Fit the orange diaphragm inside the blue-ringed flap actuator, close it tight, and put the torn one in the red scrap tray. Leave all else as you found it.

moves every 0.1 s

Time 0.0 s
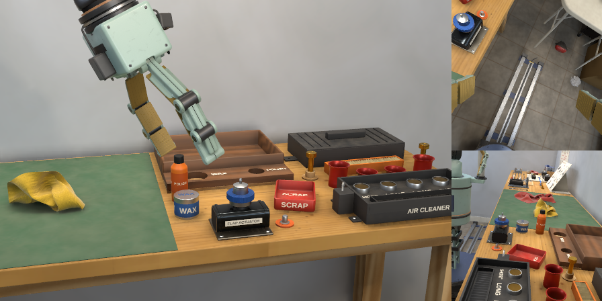C519 R483574461546589500546476414176e391408409

R500500500500500500494
R504501501501504500500
R510502502503510500477
R520505506507520501500
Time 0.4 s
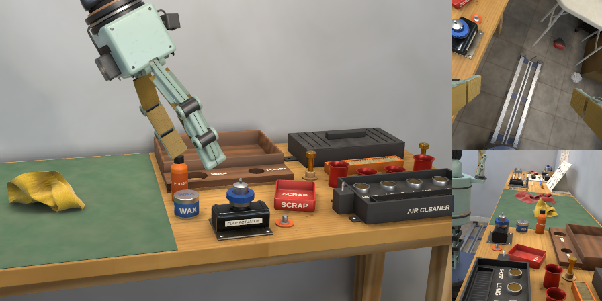C519 R486575462545589498536479409154e392409411

R530508511511532502472
R535511518514542503500
R533512525515546503468
R527511532515547502500
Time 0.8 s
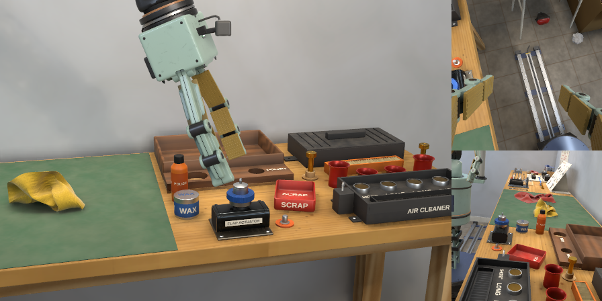C519 R500580470536593490474500403117e406416422

R521512539515546503468
R515512545514544504500
R510512550514544505475
R504512556514543506500
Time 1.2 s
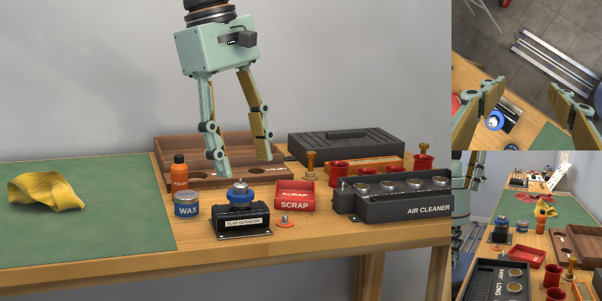C519 R505584488523597488423511437083e420426436

R500513559513542507500
R497512559512540508500
R496511557511537508500
R496508545509529507500
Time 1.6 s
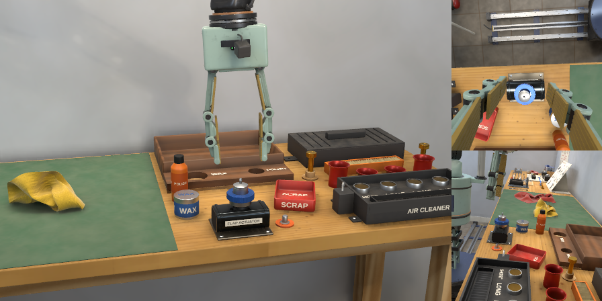C519 R504589515504600495400504501078e430439449

R496506530507518506500
R498503515505509503500
hold
hold
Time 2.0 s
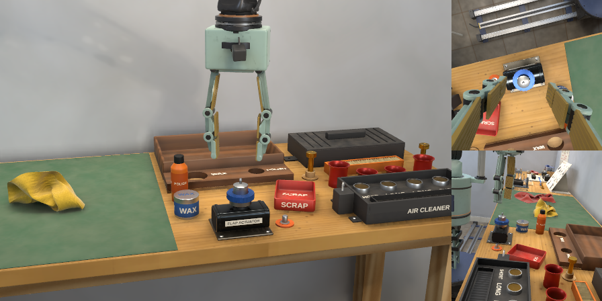C519 R503591522500600499401500514078e433443453

hold
hold
hold
R500503500500504500500
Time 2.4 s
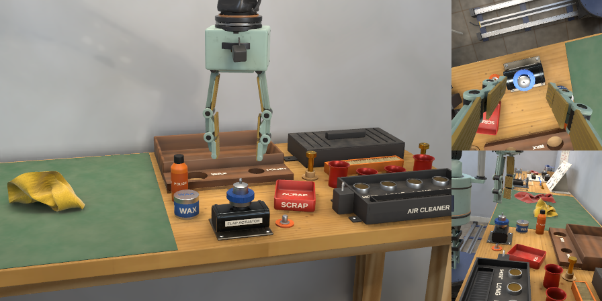C519 R503591521500600500401500514078e432442452

R500507501500509500497
R501513501500517500500
R502517501500524500500
R503523502501531500500
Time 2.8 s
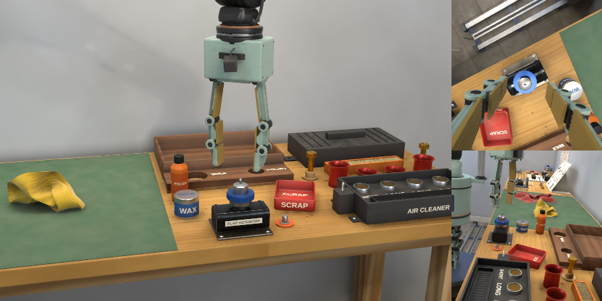C519 R504597522500600500409500542075e434444454

R503526503501536500500
R503527503500538500500
R503526503500538500500
R502524502500534499497
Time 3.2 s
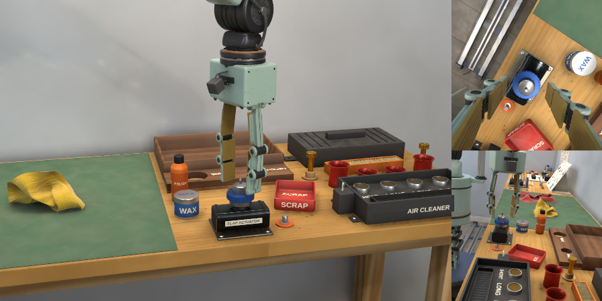C519 R505608523499600499446500584075e439450458

R501519500500528499500
R500514500501519499500
R500508500501511500500
R499503499500505500500
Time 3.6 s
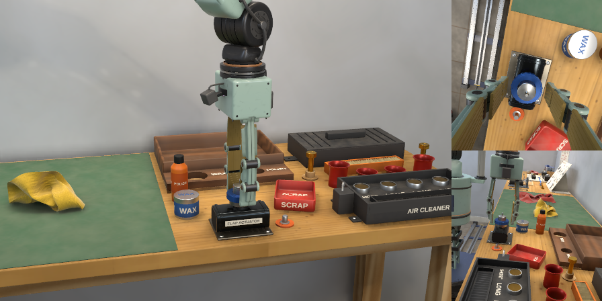C519 R505614523500600500470500595072e441453460

hold
hold
hold
R500500500500500500492
hold
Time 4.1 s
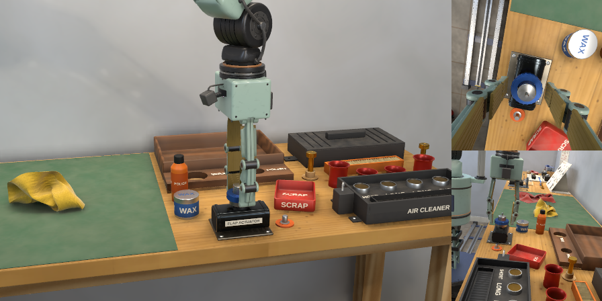C519 R505614523500600500470500595072e441453460

R500500501
hold
R500500500500500500480
hold
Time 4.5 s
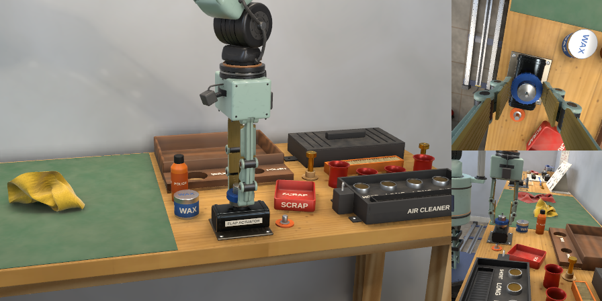C519 R505614523500600500470500595057e441453460

hold
hold
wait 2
R500500501500497500500
R500500501500494500500
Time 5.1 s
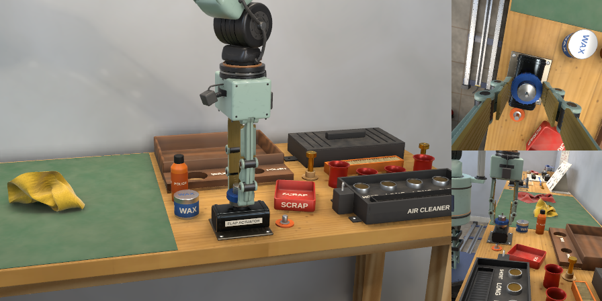C519 R505614523500600500468500595056e441453460

R500500501500490500500
R500500501500487500500
R500500501500484500500
R500500501500480500500
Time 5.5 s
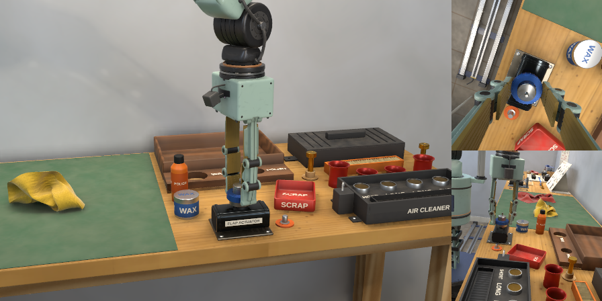C519 R505614523500600500452500588056e441453460

R500500501500472500500
R500500501500465500500
R500500501501462500500
R500500501501461500500
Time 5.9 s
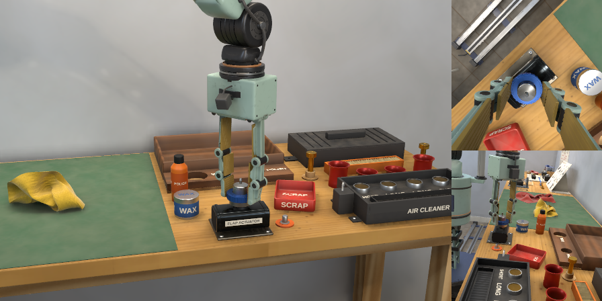C519 R505614523500600500416500555056e441453460

R500500501500461500500
R500500501500460500500
R500500501500460500500
R501500500501461500500
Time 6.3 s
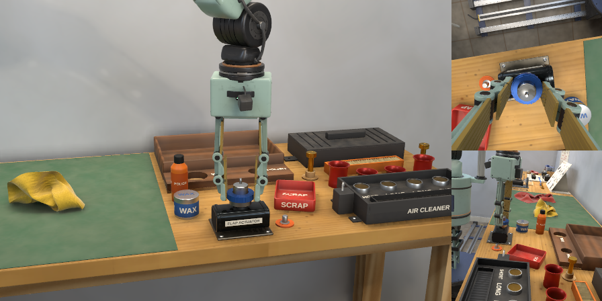C519 R505614523500600500400500499056e441453460

R501500501500461500500
R501500501500461500500
R500500501500461500500
R501500501500461500500
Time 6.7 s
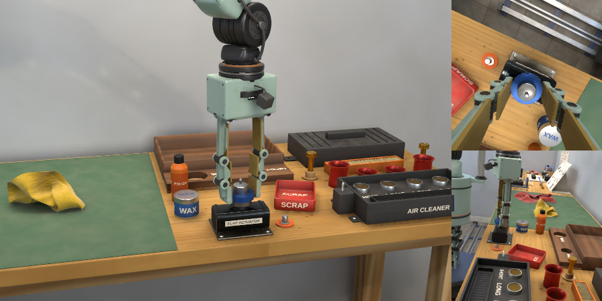C519 R505614523500600500417500444056e440453460

R501500501500461500500
R501500501500461500500
R501500501500461500500
R501500501500461500500
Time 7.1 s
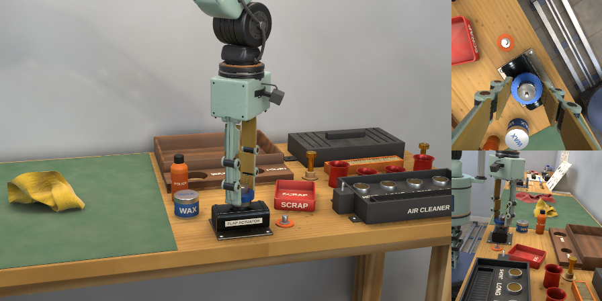C519 R505614523500600500462500407056e441453460

R501500501500461500500
R501500501500461500500
R501500501500461500500
R501500501500463500500
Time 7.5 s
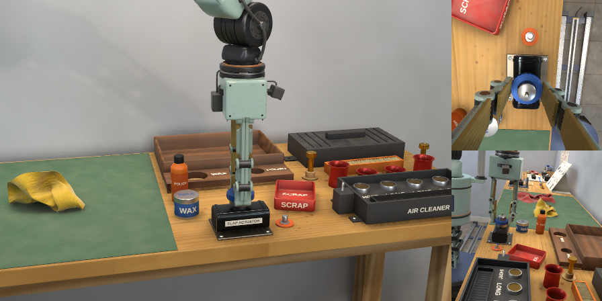C519 R505614523500600500520500402056e441453460

R501500501500469500500
R501500501500477499500
R501500501500488499500
hold
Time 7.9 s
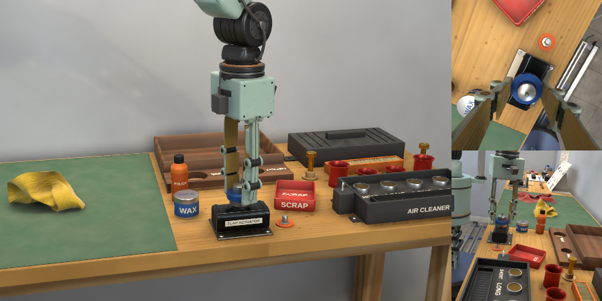C519 R505614523500600500552500415056e441453460

hold
R501500501500501500511
R501500501500503500500
R500500500500510500500
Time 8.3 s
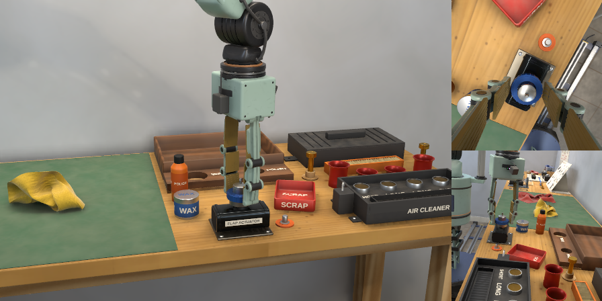C519 R505614523499600500551500414067e441453460

R500500500500518499500
R500500500500528499500
R500500500500536500500
R500500500500539500500
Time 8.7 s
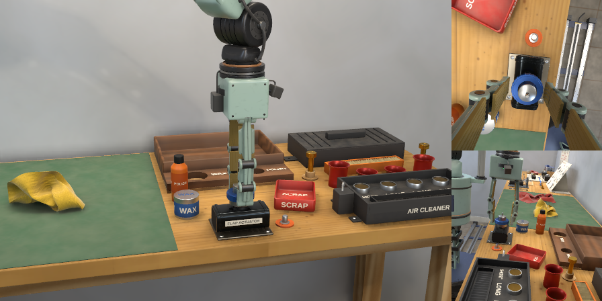C519 R505614523500600500513500401067e441453460

R500500500500540500500
R499500500500540500500
R500500500500540500500
R500500500500540500500
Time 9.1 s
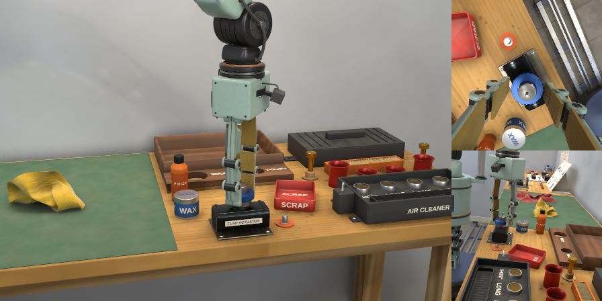C519 R505613523500600500455500411067e441453460

R500500500500540500500
R500500500500540500500
R500500500500539500500
R500500500500539500500
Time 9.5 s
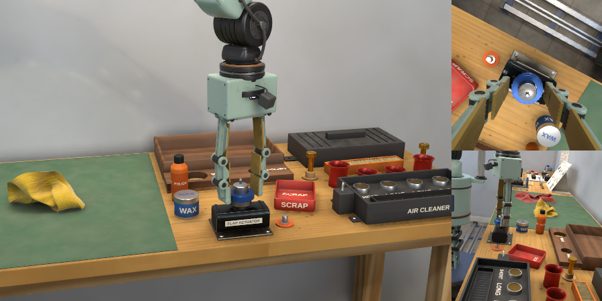C519 R505614523500600500412500453067e441453460

R500500500500540500500
R500500500500540500500
R500500500500540500500
R500500500500539500500
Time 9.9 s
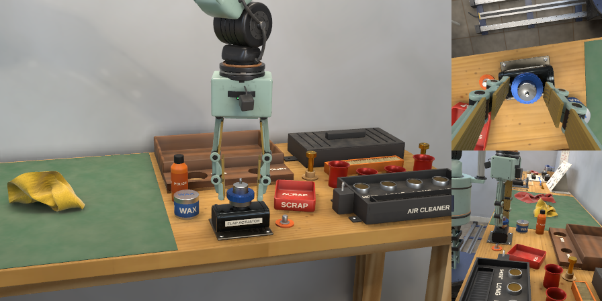C519 R505614523500600500401500512067e441453460

R500500500500539500500
R500500500500540500500
R500500500500540500500
R500500500500540500500
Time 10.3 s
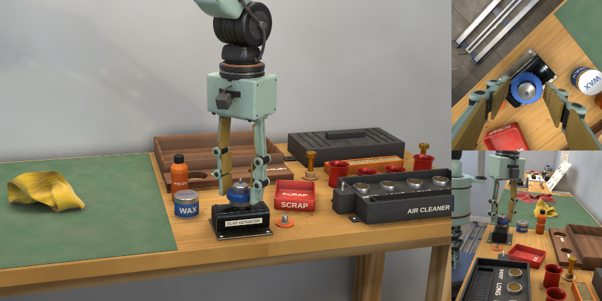C519 R505614523500600500425500566067e441453460

R500500500500540500500
R500500500500539500500
R500500500500539500500
R500500500500540500500
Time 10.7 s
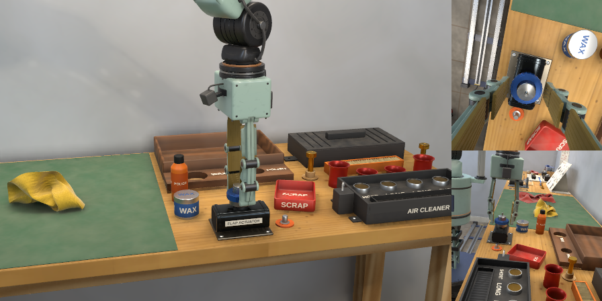C519 R505614523500600500476500597067e441453460

R500500500500540500500
R500500500500540500500
R500500500500538500500
R500500500500531500500
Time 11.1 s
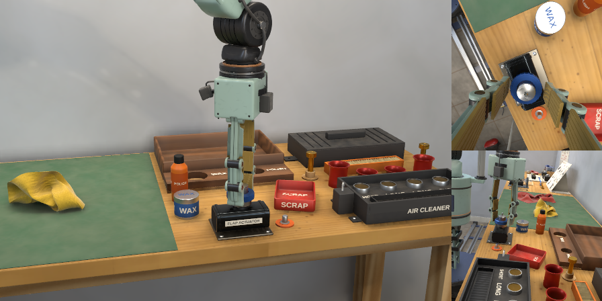C519 R505614523500600500535500594067e441453460

R500500500500522500477
R500500500500511500500
R500500500500500500500
R500500500500490500500
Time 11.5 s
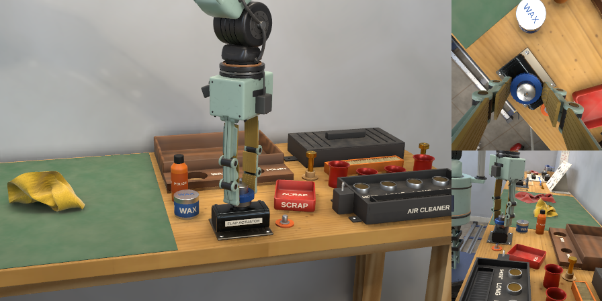C519 R505614523500600499552501585056e441453460

R501500501501482500500
R501500501501472500500
R501500501500463500500
R501500501500459500500
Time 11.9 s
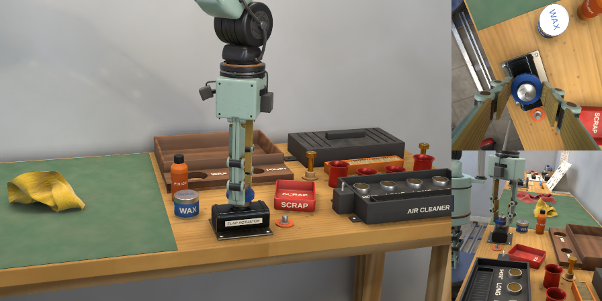C519 R505613523500600500516500599056e441453460

R501500501500459500500
R501500501500459500500
R501500501500459499500
R501500501501460500500
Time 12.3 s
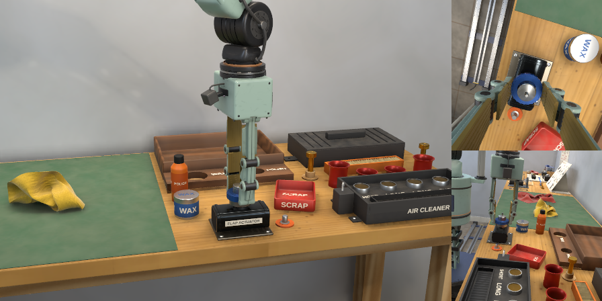C519 R505613523500600500457500590056e441453460

R501500501501459500500
R501500501501459500500
R501500501501459500500
R501500501501460500500
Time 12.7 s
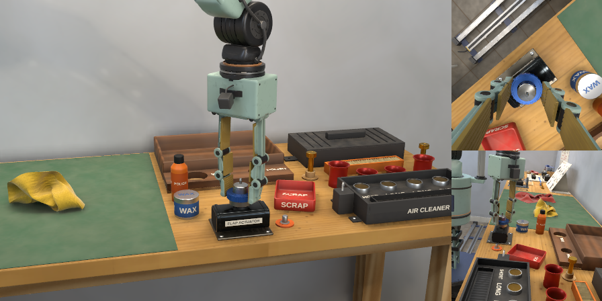C519 R505613523500600499413500550055e441453460

R501500501501459500500
R501500501501459500500
R501500501501459500500
R501500501501459500500
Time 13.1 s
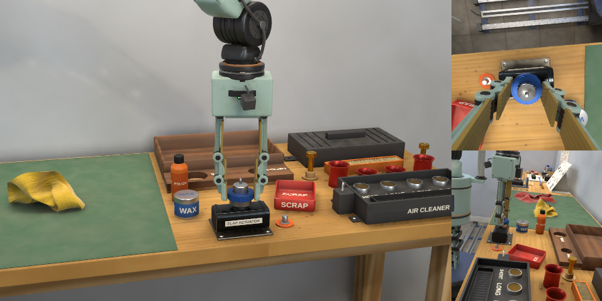C519 R505613523500600500400500491055e440453460

R501500501500459500500
R501500501500459500500
R500500501500459500500
R500500501500459501500
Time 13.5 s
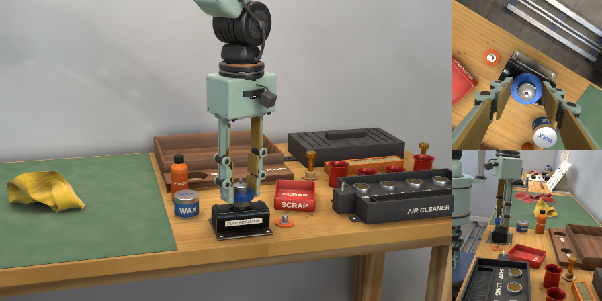C519 R505613523500600500423500436055e440453460

R500500501500459501500
R501500501500460500500
R500500501500459500500
R500500501500459500500
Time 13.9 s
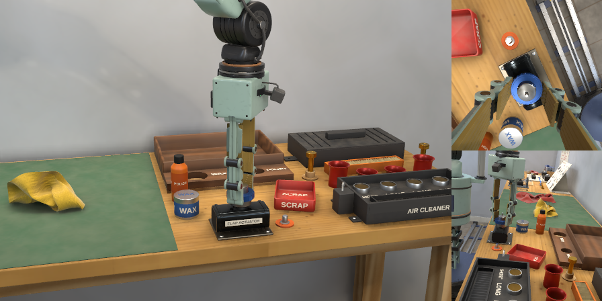C519 R505613523500600500473500404055e440453459

R500500501500459500500
R500500501500459500500
R500500501500461500500
R500500501500468500500
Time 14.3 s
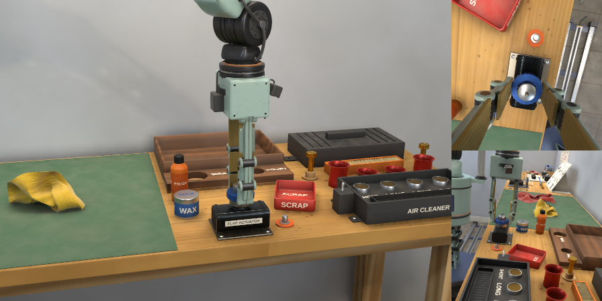C519 R505613523500600500532500405055e440453459

R500500501500477500500
R500500501500487500500
hold
hold
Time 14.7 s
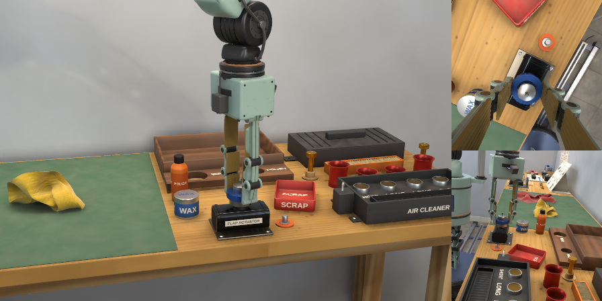C519 R505613523500600500552500414055e441453459

R500500501500500500511
R500500501500502500500
R500500501500509500500
R500500501500518500500
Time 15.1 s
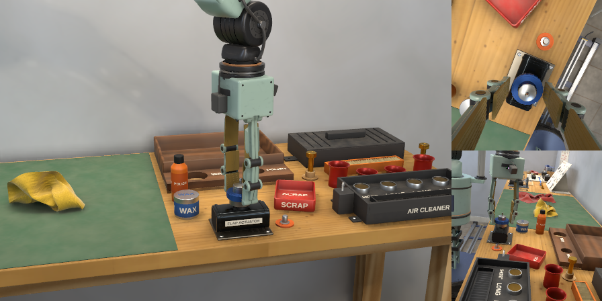C519 R505613523500600500543500410067e440453459

R500500500500528500500
R500500500500536500500
R500500500500540500500
R500500500500540500500
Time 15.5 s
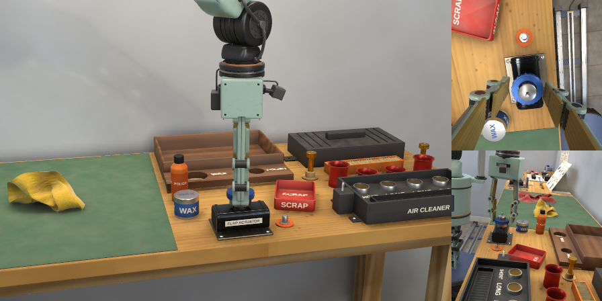C519 R505613523500600500490500400067e440453460

R500500500500540500500
R500500500500540500500
R500500500500539500500
R500500500500539500500
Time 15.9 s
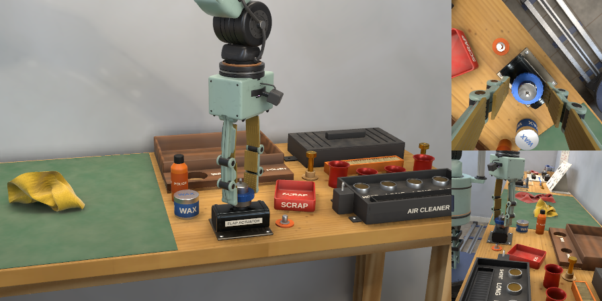C519 R505613523500600500436500423067e440453460

R500500500500540500500
R500500500500540500500
R500500500500540500500
R500500500500540500500
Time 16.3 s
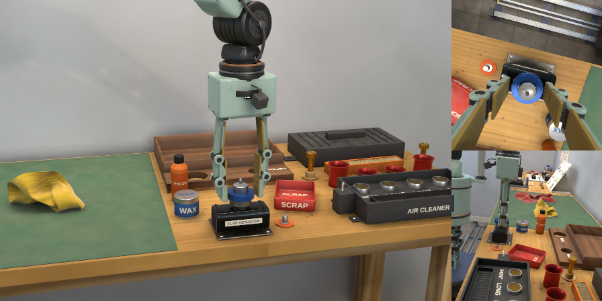C519 R505613523500600500403500474067e440453460

R500500500500539500500
R500500500500539500500
R500500500500540500500
R500500500500540500500
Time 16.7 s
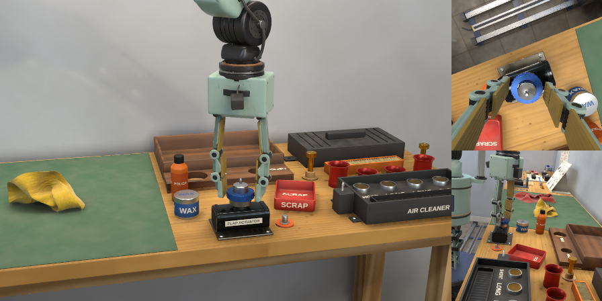C519 R505613523500600500406500534067e440453460

R500500500500540500500
R500500500500540500500
R500500500500539500500
R500500500500539500500
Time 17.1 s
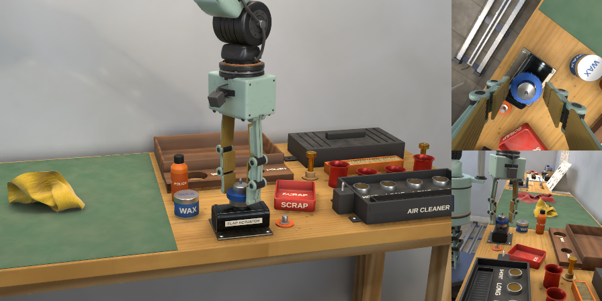C519 R505613523500600500441500581067e440453460

R500500500500540500500
R500500500500540500500
R500500500500539500500
R500500500501539500500
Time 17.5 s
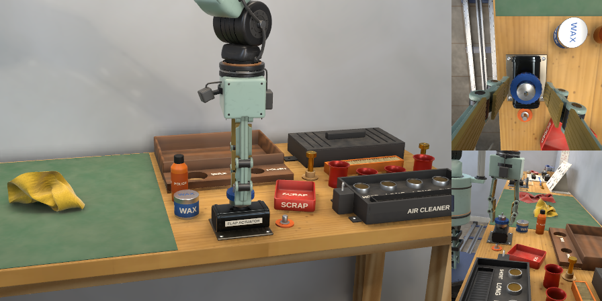C519 R505613523500600500498500600067e440453460

R500500500501540500500
R500500499500539500500
R500500500500531500500
R500500500500522500477
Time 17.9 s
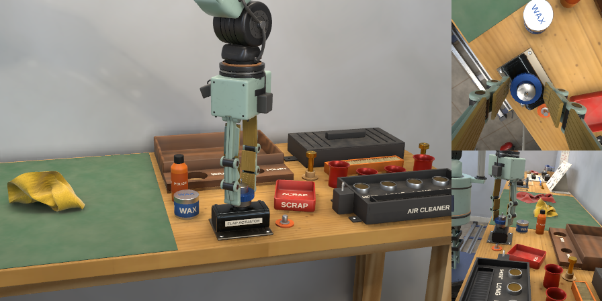C519 R505613523500600500548500588067e440453460

hold
R500500500500500500500
R500500500500491500500
R501500501500482500500
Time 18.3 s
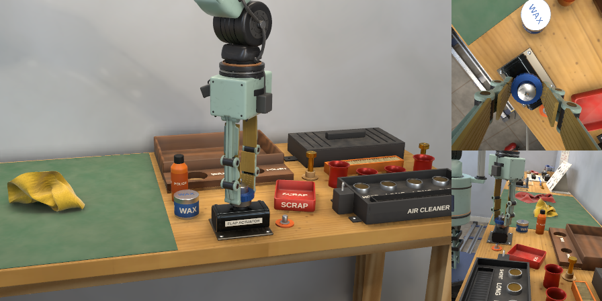C519 R505613523500600500545500589056e440453460

R501500501500471500500
R501500501500463500500
R500500501500460500500
R501500501500459500500
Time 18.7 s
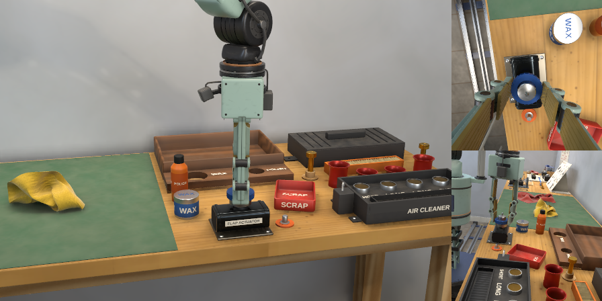C519 R505613523500600500493500600056e441453460

R501500501500459500500
R501500501500459500500
R500500501501459500500
R500500501501459500500
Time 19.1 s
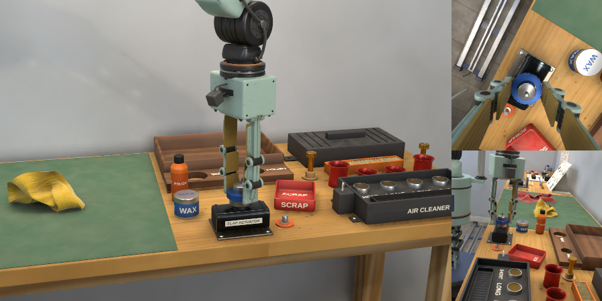C519 R505613523500600500437500578056e441453460

R500500501500460500500
R501500501500460500500
R501500501501459500500
R501500501501459500500
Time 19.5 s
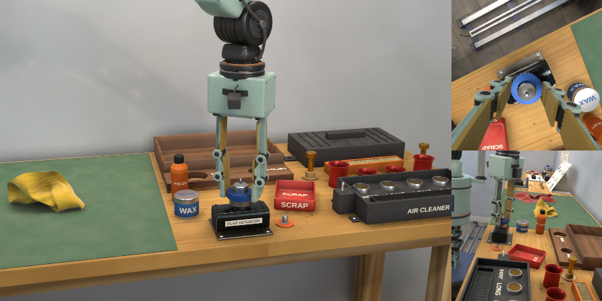C519 R505613523500600500404500528056e441453460

R500500501500460500500
R500500501500460500500
R500500501501460500500
R501500501501459500500
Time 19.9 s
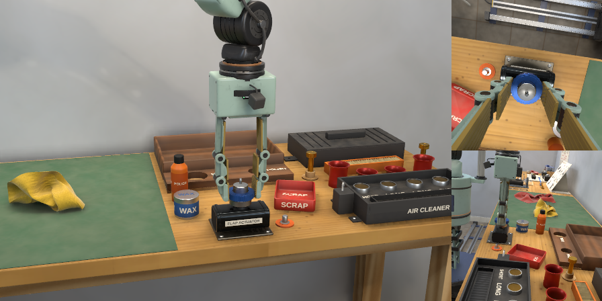C519 R505613523500600500405500468056e440453459

R501500501500459500500
R501500501500460500500
R500500501500460500500
R500500501500460500500
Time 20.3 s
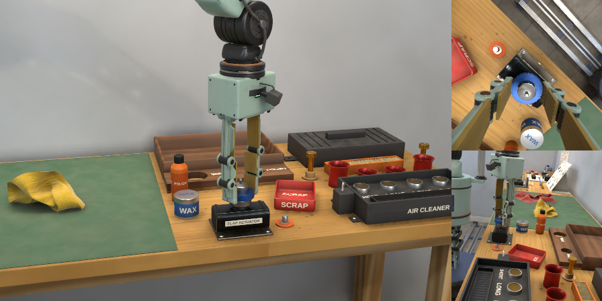C519 R505613523500600500440500420056e441453459

R500500501500459500500
R501500501500459500500
R501500501500460500500
R501500501500460500500
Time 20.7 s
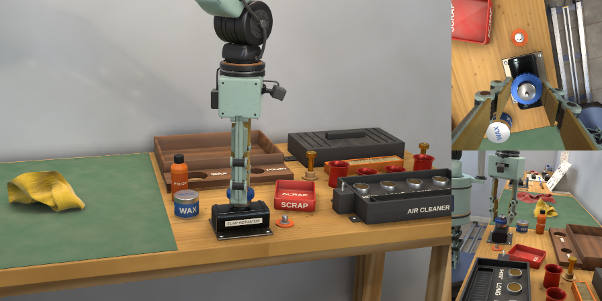C519 R505613523500600500496500400056e441453460

R501500501500459500500
R500500501500461500500
R500500501500468499500
R501500501501477500500
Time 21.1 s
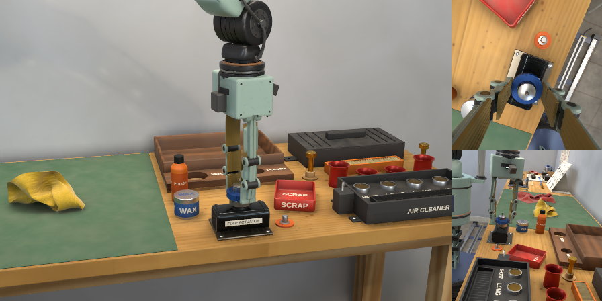C519 R505613523500600500546500411056e440453460

R501500501500487500500
hold
hold
R500500501501501500511
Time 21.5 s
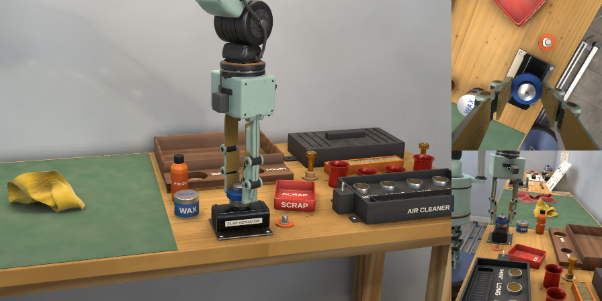C519 R505613523499600499553500415056e441453460

R500500501501503500500
R500500501500510499500
R500500501500518500500
R500500499500528500500
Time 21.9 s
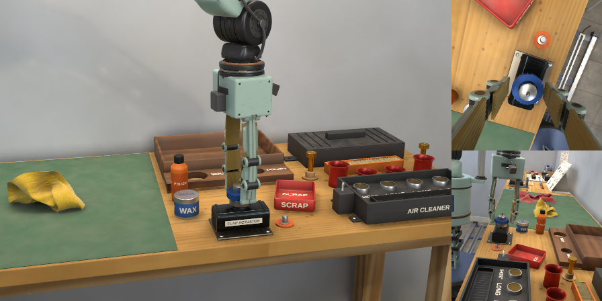C519 R505613523500600499535500406067e440453460

R501500499501536500500
R500500500501540500500
R500500500500540500500
R500500500499540500500
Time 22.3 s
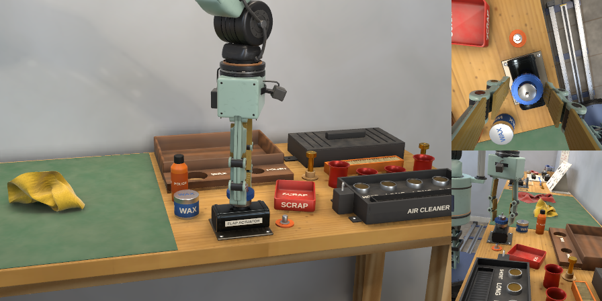C519 R505613523500600500476500403067e441453459

R500500500500540500500
R500500500500540500500
R500500500500539500500
R500500500500539500500
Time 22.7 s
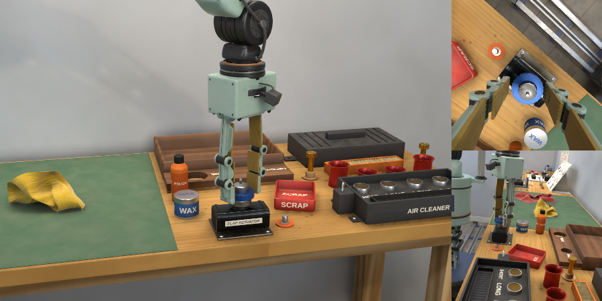C519 R505613523500600500425500434067e441453459

R500500500500540500500
R500500500500540500500
R500500500500539500500
R500500500500540500500
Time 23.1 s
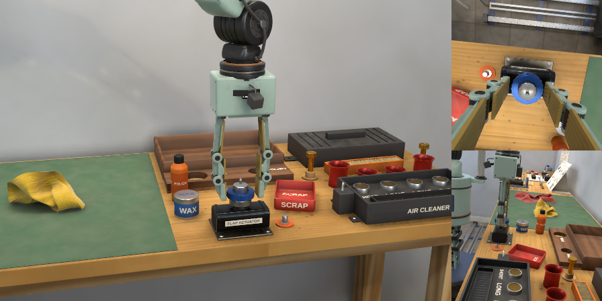C519 R505613523500600500401500488067e441453459

R500500500500540500500
R500501500500540500500
R500500500500540500500
R500500500500539500500
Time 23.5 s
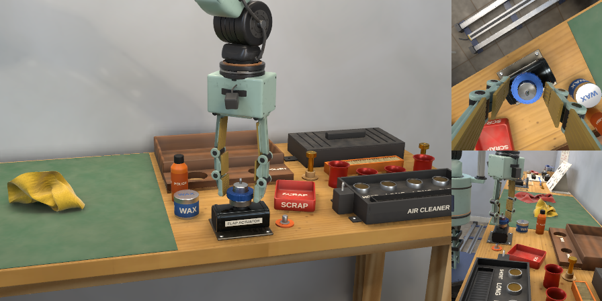C519 R505613523500600500412500548067e440453459

R500500500500539500500
R500500500500540500500
R500500500500540500500
R500500500500540500500
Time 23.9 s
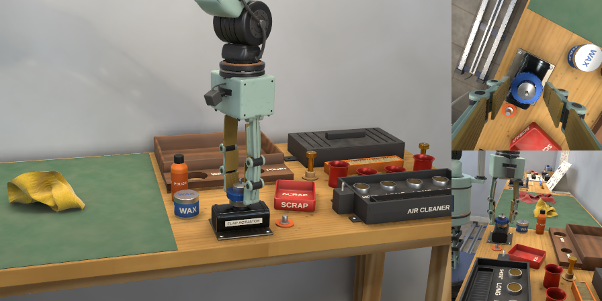C519 R505613523500600500455500589067e440453460

R500500500500539500500
R500500500500539500500
R500500500500540500500
R500500500500540500500
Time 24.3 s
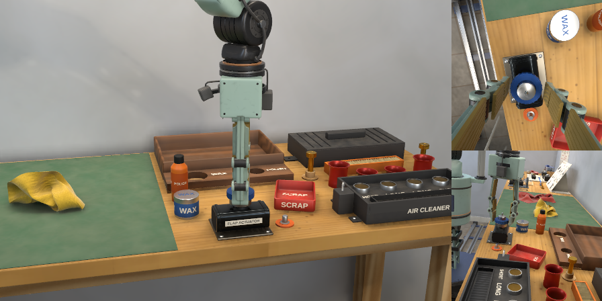C519 R505613523500600500513500599067e440453460

R500500500500538500500
R500500500500531500500
R500500500500523500477
hold
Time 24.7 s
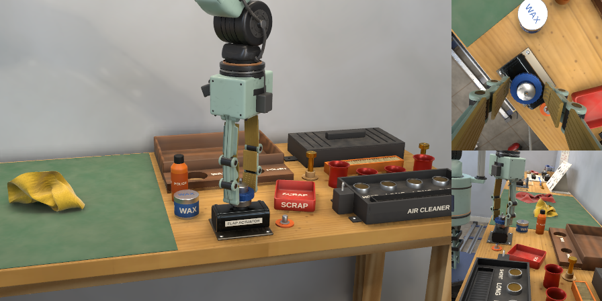C519 R505613523500600500553500585065e440453460

R500500500500500500500
R500500500500490500500
R500500501501482500500
R500500501501472500500
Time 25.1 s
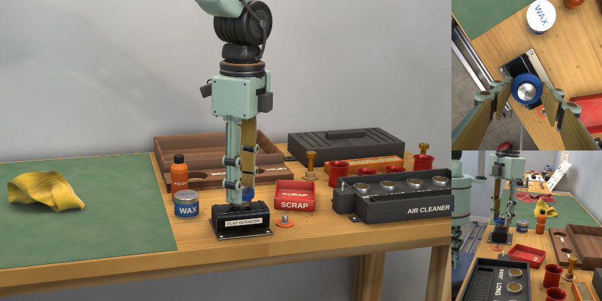C519 R505613523500600500536500593056e441453460

R500500501500463500500
R500500501500460500500
R500500501501459500500
R500500501501459500500
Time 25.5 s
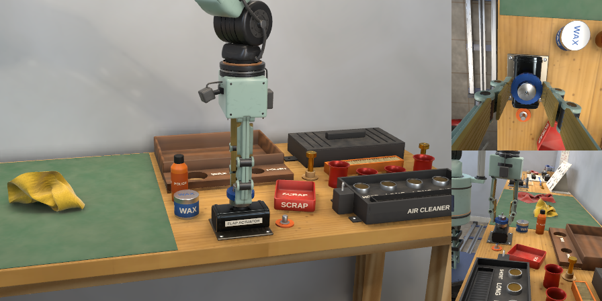C519 R505613523500600500477500597056e440453460

R500500501500460500500
R500500501500460500500
R500500501501460500500
R500500501501460500500
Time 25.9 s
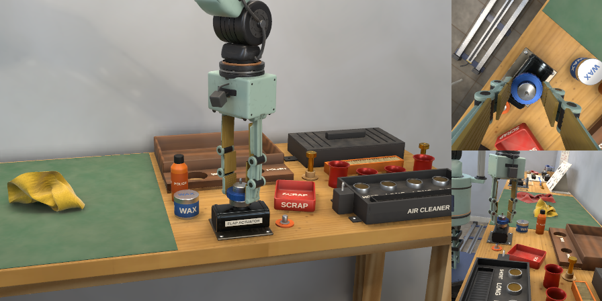C519 R505613523500600500426500568056e440453460

R500500501500460500500
R500500501500460500500
R500500501500460500500
R500500500501460500500
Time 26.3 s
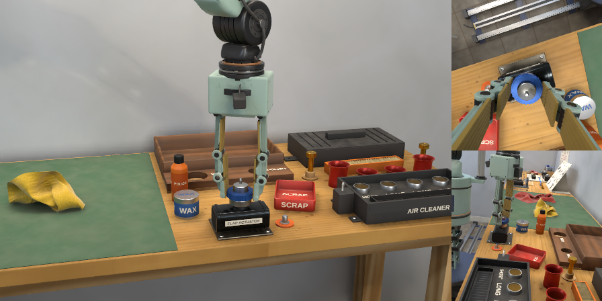C519 R505613523500600500402500521056e440453460

R500500501500460501500
R501500501500459501500
R500500501500460500500
R501500500501460500500
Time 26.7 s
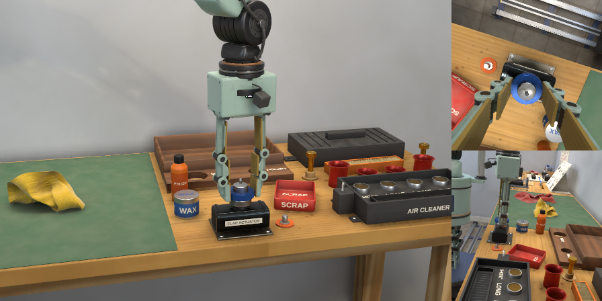C519 R505613523500600500411500454056e440453460

R500500501500460500500
R501500501500461500500
R501500501500460500500
R501499501500460500500
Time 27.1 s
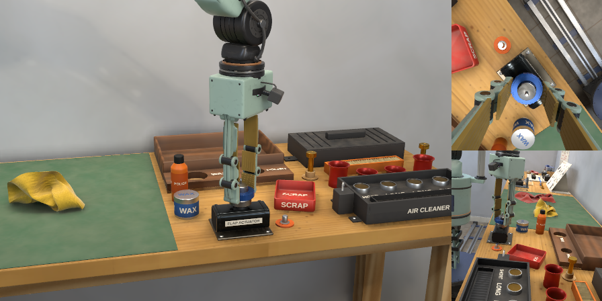C519 R505613523500600500453500412056e440453459

R501499501500460500500
R501499501500460500500
R501499501500460500500
R501499501500460500500
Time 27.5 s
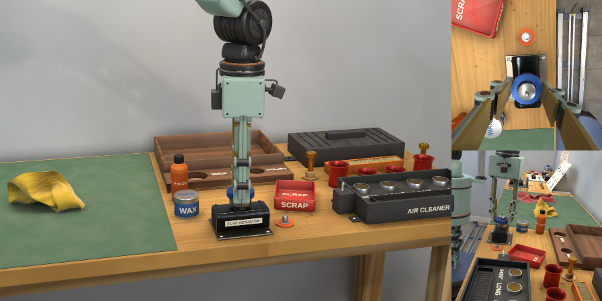C519 R505613523500600500512500401056e440453459

R501500501500462500500
R501500501500469500500
R501500501500478500500
R501500501500488500500
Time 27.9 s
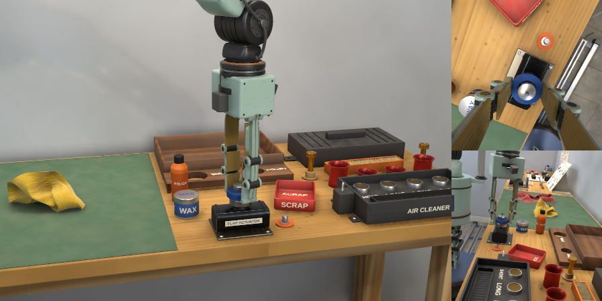C519 R505613523499600499551500414056e441453460

hold
hold
R501500501501501499511
R501500501501503499500
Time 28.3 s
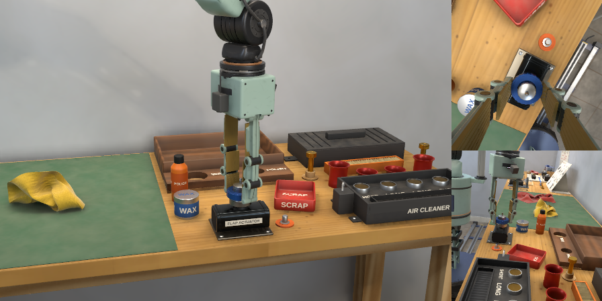C519 R505613523500600500552500415057e441453459

R501500501500510500500
R500499500500519500500
R500499500500529500500
R500499500500536500500
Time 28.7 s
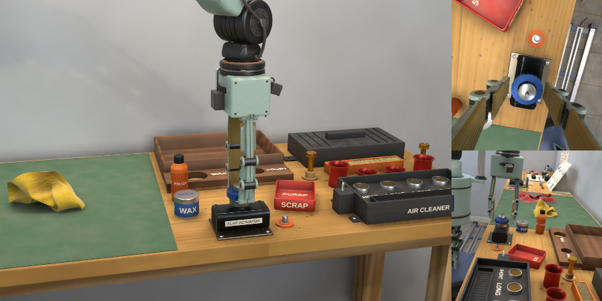C519 R505612523500600500521500402067e440453459

R500501500500540500500
R499500499500540500500
R500499500500540500500
R500500500500540500500
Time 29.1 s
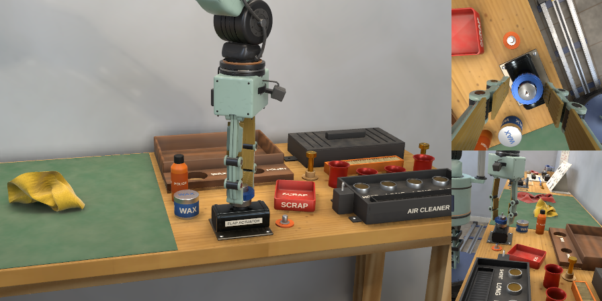C519 R505612523500600500461500408067e440453459

R500500500500540500500
R500500500500540500500
R500499500500539500500
R500500500500539500500
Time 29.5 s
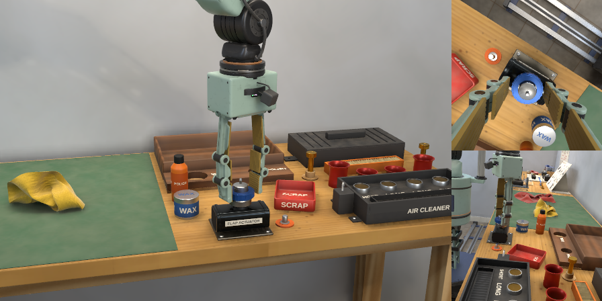C519 R505612523500600500416500446067e440453459

R500500500500540500500
R500500500500540500500
R500500500500540500500
R500499500500540500500
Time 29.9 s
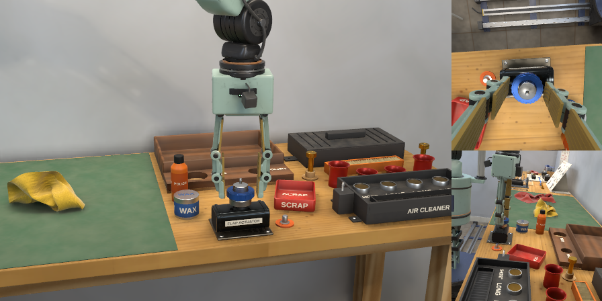C519 R505612523500600500400500504067e440452459

R500500500500540500500
R500500500500540500500
R500500500500539500500
R500500500500539500500
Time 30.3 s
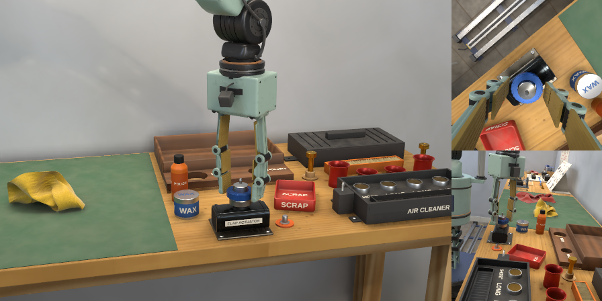C519 R505612523500600500420500560067e440452459

R500499500500540500500
R500500500500540500500
R500500500500540500500
R500500500500540500500
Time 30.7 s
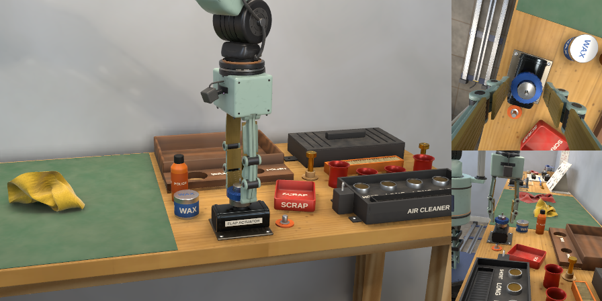C519 R505612523500600500469500595067e440452459

R500499500500540500500
R500499500500539500500
R500500500500539500500
R500500500500538500500
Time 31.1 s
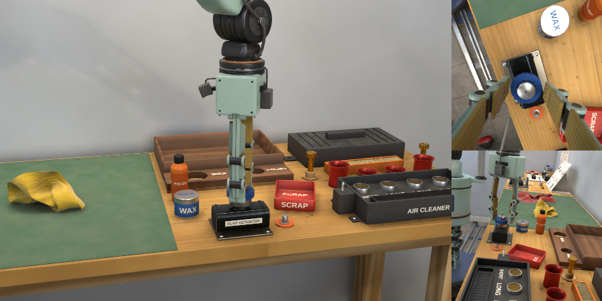C519 R505612523500600499528500596067e440452459

R500500500500532500500
R500500500501523500477
hold
R500500500500500500500
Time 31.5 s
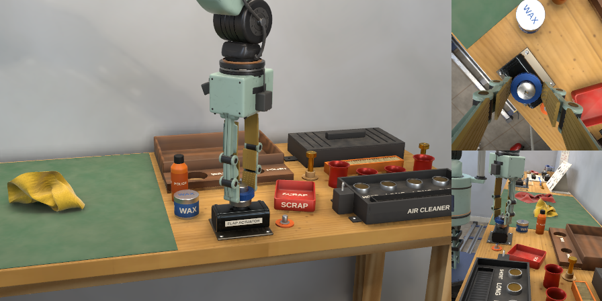C519 R505612523500600500553500585057e440452459

R500500500500490500500
R500500501500482500500
R500500501500471500500
R500500501500463500500
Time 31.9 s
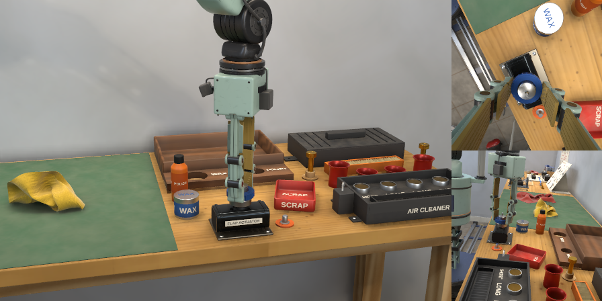C519 R505612523500600500523500597056e440452459

R500499501500460500500
R500499501500460500500
R500499501500460500500
R500499501500460500500
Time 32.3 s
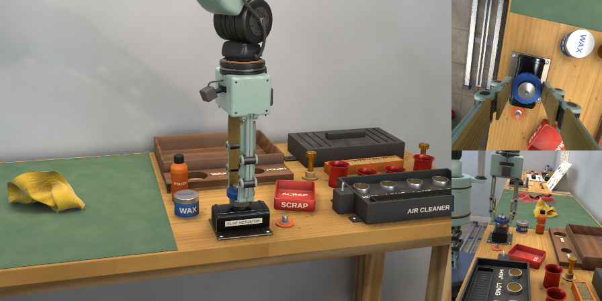C519 R505612523500600500464500593056e440452459

R500499501500460500500
R500499501500459500500
R500499501500459500500
R500499501500460500500
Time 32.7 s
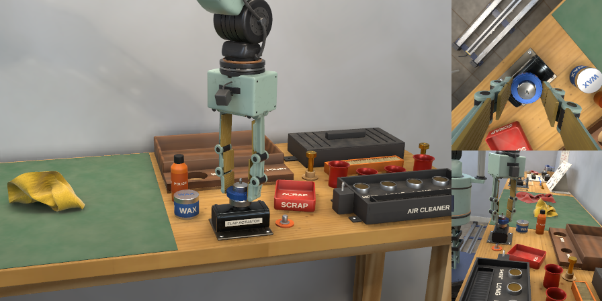C519 R505612523500600500417500556056e440452459

R500499501500460500500
R500499501500460500500
R500499500501460500500
R500499500501459500500
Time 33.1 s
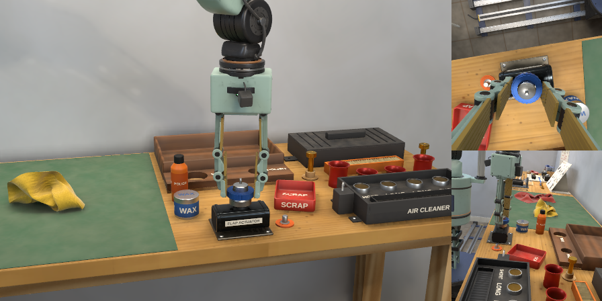C519 R505612523500600500400500499056e440452459

R501499501500460500500
R500499501499460500500
R500499501500460500500
R501499501501460500500
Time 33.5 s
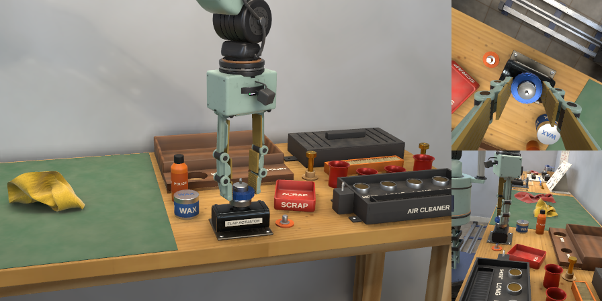C519 R505612523500600500419500442056e440452459

R501499500500460500500
R500498500500460500500
R500499501500460500500
R500499500500461500500
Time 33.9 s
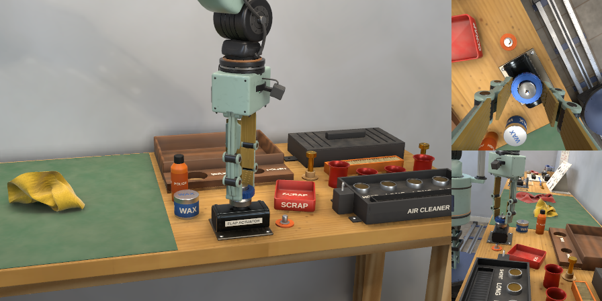C519 R505611523500600500467500406056e440452459

R500500500500461500500
R501499500500460500500
R500499501500460500500
R500499500500462500500
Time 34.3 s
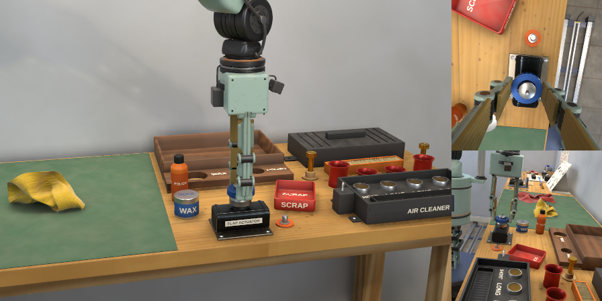C519 R505611523500600500526500403056e440452459

R500499500500468500500
R500500500500477500500
R500500500500488500500
hold
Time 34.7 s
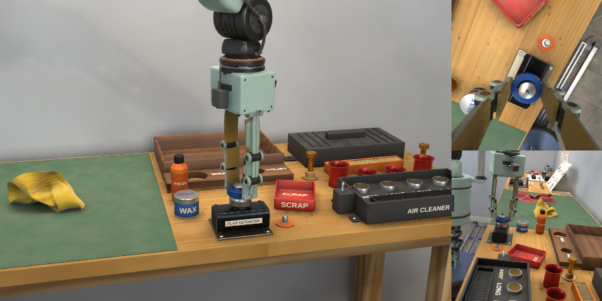C519 R505611523500600500552500415056e440452459

hold
hold
R500494500
R500486500
R500476501
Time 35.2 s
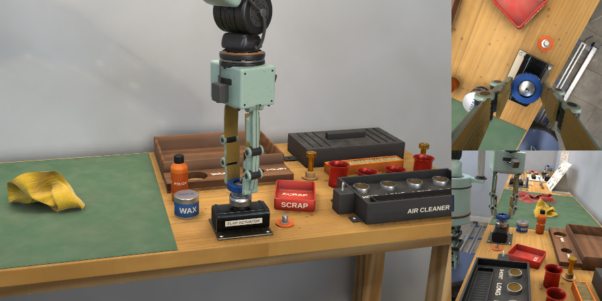C519 R505607523500600500552500415056e439450458

R499471503
R498477510500502501500
R496488519499505501500
R495505528499511500500
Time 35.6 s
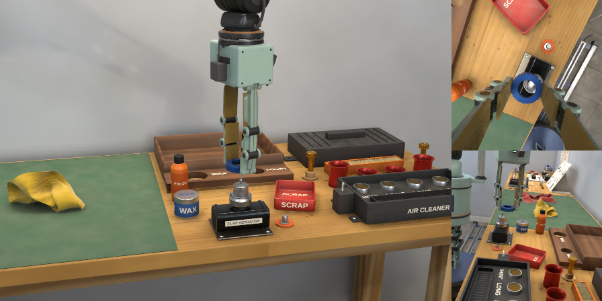C519 R504599529499600500547500412056e436448457

R493515533500516500500
R493521536501518499500
R492523536501518499500
R492524536501517500500
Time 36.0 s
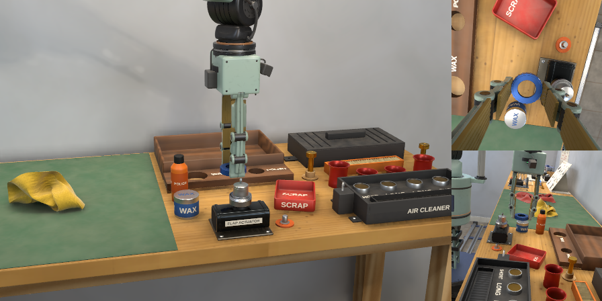C519 R501607544500600499522499402056e436457469

R493527535501515500500
R495536526502509499500
R497542515502504499500
R499538506
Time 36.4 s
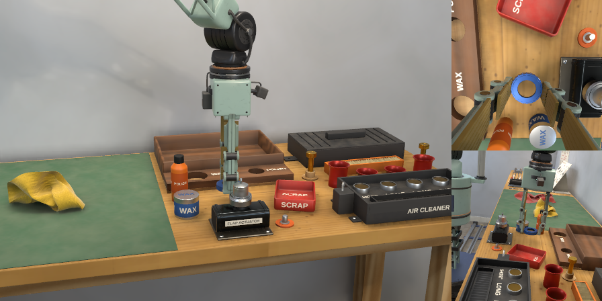C519 R499623554500600499510499401056e438469479

R500530502
R499520499
R500514499
R500506500
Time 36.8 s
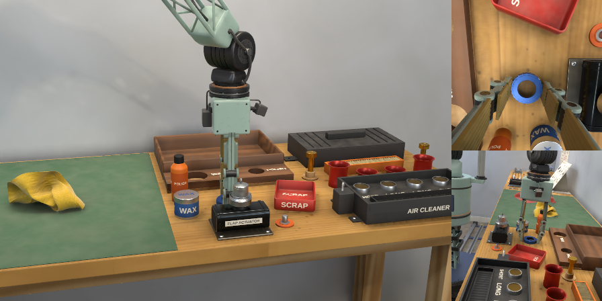C519 R499631554500600500510500401056e440473481

hold
hold
hold
R500500500500500500514
hold
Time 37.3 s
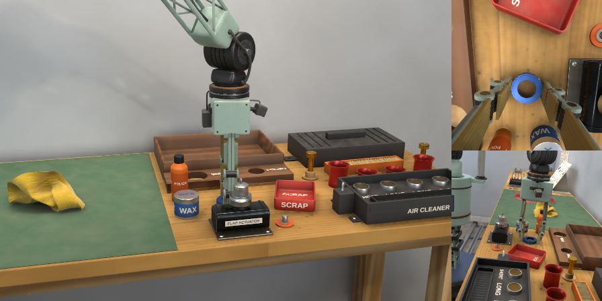C519 R499631554500600500510500401057e440474481

hold
hold
R500497500
R500492500
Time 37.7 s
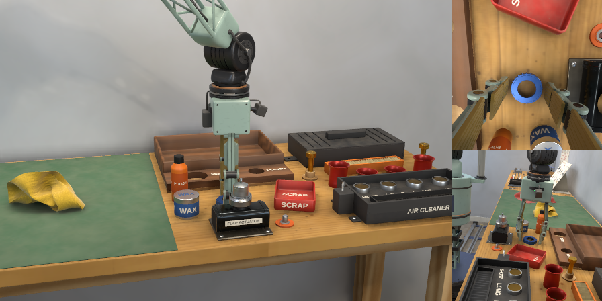C519 R499630554500600500510500401071e440473481

R500481500
R500469500
R500459498
R500455495
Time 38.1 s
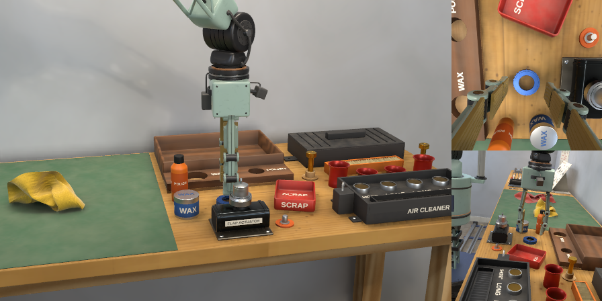C519 R499618553500600500510500401070e437467478

R502459490500499498496
R504469483501499493500
R504482478501499488493
R504489476501499484500
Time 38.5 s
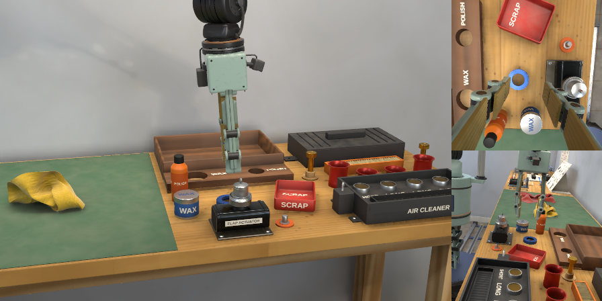C519 R500604547510599502511501401064e431453469

R504492477501499482496
R505493477501500482500
R504494479501500483496
R503495483500499486500
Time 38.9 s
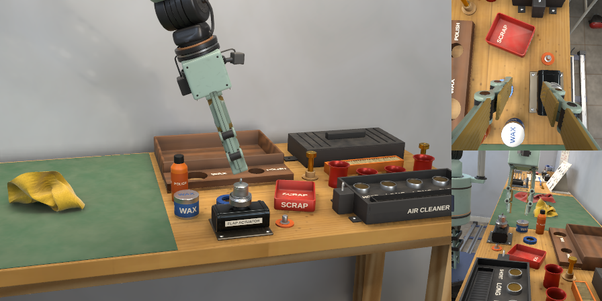C519 R503601537534594506513502401055e421442462

R502496485500499487500
R503496486500500488497
R502497485500500489500
R503496485500500489500
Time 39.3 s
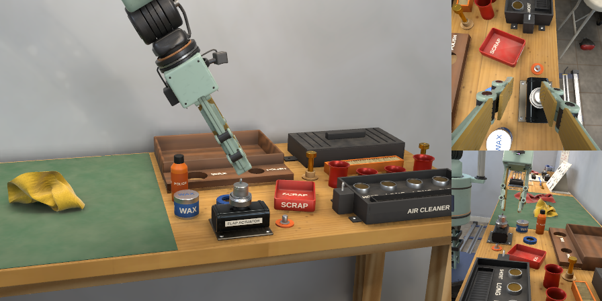C519 R503599531550586508514501401052e416438460

R503497485500500489500
R502502485500500491500
R502509485500500494500
R502519490500500497497
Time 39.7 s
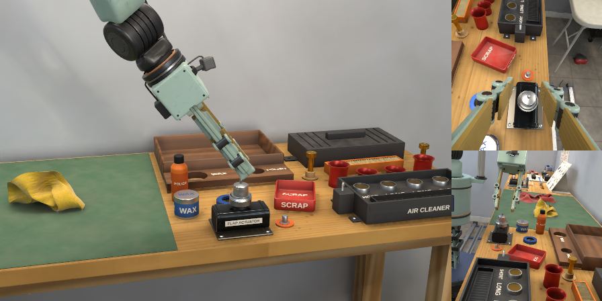C519 R504600524560579510515501401052e414437460

R501526496
R500524500
R500515500
R499507500
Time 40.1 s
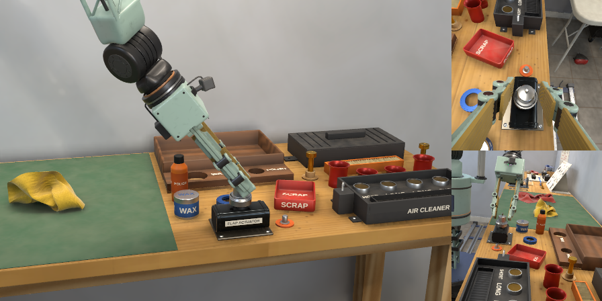C519 R505609523561579509515500401049e418442465

hold
hold
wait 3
R500500500500500500470
hold
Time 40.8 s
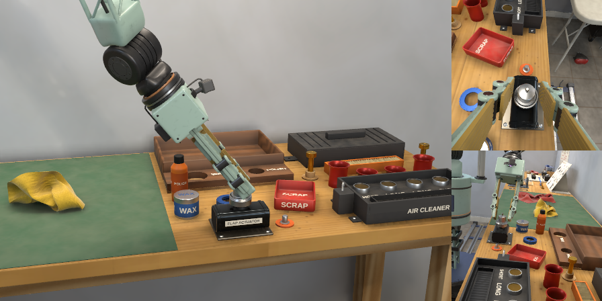C519 R505610523561579509515500401049e418442465

hold
hold
hold
hold
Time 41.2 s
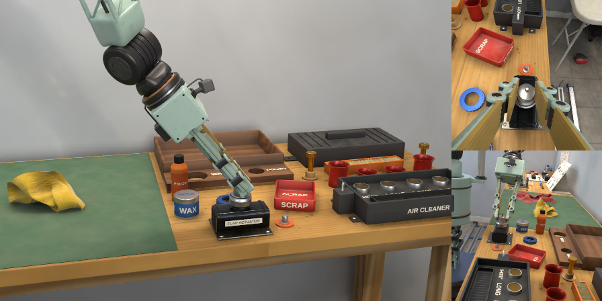C519 R505610523561579509515500401031e418442465

R500496500
R501490500
R497483499
R492480497
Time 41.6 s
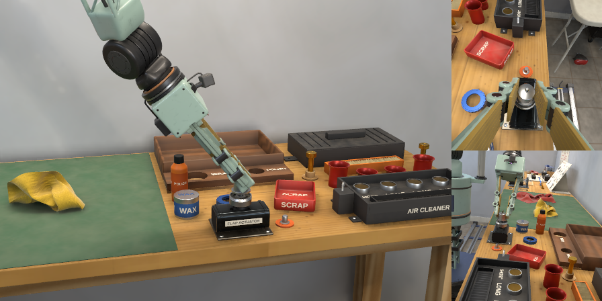C519 R504606523561579509515500401031e416440463

R482487493
R471501489499498500500
R461515486499497500500
R456522485500497500500
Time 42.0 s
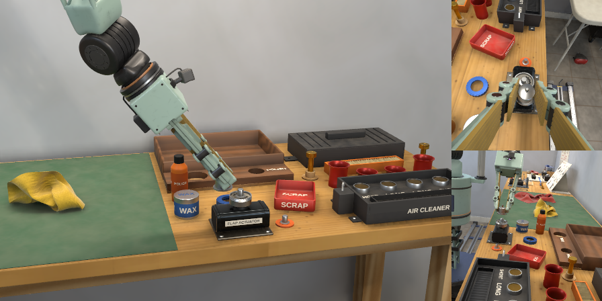C519 R493605519561578511518500402031e410436461

R461529487499498501500
R474537491
R487542494
R496536498
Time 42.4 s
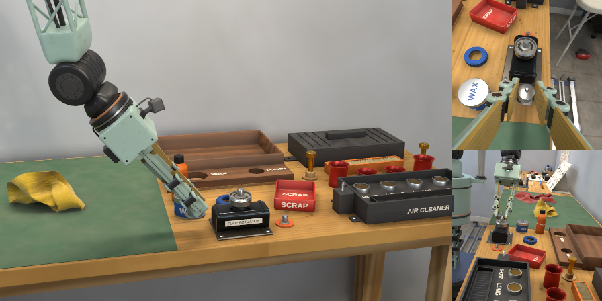C519 R481620514561578512519500402031e409442470

R499526499500499501500
R500518500
R500510500
R499504500
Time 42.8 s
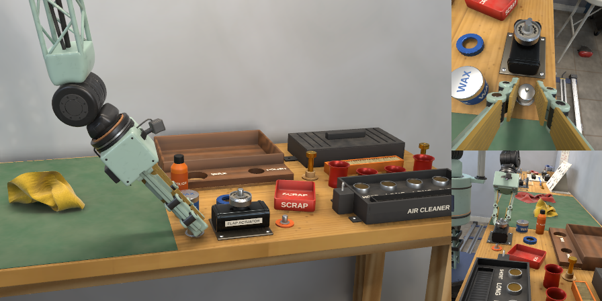C519 R481628514560579512520500402031e413448475

hold
hold
hold
R501500500500500500516
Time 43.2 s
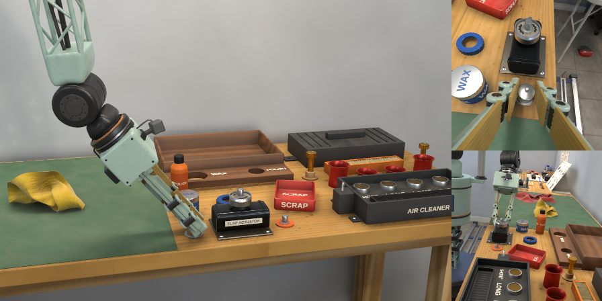C519 R480628514560579512520500402031e413448475

hold
hold
hold
hold
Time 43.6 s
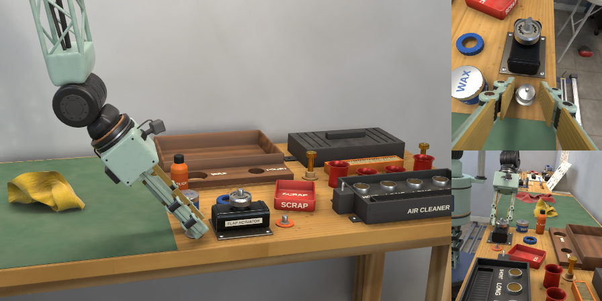C519 R481628514560579512520500402047e413448475

hold
R500497500
R500491500
R502481500
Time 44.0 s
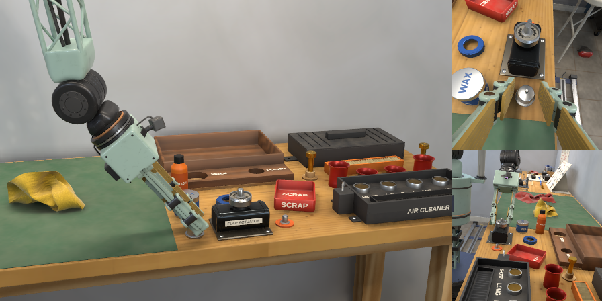C519 R481626514560579512520500402047e412447474

R506469502
R516464505500501500497
R529465510500503500500
R538470514500503500495
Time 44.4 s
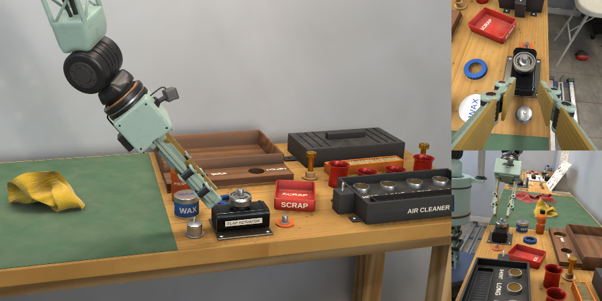C519 R490611518560579511518500402042e410439465

R541472514500503500500
R536477512500503499500
R529484510
R518496507
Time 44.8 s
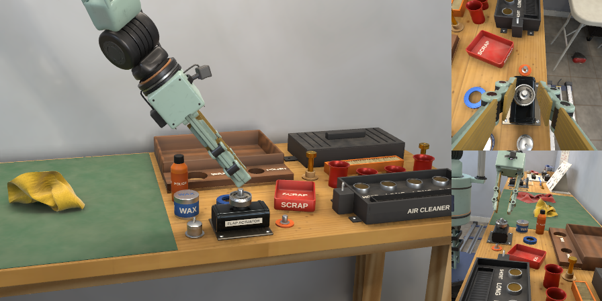C519 R504603523560580508515499401042e414438461

R509510503
R503519502501500499497
R501518501
R500511499
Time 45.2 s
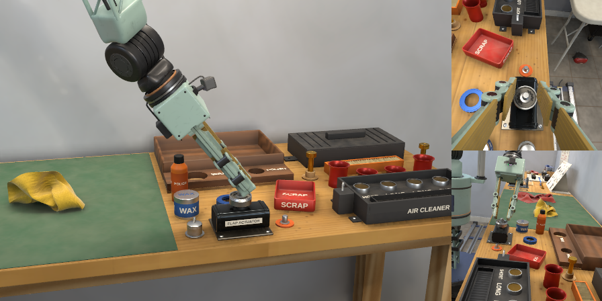C519 R505610523560579509514500401039e418442464

R499505500
hold
hold
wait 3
R500500500500500500461
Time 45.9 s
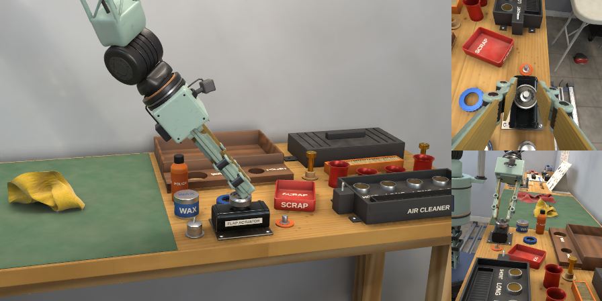C519 R505610523561579509515500401039e418443465

hold
hold
hold
hold
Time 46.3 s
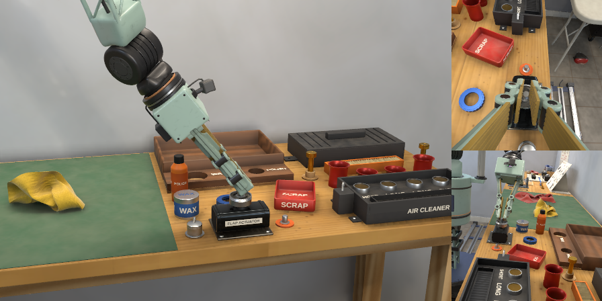C519 R505610523561579509515500401012e418443465

hold
R500496500
R501490500
R503485503
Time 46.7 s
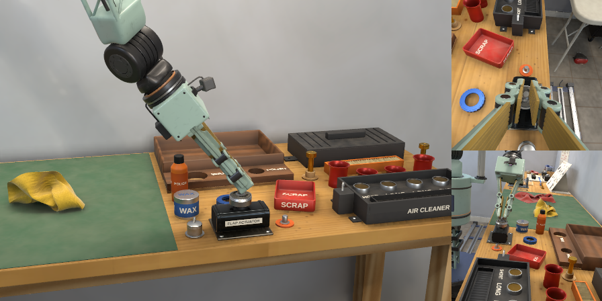C519 R505608523561579509515500401011e417442464

R508483509
R516490517
R525501527500502499500
R532512534
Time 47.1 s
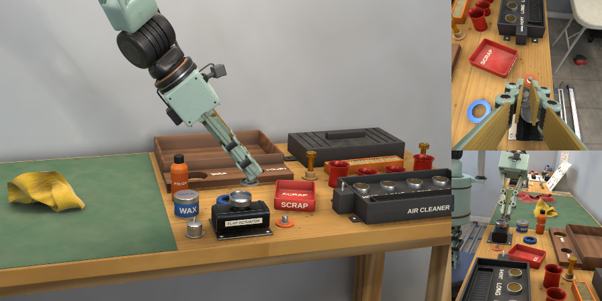C519 R511604530560580508513500401011e419443465

R535515538500502498500
R537514539501502498500
R538515540502502498500
R537514538502502498500
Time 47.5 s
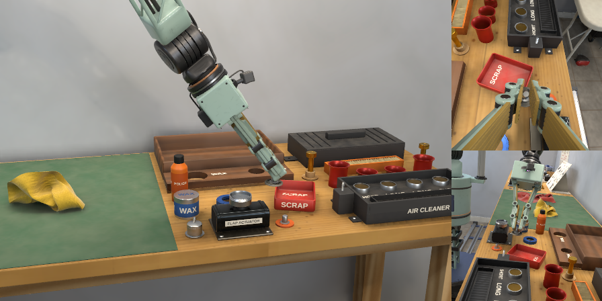C519 R526611546559580504509498400011e428459477

R534513535502501497500
R528510528502500497500
R520507518
R511503510
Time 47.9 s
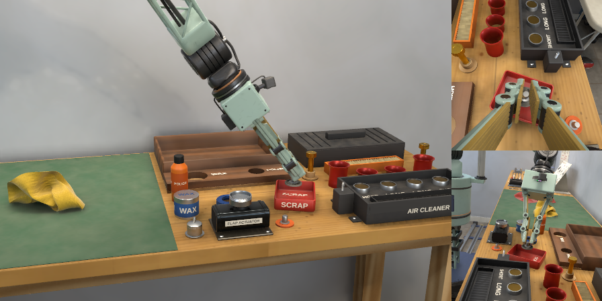C519 R538616559560580503507499400011e434471484

hold
hold
R500499499
hold
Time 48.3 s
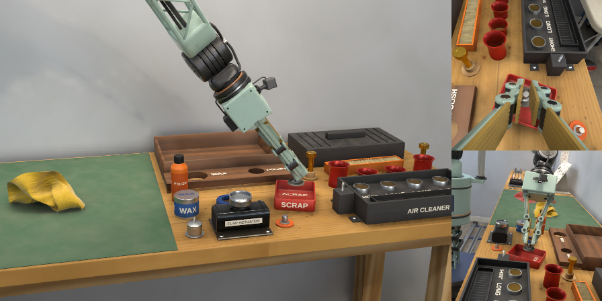C519 R539616560561579505507500400011e435472484

R501503500
R500509500
R500515500
R500520500
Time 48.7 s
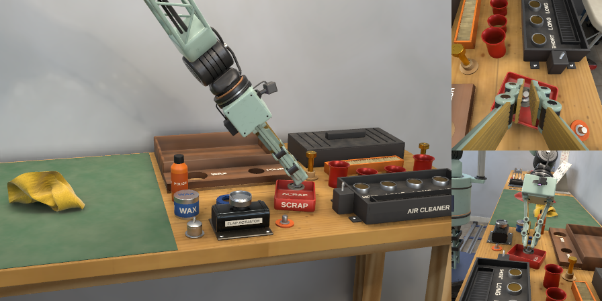C519 R539620560561579504507500400011e435474485

R500520500
R500516500
R500509500
hold
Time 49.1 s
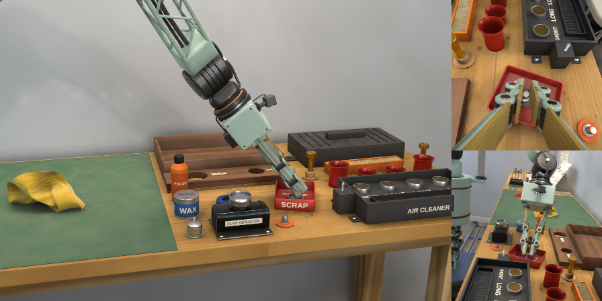C519 R539627560562579504507500400011e437478488

hold
hold
R500500500500500500516
hold
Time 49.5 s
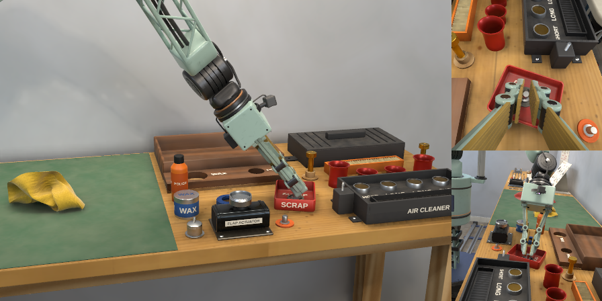C519 R539627560561579505507500400011e437478487

hold
hold
hold
R500494500
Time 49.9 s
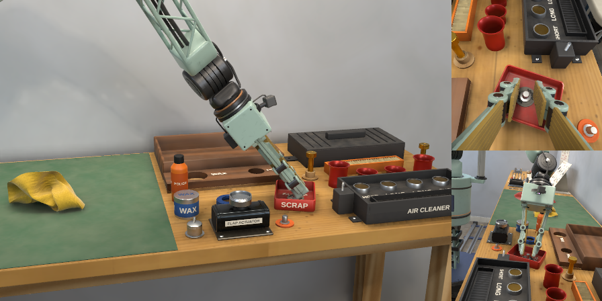C519 R539627560561579504507500400028e437478487

R500487499
R499477496
R497473492500500500505
R494480481500499500500
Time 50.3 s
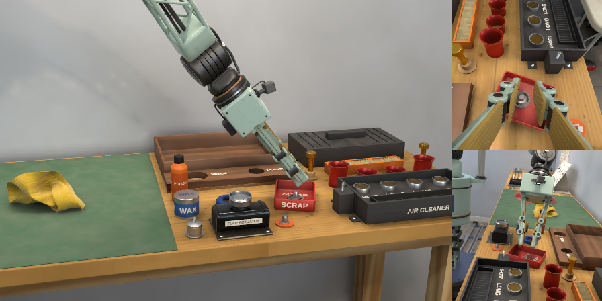C519 R538617557562578505508500400029e435472484

R491491470500497501509
R488501459500496501500
R486506453500495500505
R486509454499495500500
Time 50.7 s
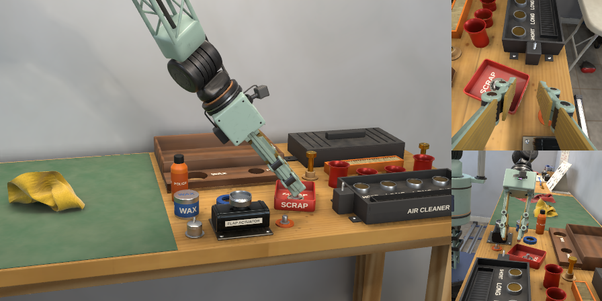C519 R533617539562578510515501401042e434461474

R487509459499496501504
R490506472
R494504482498500502500
R498503491
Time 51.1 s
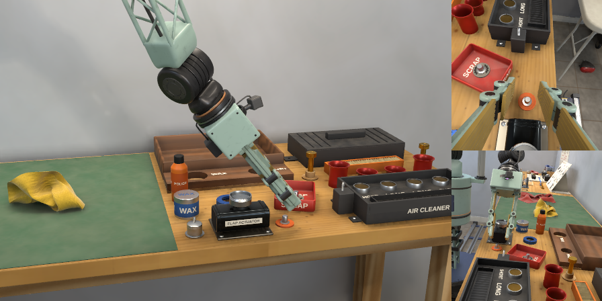C519 R529619529561579512519500402046e435456468

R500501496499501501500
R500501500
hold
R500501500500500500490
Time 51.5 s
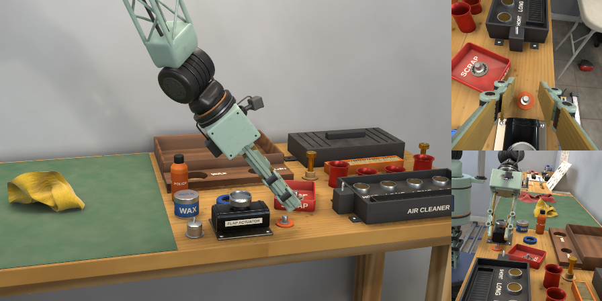C519 R529620528560579511518500402046e435456468

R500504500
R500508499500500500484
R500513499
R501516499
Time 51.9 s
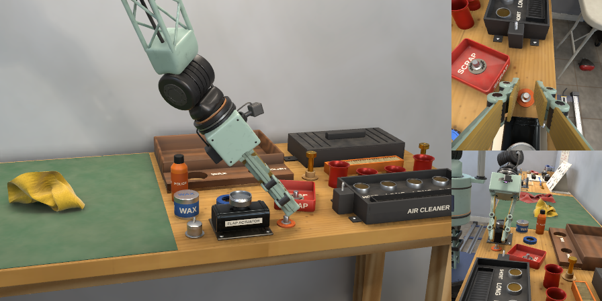C519 R529624528560579511518500402030e436457469

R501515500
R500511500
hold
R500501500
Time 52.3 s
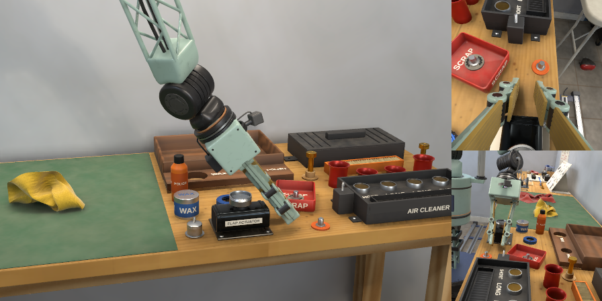C519 R529628528560579511518500402030e438461471

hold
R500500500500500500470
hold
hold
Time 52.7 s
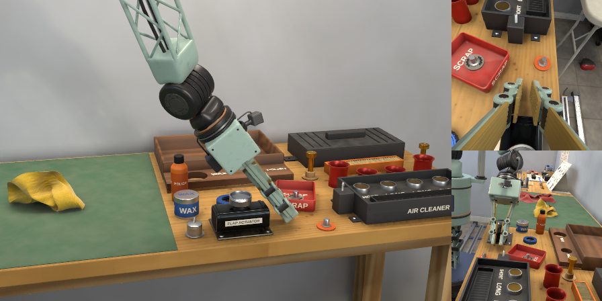C519 R529628528560579511518500402008e438461471

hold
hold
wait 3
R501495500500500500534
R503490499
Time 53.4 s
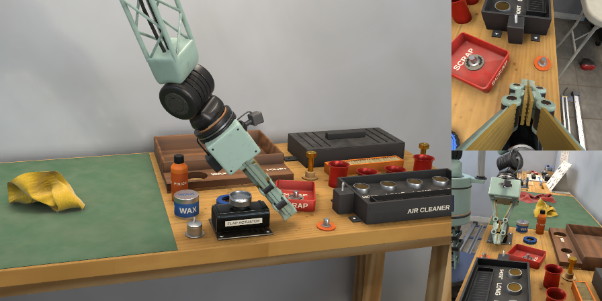C519 R530627528561579511518500402000e438460471

R510487498500502500500
R520489496500504500500
R532493495499507500500
R540494493500509500500
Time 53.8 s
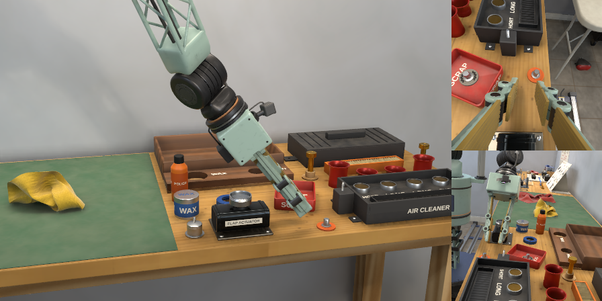C519 R536623527561579509514500401034e440460469

R537497494500508500500
R529498495500506499500
R518506497500504499500
R508514499
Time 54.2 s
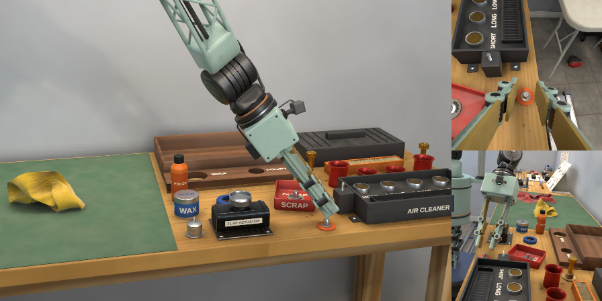C519 R550623524560580501502500400034e446465469

R503515500
R500513501
R500507500
hold
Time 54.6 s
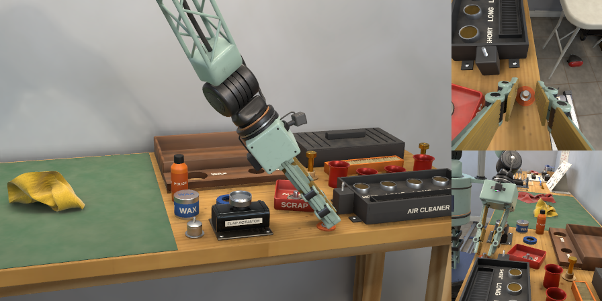C519 R551628524561579501502500400034e448469470

hold
R500499500500500500466
hold
R500499500
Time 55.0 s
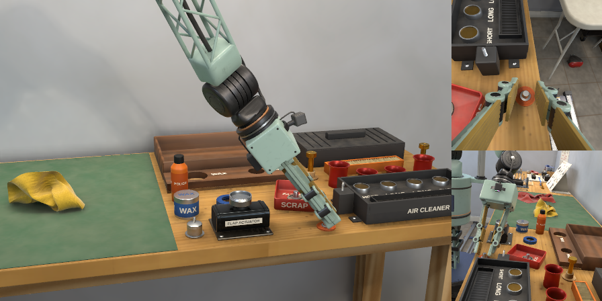C519 R551628524561579501502500400030e448469470

hold
hold
hold
hold
hold
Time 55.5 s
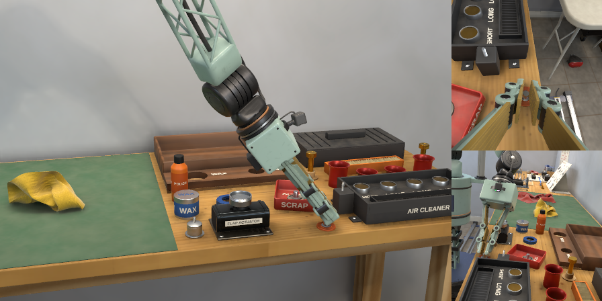C519 R551628524561579501502500400011e448469470

R500493500
R498485500
R490476499
R479472499500499500500
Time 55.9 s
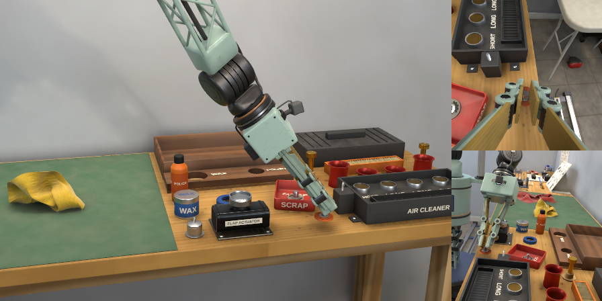C519 R549620524561579502503500400011e445464468

R465472499500498500500
R454475499499497500500
R449479499499496501500
R449479498499496501500
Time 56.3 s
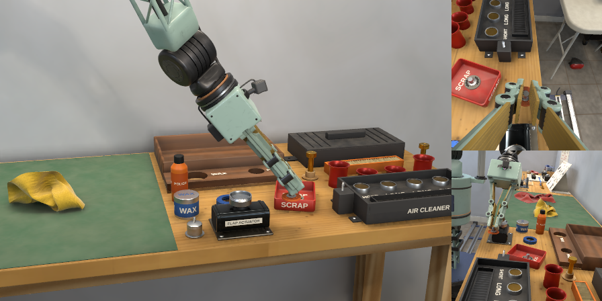C519 R529609524562578506509501400011e432451465

R449479498499496502500
R450480498499496502500
R457483498499497502500
R466489498
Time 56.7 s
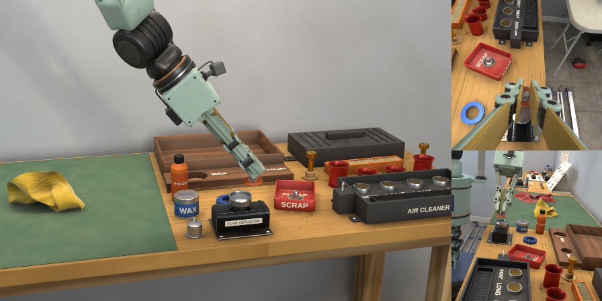C519 R509600523562578510515501401011e418439460

R479503499
R490514500499500501500
R497520500
R499516500
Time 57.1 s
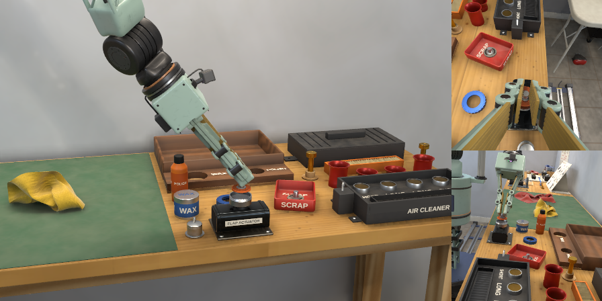C519 R505606523561579509514500401011e416440462

R500509499
R500505500
hold
R500500500
hold
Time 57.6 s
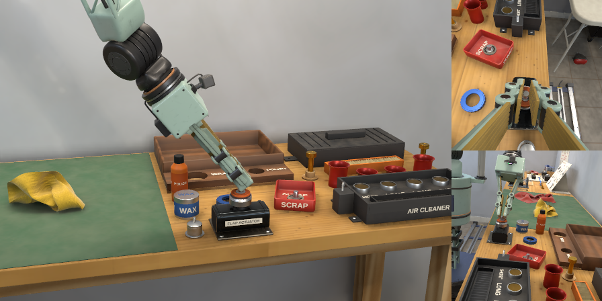C519 R505608523561579509514500401011e417441464

hold
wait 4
R499501501
hold
R500500500
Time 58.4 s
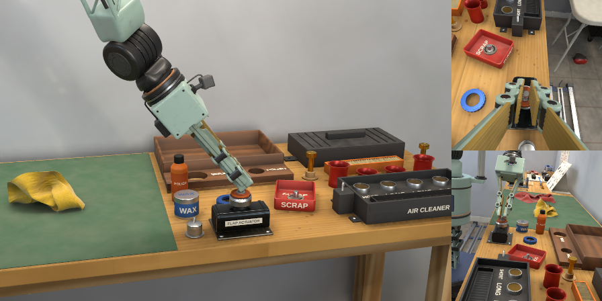C519 R505608523561579509514500401011e417441464

hold
hold
R500501500
R500502500
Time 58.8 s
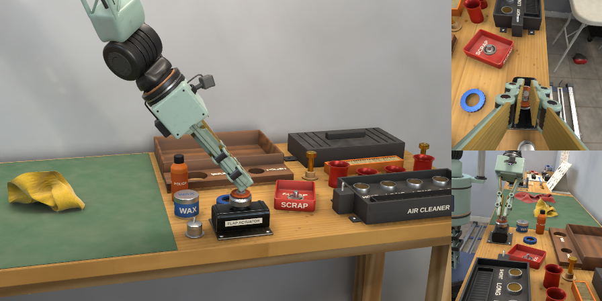C519 R505608523561579509514500401011e417441464

R500503500
R500503500
hold
hold
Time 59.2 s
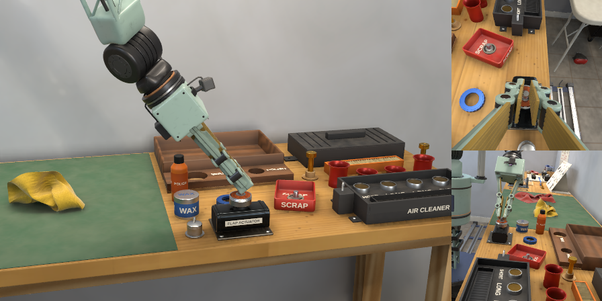C519 R505609523561579509515500401011e418442465

hold
R500502500
R500504500500500500516
R500504500
hold
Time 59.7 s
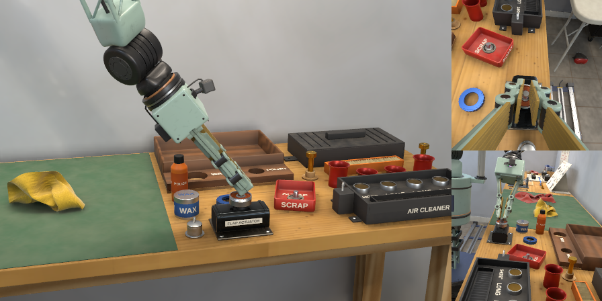C519 R505610523561579509514500401015e418443465

hold
hold
hold
R500499500
R500495500
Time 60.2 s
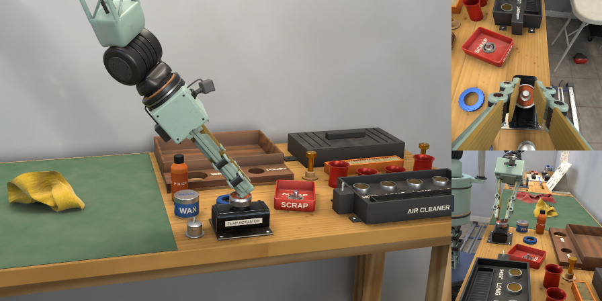C519 R505610523561579509515500401028e418443465

R499490500500500500503
R496486499
R492486497500500500509
R484496494500499500500
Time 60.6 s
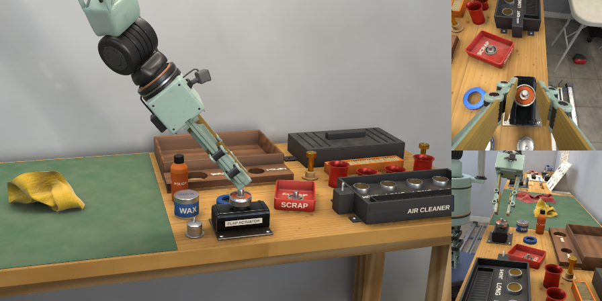C519 R502605522561579509515500401037e415439462

R476509492500498500507
R469519490500498500500
R464523488499498500507
R466522489499497500500
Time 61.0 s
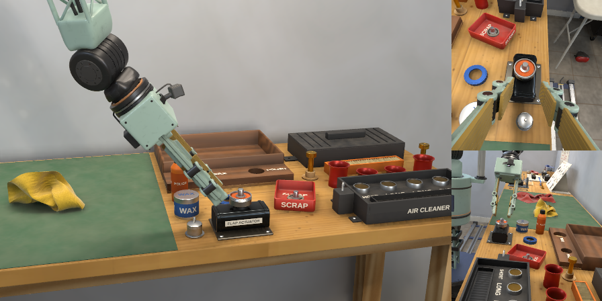C519 R488613517561578512519500402051e411439465

R471519490499498501507
R479514492
R487510495
R495505497500500501500
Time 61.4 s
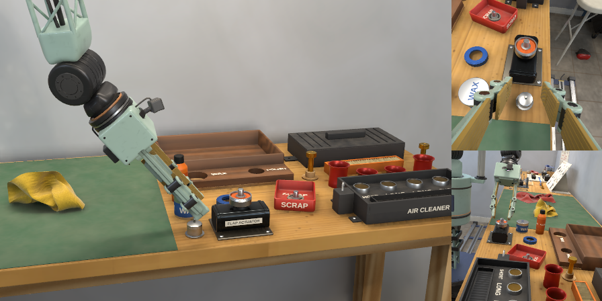C519 R480618515561578512520500402058e409441468

hold
R500500500
hold
R500501500500500500492
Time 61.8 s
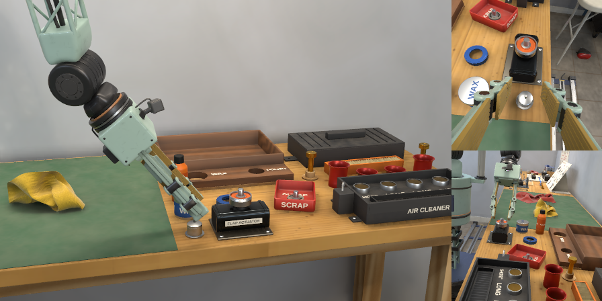C519 R480618515560579513520500402058e409441468

R500505500
R500510500500500500491
R501516500
R501520500
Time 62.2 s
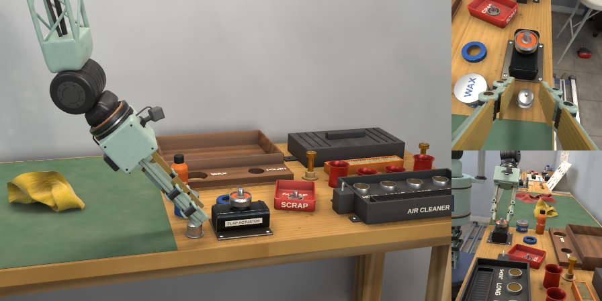C519 R481623515560579512520500402049e410444471

R500519500
R500513500
R499506499
hold
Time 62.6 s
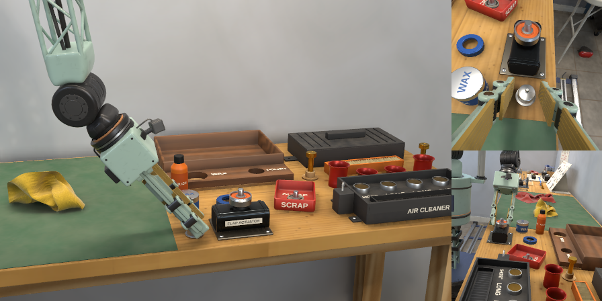C519 R481628514561579513520500402049e413448475

hold
R500499500500500500470
hold
hold
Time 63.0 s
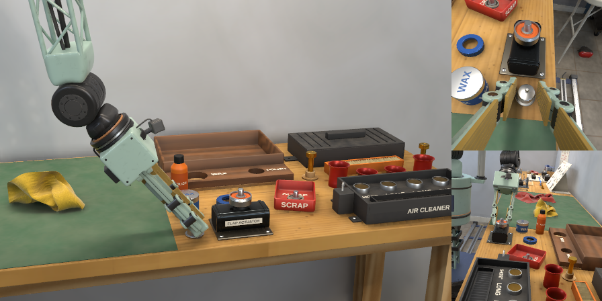C519 R481628514561579513520500402033e413448475

hold
hold
hold
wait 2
R500494500
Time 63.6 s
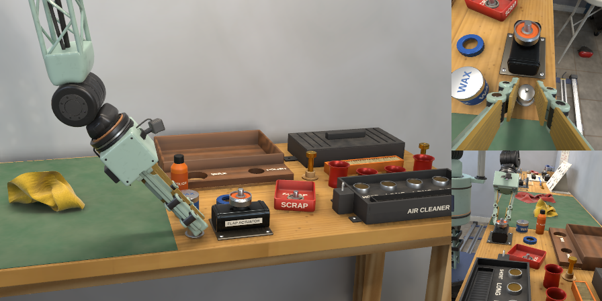C519 R481628514561579513520500402031e413448475

R501485500
R502472500
R505463502
R516460506499501501500
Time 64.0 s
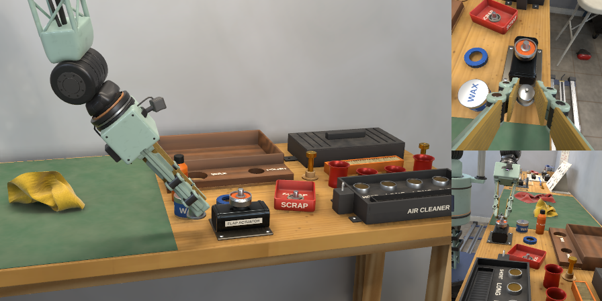C519 R482615515561579513520500402031e409440468

R529464510500502501500
R539470513500503500500
R541474514500503499500
R537480513500503498500
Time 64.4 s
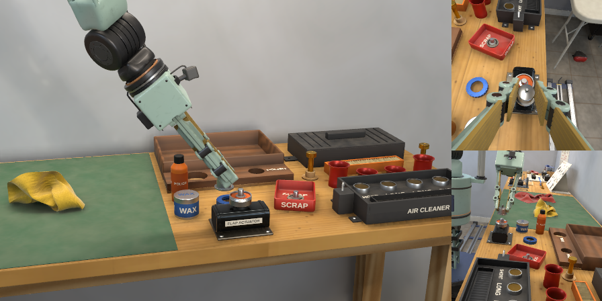C519 R498602521559580509516499401031e411436460

R528487510
R516501505
R508515501501500498500
R503520501
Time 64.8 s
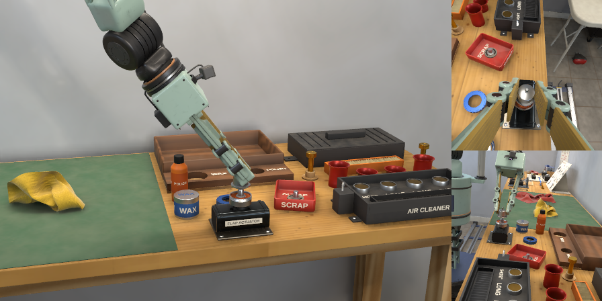C519 R505605523561579509514500401031e415438461

R500516500
R499509500
R500505500
hold
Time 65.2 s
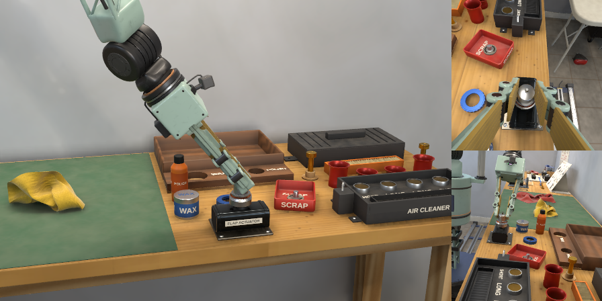C519 R505608523561579509515500401031e417441464

hold
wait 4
R499500500
hold
hold
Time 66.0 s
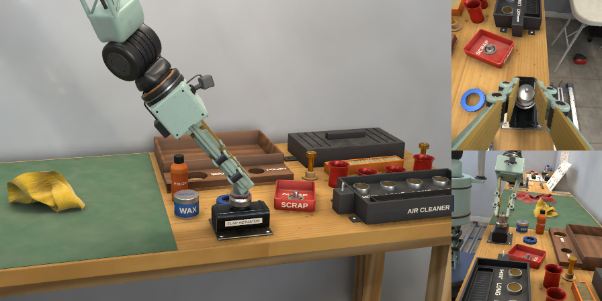C519 R504608523561579509515500401031e417441464

hold
R500501499
hold
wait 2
R501501500
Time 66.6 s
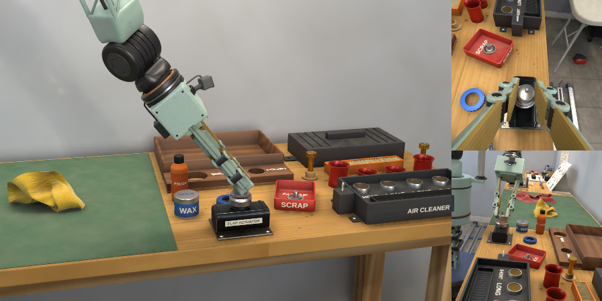C519 R504608523561579509515500401031e417441464

R501502500
R500503501
R499502500
R500501500
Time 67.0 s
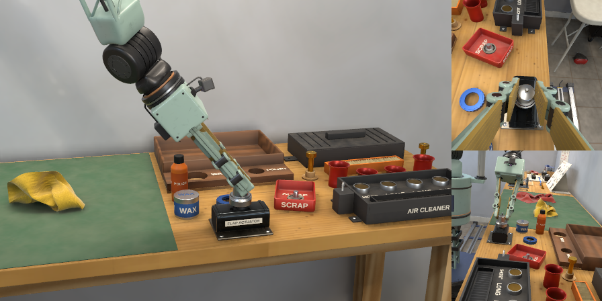C519 R505609523561579509515500401031e418442465

hold
hold
R500500500500500500516
hold
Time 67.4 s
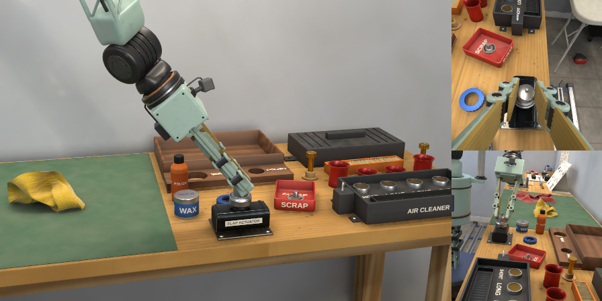C519 R505609523561579509515500401031e418442465

hold
hold
hold
hold
R500497500
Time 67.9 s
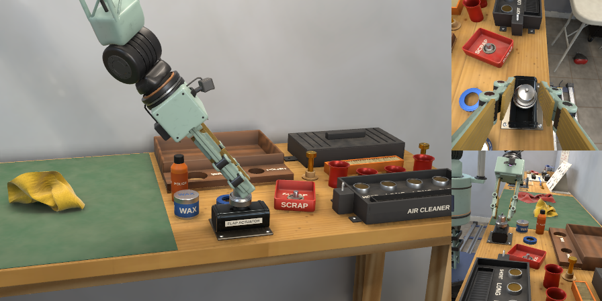C519 R505609523561579509515500401047e418442465

R500492500
R499484502
R499475504
R499476508499500502505
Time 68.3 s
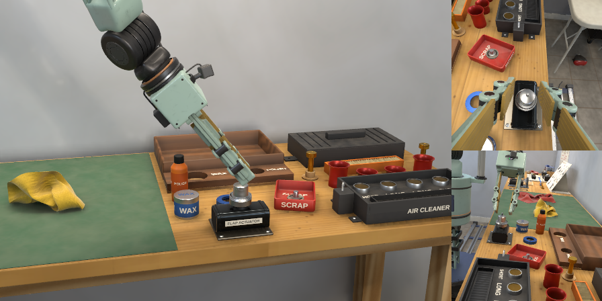C519 R504601524561579509515500401047e415438461

R498486513499501506500
R498496517499501509509
R498500516499500510500
R498502515499500510500
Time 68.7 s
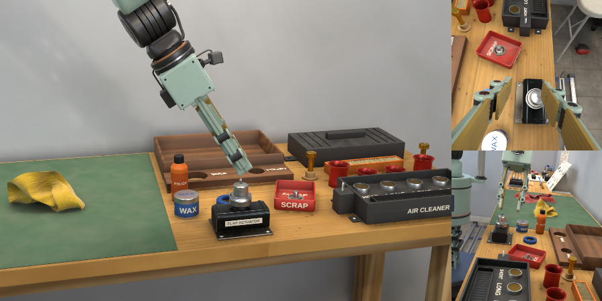C519 R503599530551586507514500401058e415438460

R498504514499500510500
R498505515500500511506
R498504515500501512500
R497505517499501513505
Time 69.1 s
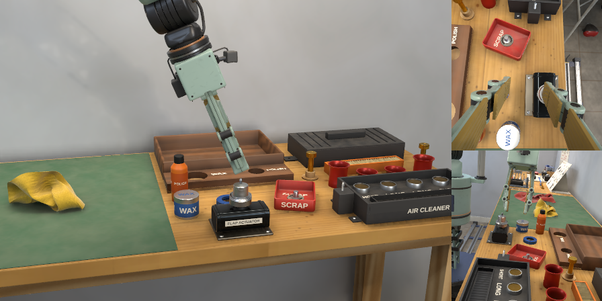C519 R502601537536593504512500401067e419442463

R497507520499500515500
R496507521499500517506
R496508523499501518500
R496509524499501518503
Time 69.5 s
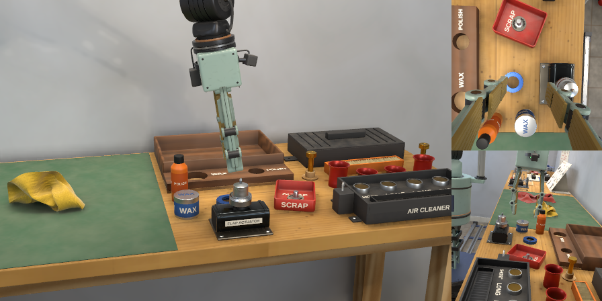C519 R500603547512599501511499401077e428451469

R497515523499501515500
R497524521500500510500
R497532514
R499536505501500501500
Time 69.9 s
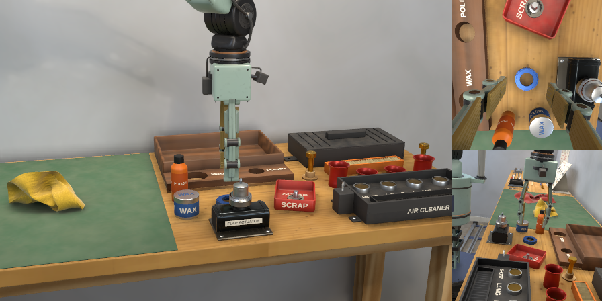C519 R499614554500600499511499401078e436465477

R500530500
R500521499
R500509499
hold
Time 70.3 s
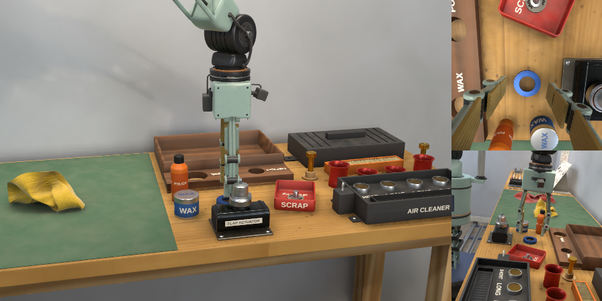C519 R499622554500600500511500401078e439469479

hold
hold
R500504500500500500496
R500509500500500500494
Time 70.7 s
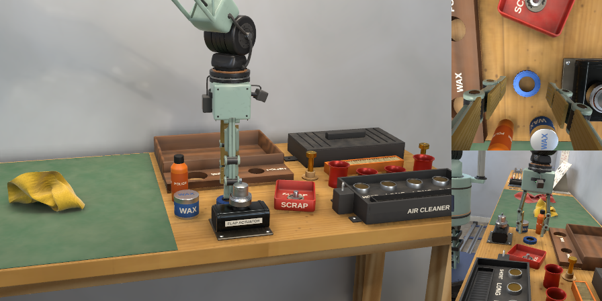C519 R499623554500600500511500401078e439469479

R500515500
R500518500
R500516500
R500511500
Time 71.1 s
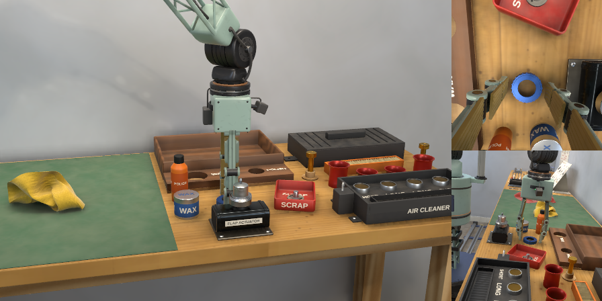C519 R499630554500600499511500401072e440473481

R500505500
hold
hold
R500499500500500500472
hold
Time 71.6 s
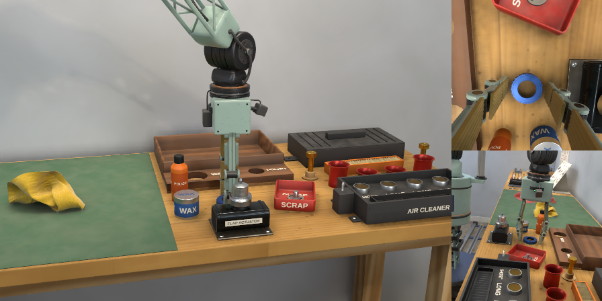C519 R499631554500600500511500401072e441474481

hold
hold
hold
hold
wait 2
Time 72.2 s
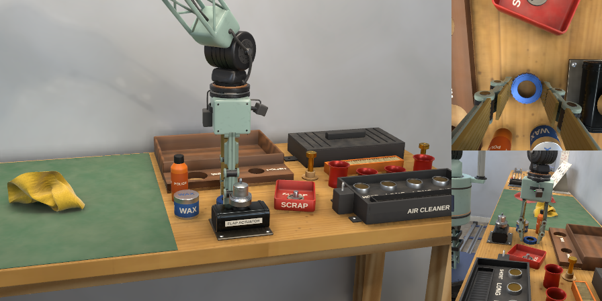C519 R499630554500600500511500401056e441474481

R500494500
R500486500
R499473500
R500463500
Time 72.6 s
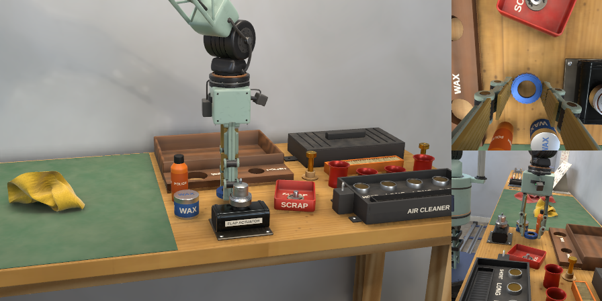C519 R499622554500600500511500401056e439470480

R501456494
R503456487500498500500
R504466477500493501500
R506477469499487501500
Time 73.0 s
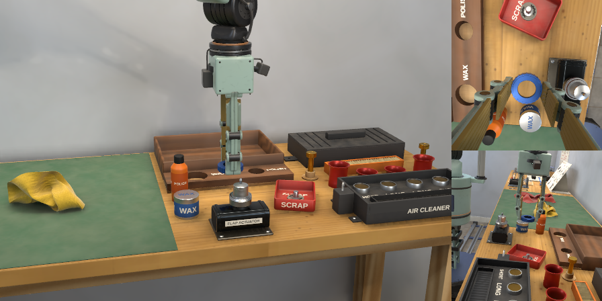C519 R500606547501600501518501402056e435459472

R508485465499483501500
R507486464499482501500
R507487464499482500500
R507489466498483500500
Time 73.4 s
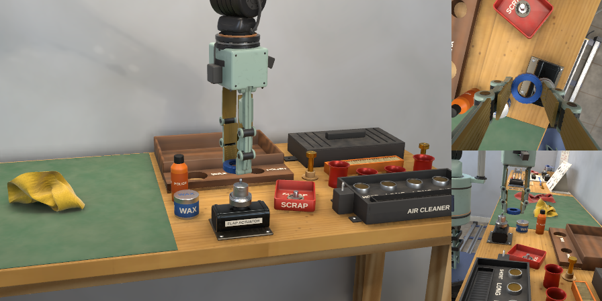C519 R503601533500600502541501409056e436450461

R506492470498488500500
R505499477498493500500
R503512486
R501522495
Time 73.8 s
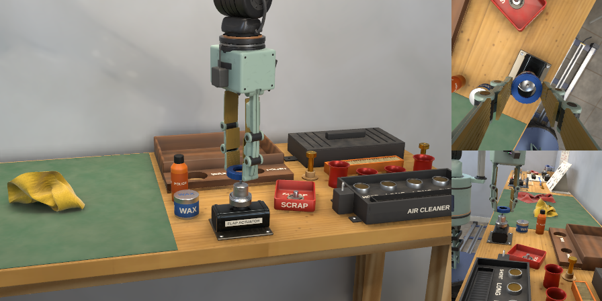C519 R505602523500600500552500415056e437447456

R500522499499500500500
R500515500
R500507500
hold
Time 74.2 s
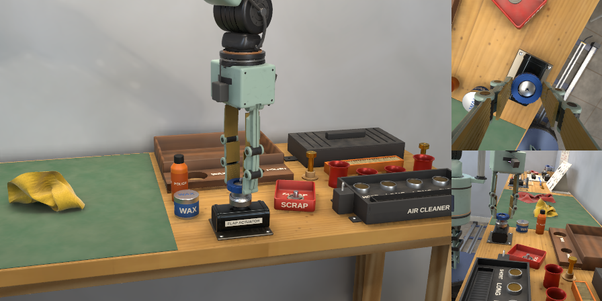C519 R505608523500600500552500415056e439450458

hold
hold
R500505500
R500509500
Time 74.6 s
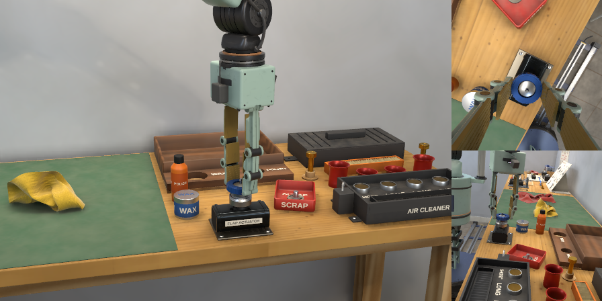C519 R505609523500600500552500415056e439451458

R500510500
R500507500
hold
R500501500
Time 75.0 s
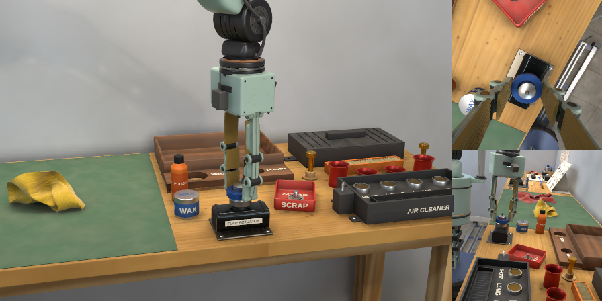C519 R505611523500600500552500415056e440452459

hold
hold
R500500500500508500500
R500500500500518500500
R500500500500529500500
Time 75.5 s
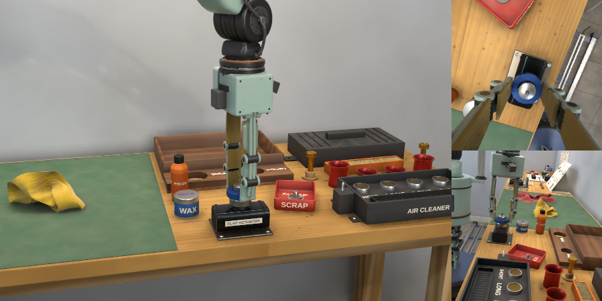C519 R505611523500600500536500407056e440452459

R500500500500536500500
R500500500500539500500
R500500500500540500500
R500500500500540500500
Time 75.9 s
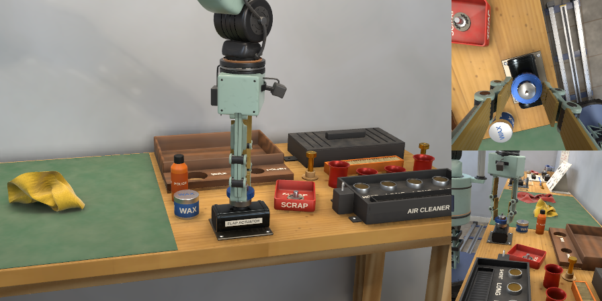C519 R505611523500600500477500403056e440452459

R500500500500541500500
R500500500500540500500
R500500500500540500500
R500500501500540500500
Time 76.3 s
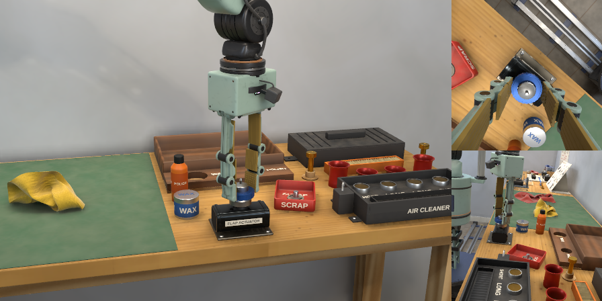C519 R505612523500600500425500434056e440452459

R500500501500540500500
R500500501500540500500
R500500501500541500500
R500500501500541500500
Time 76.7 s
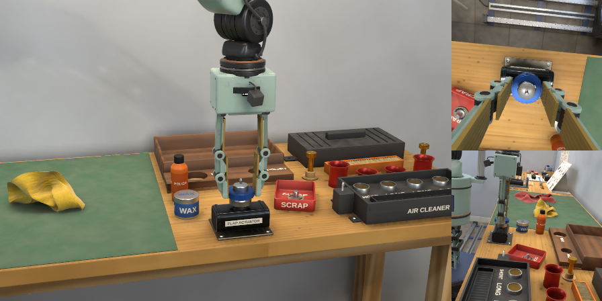C519 R505612523500600500401500489056e440452459

R501500501500540500500
R501500501500540500500
R501500501500541499500
R500500501500540499500
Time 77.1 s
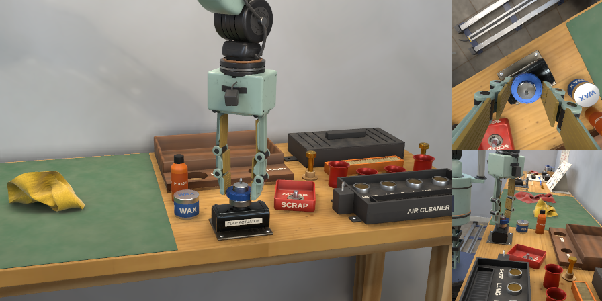C519 R505612523500600500412500548056e440452459

R501500501500540499500
R501500501500540499500
R501500501500540499500
R501500501500540499500
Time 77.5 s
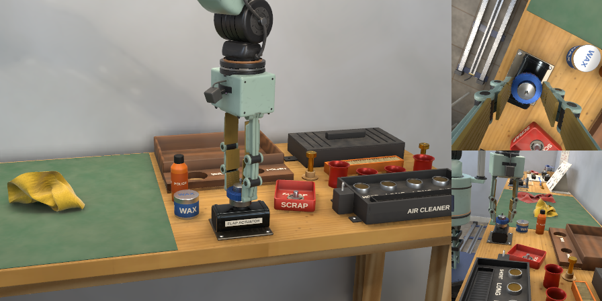C519 R505612523500600500456500590056e440452459

R501500501500541499500
R501500501500541500500
R501500500500540500500
R501500500500540500500
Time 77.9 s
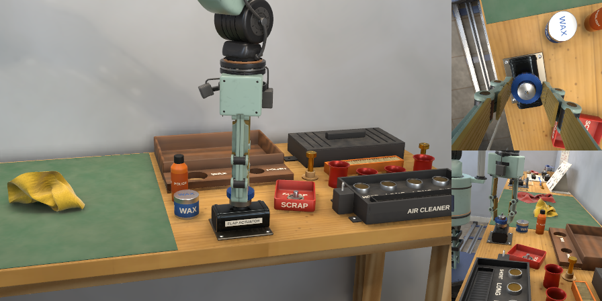C519 R505612523499600500515500599056e440452459

R501500500500540499500
R501500500499540500500
R501500500500540500500
R501500500500541500500
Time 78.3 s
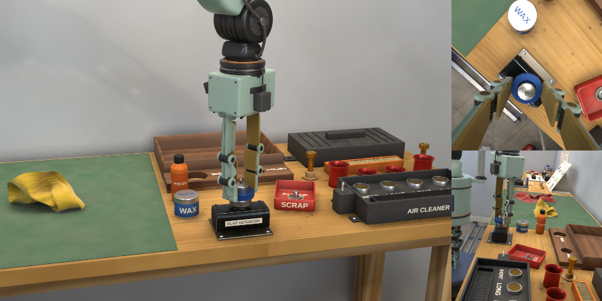C519 R505612523500600500569500572056e440452459

R501500500500540500500
R501500500500540500500
R501500500500540500500
R501500500500541500500
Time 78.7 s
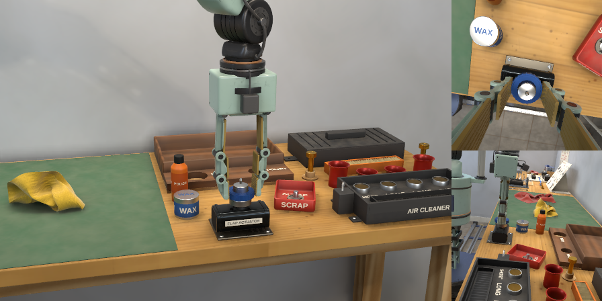C519 R505612523500600500598500519056e440452459

R501500500500541500500
R501500500500540500500
R501500500499539500500
R500500500500532500500
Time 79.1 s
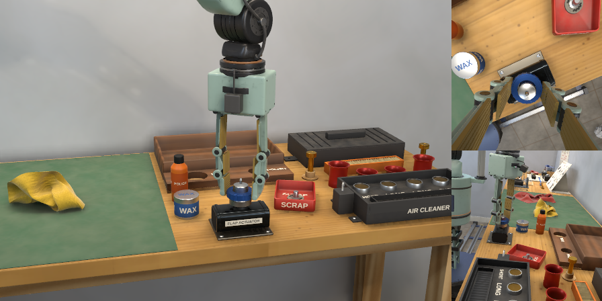C519 R505612523500600499592500461056e440452459

R500500500500523500500
R500500500500512500500
hold
hold
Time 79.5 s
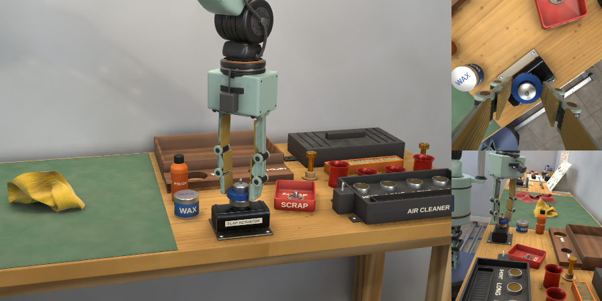C519 R505612523499600499585500447056e440453459

R500500500501500499511
R500500500500497499500
R501500500500490500500
R500500500500482500500
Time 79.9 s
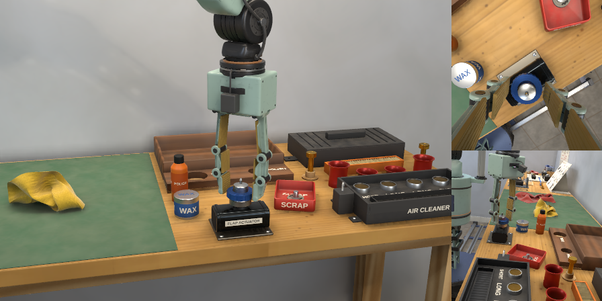C519 R505612523500600500590500456067e440452459

R500500499500472500500
R500500500500464500500
R500501500500461500500
R500500500500460500500
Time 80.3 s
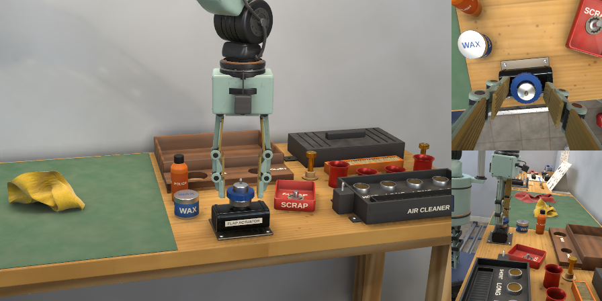C519 R505612523500600500600500508067e440452459

R500500500500460500500
R500500500500461500500
R500501500500461500500
R500500500500460500500
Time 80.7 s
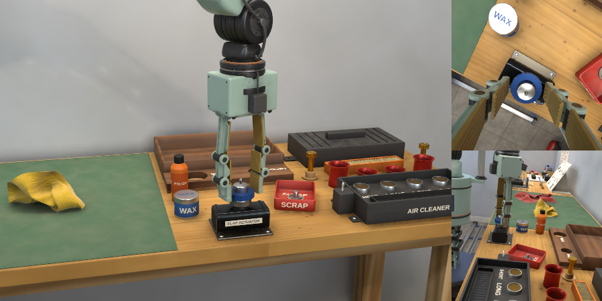C519 R505612523500600500578500563067e440452459

R500500500500460500500
R500500500500460500500
R500501500500460500500
R500501500500461500500
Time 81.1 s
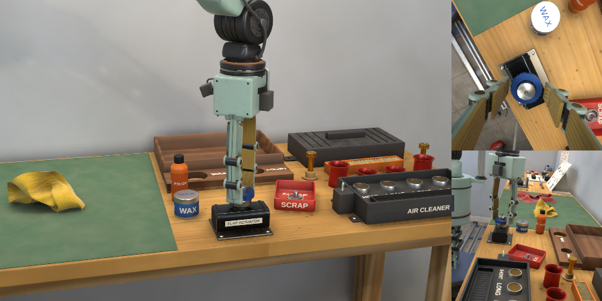C519 R505612523500600500527500596067e440453459

R500500500500461500500
R500500500500460500500
R500500500500460500500
R500500500500461500500
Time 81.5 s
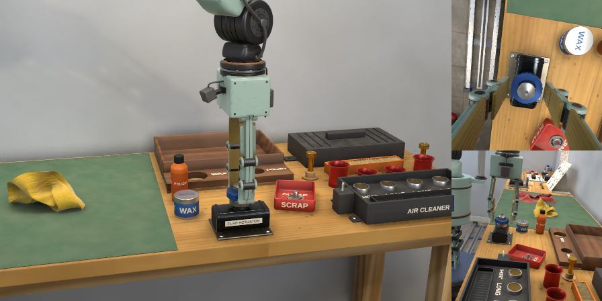C519 R505612523500600500468500595067e440453459

R500500500500460500500
R500500500500460500500
R500500500500460500500
R500500500500461500500
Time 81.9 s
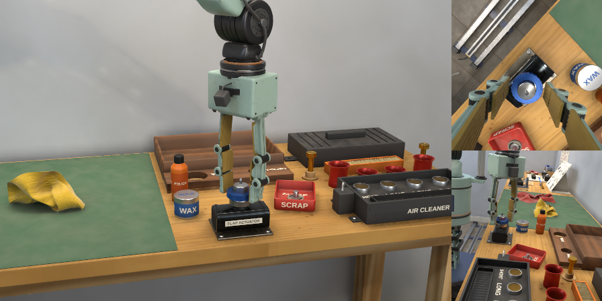C519 R505612523500600500420500560067e440453459

R500501500500461500500
R500501500500460500500
R500500500500460500500
R500500500500460500500
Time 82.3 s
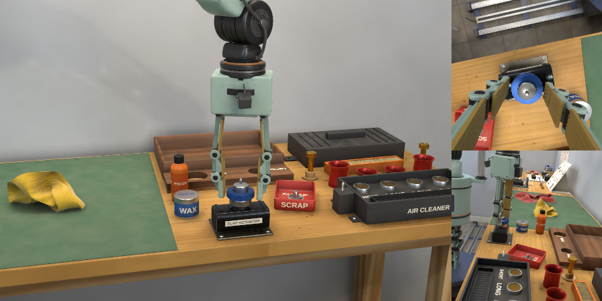C519 R505613523500600500400500503067e441453459

R500500500500461500500
R500500500500461500500
R500500500500460500500
R500500500500462500500
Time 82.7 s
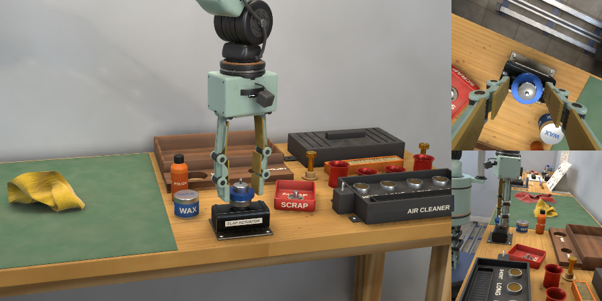C519 R505613523500600500416500446067e441453459

R500501500500469500500
R500500500500478500476
R500500500500489500500
R500500500500499500500
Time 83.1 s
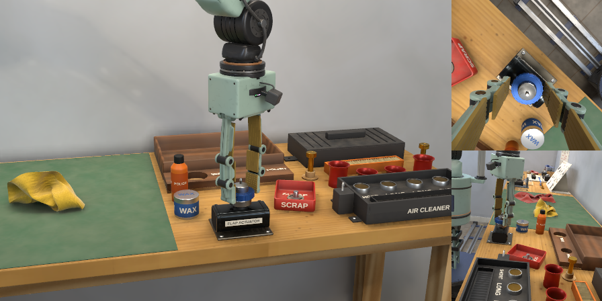C519 R505613523500600500433500425060e440453460

R500500500500510500500
R500500500501519500500
R500500500501528500500
R500500500500536500500
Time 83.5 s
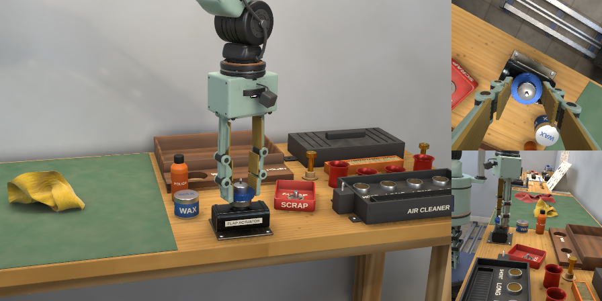C519 R505613523499600500413500451055e441453459

R500500501500540499500
R500500501500540500500
R500500501500539500500
R501500500500540499500
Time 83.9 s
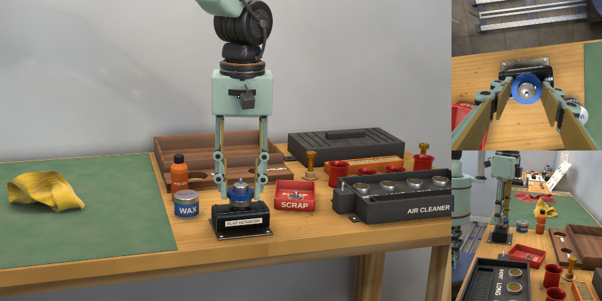C519 R505613523500600500400500510055e441453459

R501500500500540500500
R501500501500540500500
R500500501500539500500
R500500501500539500500
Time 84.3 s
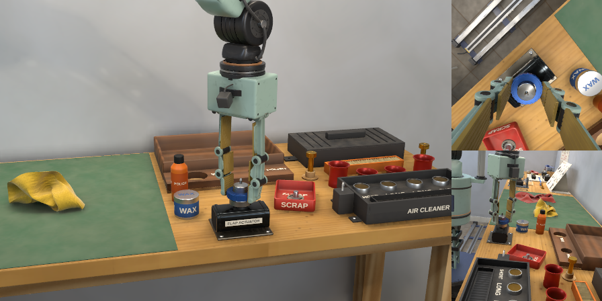C519 R505613523500600500424500565055e441453459

R501500501500540500500
R501500500500540500500
R501500500500540500500
R501500501500540500500
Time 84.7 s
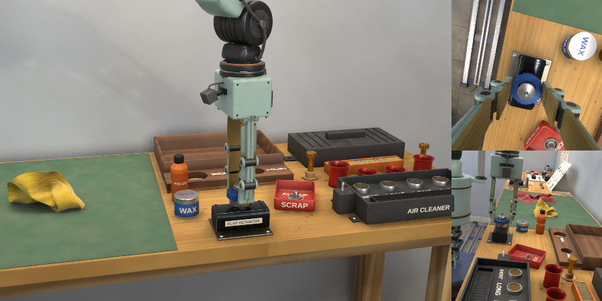C519 R505613523500600500474500597055e441453459

R501500501500540500500
R501500501500540500500
R501500500499540500500
R501500500499540500500
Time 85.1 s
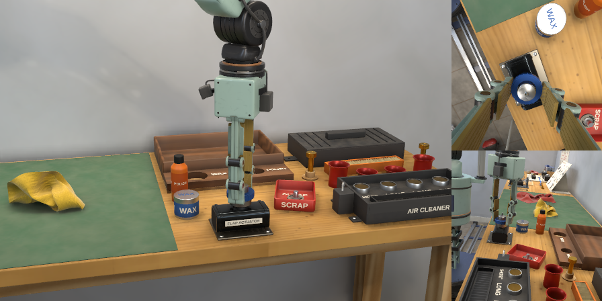C519 R505613523500600500534500594055e440453459

R501500500500540500500
R501500500500540500500
R501500500499539500500
R501500500500539500500
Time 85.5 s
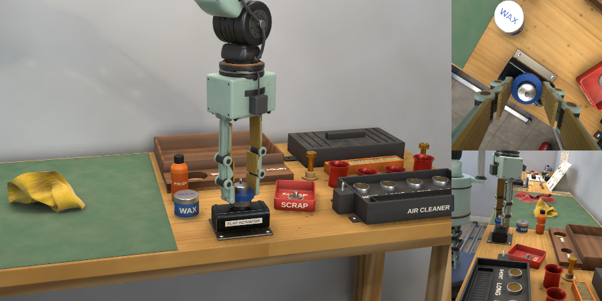C519 R505613523500600500581500558055e440453459

R501500500500540500500
R501500500500540500500
R501500500500540500500
R501500500500540500500
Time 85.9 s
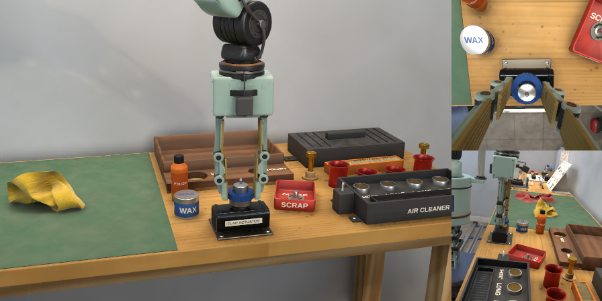C519 R505613523500600500600500501055e440453459

R501500500500540500500
R501500500500538500500
R501500500500531500500
R501500500500522500500
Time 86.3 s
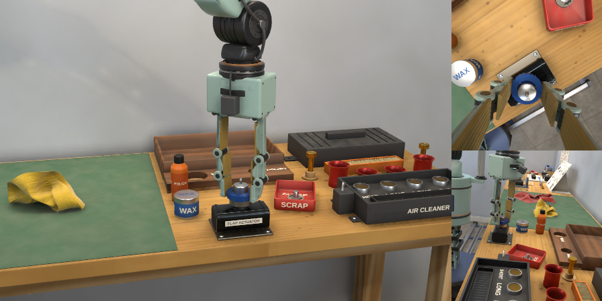C519 R505613523500600500588500452055e440453460

R501500500500512500500
hold
hold
R501500500500499500511
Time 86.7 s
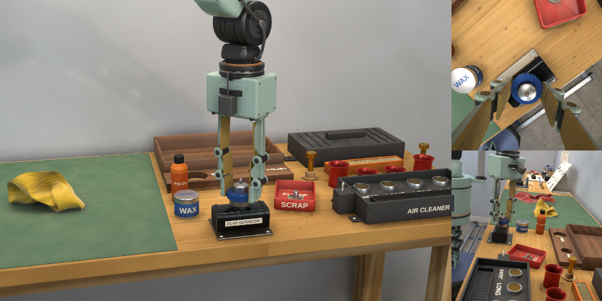C519 R505613523500600500584500446055e440453460

R501500500500496500500
R501500500500489500500
R501500500500482500500
R501500500500471500500
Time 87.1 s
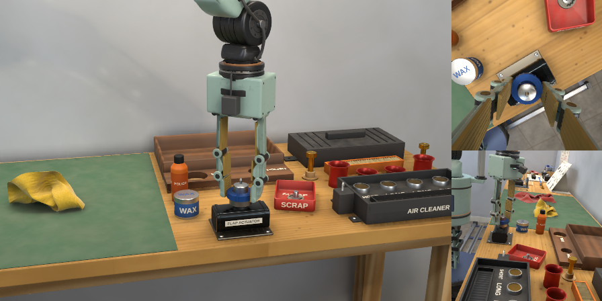C519 R505613523500600500593500463059e440453460

R501500500500463500500
R500500500500460501500
R499500500500459500500
R500501500500459500500
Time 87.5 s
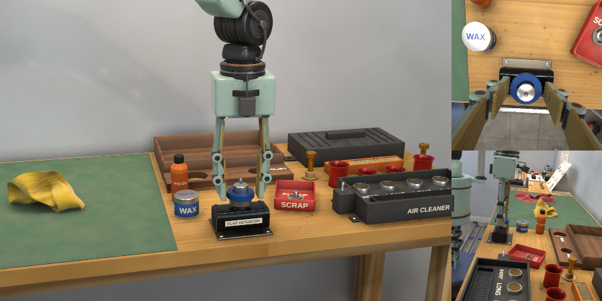C519 R505613523500600500597500523067e441453459

R499500500500460500500
R500500500500460500500
R500500500500460500500
R500500500500460500500
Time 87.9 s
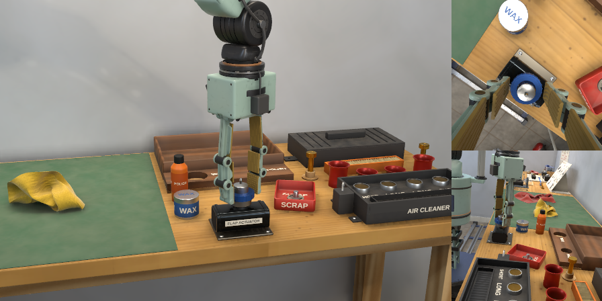C519 R505613523500600500567500574067e440453460

R500500500500460500500
R500500500500460500500
R500500500500461500500
R500500500500461500500
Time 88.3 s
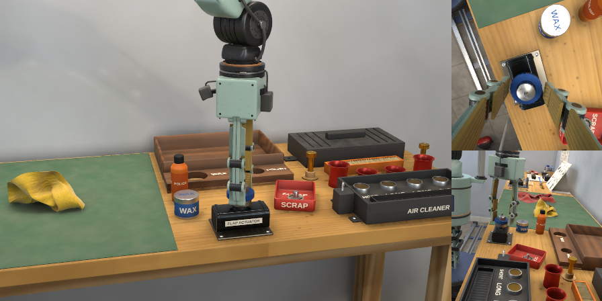C519 R505613523500600500513500599067e441453459

R500499499500460500500
R500500500500460500500
R500501500500460500500
R500500500500460500500
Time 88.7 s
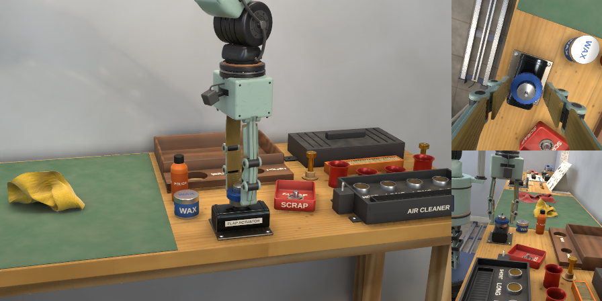C519 R505613523500600500454500589067e441453459

R500500500500460500500
R500500500500461500500
R500500500500460500500
R500500500500460500500
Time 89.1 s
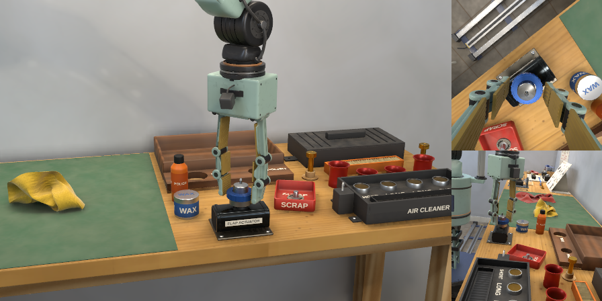C519 R505613523500600500411500546067e441453459

R500500500500461500500
R500500500500460500500
R500500500500460500500
R500500500500460500500
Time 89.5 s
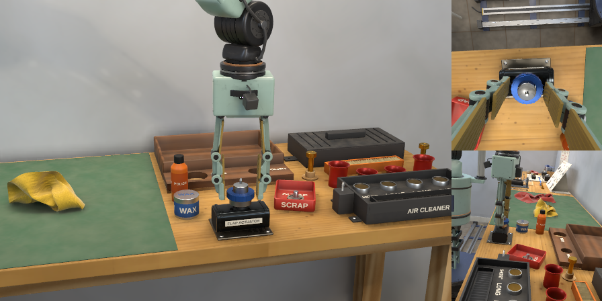C519 R505613523500600500401500488067e441453459

R500500500500460500500
R500500500500461499500
R500500500500462499500
R500500500500468500500
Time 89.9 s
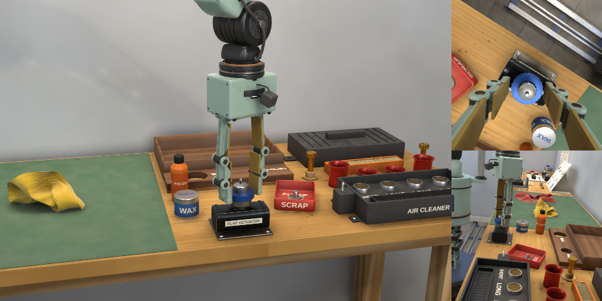C519 R505613523500600500424500435067e440453460

R500500500500478500477
R500500500500489500500
R500500500500499500500
R500500500500510500500
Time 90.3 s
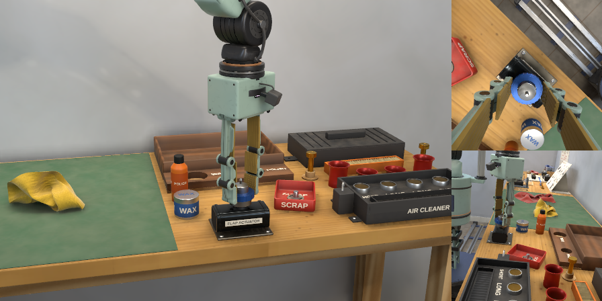C519 R505613523500600500432500426056e440453460

R500500500500519500500
R500500500500528500500
R501500500500536500500
R501500500500540500500
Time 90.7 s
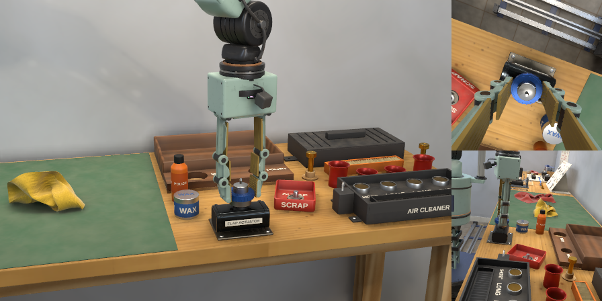C519 R505613523500600500407500464056e441453460

R500500501500540500500
R500500501500540500500
R500500500500540500500
R501500500500540500500
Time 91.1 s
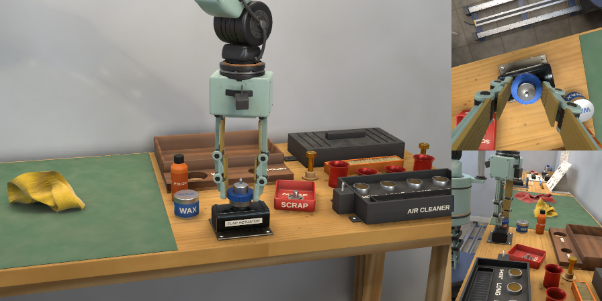C519 R505613523500600500403500524056e441453460

R501500500500540500500
R501500501500540500500
R500500501500540499500
R500500500500539499500
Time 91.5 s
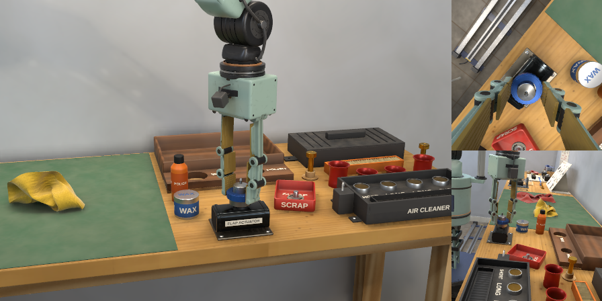C519 R505613523500600499434500575056e441453460

R501500500500539500500
R501500500500540500500
R500500500500540500500
R500500500501540499500
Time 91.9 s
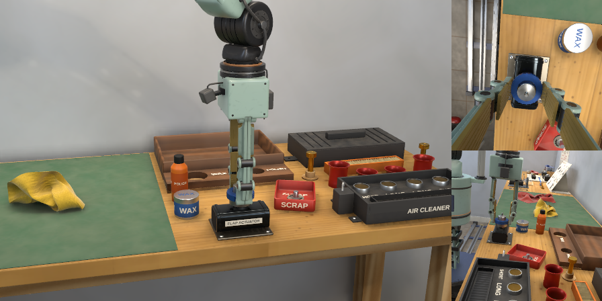C519 R505613523500600500488500599056e441453460

R500500500500540499500
R500500500500540500500
R500500500500540501500
R500500500500539501500
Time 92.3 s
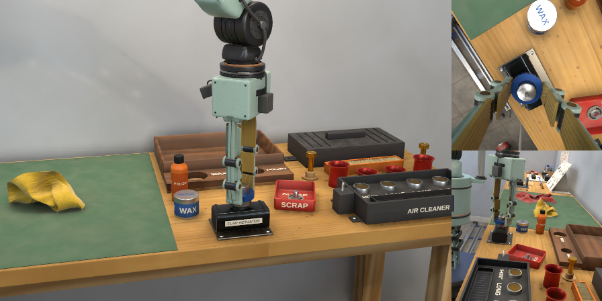C519 R505613523499600500547500588056e441453460

R500500500500539500500
R500500500500540499500
R500500501500540500500
R500500501500540500500
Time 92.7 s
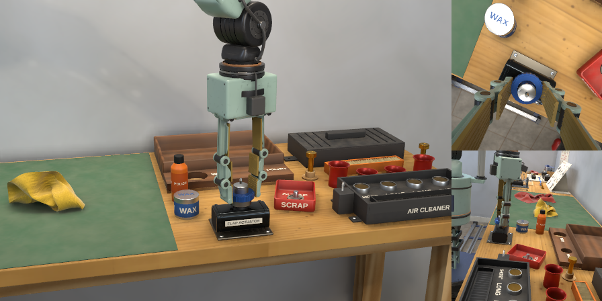C519 R505613523500600500589500546056e441453460

R500500500501540500500
R501500500500540500500
R501500500500540500500
R500500501500539500500
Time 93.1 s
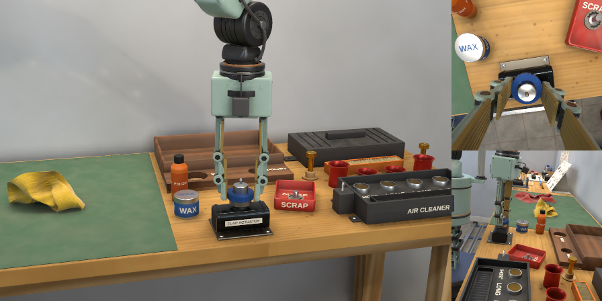C519 R505613523500600499599500487056e441453460

R500500501501538500500
R501500501501532500500
R501500500500523500500
R501500500500512500500
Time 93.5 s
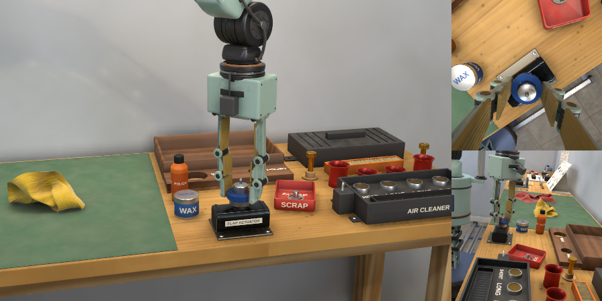C519 R505613523500600500585500448056e441453460

hold
hold
R500500501500499500511
R500500500500496500500
R501500500500489500500
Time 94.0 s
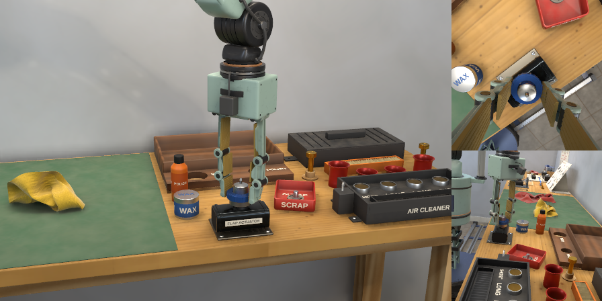C519 R505613523500600500586500448056e441453460

R501500500501481500500
R501500500501471500500
R501500500500463500500
R500500501500459500500
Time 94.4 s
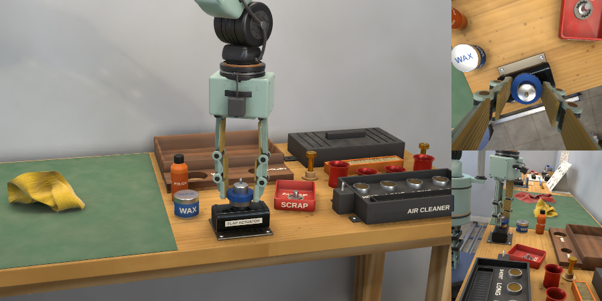C519 R505613523500600500599500486063e441453460

R499500500500458500500
R500500500500458500500
R500500500500459500500
R500500500500459500500
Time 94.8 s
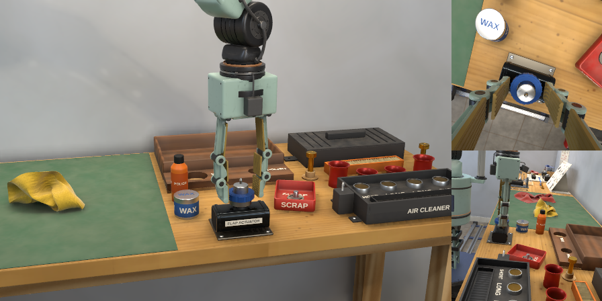C519 R505613523500600500588500547067e441453460

R500500500500459500500
R500500500500459500500
R500500500500459500500
R500500500500459500500
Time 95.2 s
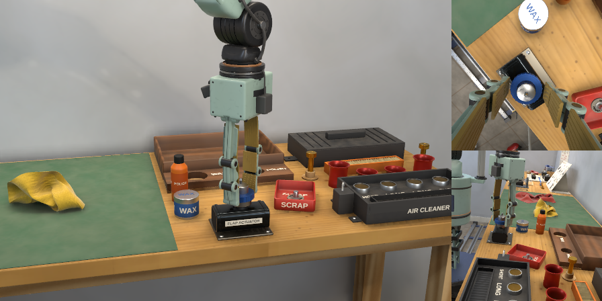C519 R505613523500600500544500590067e441453460

R500500500500459500500
R500500500500459500500
R500500499500459500500
R500500500500459500500
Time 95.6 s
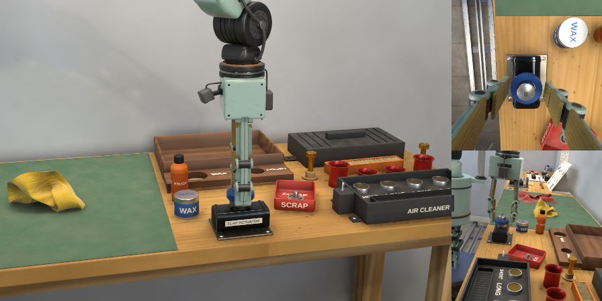C519 R505613523500600500483500599067e441453460

R500500500500459500500
R500500500500460500500
R500500500500459500500
R500500500500459500500
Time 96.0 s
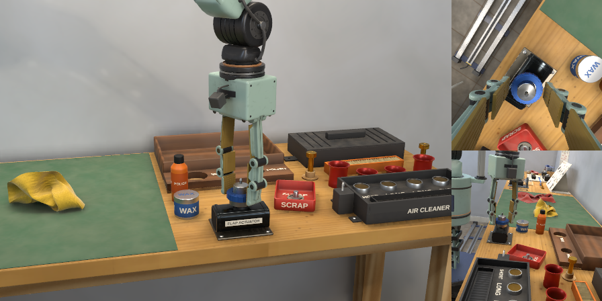C519 R505613523500600500429500570067e441453459

R500500500500459500500
R500500500500459500500
R500500500500459500500
R500500500500459500500
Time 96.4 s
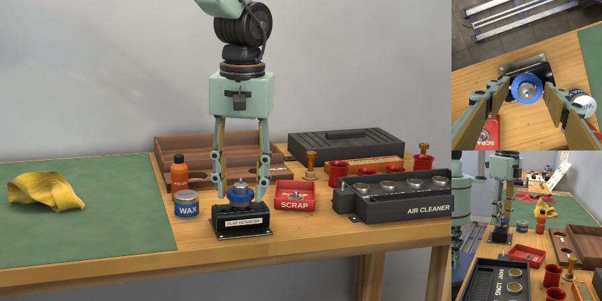C519 R505613523500600500401500515067e441453459

R500500500500459500500
R500500500500459500500
R500500500500459500500
R500500500500459500500
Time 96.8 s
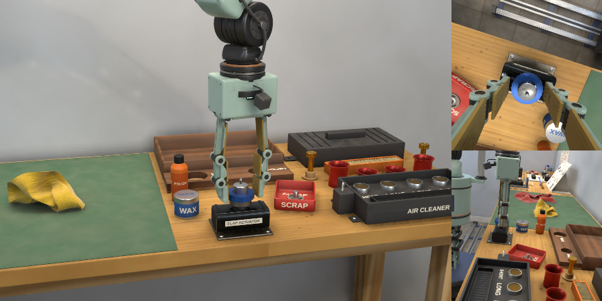C519 R505613523500600500411500454067e441453460

R500500500500459500500
R500500500500459500500
R500500500500461500500
R500500500500468500500
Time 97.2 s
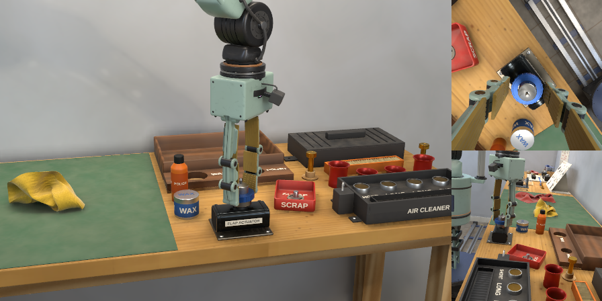C519 R505613523500600500454500411067e441453460

R500500500500477500477
R500500500500489500500
R500500500500500500500
R500500500500510500500
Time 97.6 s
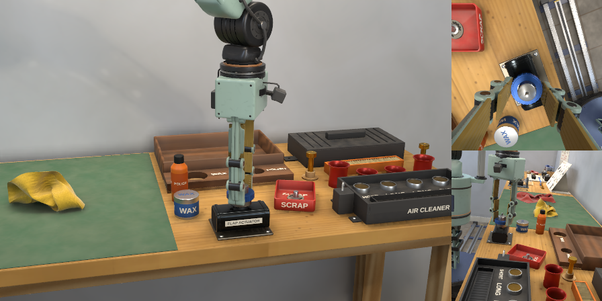C519 R505613523500600500473500404056e441453460

R500500500500518500500
R500500500500528500500
R500500500500536500500
R500500500500540500500
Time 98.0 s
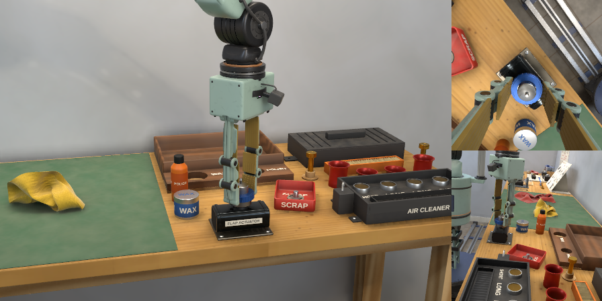C519 R505613523500600500437500422055e441453460

R500500501500540500500
R500500501500540500500
R500500501500540500500
R500500501500540500500
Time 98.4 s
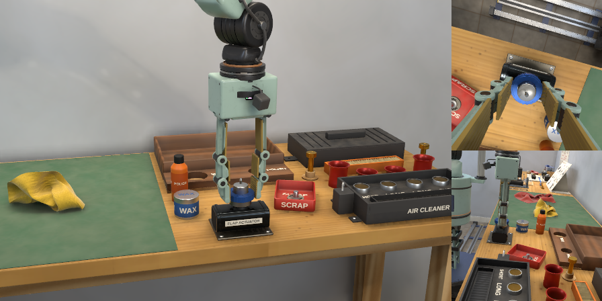C519 R505614523500600500404500472055e441453459

R501500501500540500500
R501500501500539500500
R501500501500540500500
R500500501500540500500
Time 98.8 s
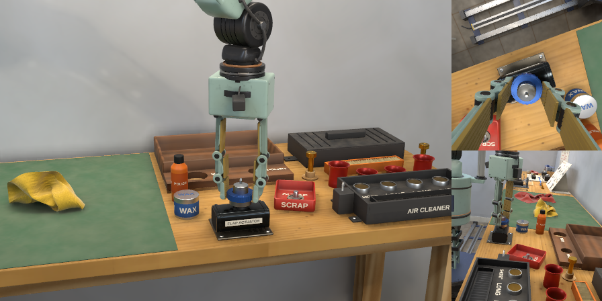C519 R505614523500600500405500531055e441453459

R500500501500540500500
R501500501500540500500
R501500501500540500500
R501500501500540500500
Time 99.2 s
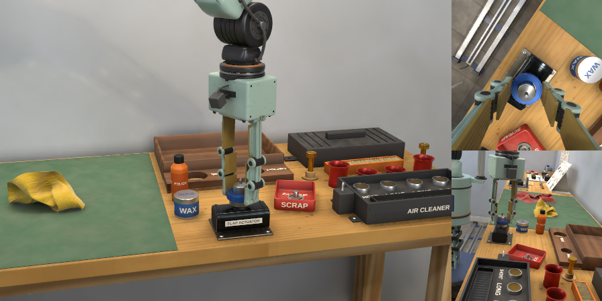C519 R505614523500600500440500580055e441453460

R501500501500540500500
R501500501500540500500
R501500500500539500500
R501500500500539500500
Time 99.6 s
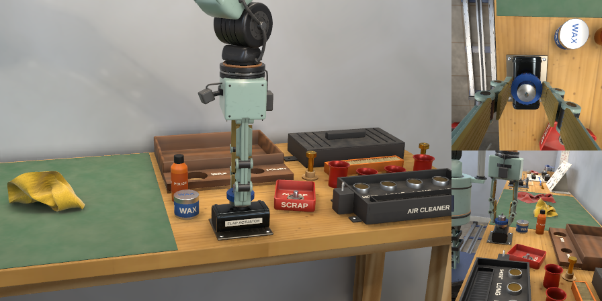C519 R505614523500600500496500600055e441453460

R501500500500540500500
R501500501500540500500
R501500500500540500500
R501500500500540500500
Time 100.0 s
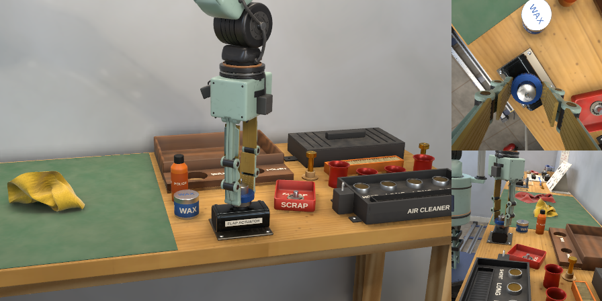C519 R505614523500600500554500584055e441453460

R501500500500540500500
R501500500500540500500
R501500500499539500500
R501500500499539500500
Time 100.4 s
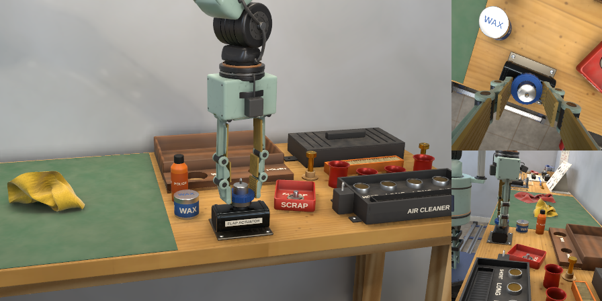C519 R505614523500600500592500539055e441453460

R501500500500538500500
R501500500500532500500
R501500500500523500500
R501500500500513500500
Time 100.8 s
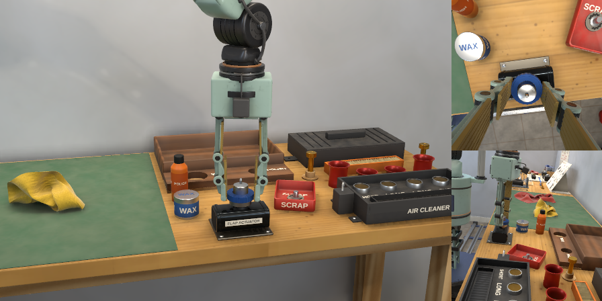C519 R505614523500600500600500494056e441453460

hold
hold
R501500500500502500519
hold
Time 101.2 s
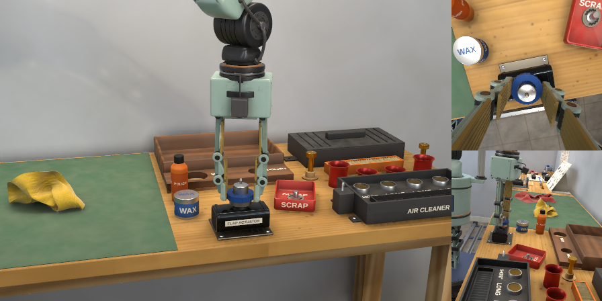C519 R505614523500600500600500490056e441453460

hold
R500500500
hold
hold
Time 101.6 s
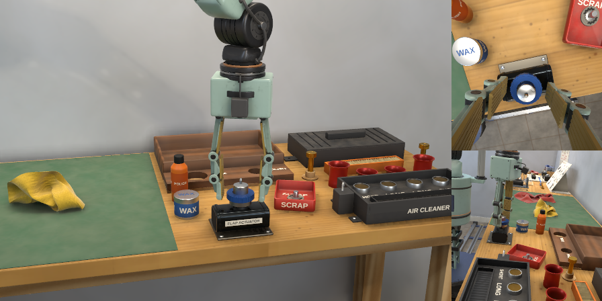C519 R505614523500600500599500489075e441453460

R500499500
R500495500
R500488500500500500505
R500476500
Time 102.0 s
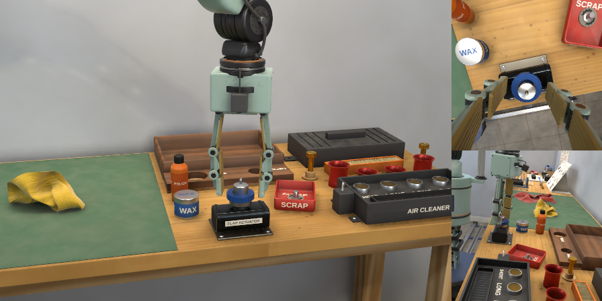C519 R505610523500600500599500489075e440452459

R500466500500500500508
R500461500
R500463500
R500473500
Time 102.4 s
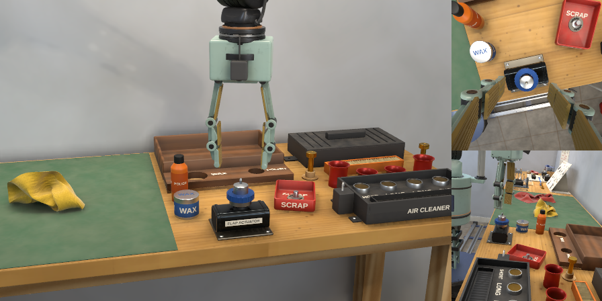C519 R505594523500600500599500489083e435445454

R500483500
hold
R500498500500500500503
hold
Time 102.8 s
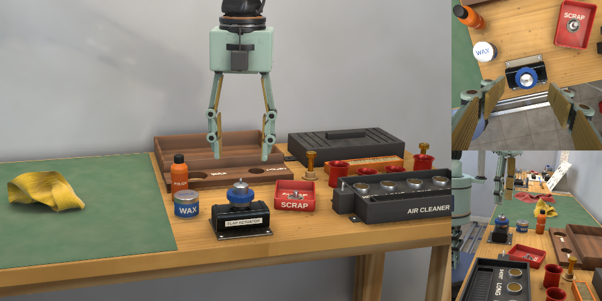C519 R505591523500600500599500489083e434444453

hold
hold
hold
hold
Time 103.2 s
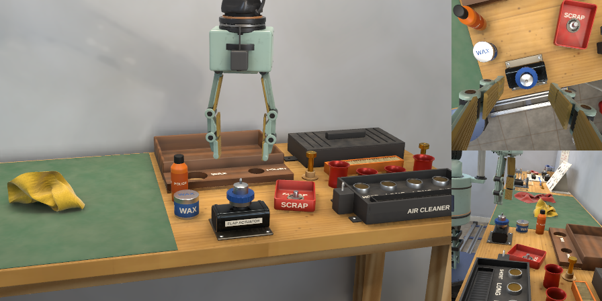C519 R505591523500600500599500489086e434443453

hold
hold
hold
hold
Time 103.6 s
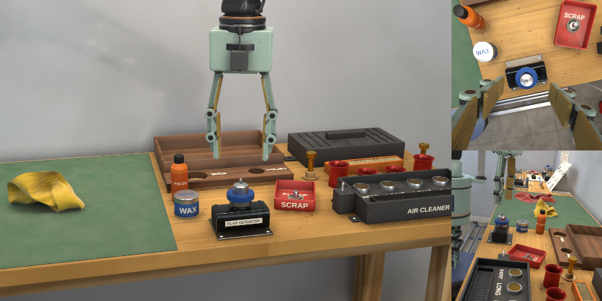C519 R505591523500600500599500489086e434443453

done
